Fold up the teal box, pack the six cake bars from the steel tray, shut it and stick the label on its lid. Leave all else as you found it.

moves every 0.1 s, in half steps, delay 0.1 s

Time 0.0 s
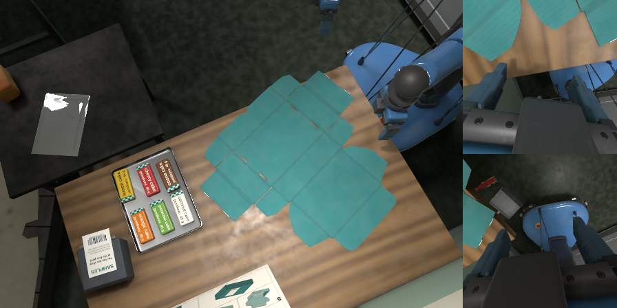C571 R551757437500600500498500600094e611723485 L588766356500600500498500600094e647733404

hold
B501499502
B502496505
B503492511
B505488517
B508484522
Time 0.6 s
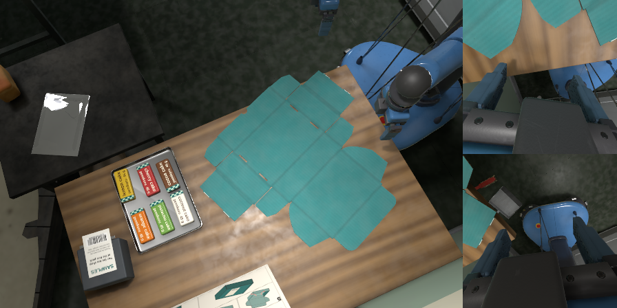C571 R550757437500600500496500600094e609723485 L590766357500600500495500600094e648733406

B510480527
B512477533
B514474538
B516470542
B517467547
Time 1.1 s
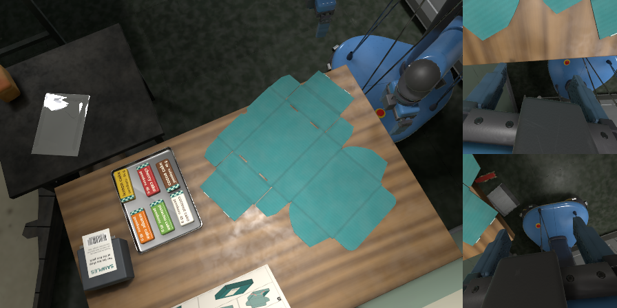C571 R547757435500600500483500599094e600723490 L596766361500600500483500599094e647733415

B519464552
B521461556
B522459560
B524456564
B526453567
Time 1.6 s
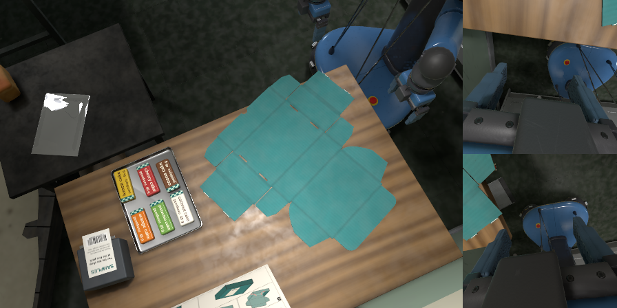C571 R541757431500600500463500593094e582723496 L605766369500600500463500593094e644733432

B527451570
B528450574
B529448577
B530446578
B531445580
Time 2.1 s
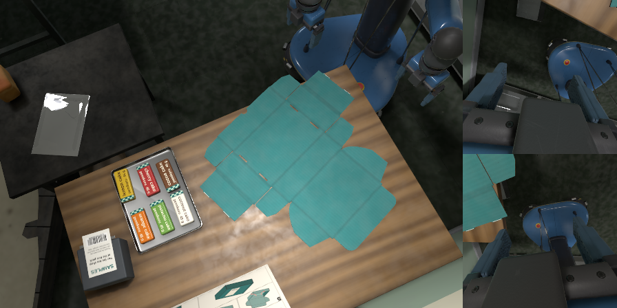C571 R535757424500600500438500579094e557723498 L614766382500600500438500578094e634733453

B531444582
B532444583
B532443583
B533442584
B533442584
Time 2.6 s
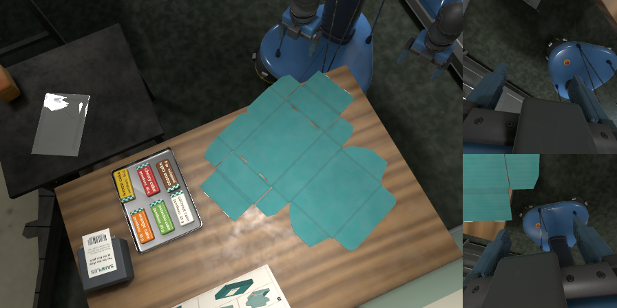C571 R531757414500600500417500555094e529723491 L619766400500600500416500555094e616733473

B533443584
B532444583
B532444582
B531445580
B530446579
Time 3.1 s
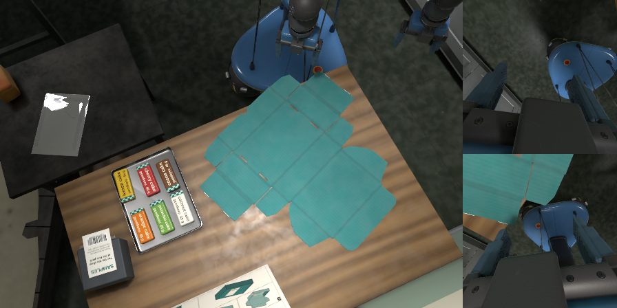C571 R530757404500600500403500526094e504723476 L618766417500600500403500526094e592733486

B529447577
B528449575
B527451572
B526453568
B525455565
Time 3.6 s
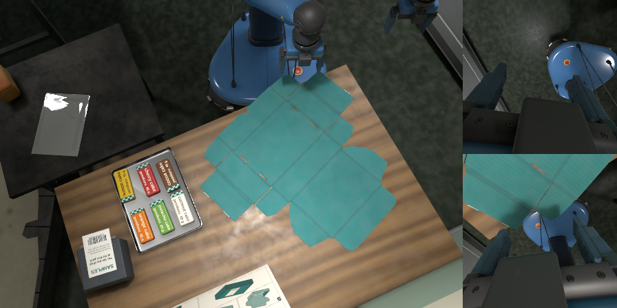C571 R533757394500600500400500494094e484723452 L612766434500600500400500494094e563733491

B523457562
B521460557
B519463553
B518466549
B516469545
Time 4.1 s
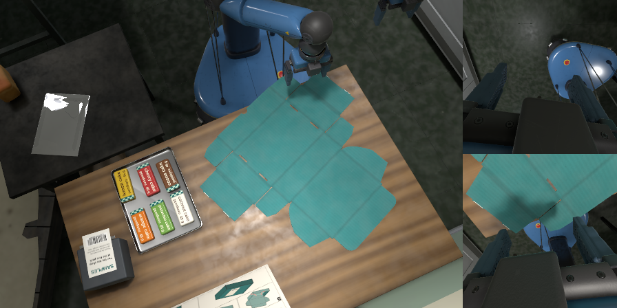C571 R536757388500600500403500475094e477723437 L606766443500600500403500474094e548733490

B514472540
B512476534
B511480529
B509483524
B506486519
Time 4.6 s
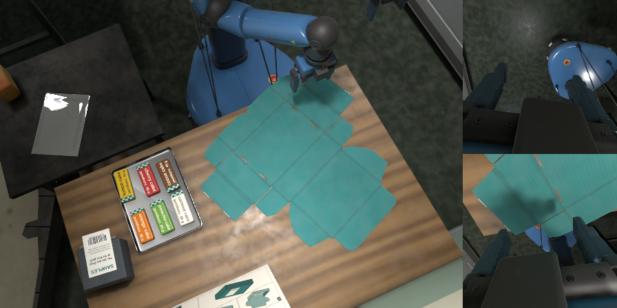C571 R539757384500600500408500462094e474723424 L601766449500600500408500461094e536733487

B504490513
B502495508
hold
hold
hold
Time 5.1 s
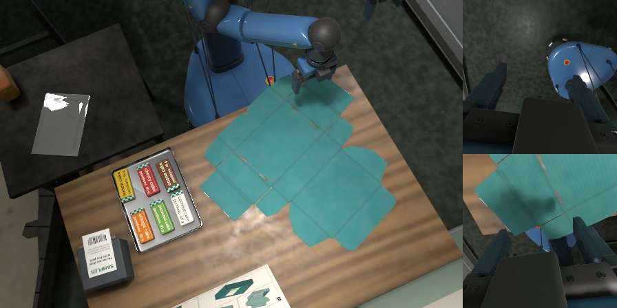C571 R540757384500600500409500458094e473723420 L599766450500600500409500458094e532733486

hold
hold
R462506473500496500460 L464500475500494500460
R426512450500490500460 L430502450500488500460
R411514441500488500460 L418504443500488500460
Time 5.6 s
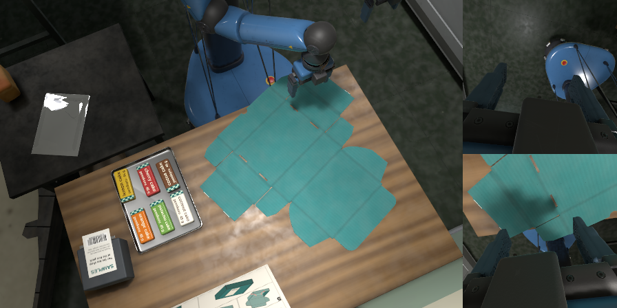C571 R535758380500600500410500456094e471723419 L594766447500600500411500455092e531733487

R411512441500488500500 L418504443500488500460
R413512441500490500460 L418504443500488500460
R414514443500490500460 L418504443498486502460
R417514441498488502460 L420506445498486502460
R415514441498488502463 L420506443500488502469
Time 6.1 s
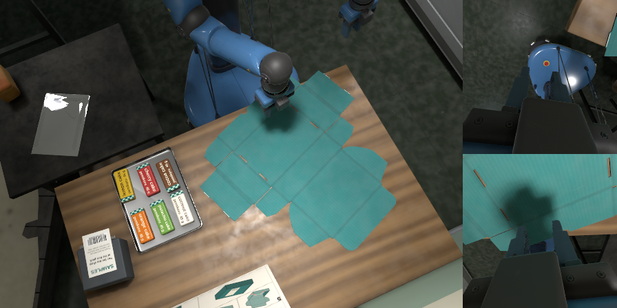C571 R510762364501600501416501447030e458728418 L572767431501600500417501445024e527732494

R415514441500490502500 L418504443500488502500
R415514441500490500500 L418502443498486502500
R415512441498488500500 L418504443498486502500
R413512441498488502500 L419506441500486502500
R414514443500488502500 L420510443500488502500
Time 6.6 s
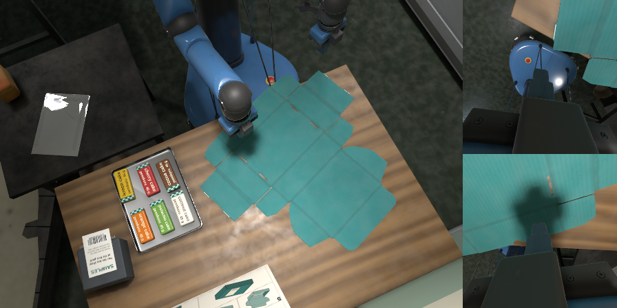C571 R486765348501600500422501437000e450729416 L549769416501600500424501435000e533732492

R415514441500488500500 L426518446500488502500
R417516441498490500500 L447546462
R420526445498490502500 L470570479498496502500
R443552461 L487550493
R470572479500496502500
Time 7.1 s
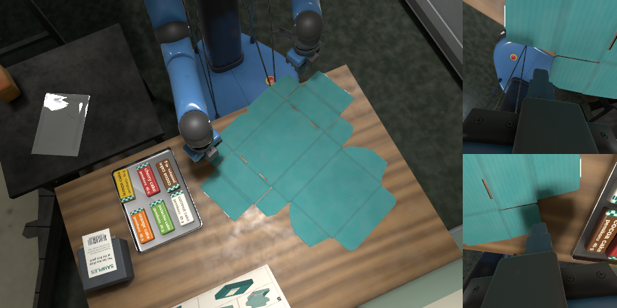C571 R463772332501600500429501430000e444727410 L535780406500600501429501429000e534733485

R489552493 L502502500500500500500
R498518498
hold
hold
hold
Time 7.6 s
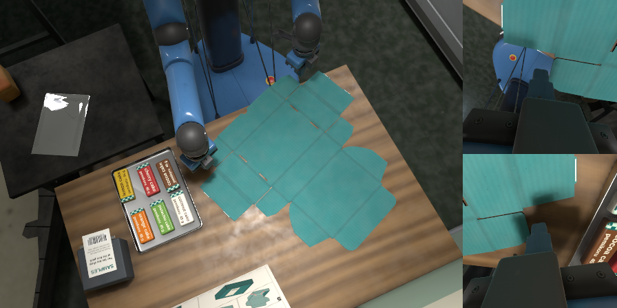C571 R460781331500600500430500429000e443727409 L535781406500600500429500429000e534733485

hold
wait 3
R504516502 L496516498
R506530504 L494530496
R504528504 L496526496
R504516502 L498516496
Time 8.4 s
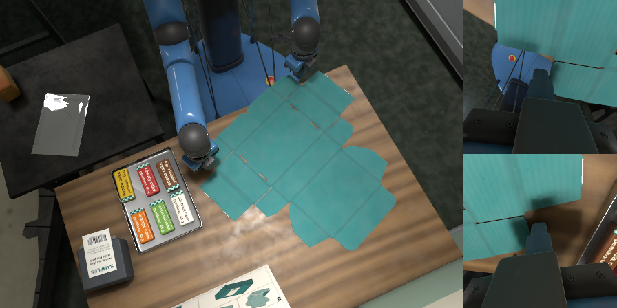C571 R461786332500600501430500429000e443727409 L534785405500600500429500429000e534733485

R507506507 L495508494
R509502511 L491502491
R507500509 L493496493
R505496508 L500492496
R508494529500508498500 L522492500498508502500
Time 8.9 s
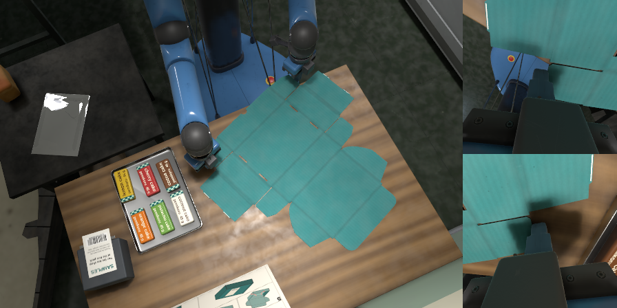C571 R462786333499600500430499429000e444728411 L533786404501600501429501429000e534733483

R512496551500516498500 L542496503498516502500
R515500561502518498500 L550498506498518502500
R515500563502520498500 L552498504498520502500
R517500564502520498500 L552498502498520500500
R519502564502518498500 L552498500498520500500
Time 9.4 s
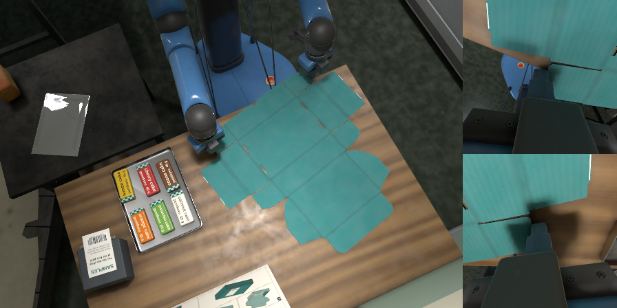C571 R465785346500600499419499441000e442731421 L546786406500600501420500441000e534733484

R521502564502518498500 L550498498498520500500
R521500564502520498500 L548498498498520500500
R523500564502520498500 L548498498498520502500
R523500558502518498500 L545500496500518502500
R517498538 L526500496500512500500
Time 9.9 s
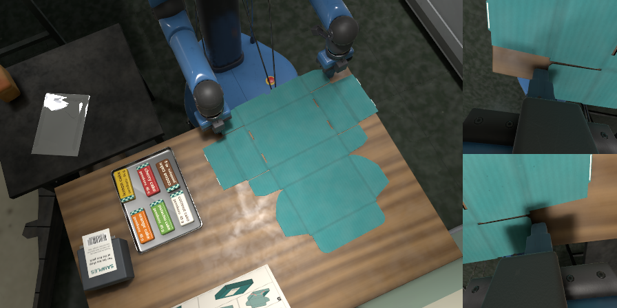C571 R470786362499600499410499457000e438733435 L560786406500600501410500456000e535733482

hold
hold
L494498498498500502500
R504500502502502498500
L496500500
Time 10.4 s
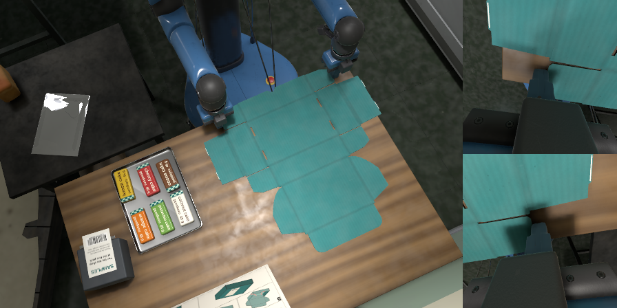C571 R471786365499600499409499460000e437733438 L563785406501600501409501459000e536733480

R506498502502500498500
R506496500 L494498498
R508480503 L492482497
R512464505 L488464495
R517456507 L483456493
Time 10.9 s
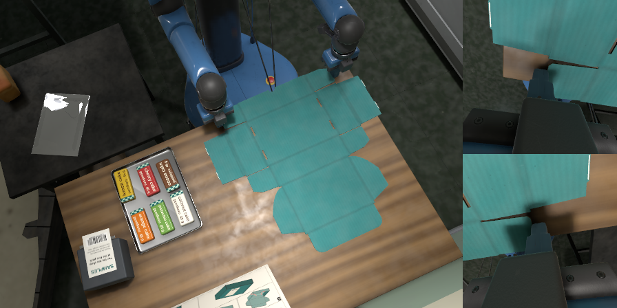C571 R471783365499600499409499460000e437733438 L562783405501600501409501459000e536733480

R525456510 L475456490
R531460513 L469460487
R529468512502500496500 L473470488500500504500
R498490498507498487500 L504492502495500514500
R465518481510498477500 L537518517490500523500
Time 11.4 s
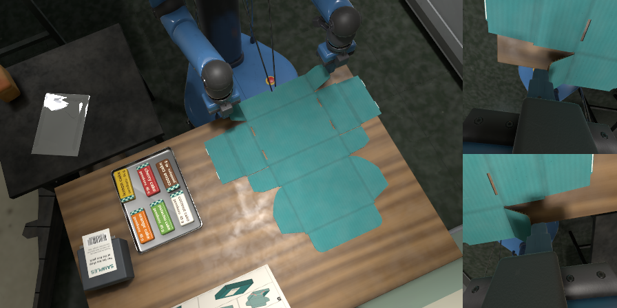C571 R476772368501600500409501459000e439733435 L557772403499600500409499459000e536732478

R458552478512500471500 L545552520486500529500
R471574488515500469500 L529574514485500531500
R500550502515500469500 L498550502485500531500
R527510512512502471500 L473512488486500527500
R535482515510500477500 L465484483488500521500
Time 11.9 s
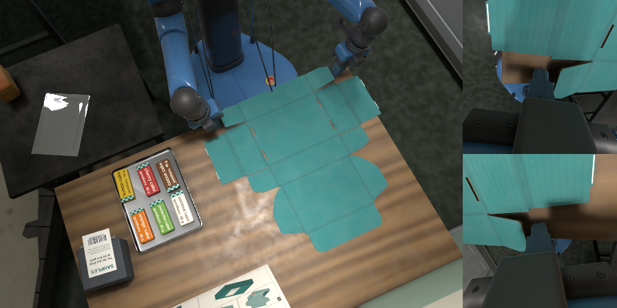C571 R471784365529595513413532461000e437733435 L563785406471595487413469461000e537733481

R535468517507500483500 L465468485493500517500
R539462517 L461460485
R541462519 L459460481
R543464520497500508500 L457464480503500492500
R544472522493500517500 L454472478507500483500
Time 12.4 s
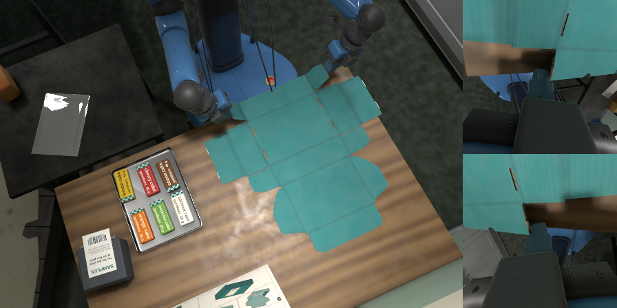C571 R482775370536592516416539463000e438733436 L551775400465592484416461463000e536733481

R548486522488500525500 L452486478512500475500
R550500522486500529500 L452500478514500471500
R548516522485500531500 L452516478515500469500
R543530520485500531500 L456530478513500469500
R535540515488500525500 L465540483512500475500
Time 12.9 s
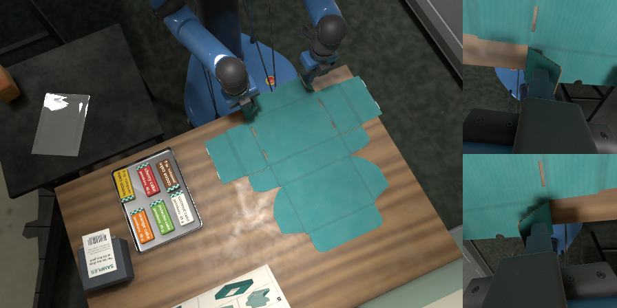C571 R496776376508600503409509460000e441733434 L538777395492600496409491459000e535732475

R525544512493500517500 L475542488509500483500
R513538507 L486538495
R500522500500500502500 L498522500
R479480490 L521480510
R456444478 L547446520
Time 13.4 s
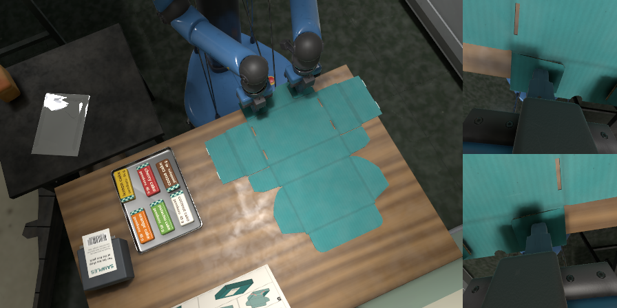C571 R498783377500600500409500460000e443732433 L535783393500600500409500459000e534732473

R439446463 L568446524
R430468448 L585466521
R448486428 L589486493
R473496410 L585498461
R492504399 L583504439
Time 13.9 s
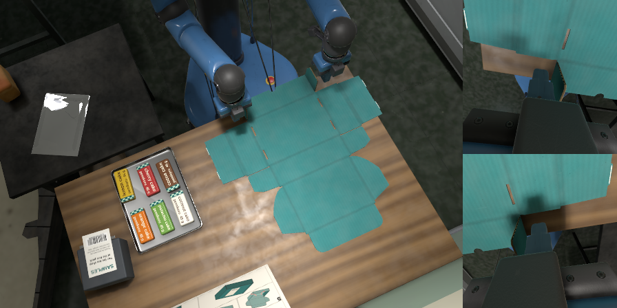C571 R484774363500600500408501460000e442732431 L555774395499600500409499459000e537732472

R500508396 L580506430
R508508396 L572508426
R514510401 L566512425
R520514403 L560514423
R524516404 L555516420
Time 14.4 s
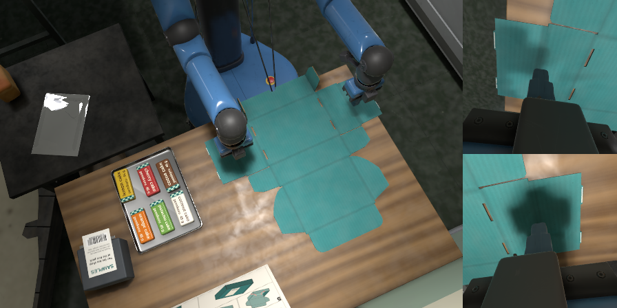C571 R485777335500600501408500460000e451726409 L575777375499600501409500459000e547726451

R528518406 L553518418
R527518412 L551518422
R517510443 L532510450
R506502480 L511502483
hold
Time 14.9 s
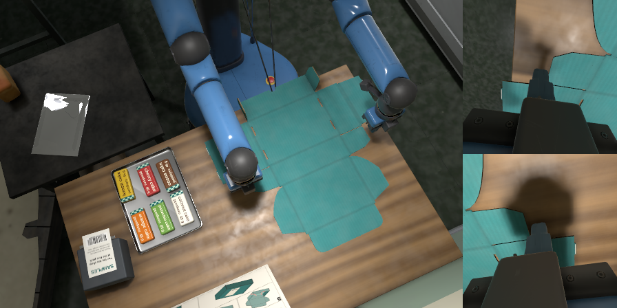C571 R491781314500600501409500460000e459713387 L587781357499600501409500459000e557712431

hold
hold
hold
hold
R502502498
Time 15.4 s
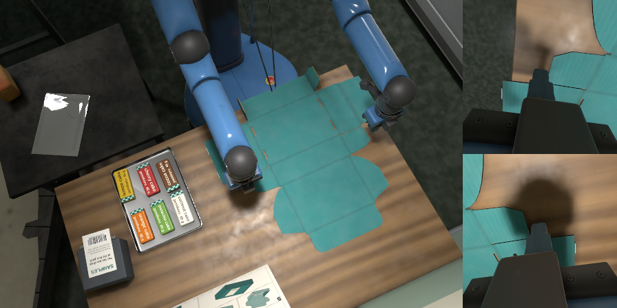C571 R490781314500600500408500460000e459713387 L587781357500600500409500459000e557712431

hold
hold
hold
hold
R504516500 L500516498
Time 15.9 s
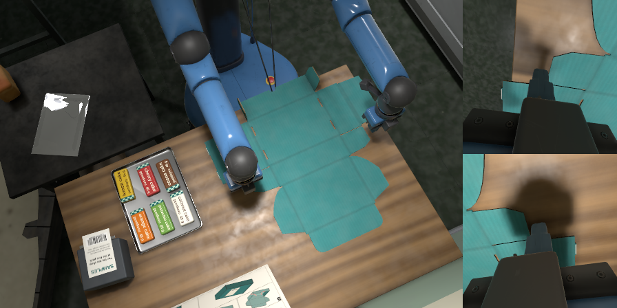C571 R491781314500600500408500460000e459713387 L587781357500600500409500459000e557712431

R508530501 L498530496
R508528501 L498528496
R506516502 L496518498
R507506507 L492506497
R511504509 L486502495
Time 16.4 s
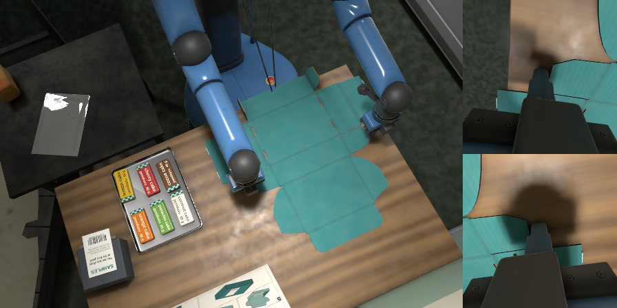C571 R492786315500600500408500460000e460711386 L586786357500600500409500459000e557710429

R510500505 L490500495
R508494503 L496492496
R508478503 L494476496
R511462507 L488462495
R517454509 L480454494
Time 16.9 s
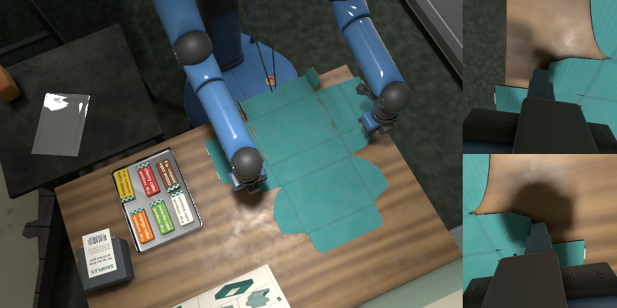C571 R494783315499600500408499460000e461712387 L585783356500600500409501459000e556711429

R523454512 L475454492
R531458515 L467460487
R529468514502500496500 L471470488
R498492500505500488500 L502494502495502512500
R463520483510500479500 L537520517490500523500
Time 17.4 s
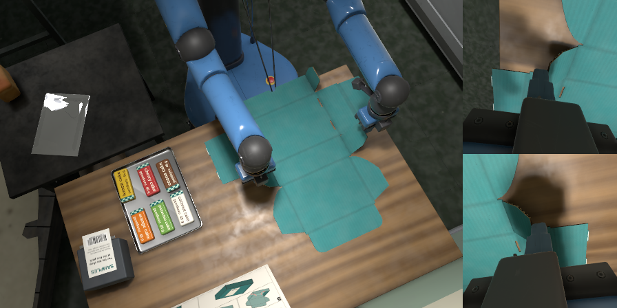C571 R499772318501600500409501459000e462713389 L579772354499600500409499459000e553711429

R458552478514500471500 L545554520486500529500
R471574486515500467500 L529572512483500531500
R500550500513500467500 L498550500485500531500
R527510512512500471500 L473510488486500529500
R535480517510500477500 L465482485488500523500
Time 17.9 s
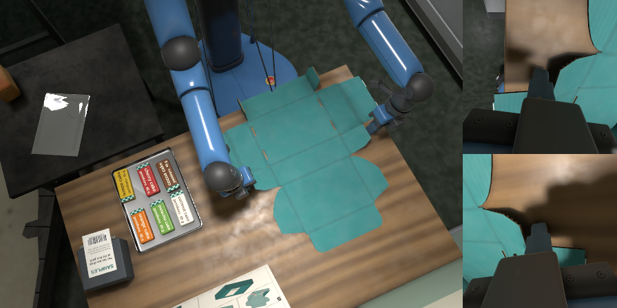C571 R493785315529595513413531462000e454711383 L585785356472595488413469461000e563710431

R533466517507500483500 L467468487493500517500
R536462521505500490500 L461460483495500510500
R541462519 L457462480
R543466520497500508500 L455466480505500492500
R544474522493500517500 L453472480509500483500
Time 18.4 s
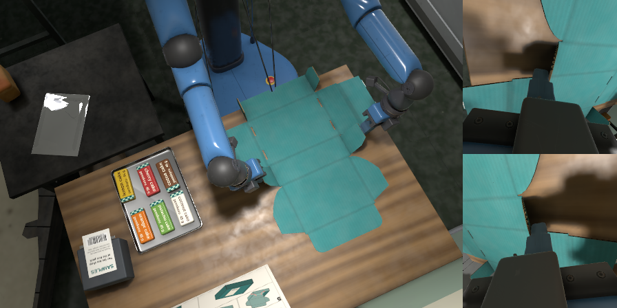C571 R504776320538591517417541463000e455712384 L575775352463591483417459463000e562711432

R548486524488500525500 L452486478512500475500
R548496524486498529500 L452498478512502471500
R539508519488494525500 L461508483510506475500
R527514510490488519500 L473514488508510481500
R521518508491486515500 L479518490505512482500
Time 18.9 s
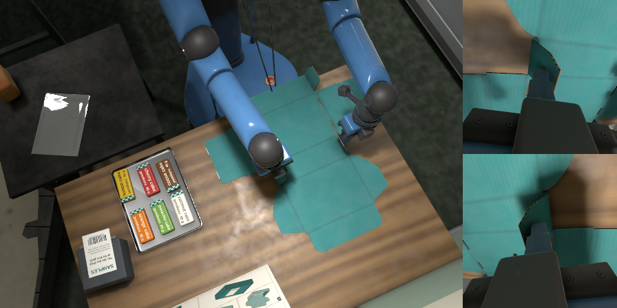C571 R515774325515599507411517457000e465712390 L563774346485599493409483463000e551711428

R519518510491486513500 L481518490505514482500
R515520509493486511500 L485520493505516486500
R511522507495484510500 L488522495503516490500
R510524505495482508500 L490522497503516492500
R510524505495482508500 L490524497503520492500
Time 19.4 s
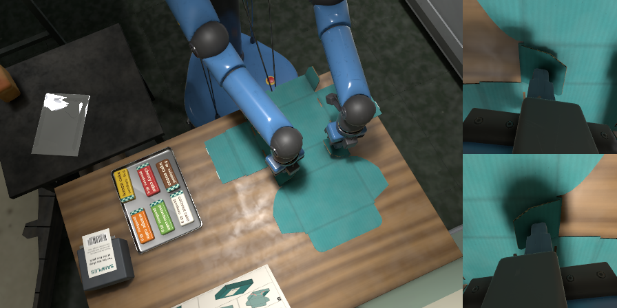C571 R520781327502600501418502442000e472709390 L558780344498600499403498477000e546707422

R506524502498476504500 L494526498502526496500
R502520500498468500500 L498520500500532500500
R500492500500464500500 L500492500500536500500
R500466502500462500500 L500468502500536500500
R500448500500462500500 L500450500500534500500
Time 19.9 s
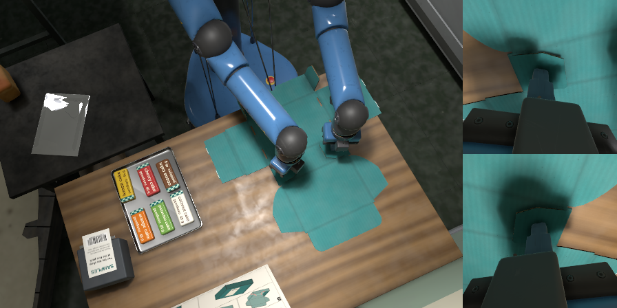C571 R521782327500600500436500423000e474708390 L558782344500600500400500504000e545706421

R498444500500462500500 L500446500500534500500
R498444502500464500500 L500446502500536500500
R500448506500464500500 L500450504500536500500
R496462526496464500500 L497460508498534502500
R492480552490466499500 L493474515498534504500
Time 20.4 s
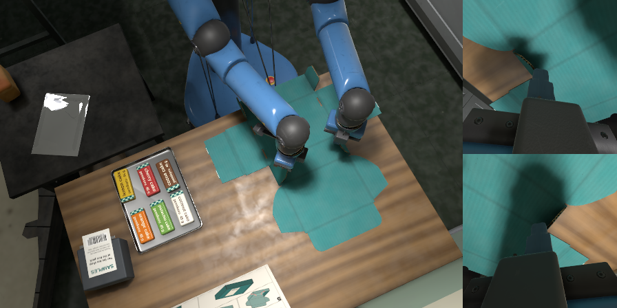C571 R520767328500600499467499405000e472711392 L558768344500600499407500537000e545709423

R488500577484470497500 L486494529495534508500
R486510595480470496500 L479508538493534509500
R486516603480472496500 L476516542493532509500
R486518603480472496500 L479520538493532509500
R486518601480472496500 L482528529493532509500
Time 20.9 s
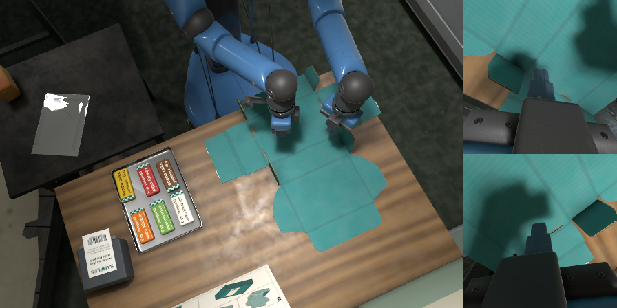C571 R518768352506598483496483401000e461726414 L553768353492600495424497565000e544716433

R488518597480472494500 L486534519491532509500
R491518586481472488500 L489542511491534509500
R492516574481474482500 L491546507491534507500
R495514562484476479500 L494546503489532507500
R495512556486476477500 L494544503490530505500
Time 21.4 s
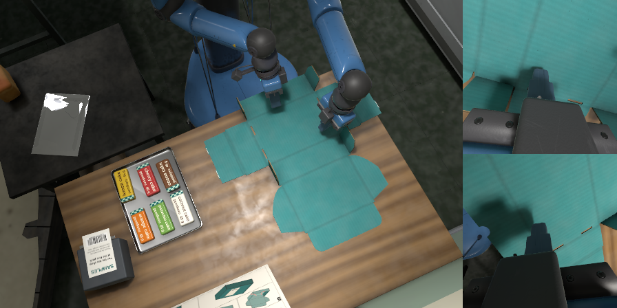C571 R515773376522592468518464409000e440733437 L550779357481598492449498586000e544721440

R496512554486476477500 L496536502494518503500
R498512554486474477500 L498524500
R498512554484474477500 L500516500
R498512552484476477500
R498512552486476475500
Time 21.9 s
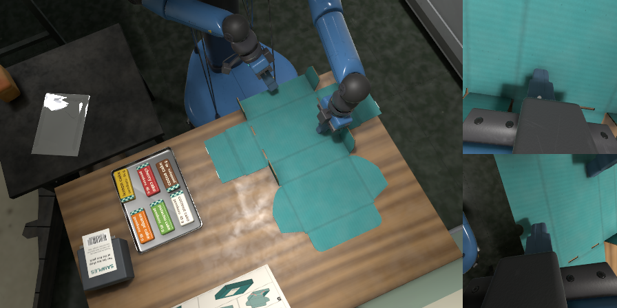C571 R514776391549579463529445421000e418730450 L549785358478597489459501591000e544721441

R498512548488478477500 L500516502502500500500
R498508528493486487500
R501502508498494496500
hold
hold
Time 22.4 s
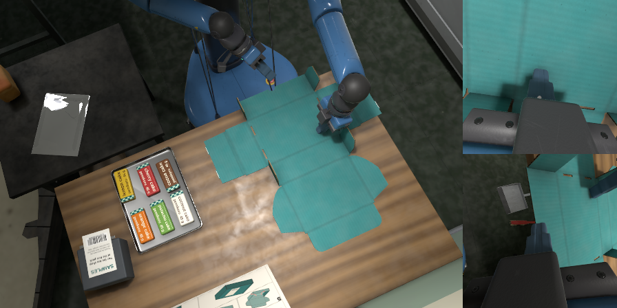C571 R514777400564569465531436430000e405726455 L549785358478597490460501591000e544721441

hold
hold
hold
R502502496
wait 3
R504506496500500500528
R508512495
R515518491
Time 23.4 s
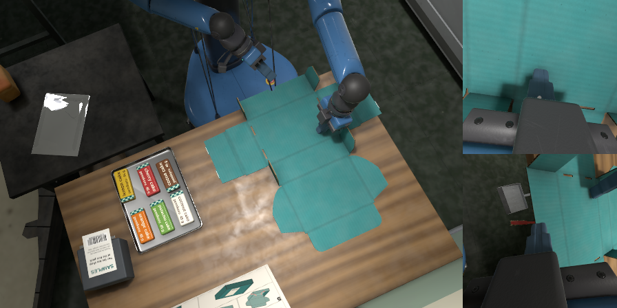C571 R514778400564569465531436430000e406726454 L549785358478597490460500591000e544721441

R521520490
R523524488
R523524486
R521524486
R521516486500502502500
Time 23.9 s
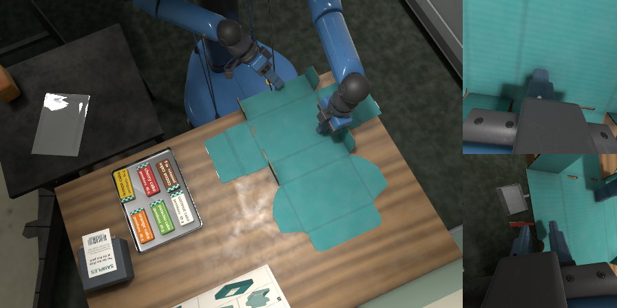C571 R519784397564569465531436430028e411728452 L549785358478597490460500591000e544721441

R515486483501506508500
R512456479503510514500
R514444471503512518500
R519444459502514520500
R524456448504514522500
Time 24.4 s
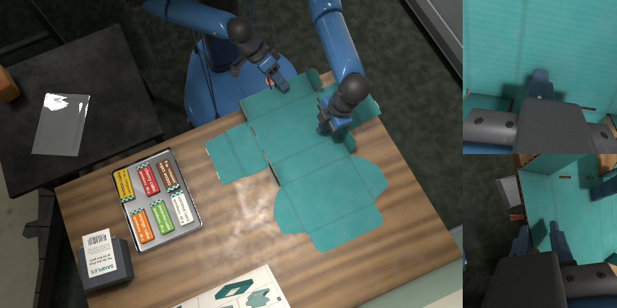C571 R522778393554576463533440427030e418731448 L549784357479597489460502591000e544721441

R527472442506514525500 L497518508
R522494452514512525500
R515512463522508522500
R508526475527504518500
R505532484531502517500
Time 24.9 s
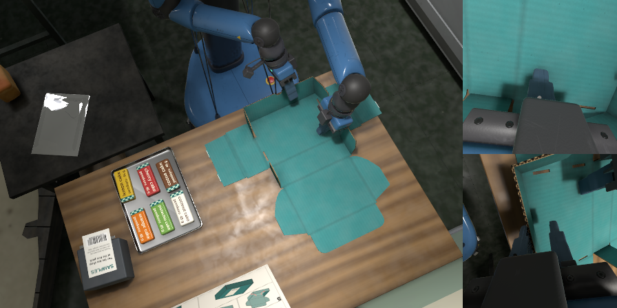C571 R527774381531591471537461416029e442733436 L549785357478597489460502592000e544721441

R503534492531502517500
R500530500531500517500
R498528506533500517500
R498524506531500517500
R498516502519500510500
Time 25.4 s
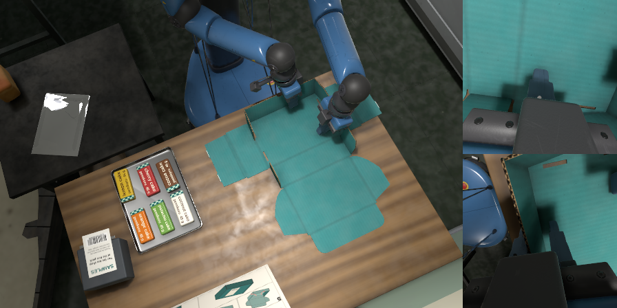C571 R527781381517598497540490409029e452731429 L549785357478597489460502592000e544721441

hold
hold
hold
R502502496500500502471
hold
hold
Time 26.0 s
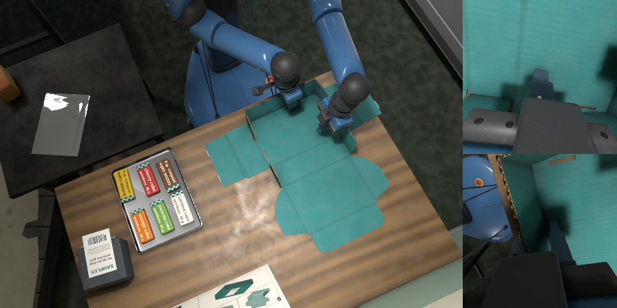C571 R527783382513599505541500409029e455730426 L549785357478597489460502592000e544721441

hold
hold
hold
hold
hold
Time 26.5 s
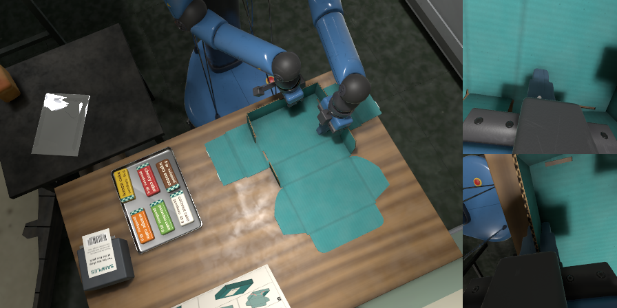C571 R527783381513599504541499409007e455730426 L549785357478597489460501592000e544721441

R498504502 L497506508
R498506502 L495490510
R498508502 L495482508
R498508502502502500500 L498484500500500500500
hold
hold
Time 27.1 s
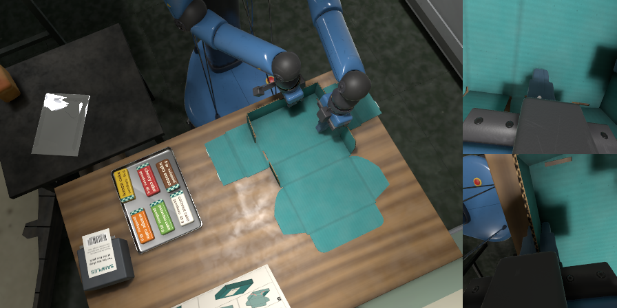C571 R527783381513599504541499409007e455730426 L549782358478597490460500591000e544722442

hold
hold
L513498487502500494540
L526498474507500489540
L531496466507498487540
L531496466507498485540
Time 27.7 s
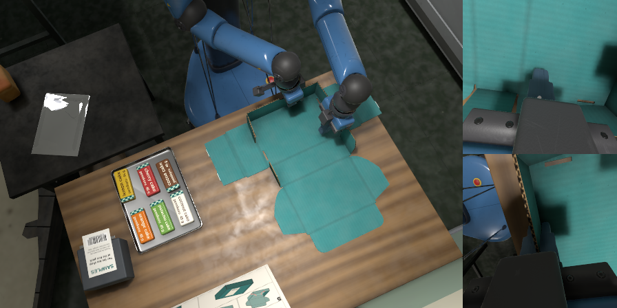C571 R527783381513599504541499409007e455730426 L551782355482598492460500592000e545719438

L531496468507500485540
L529496470505500484540
L529496470505498484540
L532496473505498486534
L539496491505500492500
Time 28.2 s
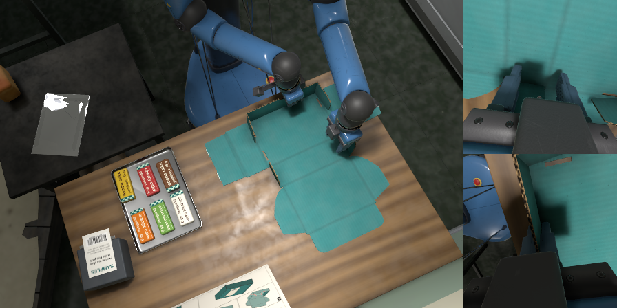C571 R527783381513599504541499409007e455730426 L560781346498600499458500591068e547707423

L543500514
L524500524
L502498522
L493490517
L491482515
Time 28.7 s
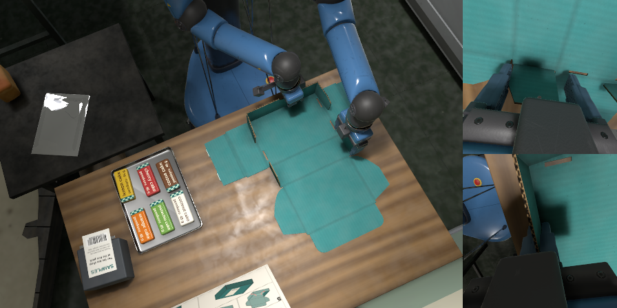C571 R527783382513599505541499409007e455730426 L567780349500600500459500591081e548711427

L490476519
R498508500 L488474525
L483476533
L481478541
L478482546
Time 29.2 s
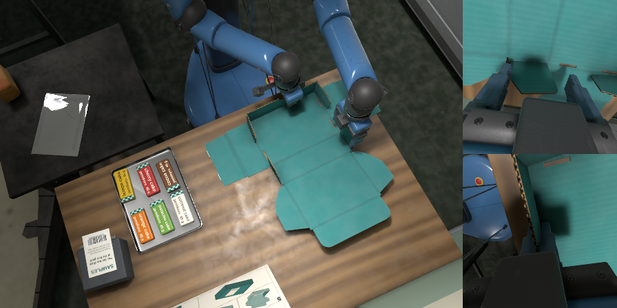C571 R527783382513599506542500409007e455730426 L564771354501600498458502591083e546717434

L476490548
L476498550
L476506550
L476514550
L478522548
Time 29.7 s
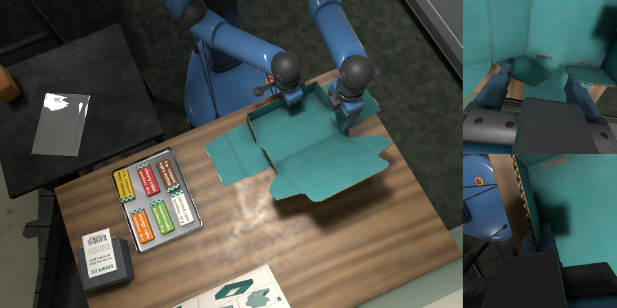C571 R527783382513599506542500409007e455730426 L559767364501600497459503591081e543722443

L481526541
L484528529
L491524515
L496520506
hold
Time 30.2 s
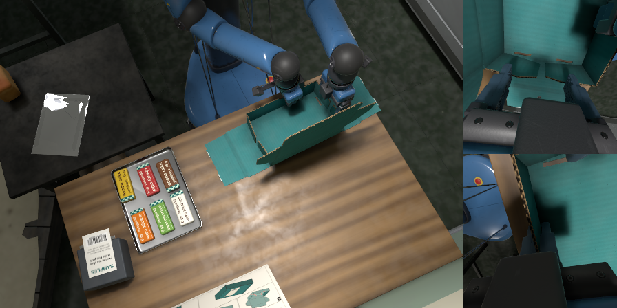C571 R527783382513599505542499409007e455730426 L555769373501600498458503591079e541726451

hold
R500508496502504500540 L498518504504500502493
R500508496502504500540
R500508496502504500540
R502508496502504500540
R502502498502502500536
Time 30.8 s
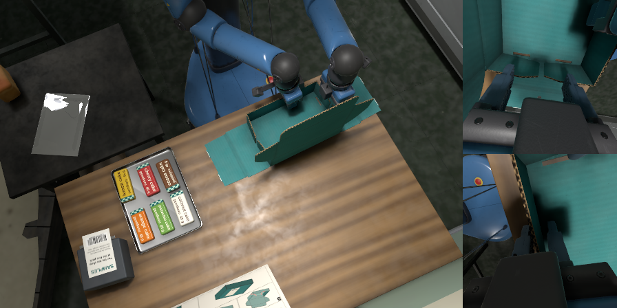C571 R527784382513599505541500409031e455730426 L555769373501600499458502591071e541726450

hold
hold
hold
hold
hold
R500474498500506500500
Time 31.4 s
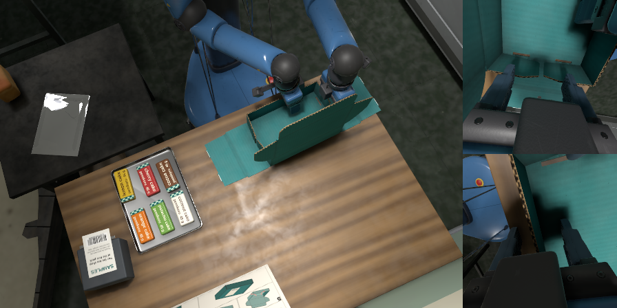C571 R527784382513599506540500409060e455730426 L555769373501600499458502591071e541726451

R500430498500516502500
R491412489500526504500
R476426476502534504500
R457452460502538504500
R442480445502538504500
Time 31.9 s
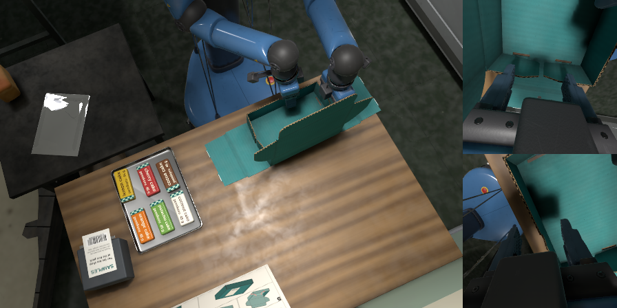C571 R523766379512599503519501402060e456729425 L555769373501600499458502591071e541726451

R435498440502536504500
R433502440502538504500
R435502440502538504500
R435502440502538504500
R435502440502536504500
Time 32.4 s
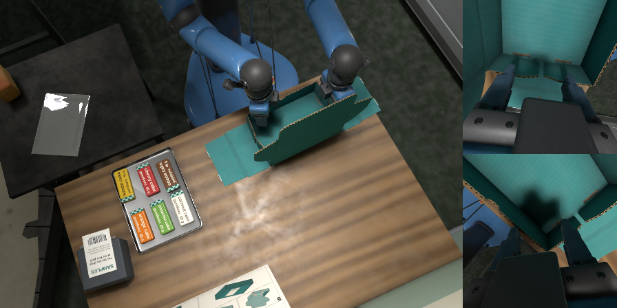C571 R504765363510600501483503402060e451730422 L555769373501600499458502591071e541726451

R433502440502536504500
R433502440502538506500
R435502440502538506500
R437504441500538504500
R436510445500538504500
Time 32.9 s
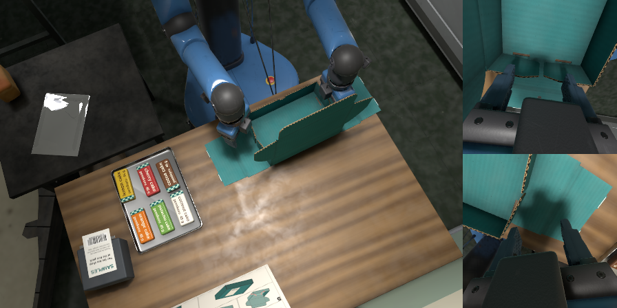C571 R483766345506600500446503416060e448729415 L555769373501600499458502591071e541726451

R436518449502536504500
R440530453502536504500
R441538457500538504500
R441542459500538506500
R441542459500536504500
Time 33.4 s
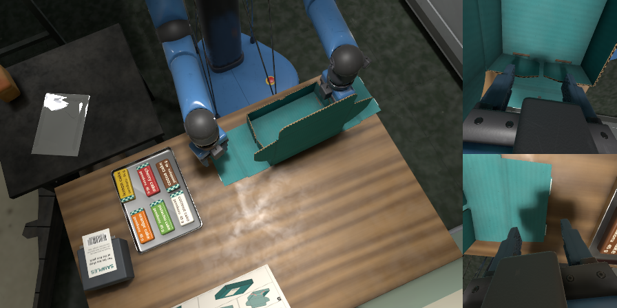C571 R468773334503600500422502438060e445728411 L555769373501600499458502591071e541726451

R443542459500536504500
R456534468502528504500
R479514484500514502500
hold
R502500500
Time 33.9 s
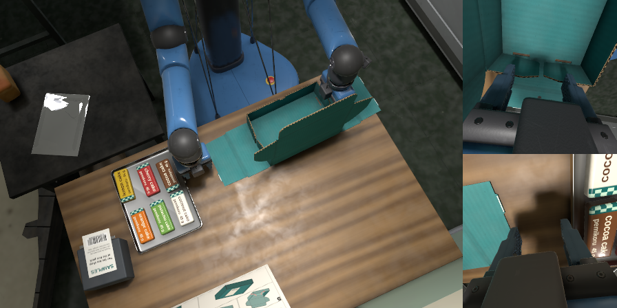C571 R456781327500600500409500459060e442726405 L555769373501600499458502591071e541726451

hold
hold
R508518497500496500500 L498520502
R512532495 L498522502
R510530497502496500500
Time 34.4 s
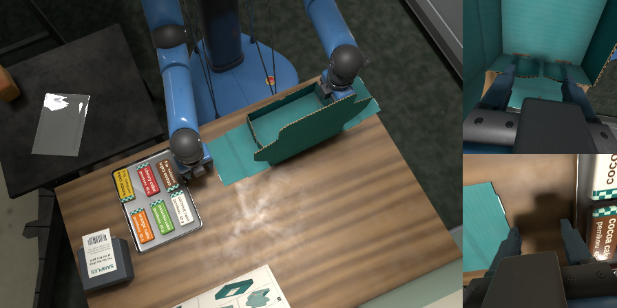C571 R457783327500600500410500457060e443726405 L555769373501600499458502591071e541726451

R506520497
R510510501500500500500 L500522502
R514504503
R512502503
R508496501502500498500 L498522502
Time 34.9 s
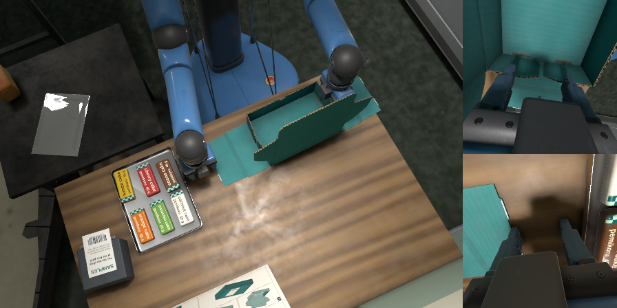C571 R459786327500600500410500456059e443726405 L555769373501600499458502591070e541726450

R510492501507500487500
R512490503514500473500
R514488503517500465500
R514488503517500465500
R518488505517500465500
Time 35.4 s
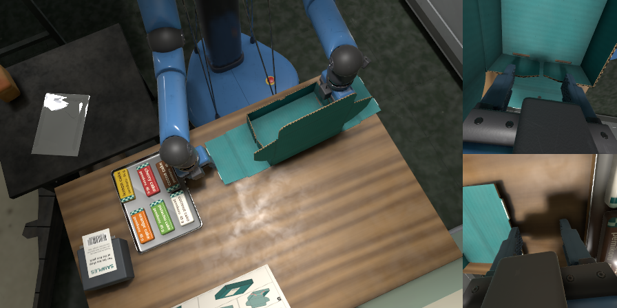C571 R460783328519598509412521457058e441725402 L555769373501600499458502591070e541726450

R523488508519500465500
R533488513519500467500
R545488520514500471500
R554484526510500481500
R560478529
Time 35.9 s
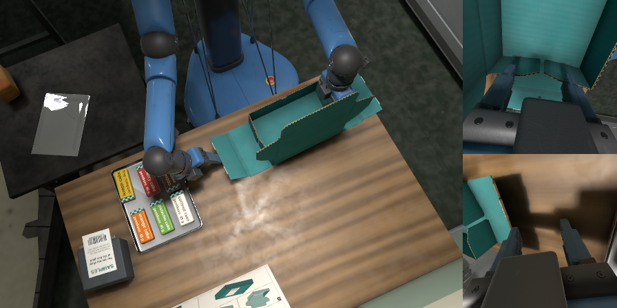C571 R467779330546586521423551462059e438722397 L555769373501600499458502591071e541726450

R560470529502500498500
R554460524 L502522502502500502500
R552460524
R554464524
R558470525 L502524502
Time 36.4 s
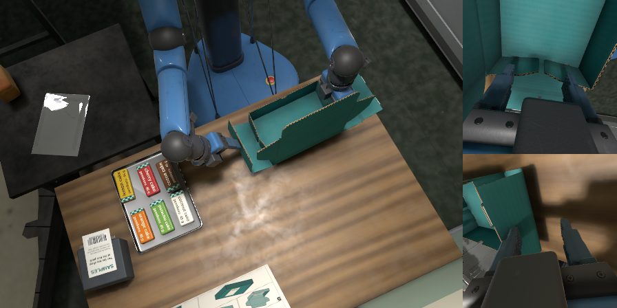C571 R481769338548585522424553463060e442725403 L555769373500600500458501591073e541726450

R560476527500498502500
R560482527500500504500
R560490527500500504500
R560506525
R554522522496500502500
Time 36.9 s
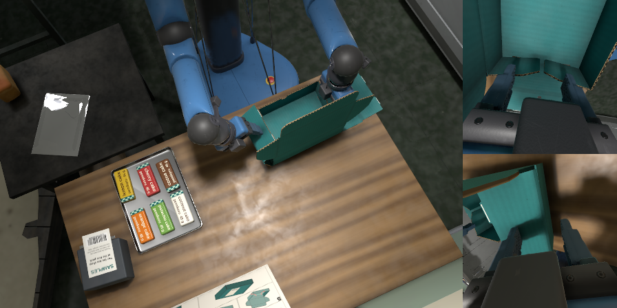C571 R497764346546586522422551462060e446726407 L555769373501600499458501591070e541726450

R539536513484500503500
R524544502474502504500
R512540495467502505500
R507528493465502509500
R507522493467506511500
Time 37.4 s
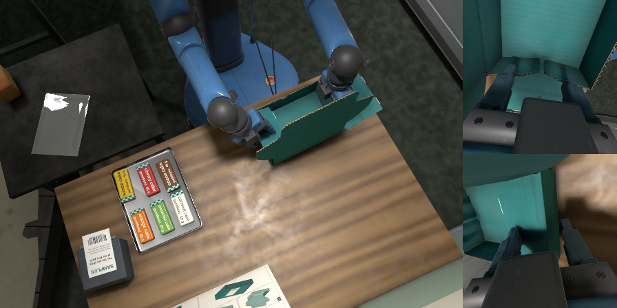C571 R505772348543590503420539454060e447729417 L555769373500600499458501591071e541726450

R507518491467508513500
R505516490465508513500
R503516492465508511500
R503516492467510511500
R501516490467510511500
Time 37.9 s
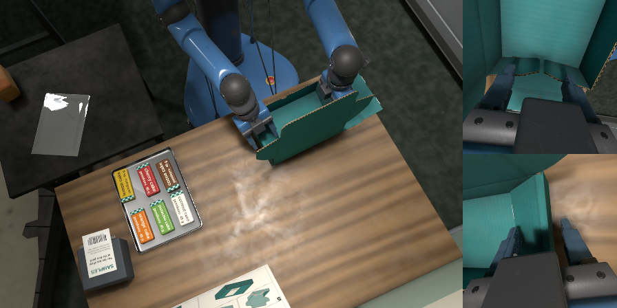C571 R506776347532590471414515451060e444732428 L555769373500600499458501591071e541726450

R497516490467508513500
R495516488468504517500
R489514485474498524500
R485514485480496526500
R491510489487496517500
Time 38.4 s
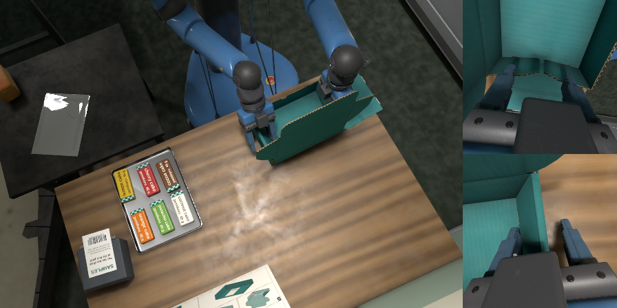C571 R504779345516582446412487454060e441733435 L555769373500600499458501591071e541726450

hold
R500502496500500502500
hold
R502502498500500500460 L502522502502500500489
R502502498500500500460
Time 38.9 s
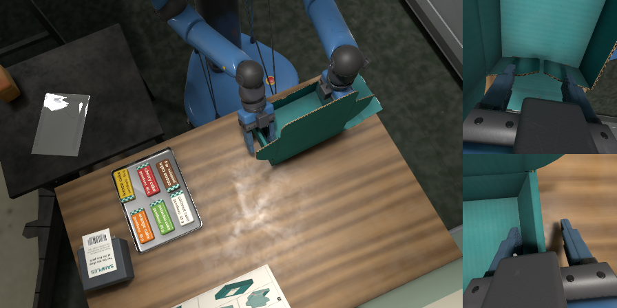C571 R503779344513581443414480453060e441733435 L555769373500600499458501591071e541726450

R500502498502500500460
R500502496502500502460
R498502494500500502460
hold
hold
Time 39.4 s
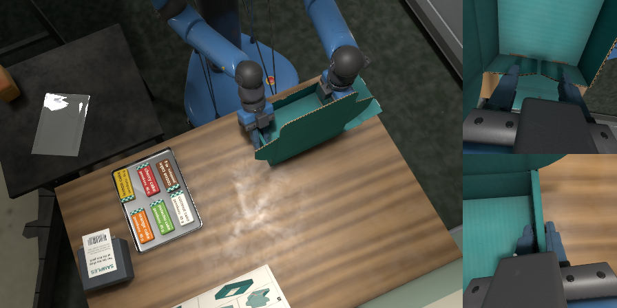C571 R503779344514581444414482453019e441733435 L555770373501600500458500591060e541726450

hold
R502504496498502504500 L500518500500498502500
R500506498500504496500 L502504502500484502500
R500506498505506486500 L506490504500468500500
R500506498507506483500 L511484509500462500500
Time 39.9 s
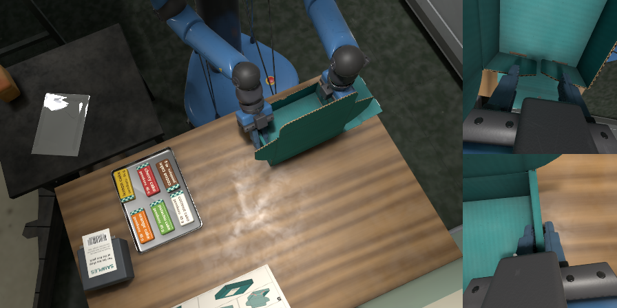C571 R504780344518582446412489454016e440733435 L555769373500600500451500587060e541726450

R500502498505504482500 L517484513500462500500
R498502500501502490500 L521492518500462500500
R498504500498502498500 L525496518500462500500
L525498518500464500500
R500504500 L526502520500464500500
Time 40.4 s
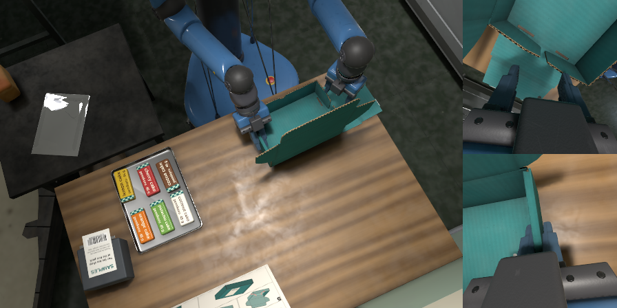C571 R504780344525582449410500456013e439733436 L561766378500600500423500564060e542727452

L526502520500462500500
L526500520500462500500
L524500520500464500500
L526502520500464500500
L528504520500462500500
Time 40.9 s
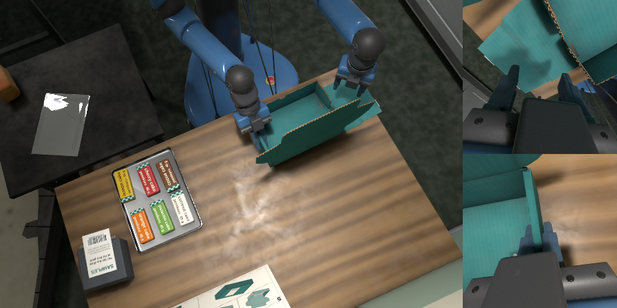C571 R504780344525582449410500456013e439733436 L568766383500600500405500532060e544728456

L530506521502462500500
L534508521502464500500
L539512519500464498500
L547522520500462498500
L557530521500462500500
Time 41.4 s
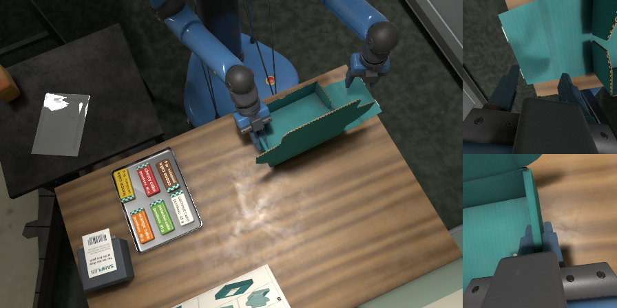C571 R504780344525582449410500456013e439733436 L578769389500600500400500497060e546729459

L562534521500464500500
L564536521500464500500
L564538521500462498500
L558534521500466498500
L535520513500480500500
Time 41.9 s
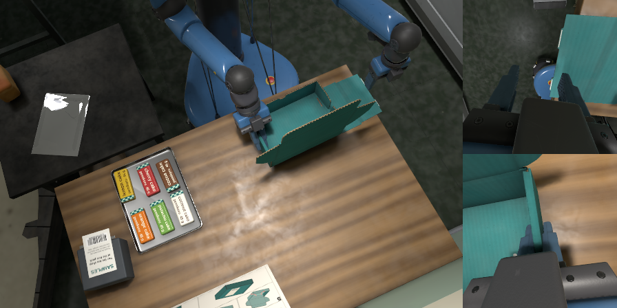C571 R504780344524582449410500456013e439733436 L596779395500600500408500461060e550728460

L512506503
hold
L498498500500500498500
hold
R500504500498500498508
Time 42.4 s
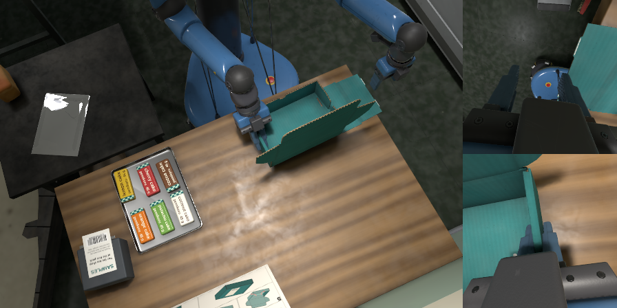C571 R504780344525582449410500457013e439733436 L599781396500600500410500456060e552728460

R500508500
R500514500
R500520500
R498522500502498500508
R498524500502498500500
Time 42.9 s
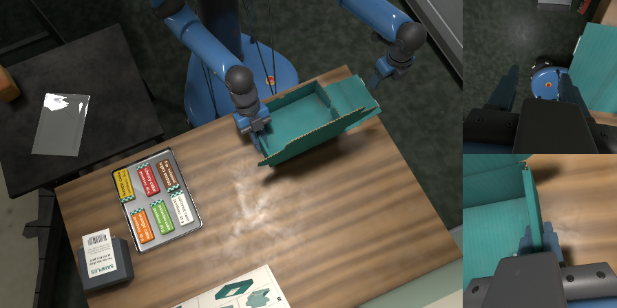C571 R504781344525582448410500457014e439733437 L599781396500600500410500456060e552728460

R500526500500500502500
R498528500498500506500
R496530498493498511500
R496532498491498515508
R496532498491500513508 L502502496
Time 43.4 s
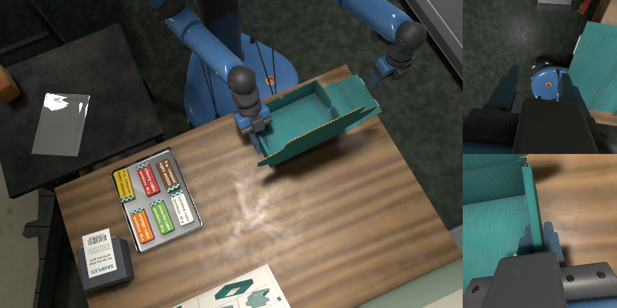C571 R503782344521582448411495455015e440733436 L598780396500600500410500456060e552728460

R498536498494502505508
R500536500498504496508
R502536500501504490508
R502536500501502486500
R500534498499502490500
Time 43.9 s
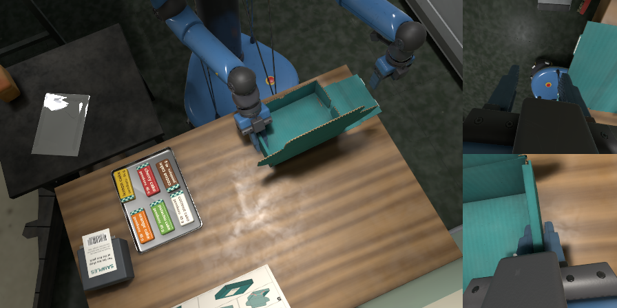C571 R504782344523583450411498455016e440733435 L598781396500600500410500456060e552728460

hold
hold
hold
R500522496494500498506
R498514496
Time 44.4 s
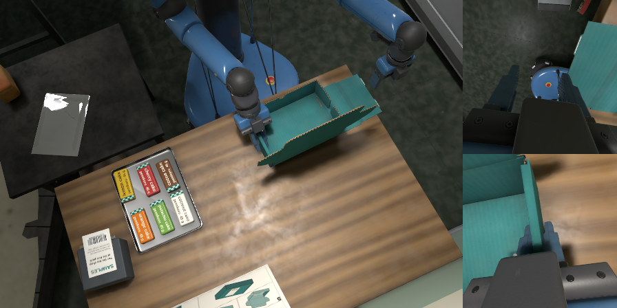C571 R504783344524583450410500456015e440733435 L599781396500600500410500456060e552728460

R500512496
R500512498494500498506
hold
hold
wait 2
L500518496
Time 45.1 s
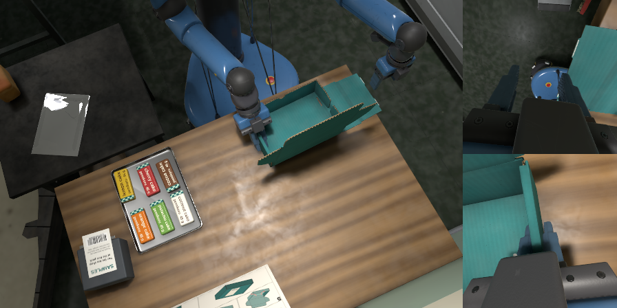C571 R504782344524583450410500456014e440733436 L599781396500600500410500456060e552728460

L500534494
L500530494
L498518496
L493508493
L487502493
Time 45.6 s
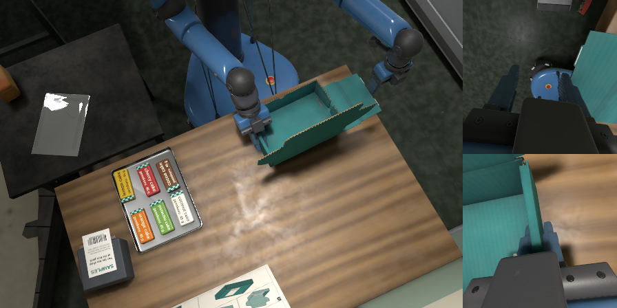C571 R504782344524583450410500456014e440733436 L599786395500600500410500456060e552727460

L490496495
L494494496498500504500
L492490495493500515500
L490488495486502527500
L489488493483502533500
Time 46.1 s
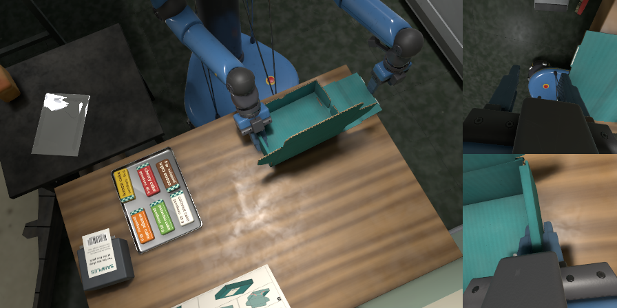C571 R504782344524583450410500456014e440733436 L597785394496600498410496456058e553727460

L489488493483500535500
L485488493483500535500
L481488490483500535500
L469488485483500533500
L459486481486500529500
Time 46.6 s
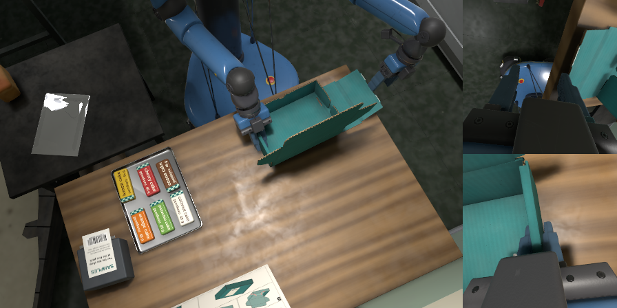C571 R504782344524583450410500457014e440733436 L595782393466592483417462459058e559726460

L448482474492502519500
L444474471497500508500
L446466472
L450460474500500502500
L448462474
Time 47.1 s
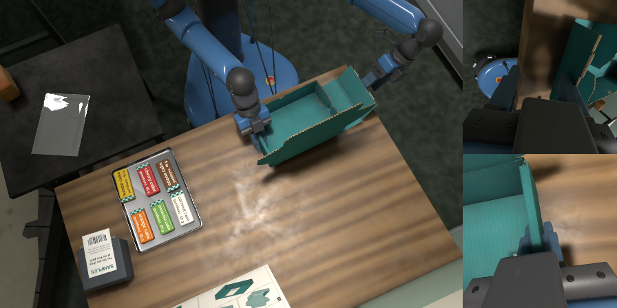C571 R504782344524583450410500457014e440733436 L582775387453585477424448462059e557727460

L446466472
L444470471
L442474469500502498500
L440482469502500496500
L440490469502500496500
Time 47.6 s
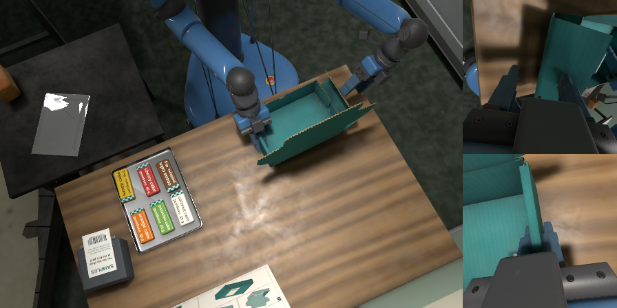C571 R504782344524583450410500457014e440733436 L567765380453585477423448463060e551727459

L444504469
L450520472498500496500
L466536477493500487500
L481544484486500477500
L493536487484498471500
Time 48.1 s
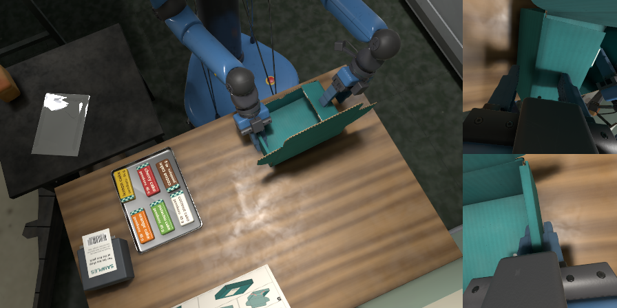C571 R504782344524583450410500456014e439733436 L554768373459588476420452463059e546728459

L499526490487496467500
L503520492489494465500
L503516492489492465500
L503514492489492465500
L505514492491492467500
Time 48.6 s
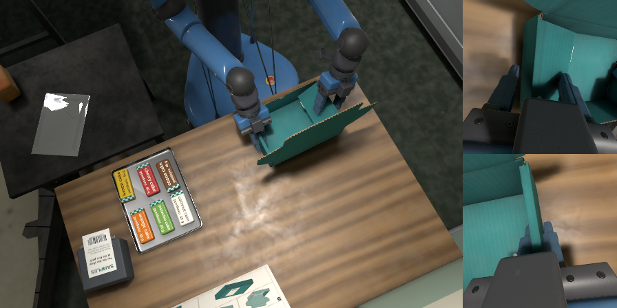C571 R504782344524583450410500457014e440733436 L552774370488592463410474464060e539731468

L506514495489490467500
L506514495489490467500
L508516497491492465500
L512514499495496463500
L518514503503502464500
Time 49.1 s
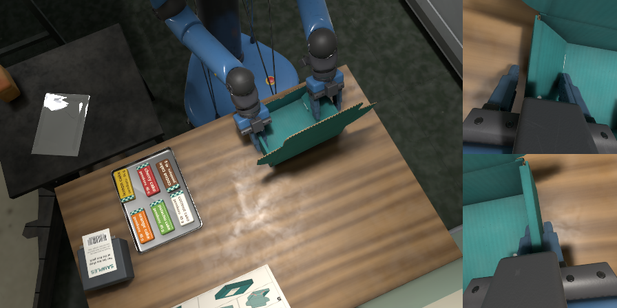C571 R504782344524583450410500457014e440733436 L554778369523585453409501458060e535732476

L520514506509504469500
L514508503506502480500
hold
hold
hold
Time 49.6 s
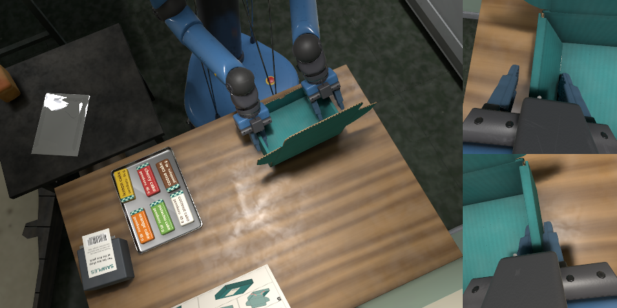C571 R504782344524583450410500457014e440733436 L557779370537581455410519460060e534732476

L502502498502500500460
L502502498502500500460
L502502498500500500460
L502500498500500498460
L506500500500500498460
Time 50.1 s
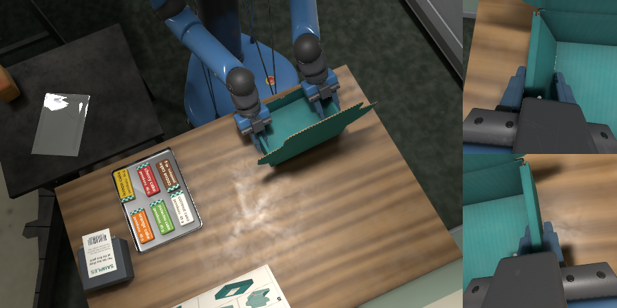C571 R504782344524583450410500456014e440733436 L556779370536581455410518461037e534732476

hold
L500506498500498500500
L496506496495496508500
L496506496491496513500
L496506498489494517500
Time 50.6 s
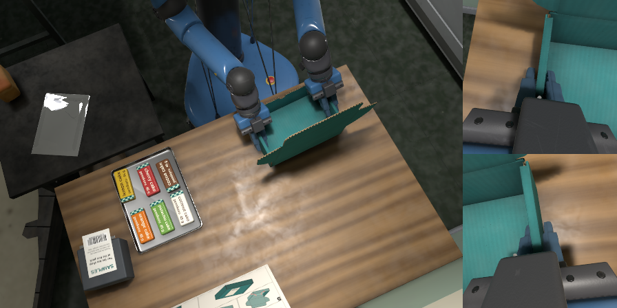C571 R504782344524583450410500457014e440733436 L557779370530582452409509459015e535732477

L498506498491496513500
hold
hold
hold
L498512498500500500508
L498516498
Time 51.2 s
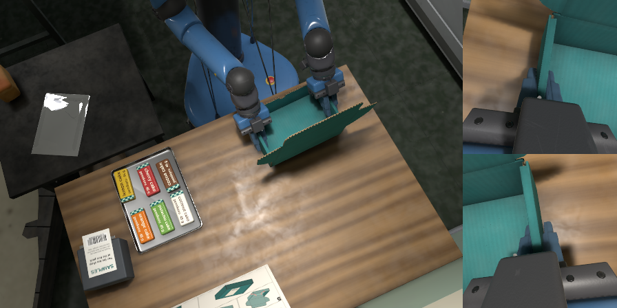C571 R504782344524583450410500457014e439733436 L557779370525582449410500456013e535733479

L498522500
L500528500
L500526498500500500508
L500526498502500498500
L502526500502500494500
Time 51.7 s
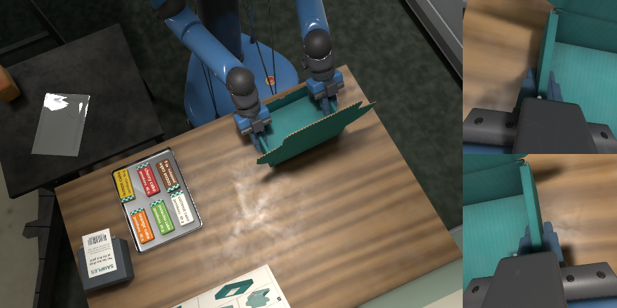C571 R504782344524583450410500457014e440733436 L557782370525582448410500456014e535733479

L502526500505500488500
L504528500507500485500
L504530498505498484508
L502532498501496490508
L500534496496496502508
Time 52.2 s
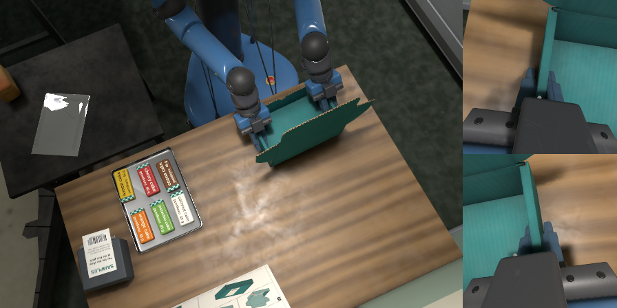C571 R504782344524583450410499457014e440733435 L557782370530583452410508458016e535732477

L498536496493496507500
L498534496491498509500
L500534496492498503500
hold
R500514498496498498500
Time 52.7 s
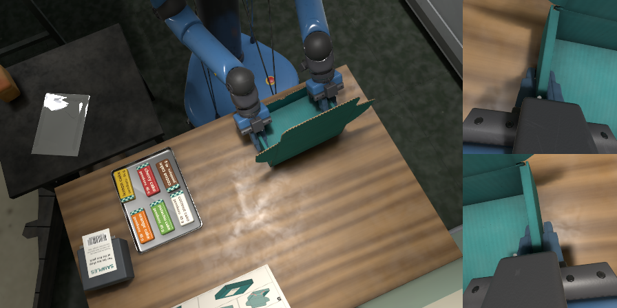C571 R504782344524583450410500457014e440733435 L556783370524584451410500456015e535733478

L502532496494500498500
hold
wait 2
L502522496494500498506
L502512496
hold
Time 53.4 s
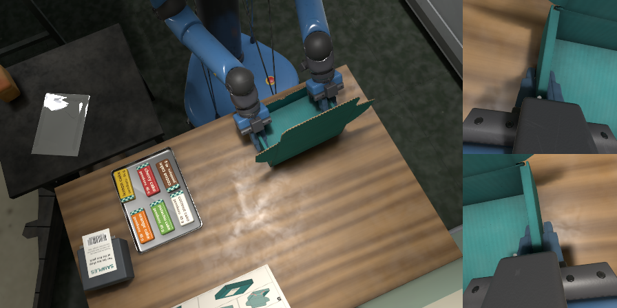C571 R504782344524583450410500457014e440733435 L556783370524584451410500456016e535733478

L502512496
hold
L500512496496502498506
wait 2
R502506496 L500504496
R501498492496500498500 L499498492
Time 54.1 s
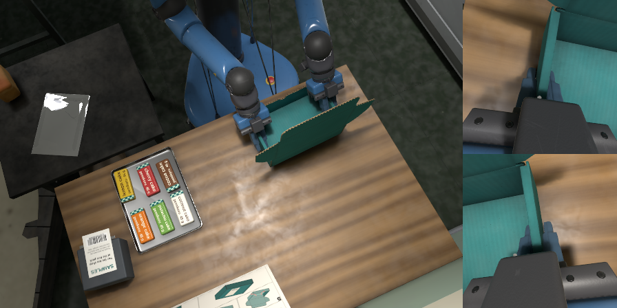C571 R504782344524583450410500456014e439733436 L557782370525583450410500456014e535733479

R494498471496502498500 L493496467496504498500
R486500455496504500500 L486498447496506498500
R489502465 L489500459
hold
R500502498 L498500498
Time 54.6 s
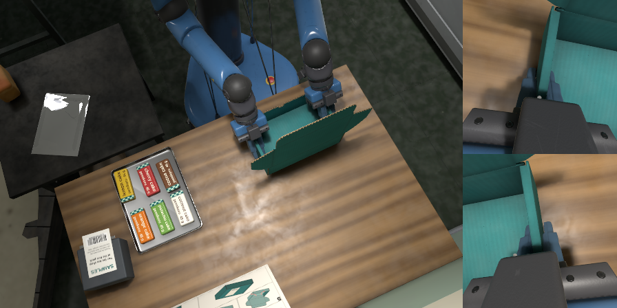C571 R502782338524582448409500458014e441732433 L555782362524582449409500458014e535732472

hold
R502502500500500498500 B500499500
B501491500
B504478501
B507463501
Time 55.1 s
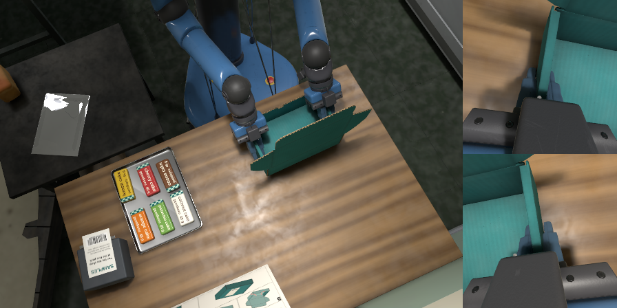C571 R501781337524582448409500458014e440732432 L554782362524582448409500458014e534732472

B509453501
B509449501
B509452501
B508461501
B505475501
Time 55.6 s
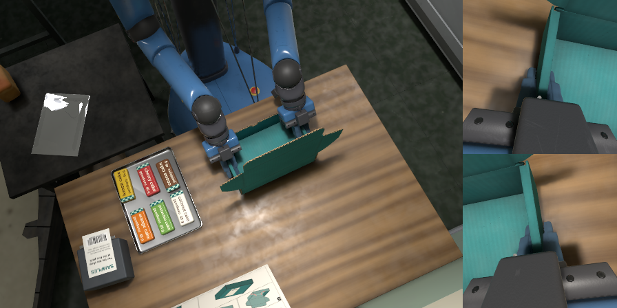C571 R480782322525582449409501458014e420732418 L533782347525582449409501458014e514732457

B502490501
hold
R506502504
hold
hold
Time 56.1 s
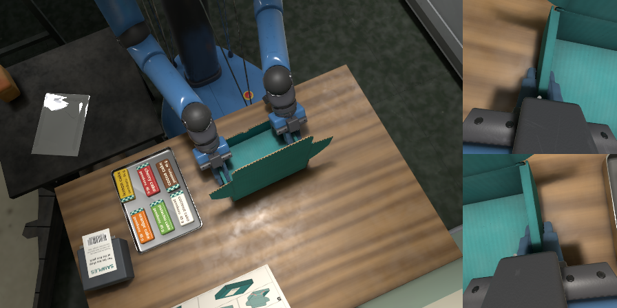C571 R476781319524582448409500458014e415732414 L529782344524582448410500457014e508732454

hold
R498500498500500500500 L498500498500500500500
R500500498500500500535 L500500500500500500526
R502500500
hold
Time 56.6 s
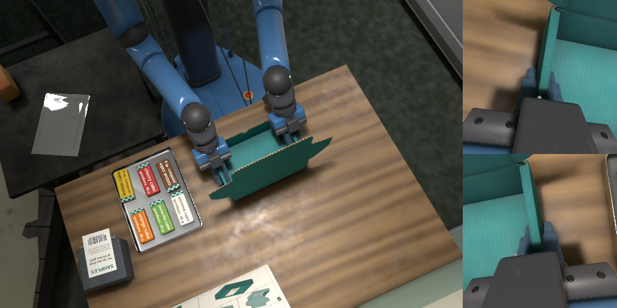C571 R475782318524582449409501458014e414732414 L529782344524582449410500457014e508732453

hold
hold
hold
hold
hold
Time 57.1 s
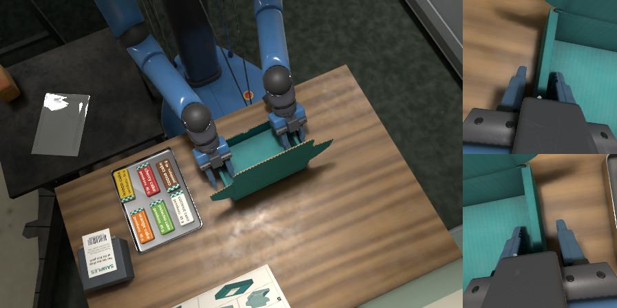C571 R476781319524582449409501458049e415732413 L529782344524582449409500458040e508732454

R500476500 L500474500
R500432500 L500432500
R487408491500500500500 L504408502499496508500
R462414477504500502500 L507410507501490518500
R437442465510500505500 L513426511502484526500
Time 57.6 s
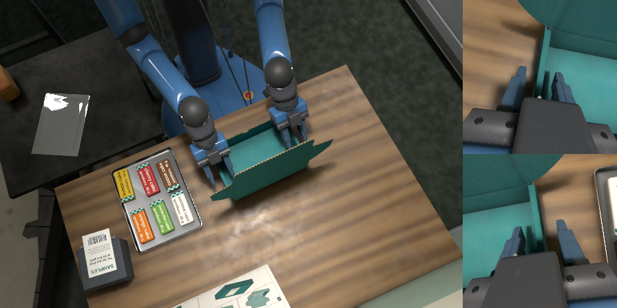C571 R474769318524582449409500458049e415732413 L529769344523583449410498456040e509732453

R415476457513500507500 L515446511504482530500
R404500474513500507500 L515462509504480530500
R401510512513500507500 L513468509504480530500
R402512542511500507500 L513470513503482532500
R405514558509500507500 L515472515503482532500
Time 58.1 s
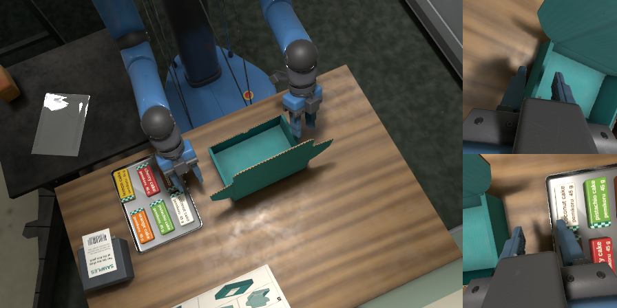C571 R452763313520589459410501457049e414732410 L533755347508588454422476442040e512731447

R419528554510500505500 L515472513504480530500
R443554531508502505500 L515474513504480530500
R467556509506502504500 L513474509504482530500
R488530501 L513476507504482530500
R498506500 L513474507503482532500
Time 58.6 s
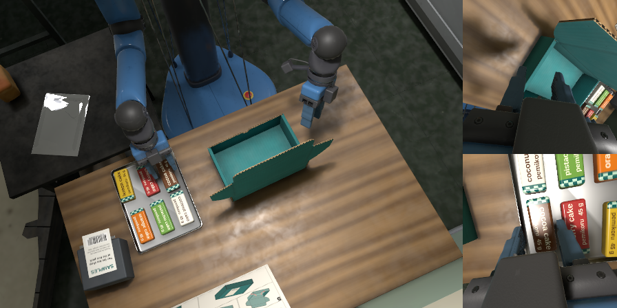C571 R433773323516593466409500458049e410733421 L537746351487589456447457427040e518729442

L513470507503482532500
L510468503504482530500
L508466499502480530500
L507466493504480530500
L505464486504482530500
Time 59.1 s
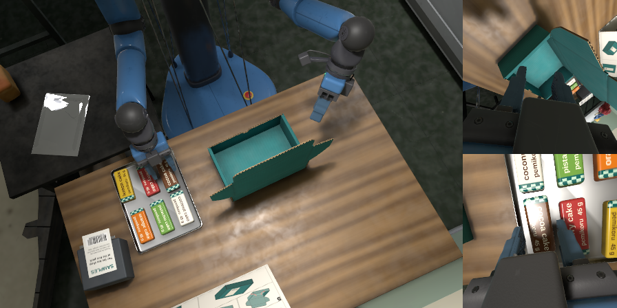C571 R433773323516593466409500458049e410733421 L540739351471584455473448419040e523727439

L504462480503482532500
L502458476501482532500
L500456472502482530500
L498454470504482530500
L499454468504480530500
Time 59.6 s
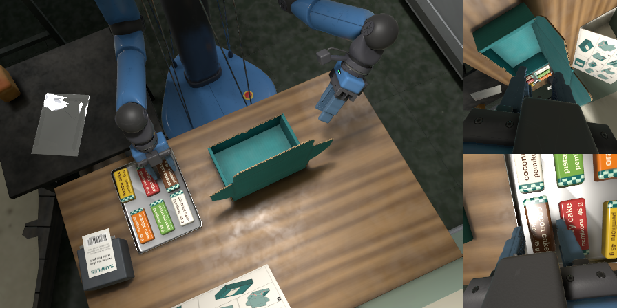C571 R433773323516593466409500458049e410733421 L540728346455575451504447415040e529724432

L499454466502480530500
L499454468501482532500
L499454468501482532500
L500464476502486524500
L501484490
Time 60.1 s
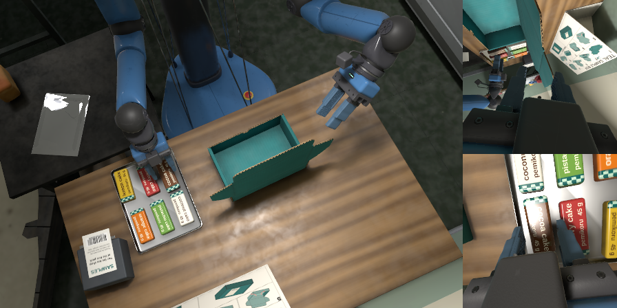C571 R433774323516593466409500458049e410733421 L540715336444561444534456417040e534719426

L500496498500498502500
hold
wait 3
R500498502
hold
R498498502
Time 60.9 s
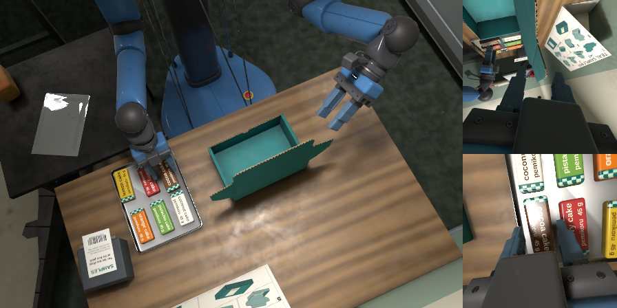C571 R433773323516593466409500458049e410733421 L540713335442558443539458418040e535719426

hold
hold
R505526490
R508550481
R502546480
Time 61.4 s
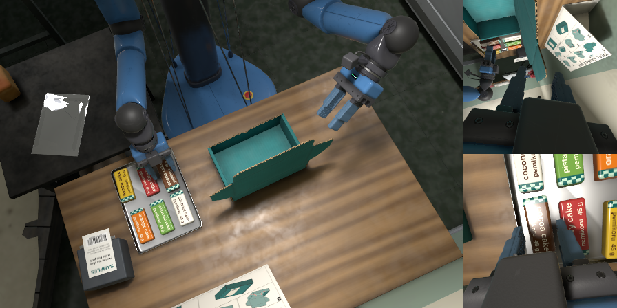C571 R433776323516593466409500458049e410733420 L540713335442558443539458418040e535719426

R497530486
R497514494
R498504498
hold
hold
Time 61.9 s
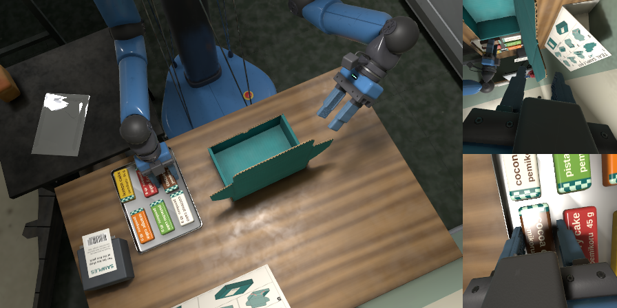C571 R433783319516593466409500458049e410733418 L540713335442558443539458418040e535719426

R500498500500500500494
hold
hold
hold
R500500502500500500494
hold
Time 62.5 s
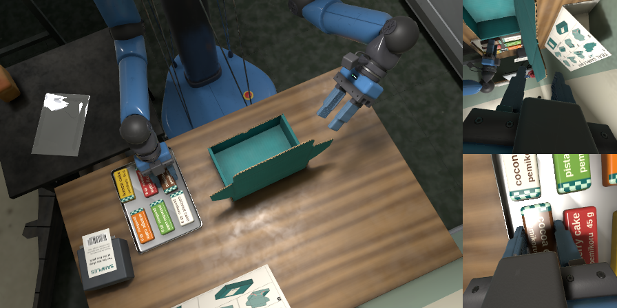C571 R433783319516593466409500458043e410733418 L540713335442558443539458418040e535719426

R502494500
R508458497
R519422490500500500494
R546424480
R573444472
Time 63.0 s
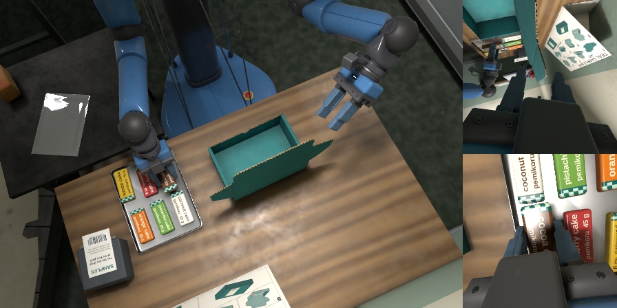C571 R436772318516593466409500458041e411733413 L540713335442558443539458418040e535719426

R587456467
R591464469
R593472490
R595482512500498498500
R594492532
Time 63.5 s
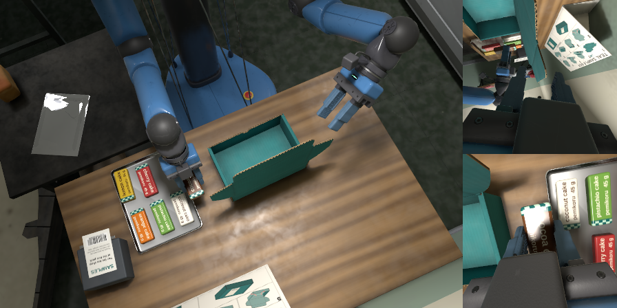C571 R458763311515593466409500458041e418730401 L540713335442558443539458418040e535719426

R591498544
R591500546
R591502546
R593502546
R591500546
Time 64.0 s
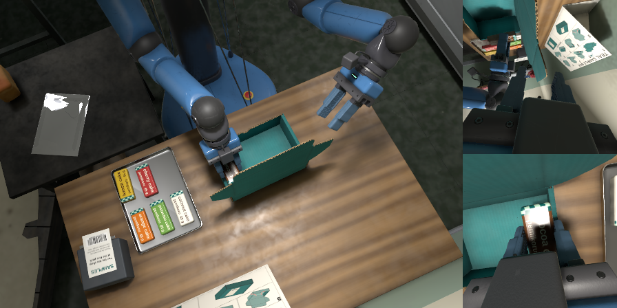C571 R487762323516593466410500457041e428729401 L540713335442558443539458418040e535719426

R590502548
R590502548500498500500
R591500546
R585500543
R552500526
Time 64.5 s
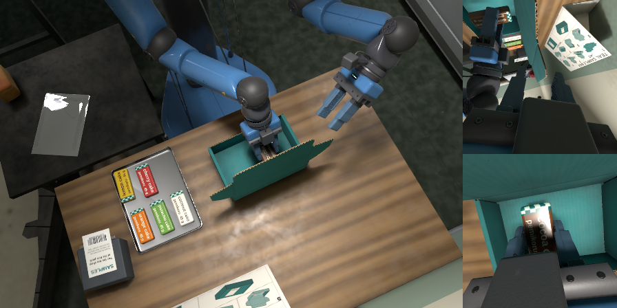C571 R510763334516593466410500457041e437726400 L540713335442558443539458418040e535719426

hold
hold
R498498500
R498504500
R498534500
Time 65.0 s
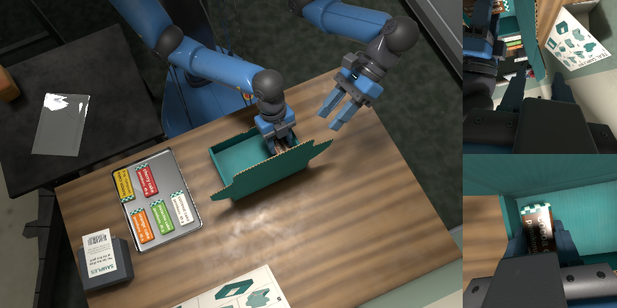C571 R517763338516593466410500457041e441725400 L540713335442558443539458418040e535719426

R496564498500502500500
R494576498
R492574497
R494554498
R498532500
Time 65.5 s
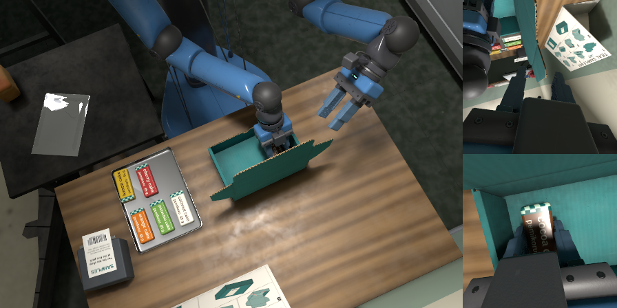C571 R516779337516593466410500457041e439726401 L540713335442558443539458418040e535719426

R500514500
hold
hold
R500500500500500500514
R500500500500500500508
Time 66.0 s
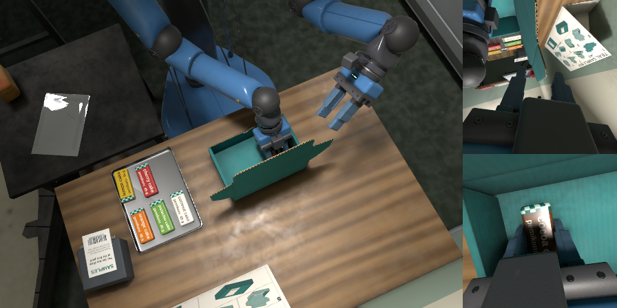C571 R515783337516593466410500457041e439726401 L540713335442558443539458418040e535719426

hold
hold
R500474500
R500430500
R488408495
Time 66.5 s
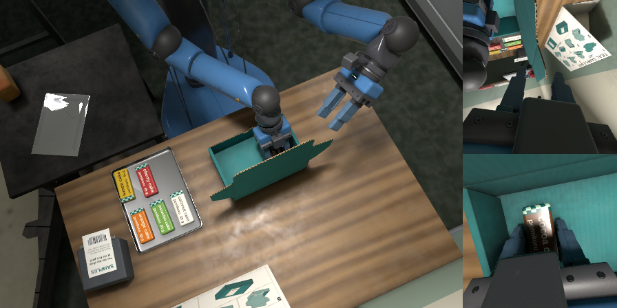C571 R515779337516593466410500457049e439726401 L540713335442558443539458418040e535719426

R469410485
R444436473500502500500
R423470462
R407494456
R403498454
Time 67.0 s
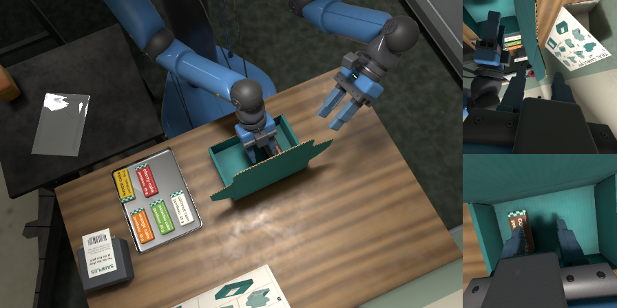C571 R501762330516593466409501458049e434727400 L540713335442558443539458418040e535719426

R403498454
R405500454500502502500
R405500454
R405498454500502500500
R405500456
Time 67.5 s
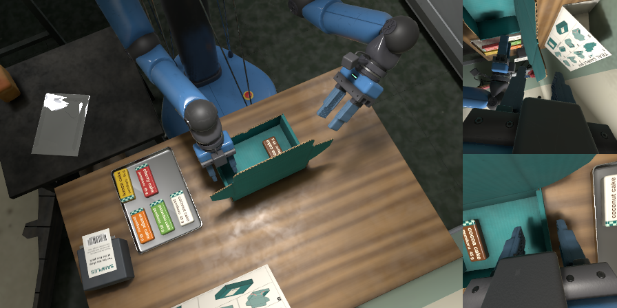C571 R475762318516593466409500459049e423730401 L540713335442558443539458418040e535719426

R405500454
R408506452498504502500
R410514450
R426532452500504500500
R452558452500504500500
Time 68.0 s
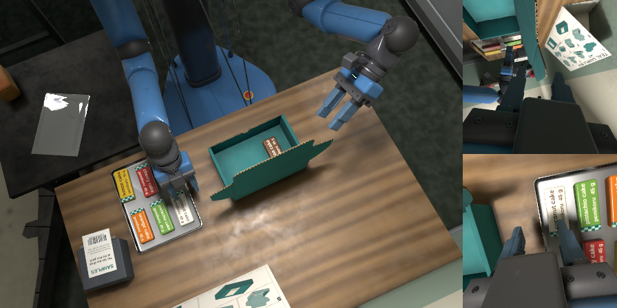C571 R449764305515593465408500461049e417730399 L540713335442558443539458418040e535719426

R475556466
R491528485
hold
hold
hold
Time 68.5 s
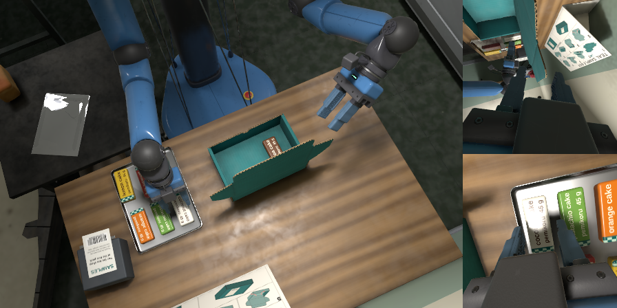C571 R444773299515593465408500462049e416729396 L540713335442558443539458418040e535719426

hold
R503526490
R506550480
R502546480
R497532488
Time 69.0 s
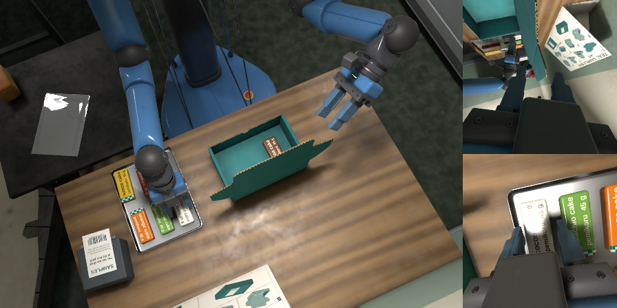C571 R445779296515592465408500462049e416729394 L540713335442558443539458418040e535719426

R495532494
hold
hold
R494532496502500506494
hold
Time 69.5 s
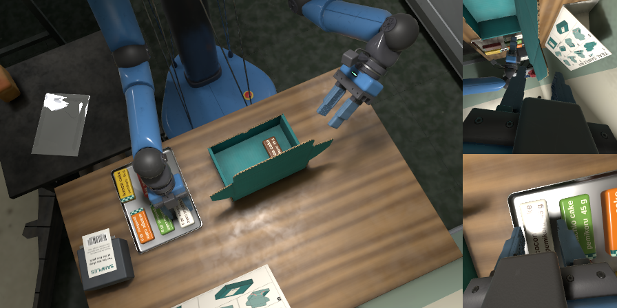C571 R445779295517592466408502461050e416728392 L540713336442558442539458418040e535719426

R494532496500502506500
R494532496500502506494
hold
R492532497500502506494
hold
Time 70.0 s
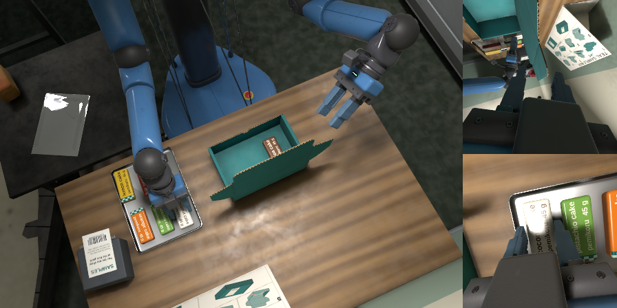C571 R445779295517592465408502461041e417728392 L540713336442558442539458418040e535719426

hold
hold
hold
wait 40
R494526502
R497490508
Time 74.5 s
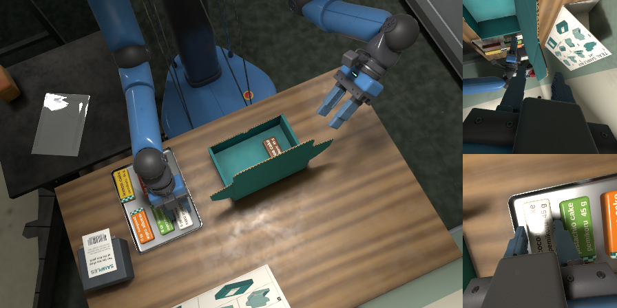C571 R445779295517592464408502461041e416728392 L540713336442558443539458418040e535719426

R507450517
R529424534500498502494
R547430560500496500500
R561448569500496500500
R573462566
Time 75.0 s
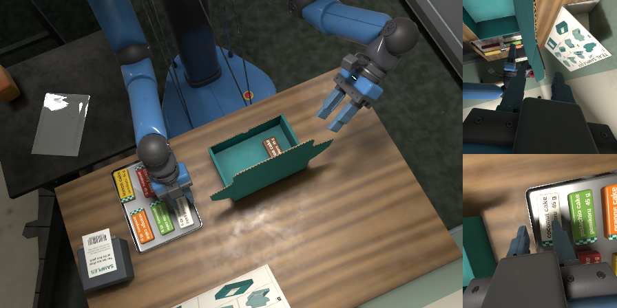C571 R450767302515593465408500460035e417730397 L540713334442558443539458418040e535719425

R584482557502498500494
R592498550
R593502546500498500494
R593502546
R594502548500498498494
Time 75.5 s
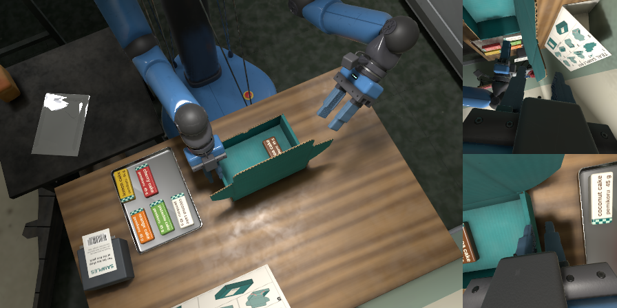C571 R474762317515593466409500459017e422730401 L540713335442558443539458418040e535719426

R594504548
R593502546502498500497
R587502543
R554502526500500498497
hold
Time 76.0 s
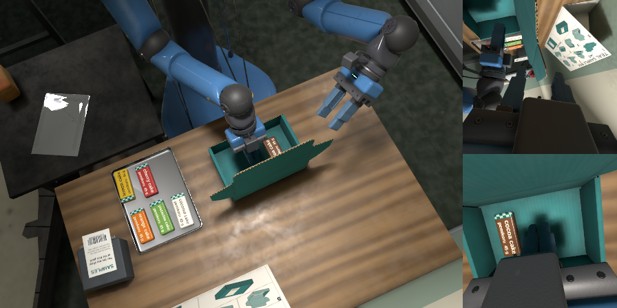C571 R500763329515593466409500458006e432728400 L540713335442558443539458418040e535719426

hold
hold
hold
hold
R460500479500500500540
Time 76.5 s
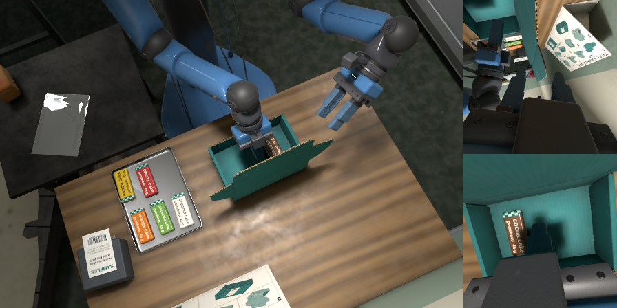C571 R502763330516593466409500458000e433728401 L540713335442558443539458418040e535719426

R417498459500502500540
R400498452500502500540
R400498452500502500540
R400498452500502500530
R404498452500502502500
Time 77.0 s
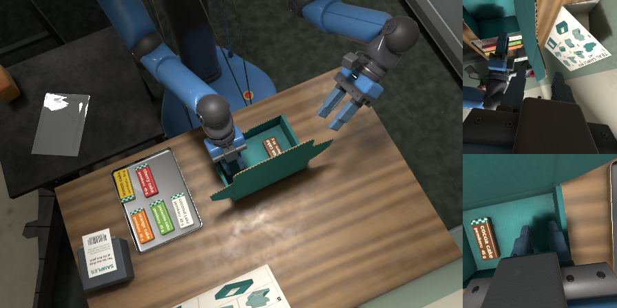C571 R481762321516593466409501459033e425730401 L540713335442558443539458418040e535719426

R404500452500504502500
R404500450
R408508446500506500500
R414520443500508500500
R436546445498508502500
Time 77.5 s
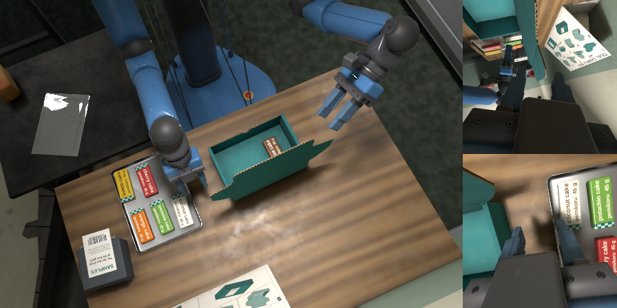C571 R455763307515593466408501462049e418730399 L540713335442558443539458418040e535719426

R464564451
R484544471
R499514492500502500500
R502500500
hold
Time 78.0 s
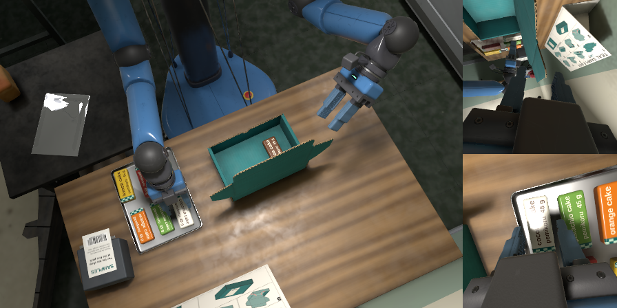C571 R445773297513593465406501466049e417729394 L540713335442558443539458418040e535719426

R500504500
R505526490
R509546483
R507544485
R505530488
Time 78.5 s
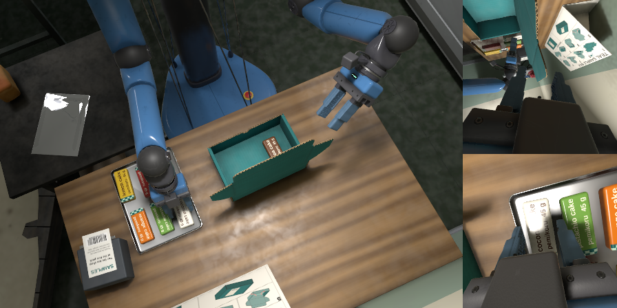C571 R446779295513593465406500466049e417728393 L540713335442558443539458418040e535719426

R502514494
hold
hold
hold
R500500500500498500494
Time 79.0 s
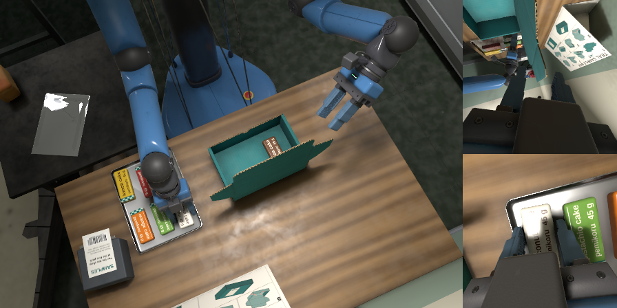C571 R446783293513593465406500466049e418728391 L540713335442558443539458418040e535719426

hold
hold
R500500500500500500494
R500498502500500500494
hold
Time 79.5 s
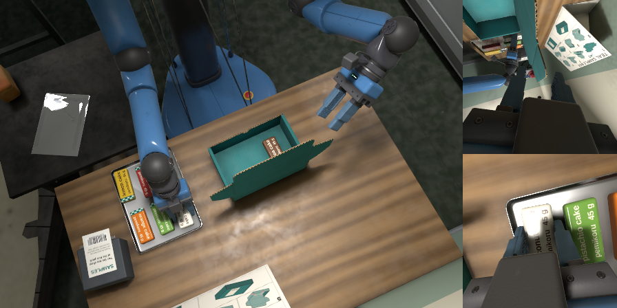C571 R446783293513593465406500465042e418728391 L540713335442558443539458418040e535719426

R500492502
R503458506500500500494
R511422517
R525418540500496500500
R541432564500494500500
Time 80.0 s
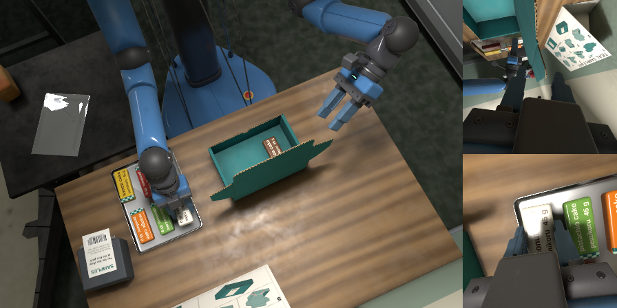C571 R447774295513593465406500465041e418728392 L540713335442558443539458418040e535719426

R554450571500494500500
R569466568502494500500
R581484561502496500500
R590496552500496500500
R594502548
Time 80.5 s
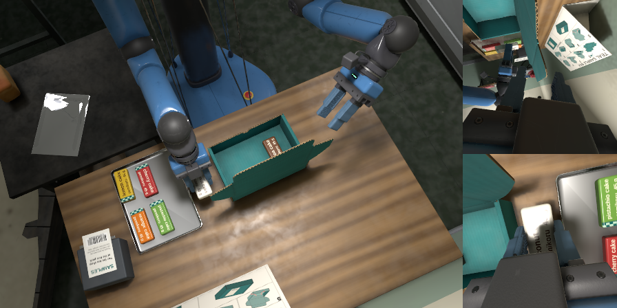C571 R467762314515593466408500460041e421730401 L540713335442558443539458418040e535719426

R595502546
R593502546502498498500
R592502548
R595502546500496500500
R587502543
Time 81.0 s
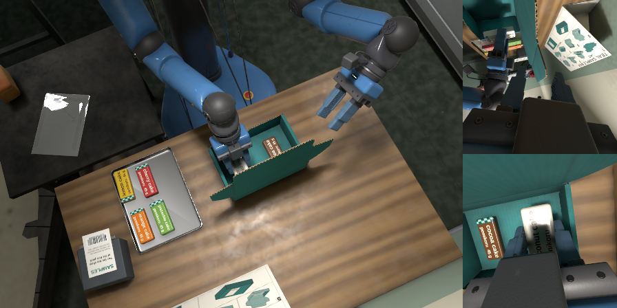C571 R490762325516593466409500459041e428729401 L540713335442558443539458418040e535719426

R552500526
R517498509
hold
hold
hold
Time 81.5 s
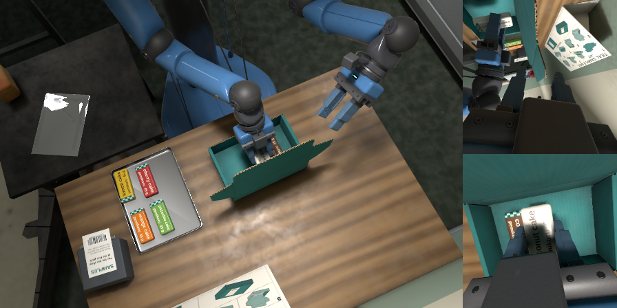C571 R503763331516593466409500458041e434727400 L540713335442558443539458418040e535719426

hold
R500534500
R500568500
R500580500
R500574500
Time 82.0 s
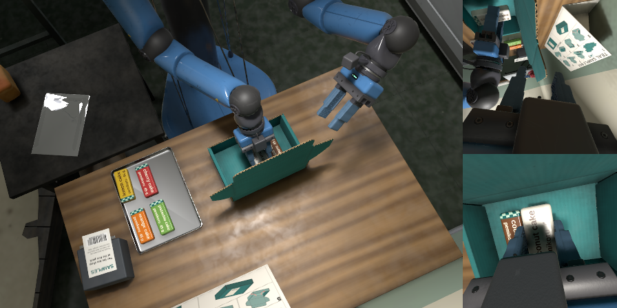C571 R503770330516593466409500458041e433728401 L540713335442558443539458418040e535719426

R498554502
R498532502
R500514502
hold
hold
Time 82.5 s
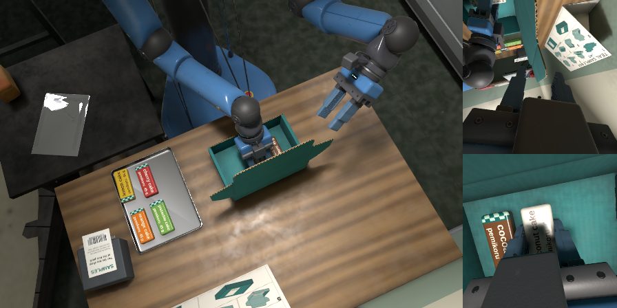C571 R503783330516593466409500458041e432728402 L540713335442558443539458418040e535719426

hold
R500500500500500500514
R500500500500500500508
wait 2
R500492500
R500454500
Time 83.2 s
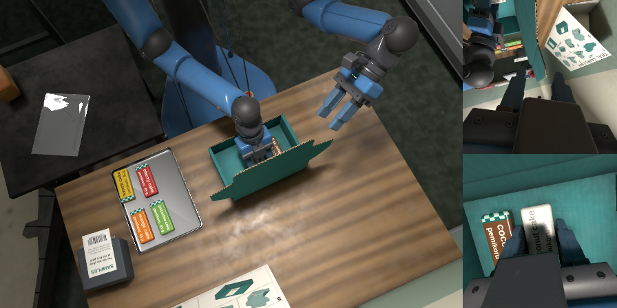C571 R503783331516593466409500458049e432728402 L540713335442558443539458418040e535719426

R496414498
R479406490
R457420480
R432452468
R413482457
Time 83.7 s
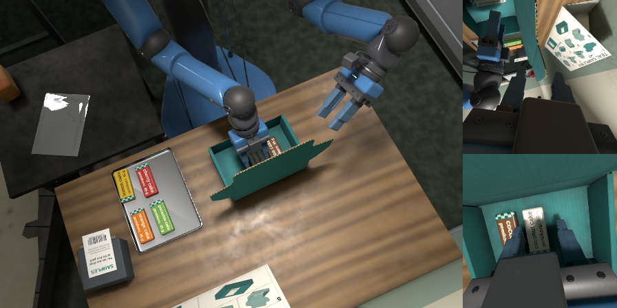C571 R496763328516593466410500457049e429729401 L540713335442558443539458418040e535719426

R406496452500502500500
R403498454
R405498454
R405498456
R403500464
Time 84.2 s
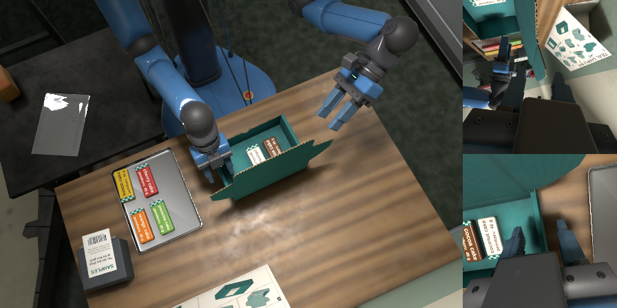C571 R473762316516593466409501458049e422730401 L540713335442558443539458418040e535719426

R400502474500502500500
R400504494
R398506516500502502500
R399508528
R401508532
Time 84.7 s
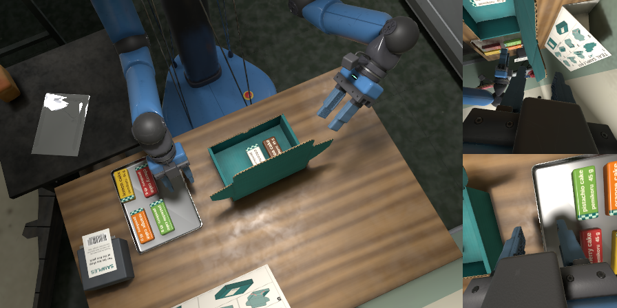C571 R445763313516593466409501459049e414732406 L540713335442558443539458418040e535719426

R403510532500502500500
R407516531
R427538514500502502500
R452556500
R478540496
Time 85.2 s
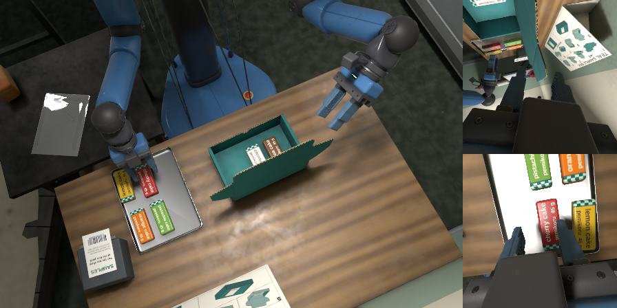C571 R420768320516593466408501460049e410733418 L540713335442558443539458418040e535719426

R494512498
hold
hold
R507526491500502500500
R511550483500504500500
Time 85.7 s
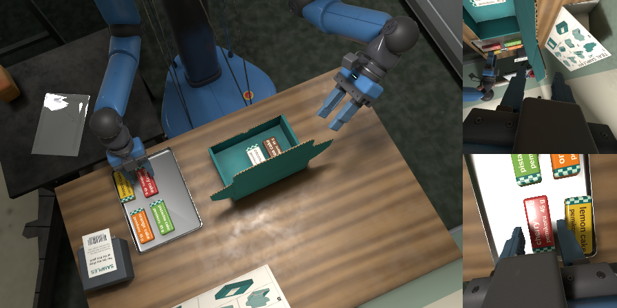C571 R417773320515593466408500460049e410733419 L540713335442558443539458418040e535719426

R509546485
R507530489
R502516494
hold
hold
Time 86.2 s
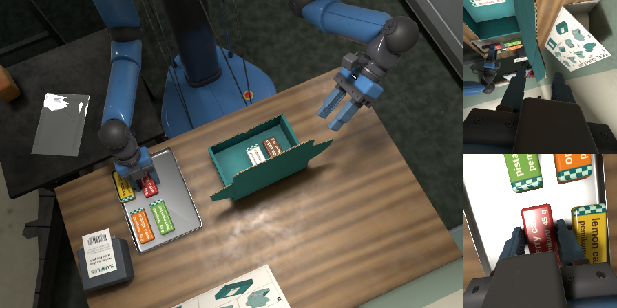C571 R419783316514593466408500462049e410733416 L540713335442558443539458418040e535719426

hold
R500500500500500500494
hold
hold
hold
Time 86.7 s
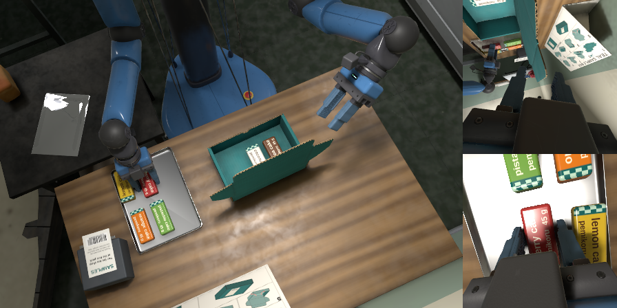C571 R419783316514593466408500462043e410733416 L540713335442558443539458418040e535719426

R500498500500500500494
hold
R502492500
R512456499
R526422496500500500494
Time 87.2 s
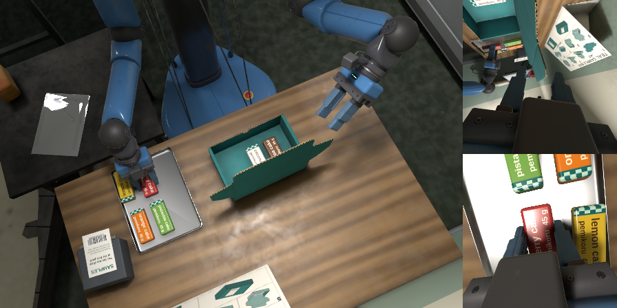C571 R419781316514593466408500462041e410733416 L540713335442558443539458418040e535719426

R557428489
R586452483500498500500
R600466480
R604470480500496498500
R606472485
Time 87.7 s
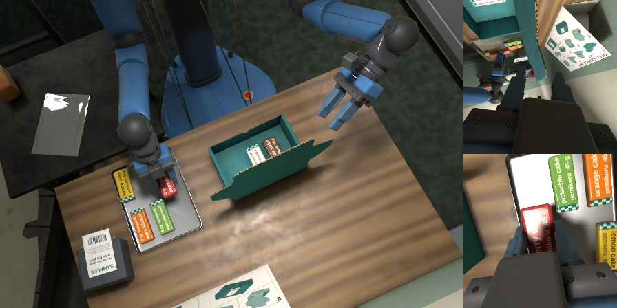C571 R439766312514593466408500461041e412732409 L540713335442558443539458418040e535719426

R603476492
R601484512500498500500
R602492530
R601500542500496498500
R597502546
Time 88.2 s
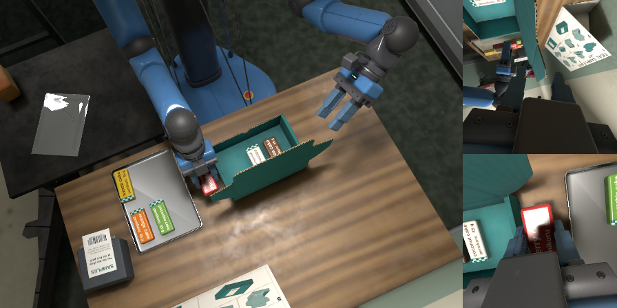C571 R468762314515593466409500459041e420730401 L540713335442558443539458418040e535719426

R595502546
R591504544500498500500
R556502529
hold
hold
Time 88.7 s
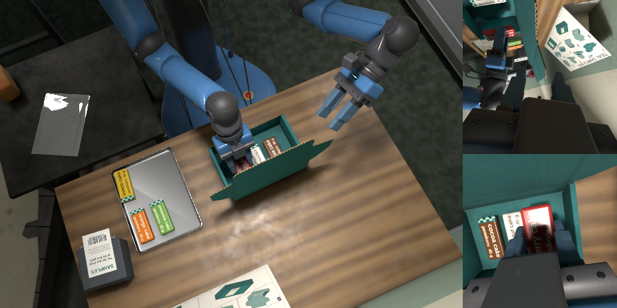C571 R489763324515593466409500458041e428729401 L540713335442558443539458418040e535719426

hold
hold
hold
R502532500
R500566500
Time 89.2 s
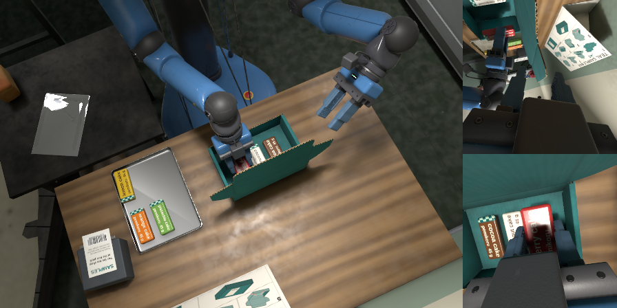C571 R489764324516593466409500458041e427729401 L540713335442558443539458418040e535719426

R498580500
R498574500
R498554502
R500532502
R500514502
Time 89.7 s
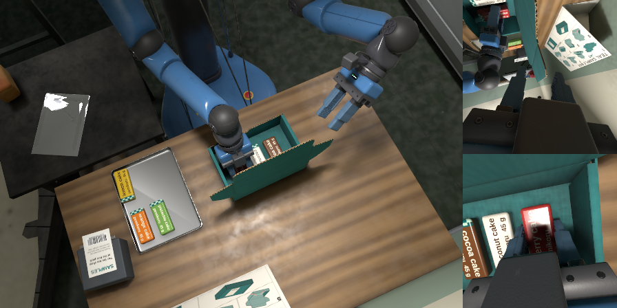C571 R489783324516593466409500458041e426730403 L540713335442558443539458418040e535719426

R500504500
hold
hold
R500498500500500500514
R500498502500500500508
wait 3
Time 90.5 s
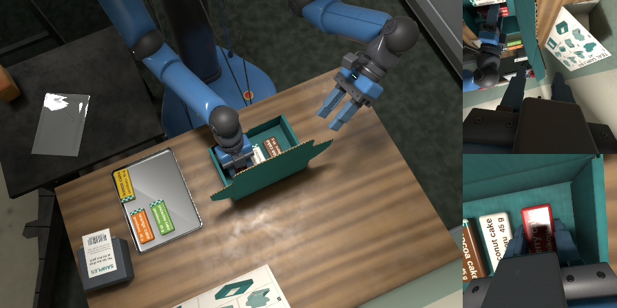C571 R489783324516593466409500458041e426730403 L540713335442558443539458418040e535719426

hold
R498492500
R500456500
R498420498
R483408491
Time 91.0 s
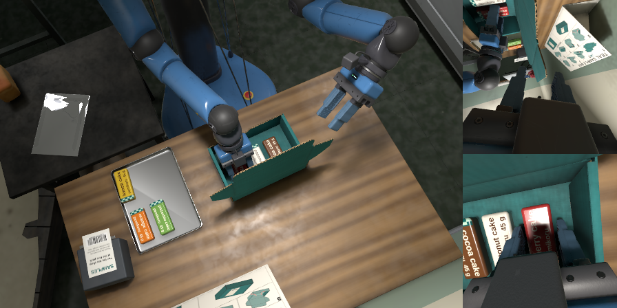C571 R489777324516593466409500458049e426730403 L540713335442558443539458418040e535719426

R463418483
R438450469
R417480459
R407496454500502500500
R407500454
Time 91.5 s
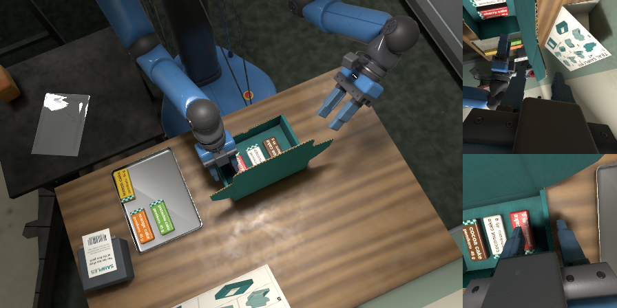C571 R476762318516593466409500458049e423730401 L540713335442558443539458418040e535719426

R409500456
R409500456
R409506454
R411510455
R409512454500502500500
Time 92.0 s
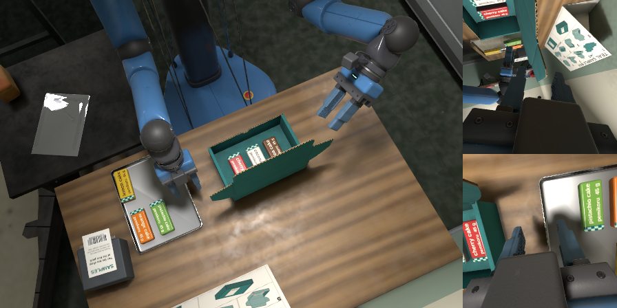C571 R450763306516593466409501458049e417730399 L540713335442558443539458418040e535719426

R416518453
R437540455
R463556459
R484538477
R497512494
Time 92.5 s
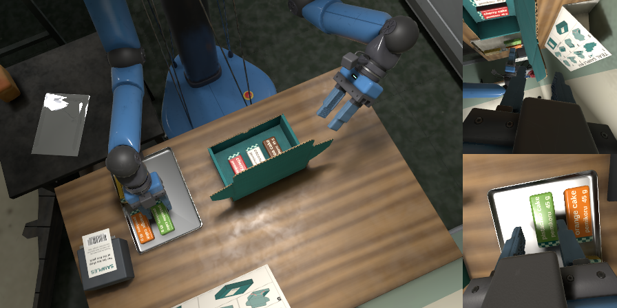C571 R431772293516593467409501459049e413728392 L540713335442558443539458418040e535719426

hold
hold
hold
hold
R507526491500502500500
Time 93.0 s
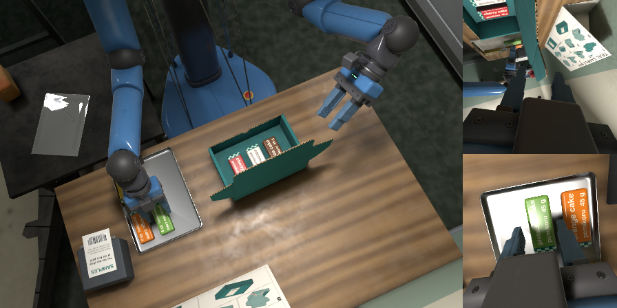C571 R430773293516593466409501459049e413728392 L540713335442558443539458418040e535719426

R512548481
R509544483
R505530488
R502516496
hold
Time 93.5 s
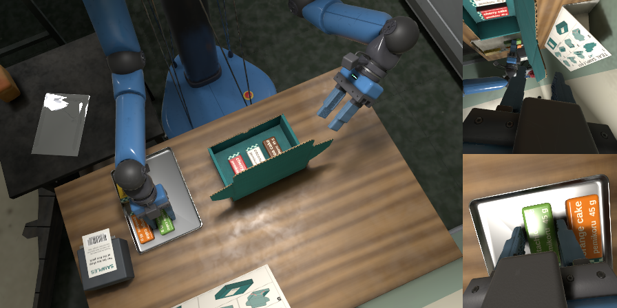C571 R432783289516593466409501460049e414727388 L540713335442558443539458418040e535719426

hold
hold
R500500500500502500494
hold
hold
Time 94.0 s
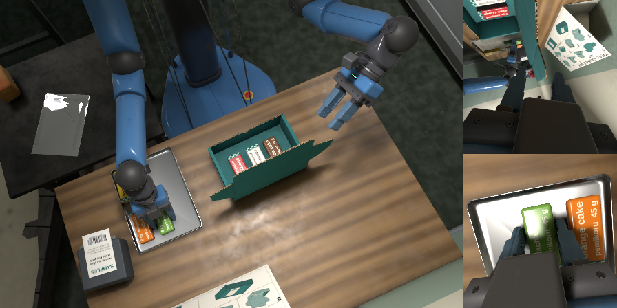C571 R432783289515593466408501460049e414727388 L540713335442558443539458418040e535719426

hold
R500498500500500500494
R500498500500500500494
hold
hold
R500492502500500500494
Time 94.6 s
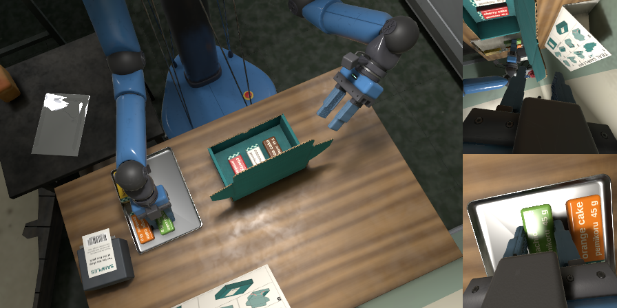C571 R432783289515593466408501460041e414727388 L540713335442558443539458418040e535719426

R507456507
R519422518
R543426538500498502500
R566446556
R577458564500498500500
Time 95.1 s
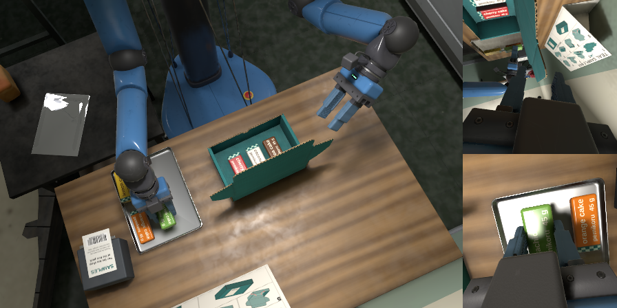C571 R437771293515593466408500460041e415728391 L540713335442558443539458418040e535719426

R579464567
R583474563
R589482559
R594492554500498498500
R596498550
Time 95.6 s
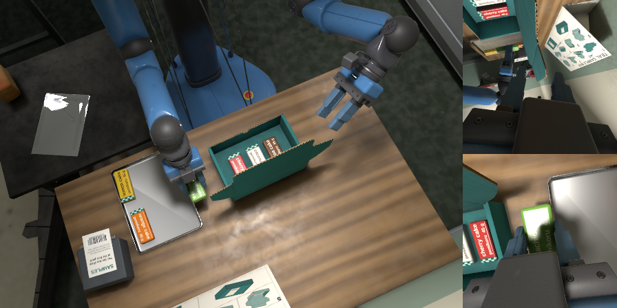C571 R460762310515593466409500459041e419730400 L540713335442558443539458418040e535719426

R598502548
R599502546
R596502548502498500500
R596500548
R596500548
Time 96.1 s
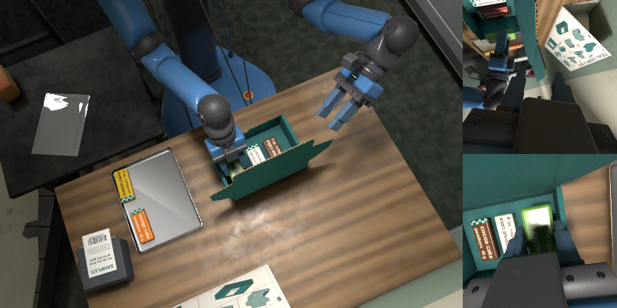C571 R487762323515593466409500458041e427729401 L540713335442558443539458418040e535719426

R596502548
R594502548
R589500543
R556500527
hold
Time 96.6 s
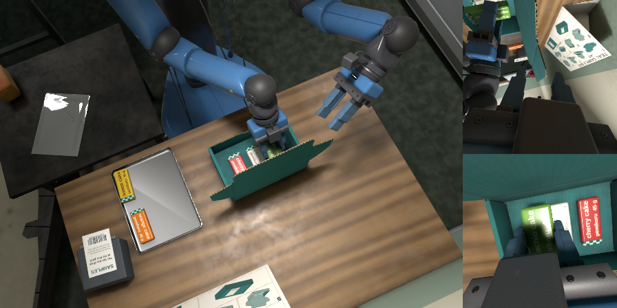C571 R514763336515593466409500458041e440725400 L540713335442558443539458418040e535719426

hold
R496498500
hold
hold
R502522500
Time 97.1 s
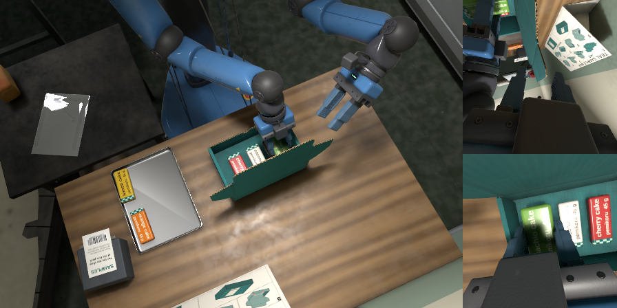C571 R516763337516593466409500458041e441725399 L540713335442558443539458418040e535719426

R500546500
R500556500
R500552500
R498540502
R498528502
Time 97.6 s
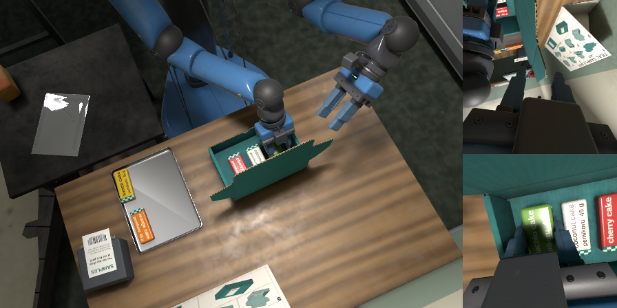C571 R516774337516593466409500458041e440725400 L540713335442558443539458418040e535719426

R500514502
hold
R500500500
hold
R500498500500498500514
R500498500500498500508
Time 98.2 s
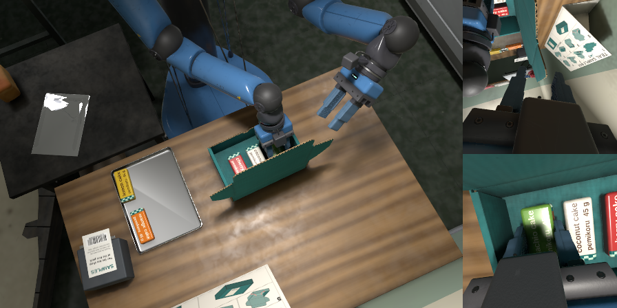C571 R516778337516593466409500458041e440725400 L540713335442558443539458418040e535719426

hold
hold
R500492500
R496454500
R488418495
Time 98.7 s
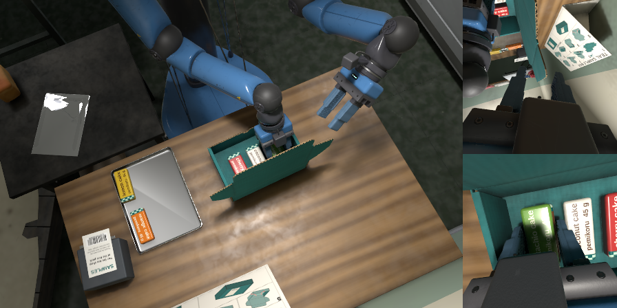C571 R516777337516593467410500457049e440725400 L540713335442558443539458418040e535719426

R459426481
R429452466500502500500
R411478457
R406494452
R404500452
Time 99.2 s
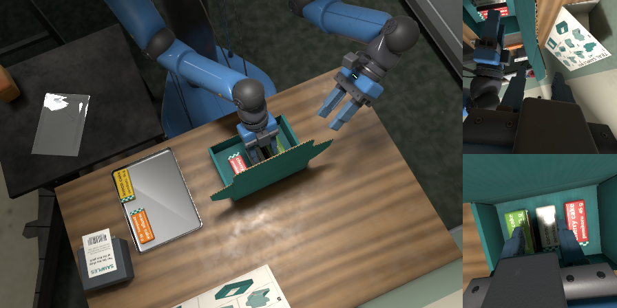C571 R503762330516593466409501458049e434727400 L540713335442558443539458418040e535719426

R403498454
R403498456
R403500454 L498502498
R405498454 L483512483
R405500454500502502500 L471524467
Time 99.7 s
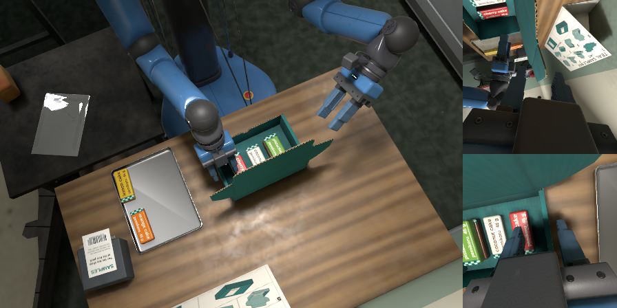C571 R476762318516593466409501458049e423730401 L540713335442558443539458418040e535719426

R404502452 L465530463500502500500
R404502452500502500500 L465532463
R405504454 L465532463
R405506454498502502500 L469530467
R405508454 L481518482
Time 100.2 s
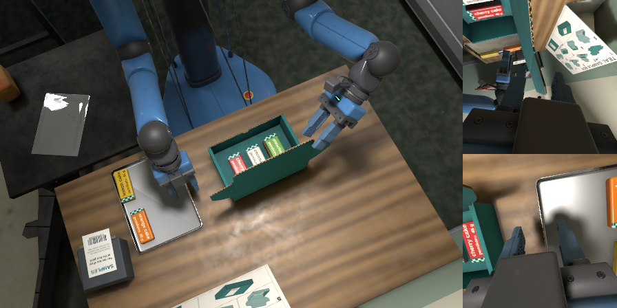C571 R449763305516593467409501459049e417730398 L530721325442558444538458418040e530719423

R405508454500502500500 L494506496
R405508454500502500500 L500500500
R409514454
R431536454
R457554456
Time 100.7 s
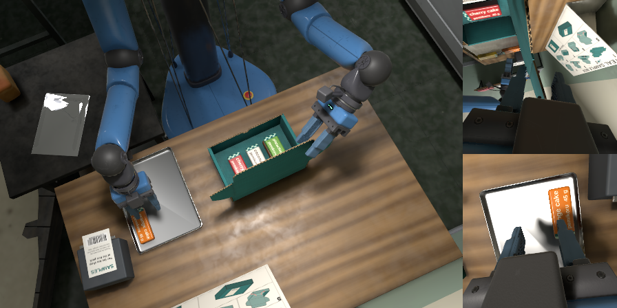C571 R422766292516593466409501460049e411728390 L528724323442558443538458418040e529719422

R480538474
R497512494
hold
R502498502500502500500
hold
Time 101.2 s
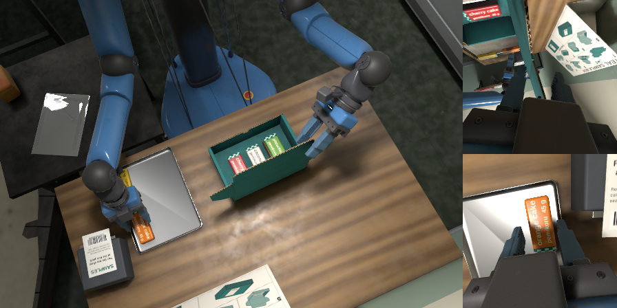C571 R416773286515593466408500460049e409726386 L528724322442558443538458418040e529719422

hold
R505520492 L493502513500500500460
R507538487 L486504527
R505534486 L485504531
R505522492 L485502531
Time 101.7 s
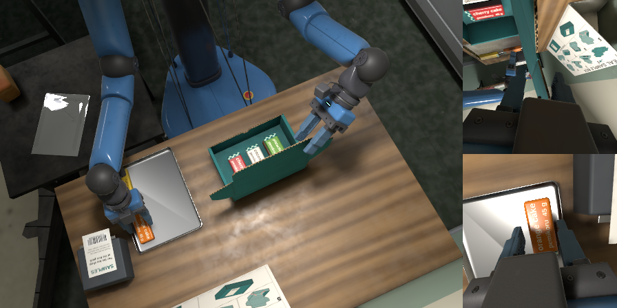C571 R417778285515593466408501461049e409726385 L527724326442558443538458418040e528721425

R506510498 L483504533
R506504500 L485504531
R504508498 L491502517
R502514494
R502512496
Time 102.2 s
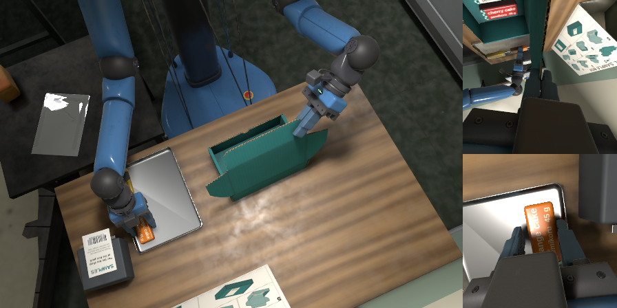C571 R419782284515593466408501461049e410725384 L523725333442559443538458418006e525724431

L500498498
hold
hold
hold
hold
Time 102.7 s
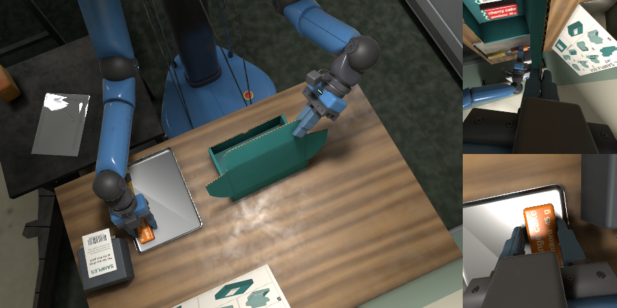C571 R419783283515593466408501461049e410725383 L523725333442559444538459417006e525724431

hold
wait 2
R500498500500502500494 L500498502
hold
hold
R500500500500500500494
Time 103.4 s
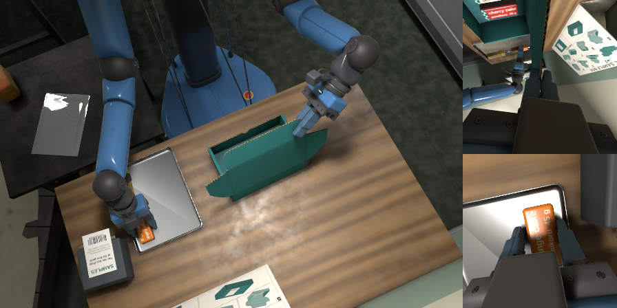C571 R419783283515593466408501461043e410725383 L523725333442559444538459417006e525724431

hold
hold
R504478504
R513436509500498500494
R534424525
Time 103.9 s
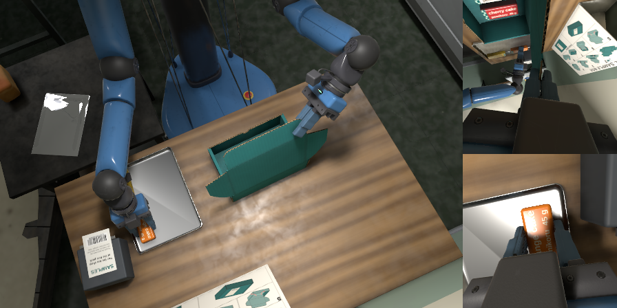C571 R419781283515593466408501461041e410725383 L523725333442559444538459417006e525724431

R561444543
R580464557
R585472561500498500500
R585474559
R585476559
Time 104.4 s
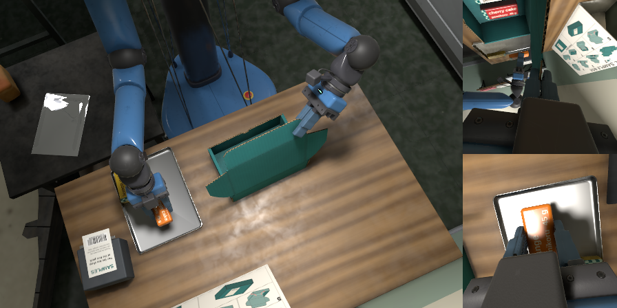C571 R436767295515593466408500460041e414728392 L523725333442559444538459417006e525724431

R585478559500498500500
R588482557
R592488556
R594496552502498498500
R594500548
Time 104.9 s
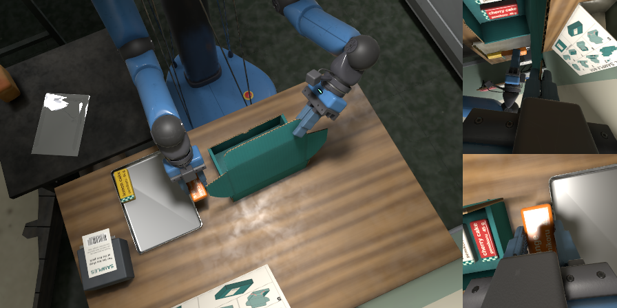C571 R461762311515593465409499460041e419730400 L523725333442559444538459417006e525724431

R595502546500498500500
R597502546
R596504548
R594502548500498498500
R595502546
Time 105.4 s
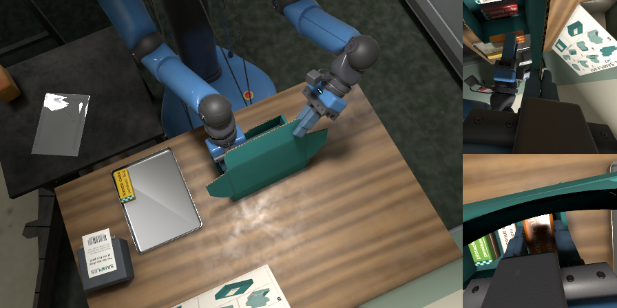C571 R490763325515593466409499458041e429729401 L523725333442559444538459417006e525724431

R573500536
R533500517
R506500502
hold
hold
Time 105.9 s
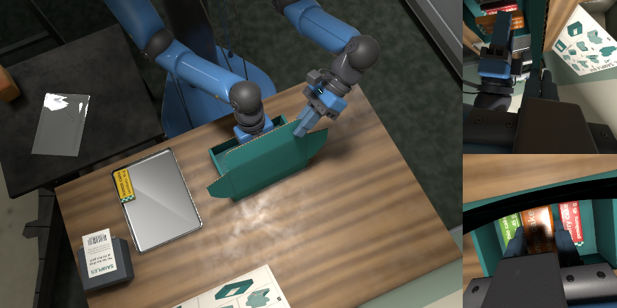C571 R503763330516593466409500458041e434727400 L523725333442559444538459417006e525724431

hold
R500522500500498500500
R502546500
R502554500500498500500
R502550500
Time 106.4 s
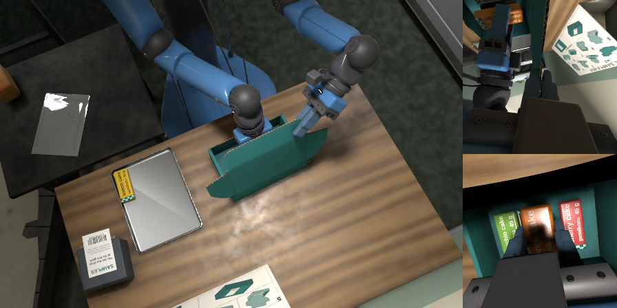C571 R503768330516593466410500457041e433728401 L523725333442559444538459417006e525724431

R500540500
R500528500
R500514500
hold
hold
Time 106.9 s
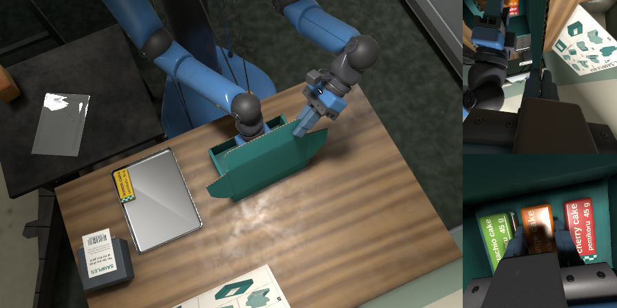C571 R503778330516593466410500457041e432728401 L523725333442559444538459417006e525724431

R500500502500500500514
R500500502500500500508
hold
hold
hold
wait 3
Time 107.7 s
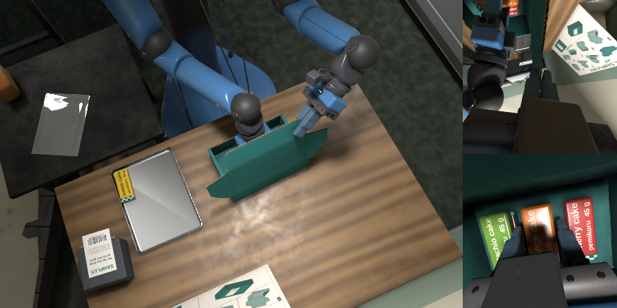C571 R503778330517593466410500457049e432728401 L523725333442559444538459417006e525724431

R498476498
R496432498
R477418490
R446438474
R421466459500502500500
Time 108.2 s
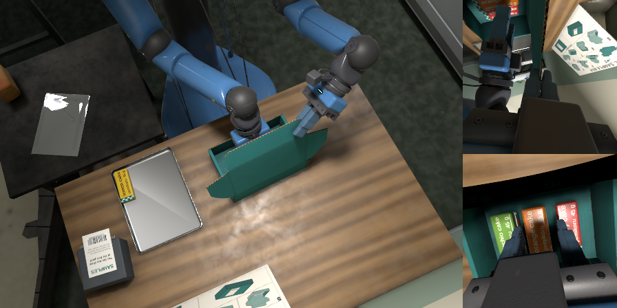C571 R497764327517593466410500456049e431728400 L523725333442559444538459417006e525724431

R409486454
R408496452500504502500
R408498452
R407498454500502500500 L500500500
R407498454500504500500 L500502500
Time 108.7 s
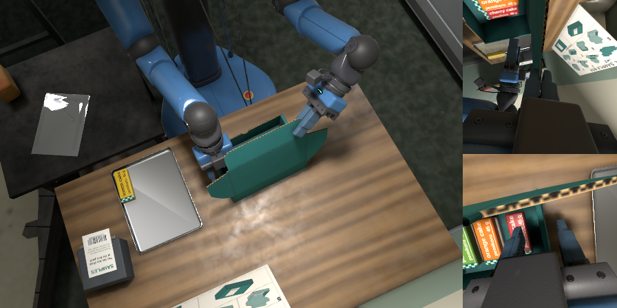C571 R474762316516593466409500458049e424729400 L523725333442559444538459417006e525724431

R405500462 L498504502490500495500
R400502476 L498504504477500490500
R398504492500504500500 L498506506467500485500
R399504508 L498506506463500483500
R398506518500504502500 L498508504463500483500
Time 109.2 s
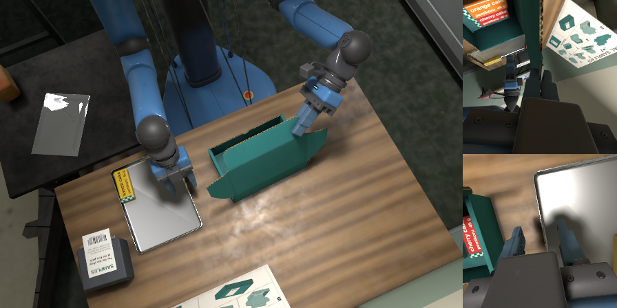C571 R447763310516593466408501461049e416731402 L523726334446553434534441426006e522727437

R398508518 L498508504465500485500
R400508518500504502500 L498510504465500485500
R400508518 L498510502463500483500
R398508518500502500500 L500510502463500483500
R400508518500504500500 L500512502465498483500
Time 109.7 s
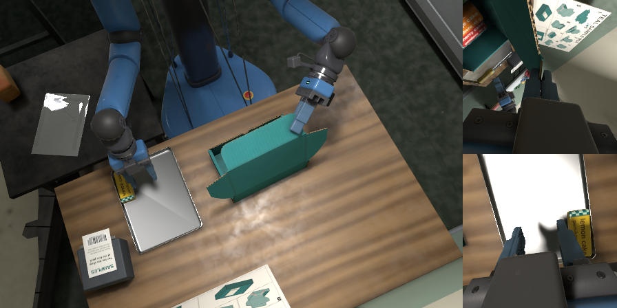C571 R419765315514593465407501463049e410732412 L522727335453535419522416451006e516731450

R413522509 L500512502467498483500
R438548497 L500512500467500483500
R465550489500502502500 L500512500465500483500
R487526493 L500514500465500483500
L500514500465500483500
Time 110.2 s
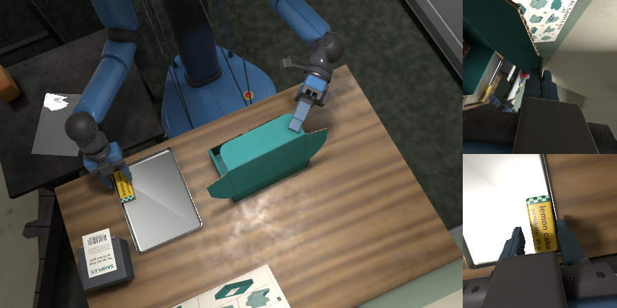C571 R401773316514593465406501465049e409733414 L522729336457511410507401485006e511732459

R502500500 L500512500467500483500
L500512500467500483500
L500512498465500483500
L502512498465500483500
L502512498467500483500
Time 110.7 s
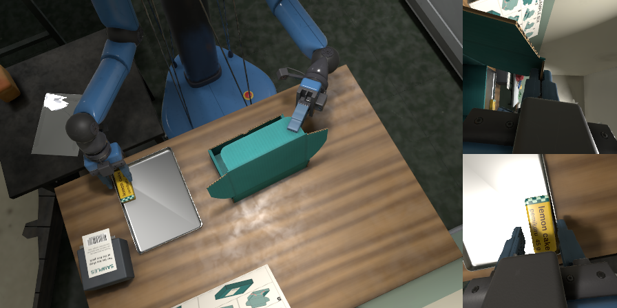C571 R401773316513593465406500465049e409733414 L522731336457489410493401515006e510733460

L502510498475498486500
L502506498489498493500
hold
L500504500500500500500
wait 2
R499518490
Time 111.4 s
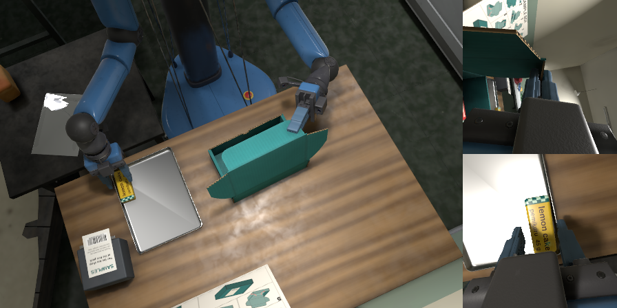C571 R401773316513593465406500465049e409733414 L522732336457479412486405529006e512732457

R498536480500498500500
R499536482
R503524490
R514516501
R524518506
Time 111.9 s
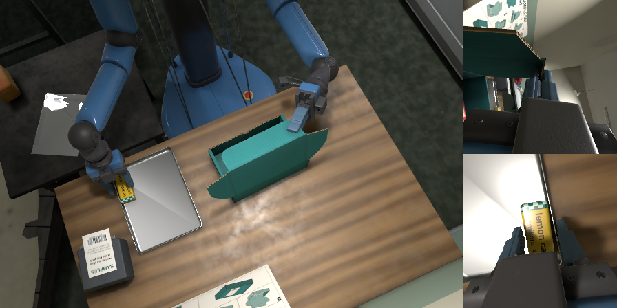C571 R401779313514592465407500465049e408732412 L522732336457479412486405529006e512732457

R518524501
R509522493
R504516494
hold
hold
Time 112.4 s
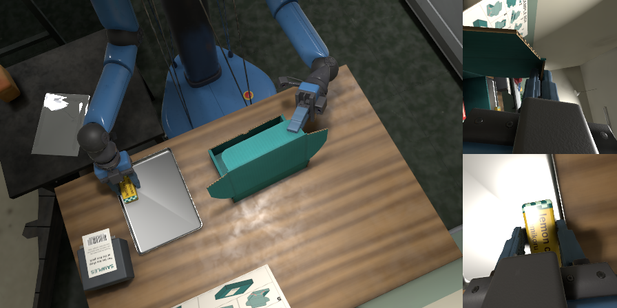C571 R404783313513593465406500465049e409733413 L522732336457479412486405530006e512732457

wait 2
R500498500500500500494 L500504500500500500540
L500504500500500500540
L500504500500500500540
L500504500502500500540
R500500500500500500494 L500504500502500500540
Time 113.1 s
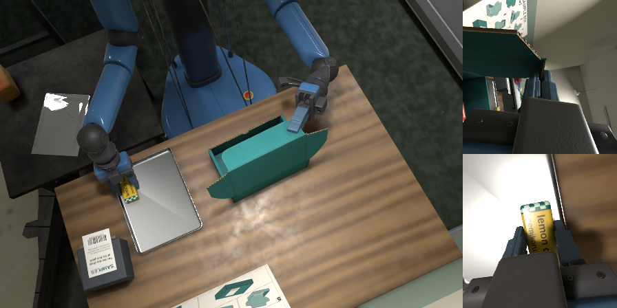C571 R404783313513593465406500465043e409732413 L522732336456479412486406530013e512732457

L500502502500500500540
L500502502500500500537
hold
R500500500500500500494
L500500500
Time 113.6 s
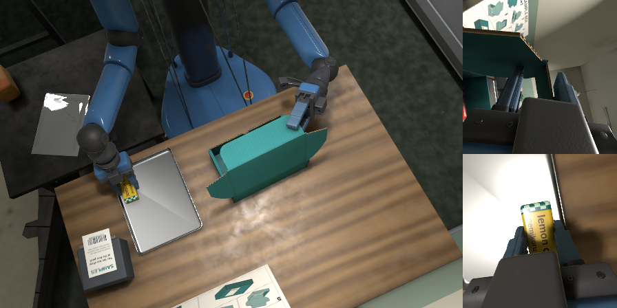C571 R404783313514593465406500465041e409732413 L522732336457480412486405529049e512732458

hold
hold
R502494500 L500498502502500500500
R510460499 L505494508514500505500
R522428498 L511492513525500512500
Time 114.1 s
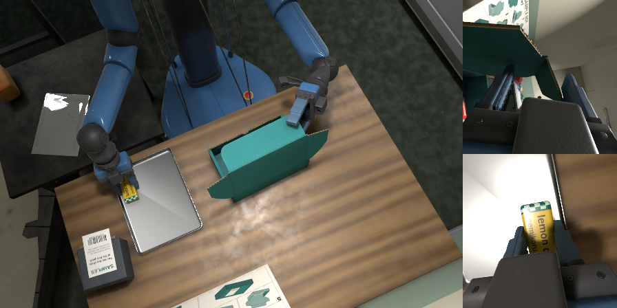C571 R405782313514593465406500465041e409732413 L522732336457481412487405527072e512732458

R550434496500498500500 L515488517531500517500
R579458492500496500500 L517486517531500517500
R593472492 L517486515531500515500
R597478490500498500500 L517486515533500515500
R597480490500496498500 L517482515533500517500
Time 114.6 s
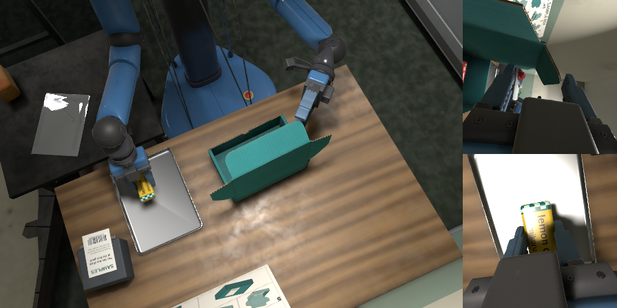C571 R426767311513593465407499463041e411732409 L527729341458504409502400494072e510733462

R595482492500496498500 L517480515531500517500
R595480492500496498500 L517480513531500517500
R597480494500496500500 L519482512533500515500
R596484500 L526488506533500515500
R596488508500498498500 L534498497531500517500
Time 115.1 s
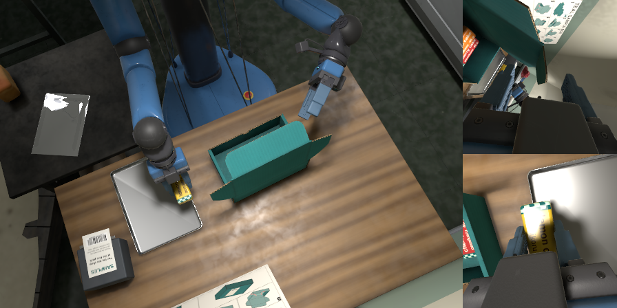C571 R450763309514593466408500460041e416731402 L532724344456524413515407467072e512732459

R592494524500496498500 L543512483531500517500
R591498536500496500500 L550522472533500517500
R589502541500496500500 L555526468533500515500
R587504545 L557526469531500515500
R587504545500496498500 L557526469531498515500
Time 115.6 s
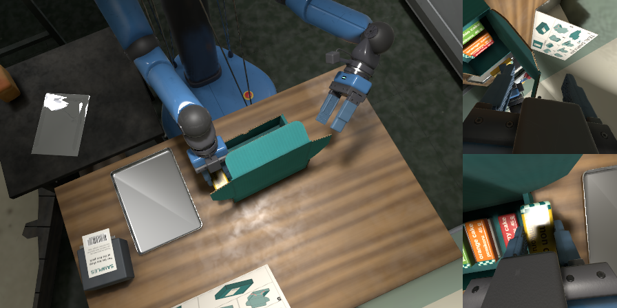C571 R476762316515593466409500458041e423730400 L545729338451542423528425441072e524729444

R581502543 L555526466533498515500
R550500526 L555528466533498515500
L553526470529498514500
L532514483517500507500
hold
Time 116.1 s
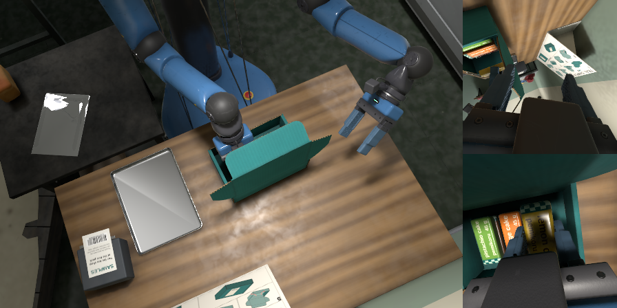C571 R490763323517593466410500456041e428729400 L560736329445555437538449423072e540718427

hold
hold
hold
hold
hold
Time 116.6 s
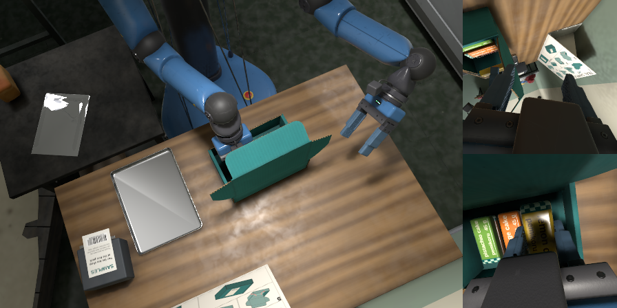C571 R489763323517593466410500456041e428729400 L560736329445556438537450422072e541716426

R500500500 L500502500
hold
hold
hold
R500524500
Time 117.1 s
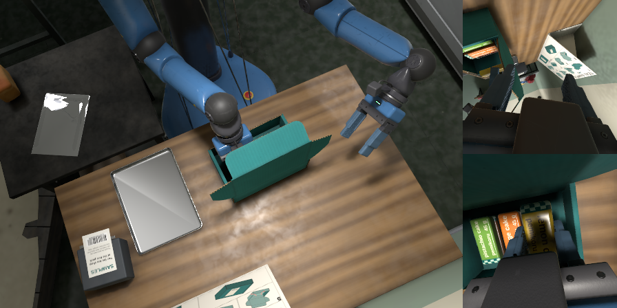C571 R490763323517593466410500456041e428729400 L560737329445556438537450422072e541716426

R500548498
R498554498500498500500
R498550500
R498540500
R500528500
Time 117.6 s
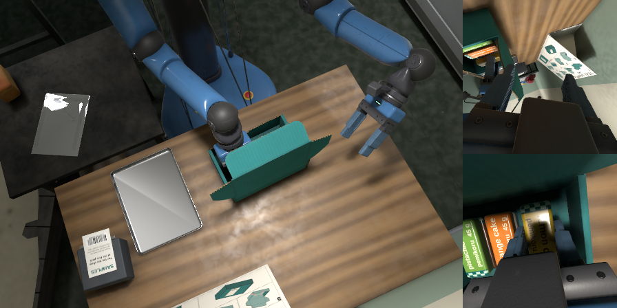C571 R489775323517593467410500456041e426729402 L560737329445556438537450422072e541716426

R500514500
hold
hold
R500500500500500500514
R500500500500500500508
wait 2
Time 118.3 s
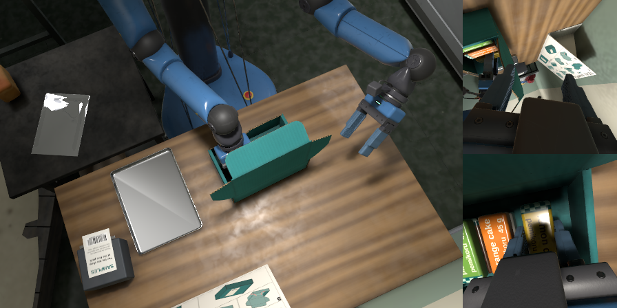C571 R489778323517593466410500456041e426729402 L560737329445556438537450422072e541716426

hold
hold
R498474500
R498430500502502498500
R490414497508508495500
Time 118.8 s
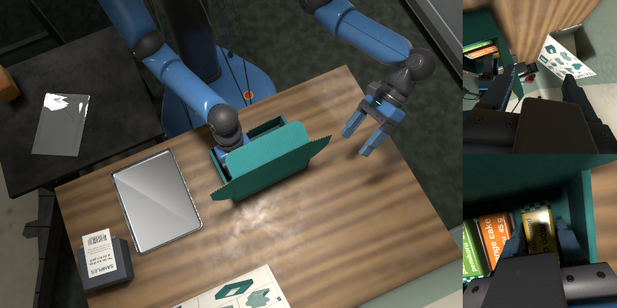C571 R489776323517593466410500456049e426729402 L560737329445556438537450422072e541716426

R476432494517516487500
R468458493523520484500
R467476491524522482500
R467484489524522482500
R467486491524522482500
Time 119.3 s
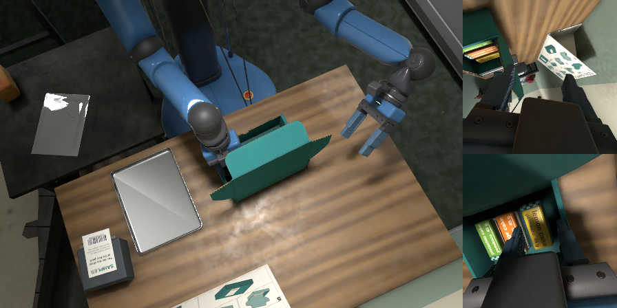C571 R482760321526594479406520473049e425728396 L560737329445556438537450422072e541716426

R469486491524522482500
R469488491524522482500
R469488491524522482500
R469486489524522482500
R467486489524522482500
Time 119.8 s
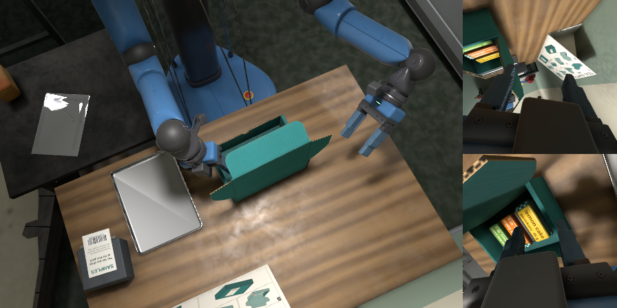C571 R474757319538592492408538497049e421728393 L560737329445555438537450422072e541716426

R469486489524522482500
R471484488524522482500
R471484486524522482500
R476484480524522482500
R480480472524522482500
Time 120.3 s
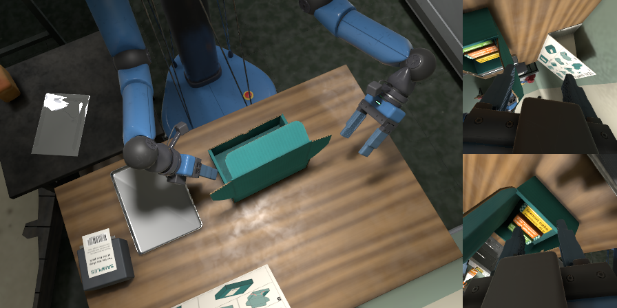C571 R466753316554584502418552526049e417727389 L560737329445556438537450422072e541716426

R489476463524520482500
R498472452524520482500
R503470444524522482500
R505468440522524482500
R507468438522522482500
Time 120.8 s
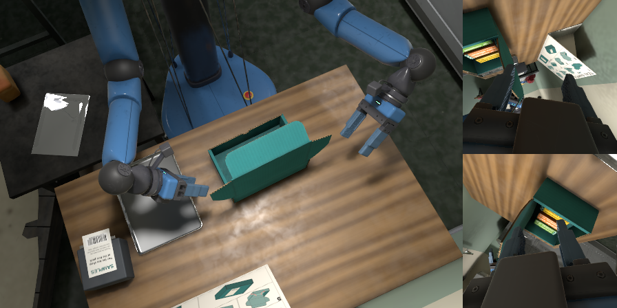C571 R463746304569572508437556554049e414722377 L560737329445556438537450422072e541716426

R507468438524522482500
R517470439521522484500
R537474441517518485500
R540480457511512489500
R520490480504506496500
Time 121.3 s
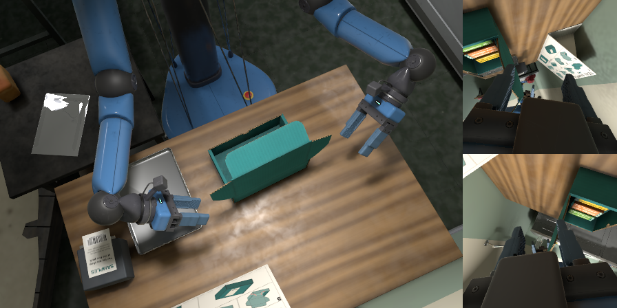C571 R468738287582557506459551576049e414712363 L560736329445556438537450422072e541716426

hold
hold
hold
hold
R503500506500500500523 L492500497
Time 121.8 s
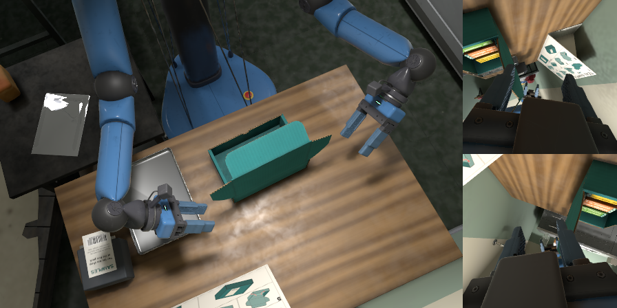C571 R470736284583556505462550578049e415710361 L560737329445556438537450422072e541716426

R507500515 L482500497
R507500517 L476500498
R507500517 L478498498
R507500513 L484498499
R507500507 L488500497
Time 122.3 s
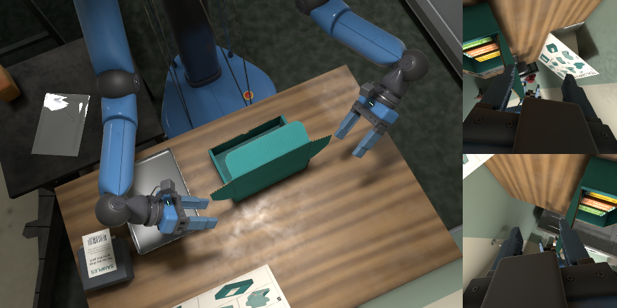C571 R472737287583556505462550578063e415713363 L556737328445556438537450422072e539718426

R510502503 L490502495
R510506505 L490504497
R503508516 L485506507
R500510528 L479510516
R501510538500502498500 L470510522
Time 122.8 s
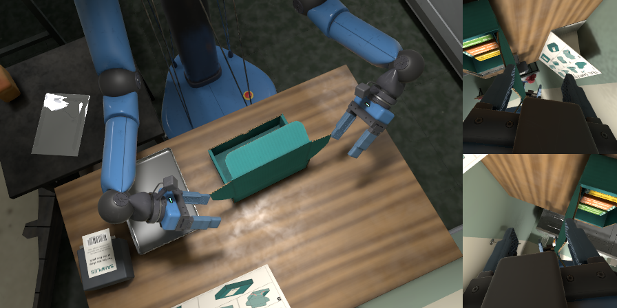C571 R472737290583556505461550577072e415715366 L553737329445556438537449422071e537719428

R504510545 L464510523
R514510549 L454510518500498502500
R524512550 L449510514
R530510545 L448510504
R535506539 L446506494
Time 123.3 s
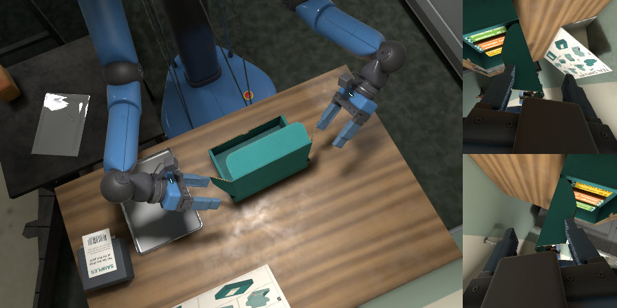C571 R473738301583556505462550578072e415721376 L544738335445556438538450422071e530724434

R542502531 L449504486
R544502524 L455502480
R527500512 L473500486500500500500
R510500505 L490500495
hold
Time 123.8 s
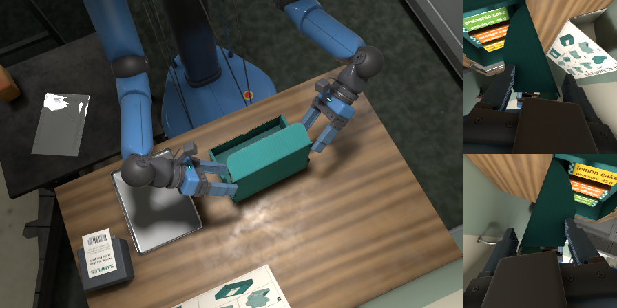C571 R483739309583556505462550578072e418724382 L532739332445556438538450422072e525726436

hold
R500500500500500500478 L498500500500500500494
hold
hold
hold
hold
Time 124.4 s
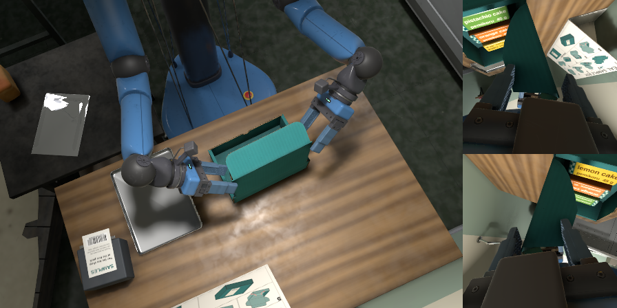C571 R483739308583556504462550578054e418724382 L531739332445556438537450422071e525726436

L500498500500500500494
hold
L500500500500498500494
hold
L500500500500500500495
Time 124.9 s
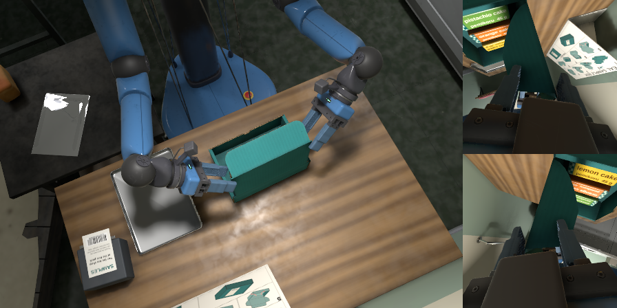C571 R483739309583556505462550578050e418724382 L532739332446556438538450422055e525726436

hold
hold
L500502500
R500504500 L500506500
R498510502 L498512504498500500500
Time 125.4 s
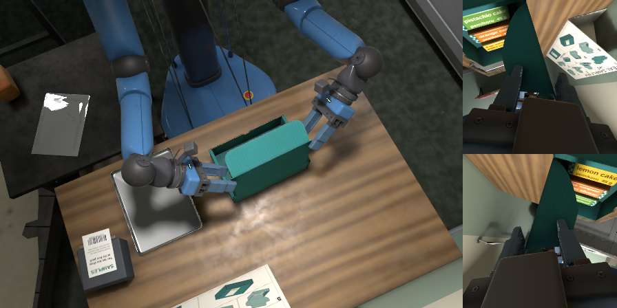C571 R483739309583556505462550578050e418724382 L532739332445556438538450422051e525726436

R488518521494500498500 L488520521494500498500
R481526539488500495500 L479526538490500495500
R478532546487500493500 L474532546487500493500
R478538546487500491500 L474538546485500493500
R480544543487500493500 L479544540487500493500
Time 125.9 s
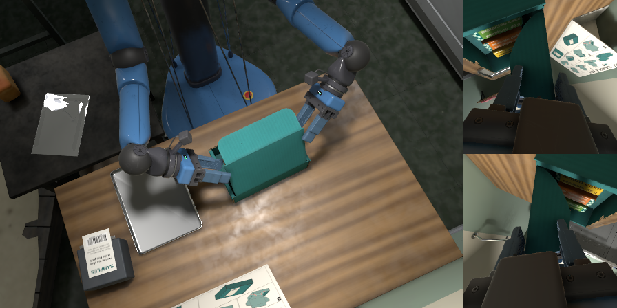C571 R479746317585553500464558573050e415728392 L528745340447553433536442426051e520730445

R483548535487500493500 L481550533487500493500
R488554527487500493500 L486554525485500493500
R490556519487500493500 L488554519487500493500
R495546512492500495500 L493534511492500495500
R500530504 L499508508
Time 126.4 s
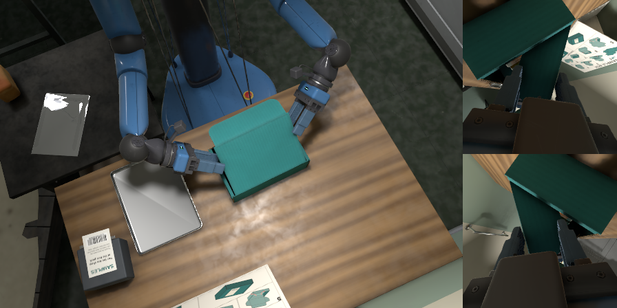C571 R475759324589546494469569565051e412732407 L524759348451547427531431435051e512732459

R500518502502496498497 L516476525506496498500
R500516500504492496496 L529454542514494497500
R500514500506490495514 L524450530522490496500
R500514500504490494500 L509454509529486492500
R500514500504490494500 L500456498533484491500
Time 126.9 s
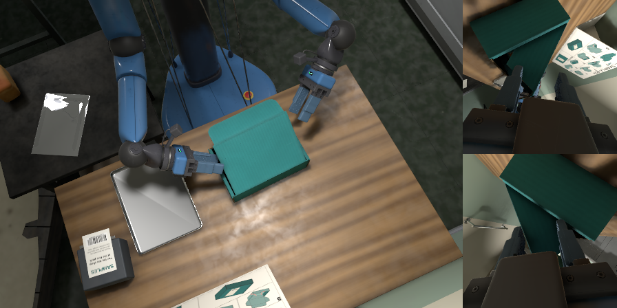C571 R475760325592540500470570565049e412731404 L528750356457557430533438429050e510733462

R500514500504490496500 L496458496533484493500
L485460493531484490500
R500518504502498504493 L467464491529484486500
L437474489521486484500
L413484485512488481500
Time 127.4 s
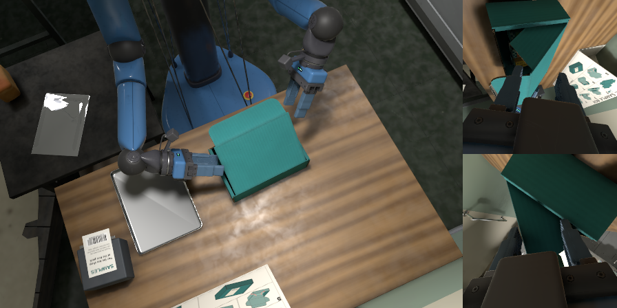C571 R475759324593535504470570565060e412730400 L523739355475579444539456420050e513732453

R500520506502498504500 L403492484508490481500
L401494482506492480500
L403498478498492480500
L406504474490494481500
L412508471479496482500
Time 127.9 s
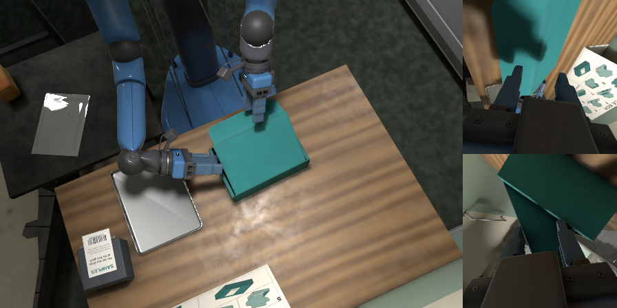C571 R474760325593535505470570565049e412731400 L495738350496583445538450422050e506731450

L424508470473498486500
L457506480481502492500
L489504493492502497500
hold
hold
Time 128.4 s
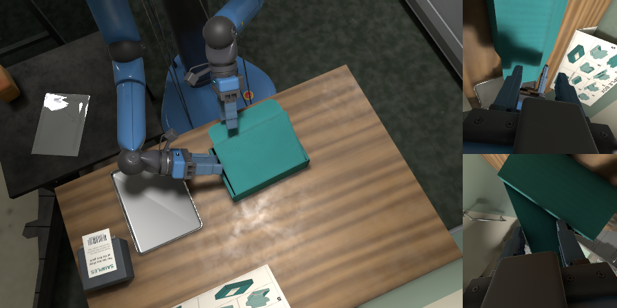C571 R474760325593535505470570565049e412731400 L482739346504574433533435431050e503732452

hold
hold
L502502496
L504502494
hold
hold
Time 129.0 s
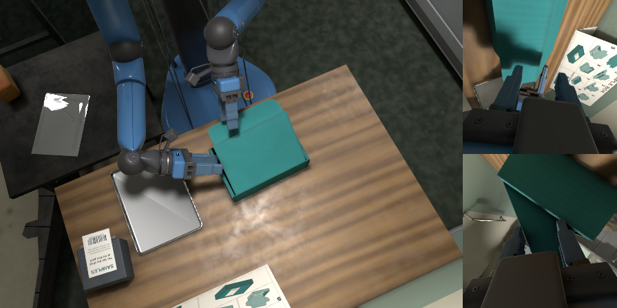C571 R474760325593536505470570565049e412731400 L482739346504574433533436431050e503732452

hold
R502514500502492496500 L504524496
R500514500507486491500 L508546495
R500516500509484489500 L509548489
R500516500507484489500 L509542485
R502514500502490494500 L509534483
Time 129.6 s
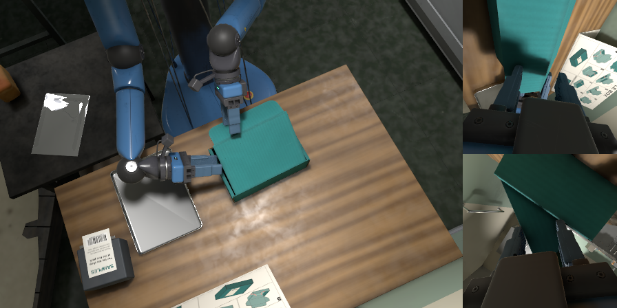C571 R474760325595527515470569565047e412729394 L484746345504574433533436431050e504732455

R504514500500496500500 L512528479
L512524477
L512522477
L510518481
L507516485
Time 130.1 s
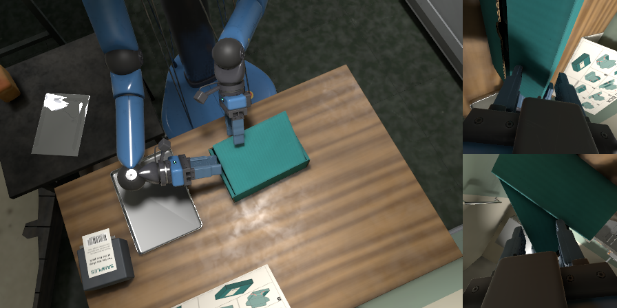C571 R474760325595523520470570565047e412728390 L486753340504574433534436431050e504732453

L505520492
L502522498
L498522502
L496524506502500500497
L498524506515500507508
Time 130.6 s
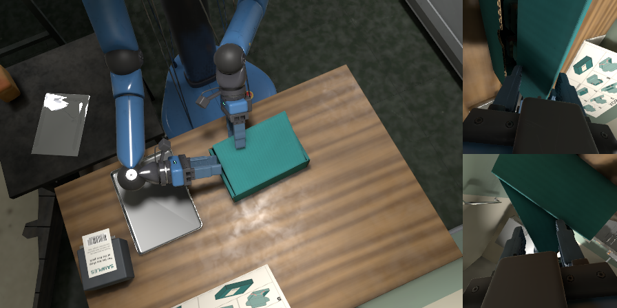C571 R474760325595523520470570565048e412728390 L486757340504574433534436431052e504732454

R500510498 L498518504529500514500
R490496497 L500510502533500517500
R474478494 L500510502535500517500
R449458484500502504500 L498514504535500517500
R428448474496506504500 L493516507533500517500
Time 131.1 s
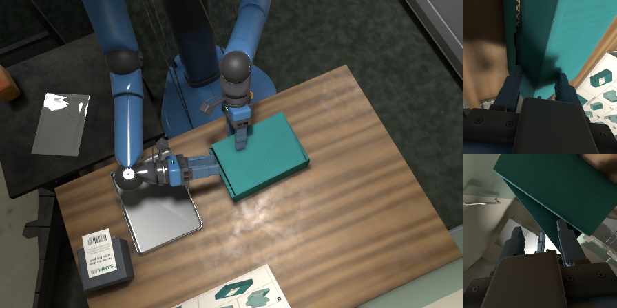C571 R471758324595524519469570565050e411728391 L486761341495587451540457419050e504731446

R414466467492514505500 L493522509533500517500
R407488458487520509500 L495526508531500517500
R405498454485522509500 L498528504523500512500
R406500452485522509500 L500524502513500507500
R406502452487522509500 L500514500
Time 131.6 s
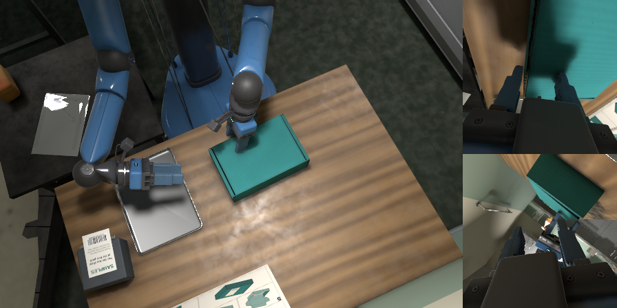C571 R447751314595531503474574562050e405728391 L485767343482596477544487411050e504727434

R405504454485524509500 L502500500
R405512454485524509500 L508468499
R406518452485522511500 L518436495498502502500
R408524452487522511500 L545438492494502503500
R407528454487524509500 L569458488490502505500
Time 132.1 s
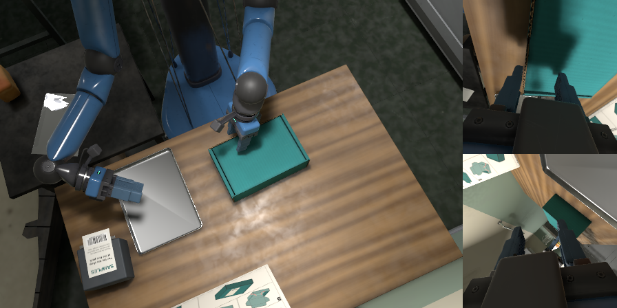C571 R421753302590538478480580557050e397726389 L487761343480596479544489411050e505726432

R407530456485524509500 L581472487487502507500
R409530456485522509500 L585478487487502509500
R407530454487522509500 L588480485487502509500
R413526457487522509500 L586480485487502507500
R446516474491514507500 L584482485487502507500
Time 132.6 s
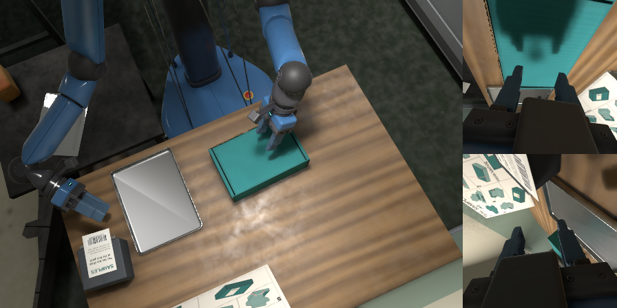C571 R395761290580540455485585550050e388722383 L509753339473591469543482411050e513726431

R483506493 L586480485487502507500
L587480487487502507500
L581482489487502507500
L549490492
L514496497498500502500
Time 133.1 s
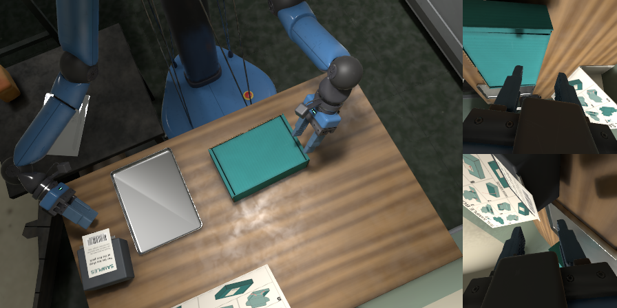C571 R387763286576541449486587548050e385721382 L532747334465584459542475413050e523723428

hold
hold
hold
hold
L500500502
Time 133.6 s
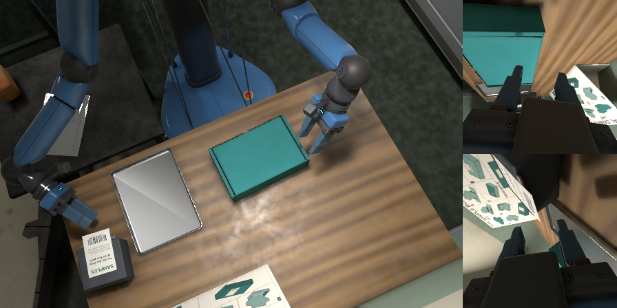C571 R387764286576541449486587548050e385721382 L533747334465584458543474413050e524723428

R502498500 L500500504
hold
hold
hold
R502504494500500500480 L500500500500500500494
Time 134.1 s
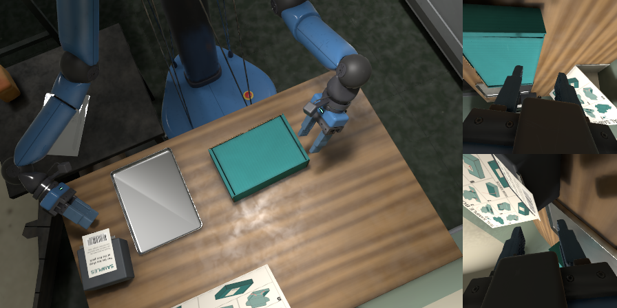C571 R388763286576541449486587548050e385721382 L534747334465584458543474413050e524723429

R505506486
R507506483
R505508482
R506506480
R506504478 L498498502500500500494
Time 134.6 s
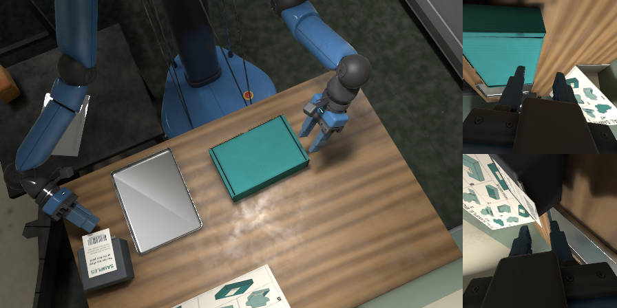C571 R389765282576541449486587548030e384718377 L534747334465584458543474413044e524723428

R508504477
R508502479 L500500500500500500494
R503502488
R500500496 L500500500500500500494
hold
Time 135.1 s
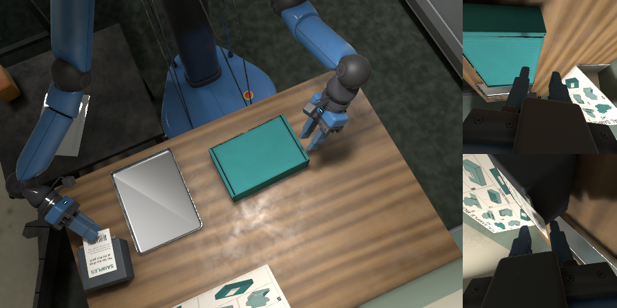C571 R391766277576541449486587548030e383715373 L533747334465584458543474413032e524723429

L500498502500500500494
hold
L500500500500500500494
hold
R498502500 L500500500500500500495
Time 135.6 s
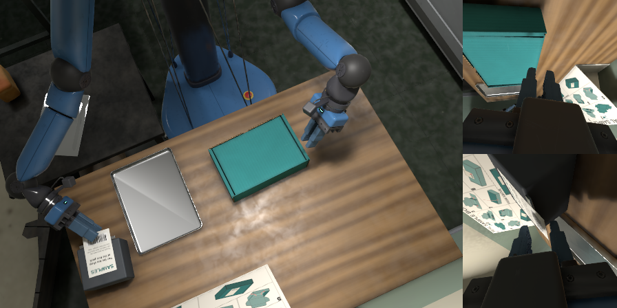C571 R391766277576541449486587548030e383715373 L533747334465584458543474413014e524723429

hold
L500498500500500500497
hold
R500498500
R500498500500500500470
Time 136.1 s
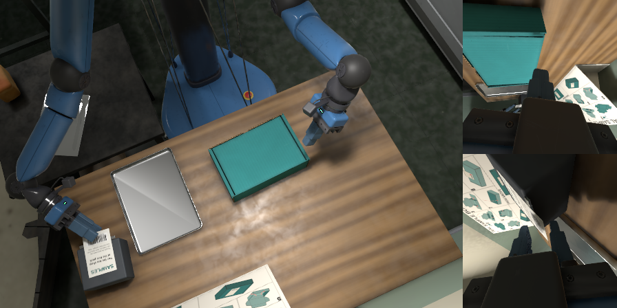C571 R390766277576541449486587548030e383715373 L533747334465584458543475413000e524723428

hold
L500500502
hold
hold
hold
R500492506
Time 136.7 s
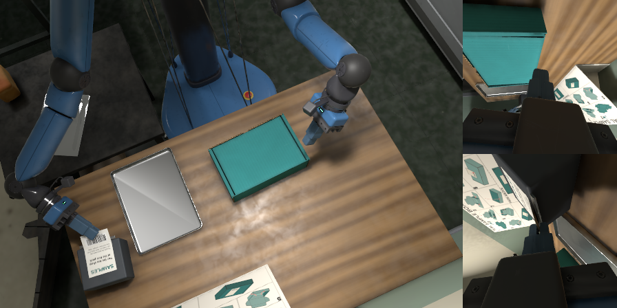C571 R391764277576540448486588546002e383715373 L534747335465584458543474413000e524723429

R497456510
R504424520
R518416530
R543436540500498500500
R567466546500496500500
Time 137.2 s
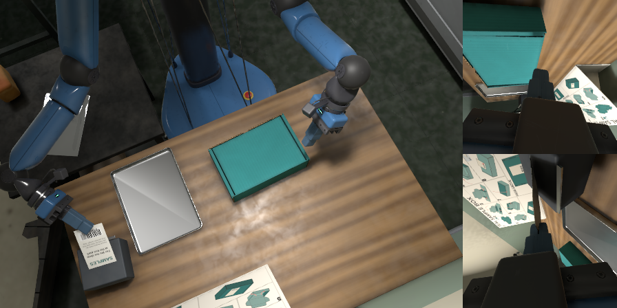C571 R392751280575541449485587548000e387720380 L533747334465584458543475413000e524723428

R580486547500496498500
R583494545500496498500
R583494545500494498500
R582490547
R582490549500496498500
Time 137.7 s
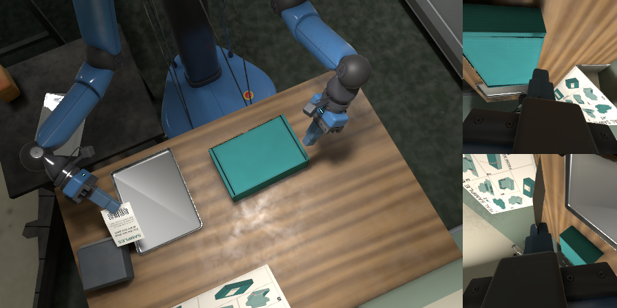C571 R413746293577541451484586548000e399728395 L533747334465584458543475413000e524723429

R582492549500496500500
R582492547498496500500
R582492547500494498500
R582494547
R582498547500496500500
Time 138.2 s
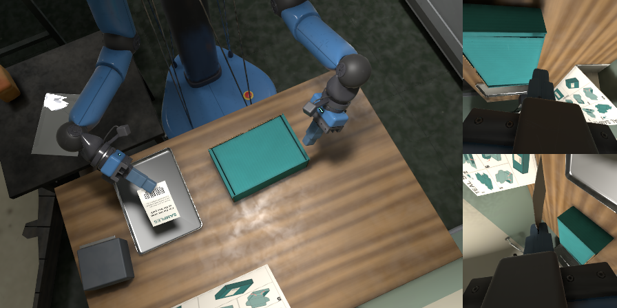C571 R436744306579541454482586547000e407732410 L533747334465584458543475413000e524723429

R582502549498496500500
R580504549498496498500
R580504547500496498500
R580506547500496500500
R580506547500496500500
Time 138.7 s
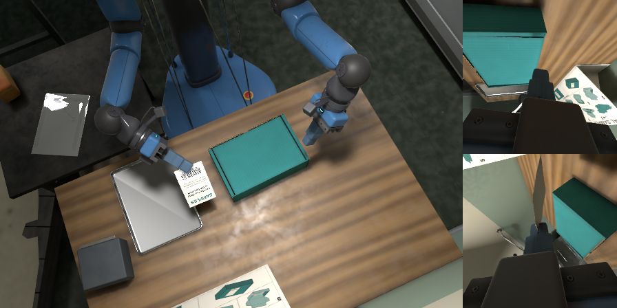C571 R459744318580541456481587546000e410733423 L533747335465584458543475413000e524723429

R580506547500496498500
R580506547500496498500
R580506547500496500500
R582506547500496500500
R582506547500496500500
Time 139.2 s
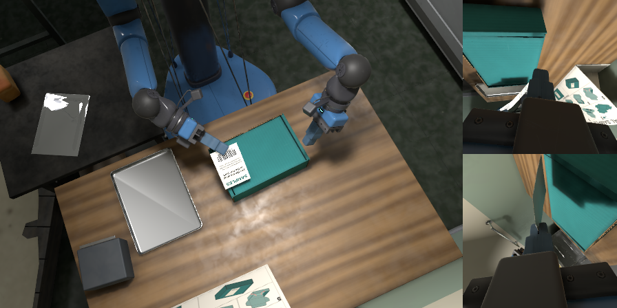C571 R482746331582541459479587546000e406732429 L533747334465584458543475413000e524723429

R561504535500496500500
R529500516
hold
hold
hold
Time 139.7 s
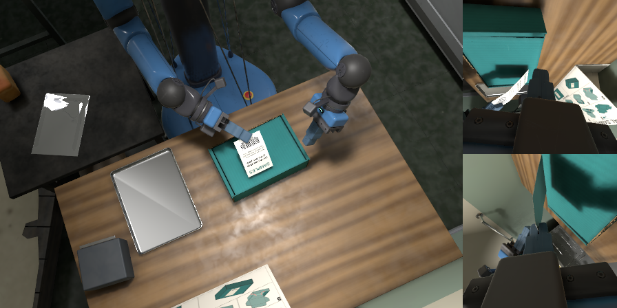C571 R495747338583541461478587545000e405732429 L533747334465584458543475413000e524723429

R500500500
R500502500 L496500498
R498506502500498500500 L473508486
R494512502 L446514474
R494522503500498500500 L434516469
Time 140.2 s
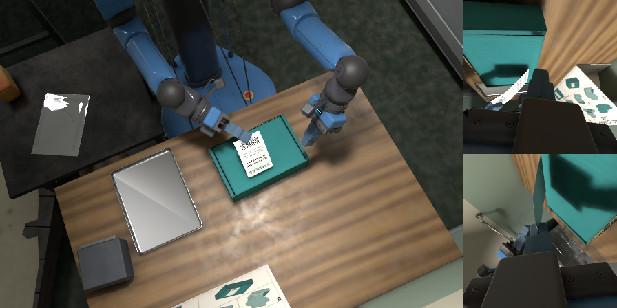C571 R495748338583541462478587545000e405732429 L531748333465584458543475413000e523723428

R494530505 L432514468
R495530510 L434514469
R495532512 L434516469500498500500
R495530512 L434516469
R493530511 L438520471
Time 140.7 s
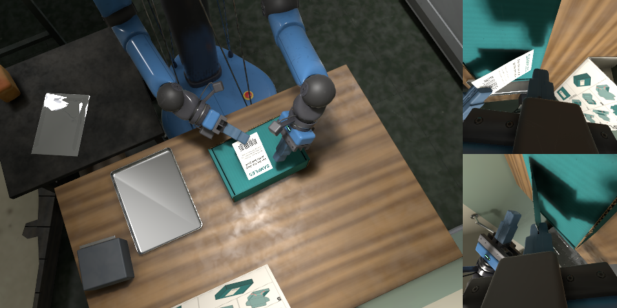C571 R493755340583541462478587545000e403732431 L512752324465584458543475413000e516723425

R493532511 L463546483
R495530510 L488566495
R498516506 L500556500
L502534502
R500500502 L502514502
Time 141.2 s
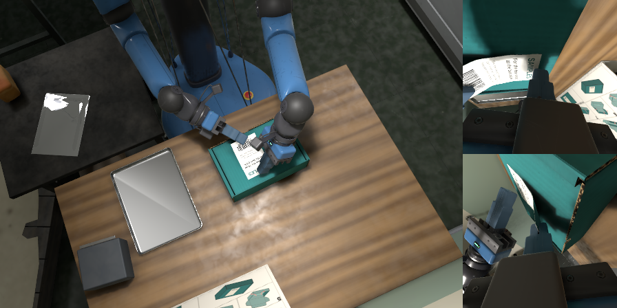C571 R492763343583541462478587545000e402732433 L503765320465584458543475413000e513722424

hold
L502506502
hold
R500498500500500500516
hold
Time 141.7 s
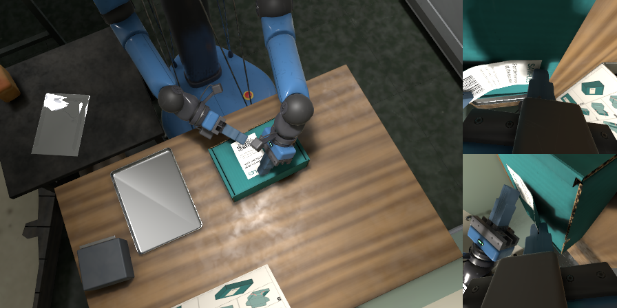C571 R492763343583541462478587545000e402731433 L504766320465584458543474414000e513722424

hold
hold
hold
R500500500
R500500502
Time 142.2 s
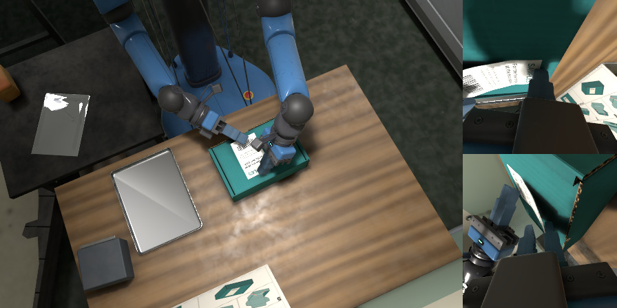C571 R492763343583541462478587544016e402731433 L504766320465583458543474414000e513723424

R493498513
R486496525
R483496533
R488494525
R501494490
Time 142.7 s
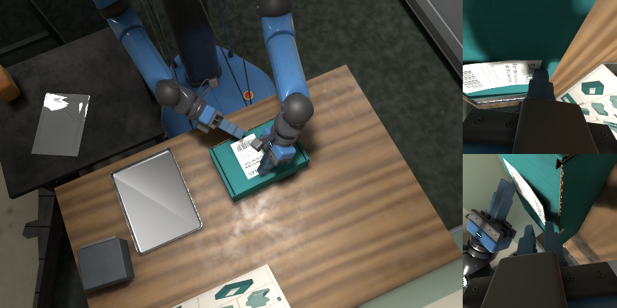C571 R489762348583541462478587545016e399730438 L504766320465583458543474414000e513723424

R516494453
R525496436
R527500436
R529502438
R527504444
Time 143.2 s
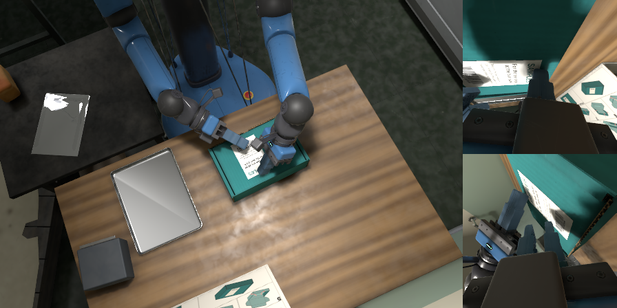C571 R493761337583541462478587544016e405732429 L504766320465583458543474414000e513723424

R517512465
R505518492
R491514517
R483506533
R478506542
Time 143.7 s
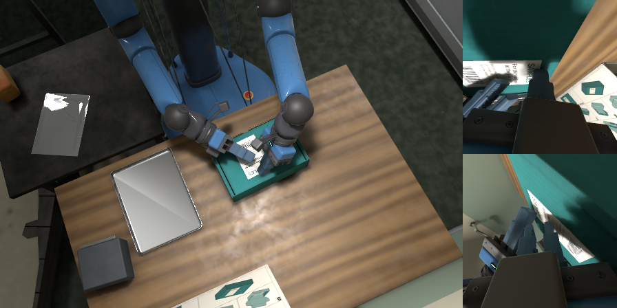C571 R496763330583540462478587544015e409733422 L504766320465583458543474414000e513722424

R476506544
R478506542
R479504540 L502504502
R483492535 L502488502
R488480525 L502474502
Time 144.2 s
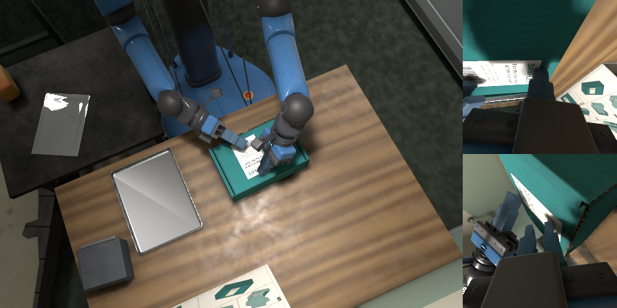C571 R490763342583541462478587544016e402731434 L504766320465584458543475414000e513723424

R493480513 L502478500
L500492500
R500498500
hold
hold
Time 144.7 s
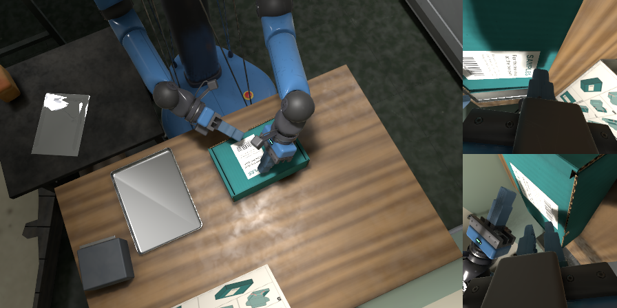C571 R489761345583541462478587545016e401731436 L504762321465584458543475414000e513722424

hold
R494462496500500500540 L506464504500500500540
R487428489500500500540 L515432511500500500540
R468428473500500500540 L536434523500500500540
R451442460500500500540 L555452535500500500540
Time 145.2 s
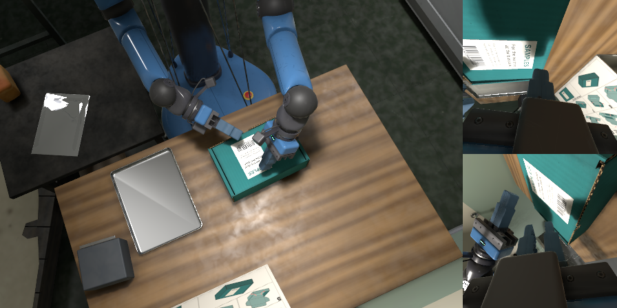C571 R488753343583541462478587545016e401731436 L505755321465584458543475414000e514722424

R444450451500500500540 L565464541500500500540
R442456449500500500540 L567470544500500500540
R440460447500500500540 L569472544500500500540
R442462451500500500537 L569472546500500500540
R464476471 L567472546502500500536
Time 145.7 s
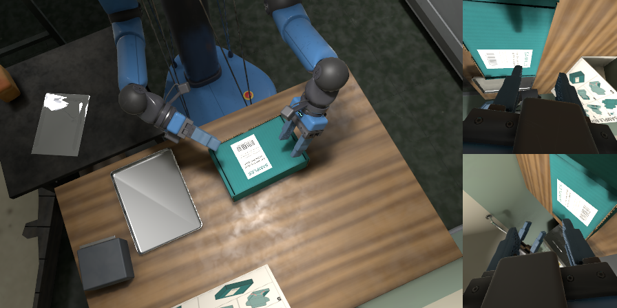C571 R471738329583541462478587545079e409733427 L525743334465583457544474414066e521724429

R489492491 L563474541
L540484525500502500500
hold
R500500500
hold
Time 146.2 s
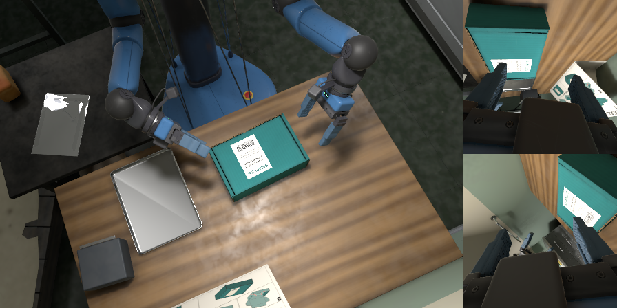C571 R468736327583541462478587545094e409733426 L536739341465584458543474414094e525724431

hold
hold
hold
hold
hold
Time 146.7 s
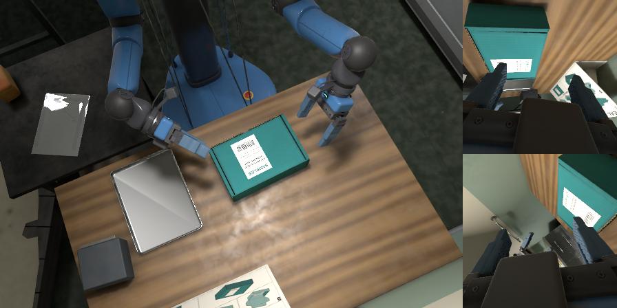C571 R468736327583541462478587545094e409733426 L535739340465584458543474414094e524724430

hold
hold
hold
hold
hold
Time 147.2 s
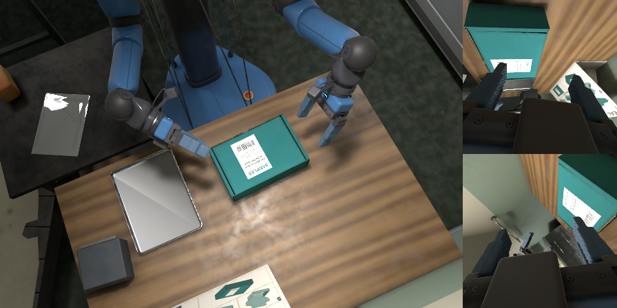C571 R468736327583541462478587545094e409733426 L535739340465584458543474414094e525724430

hold
hold
hold
hold
hold
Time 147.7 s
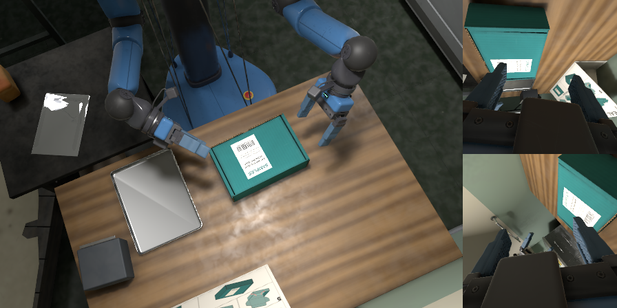C571 R468736327583541462478587545094e409733426 L535739340465584458543474414094e525724430

done
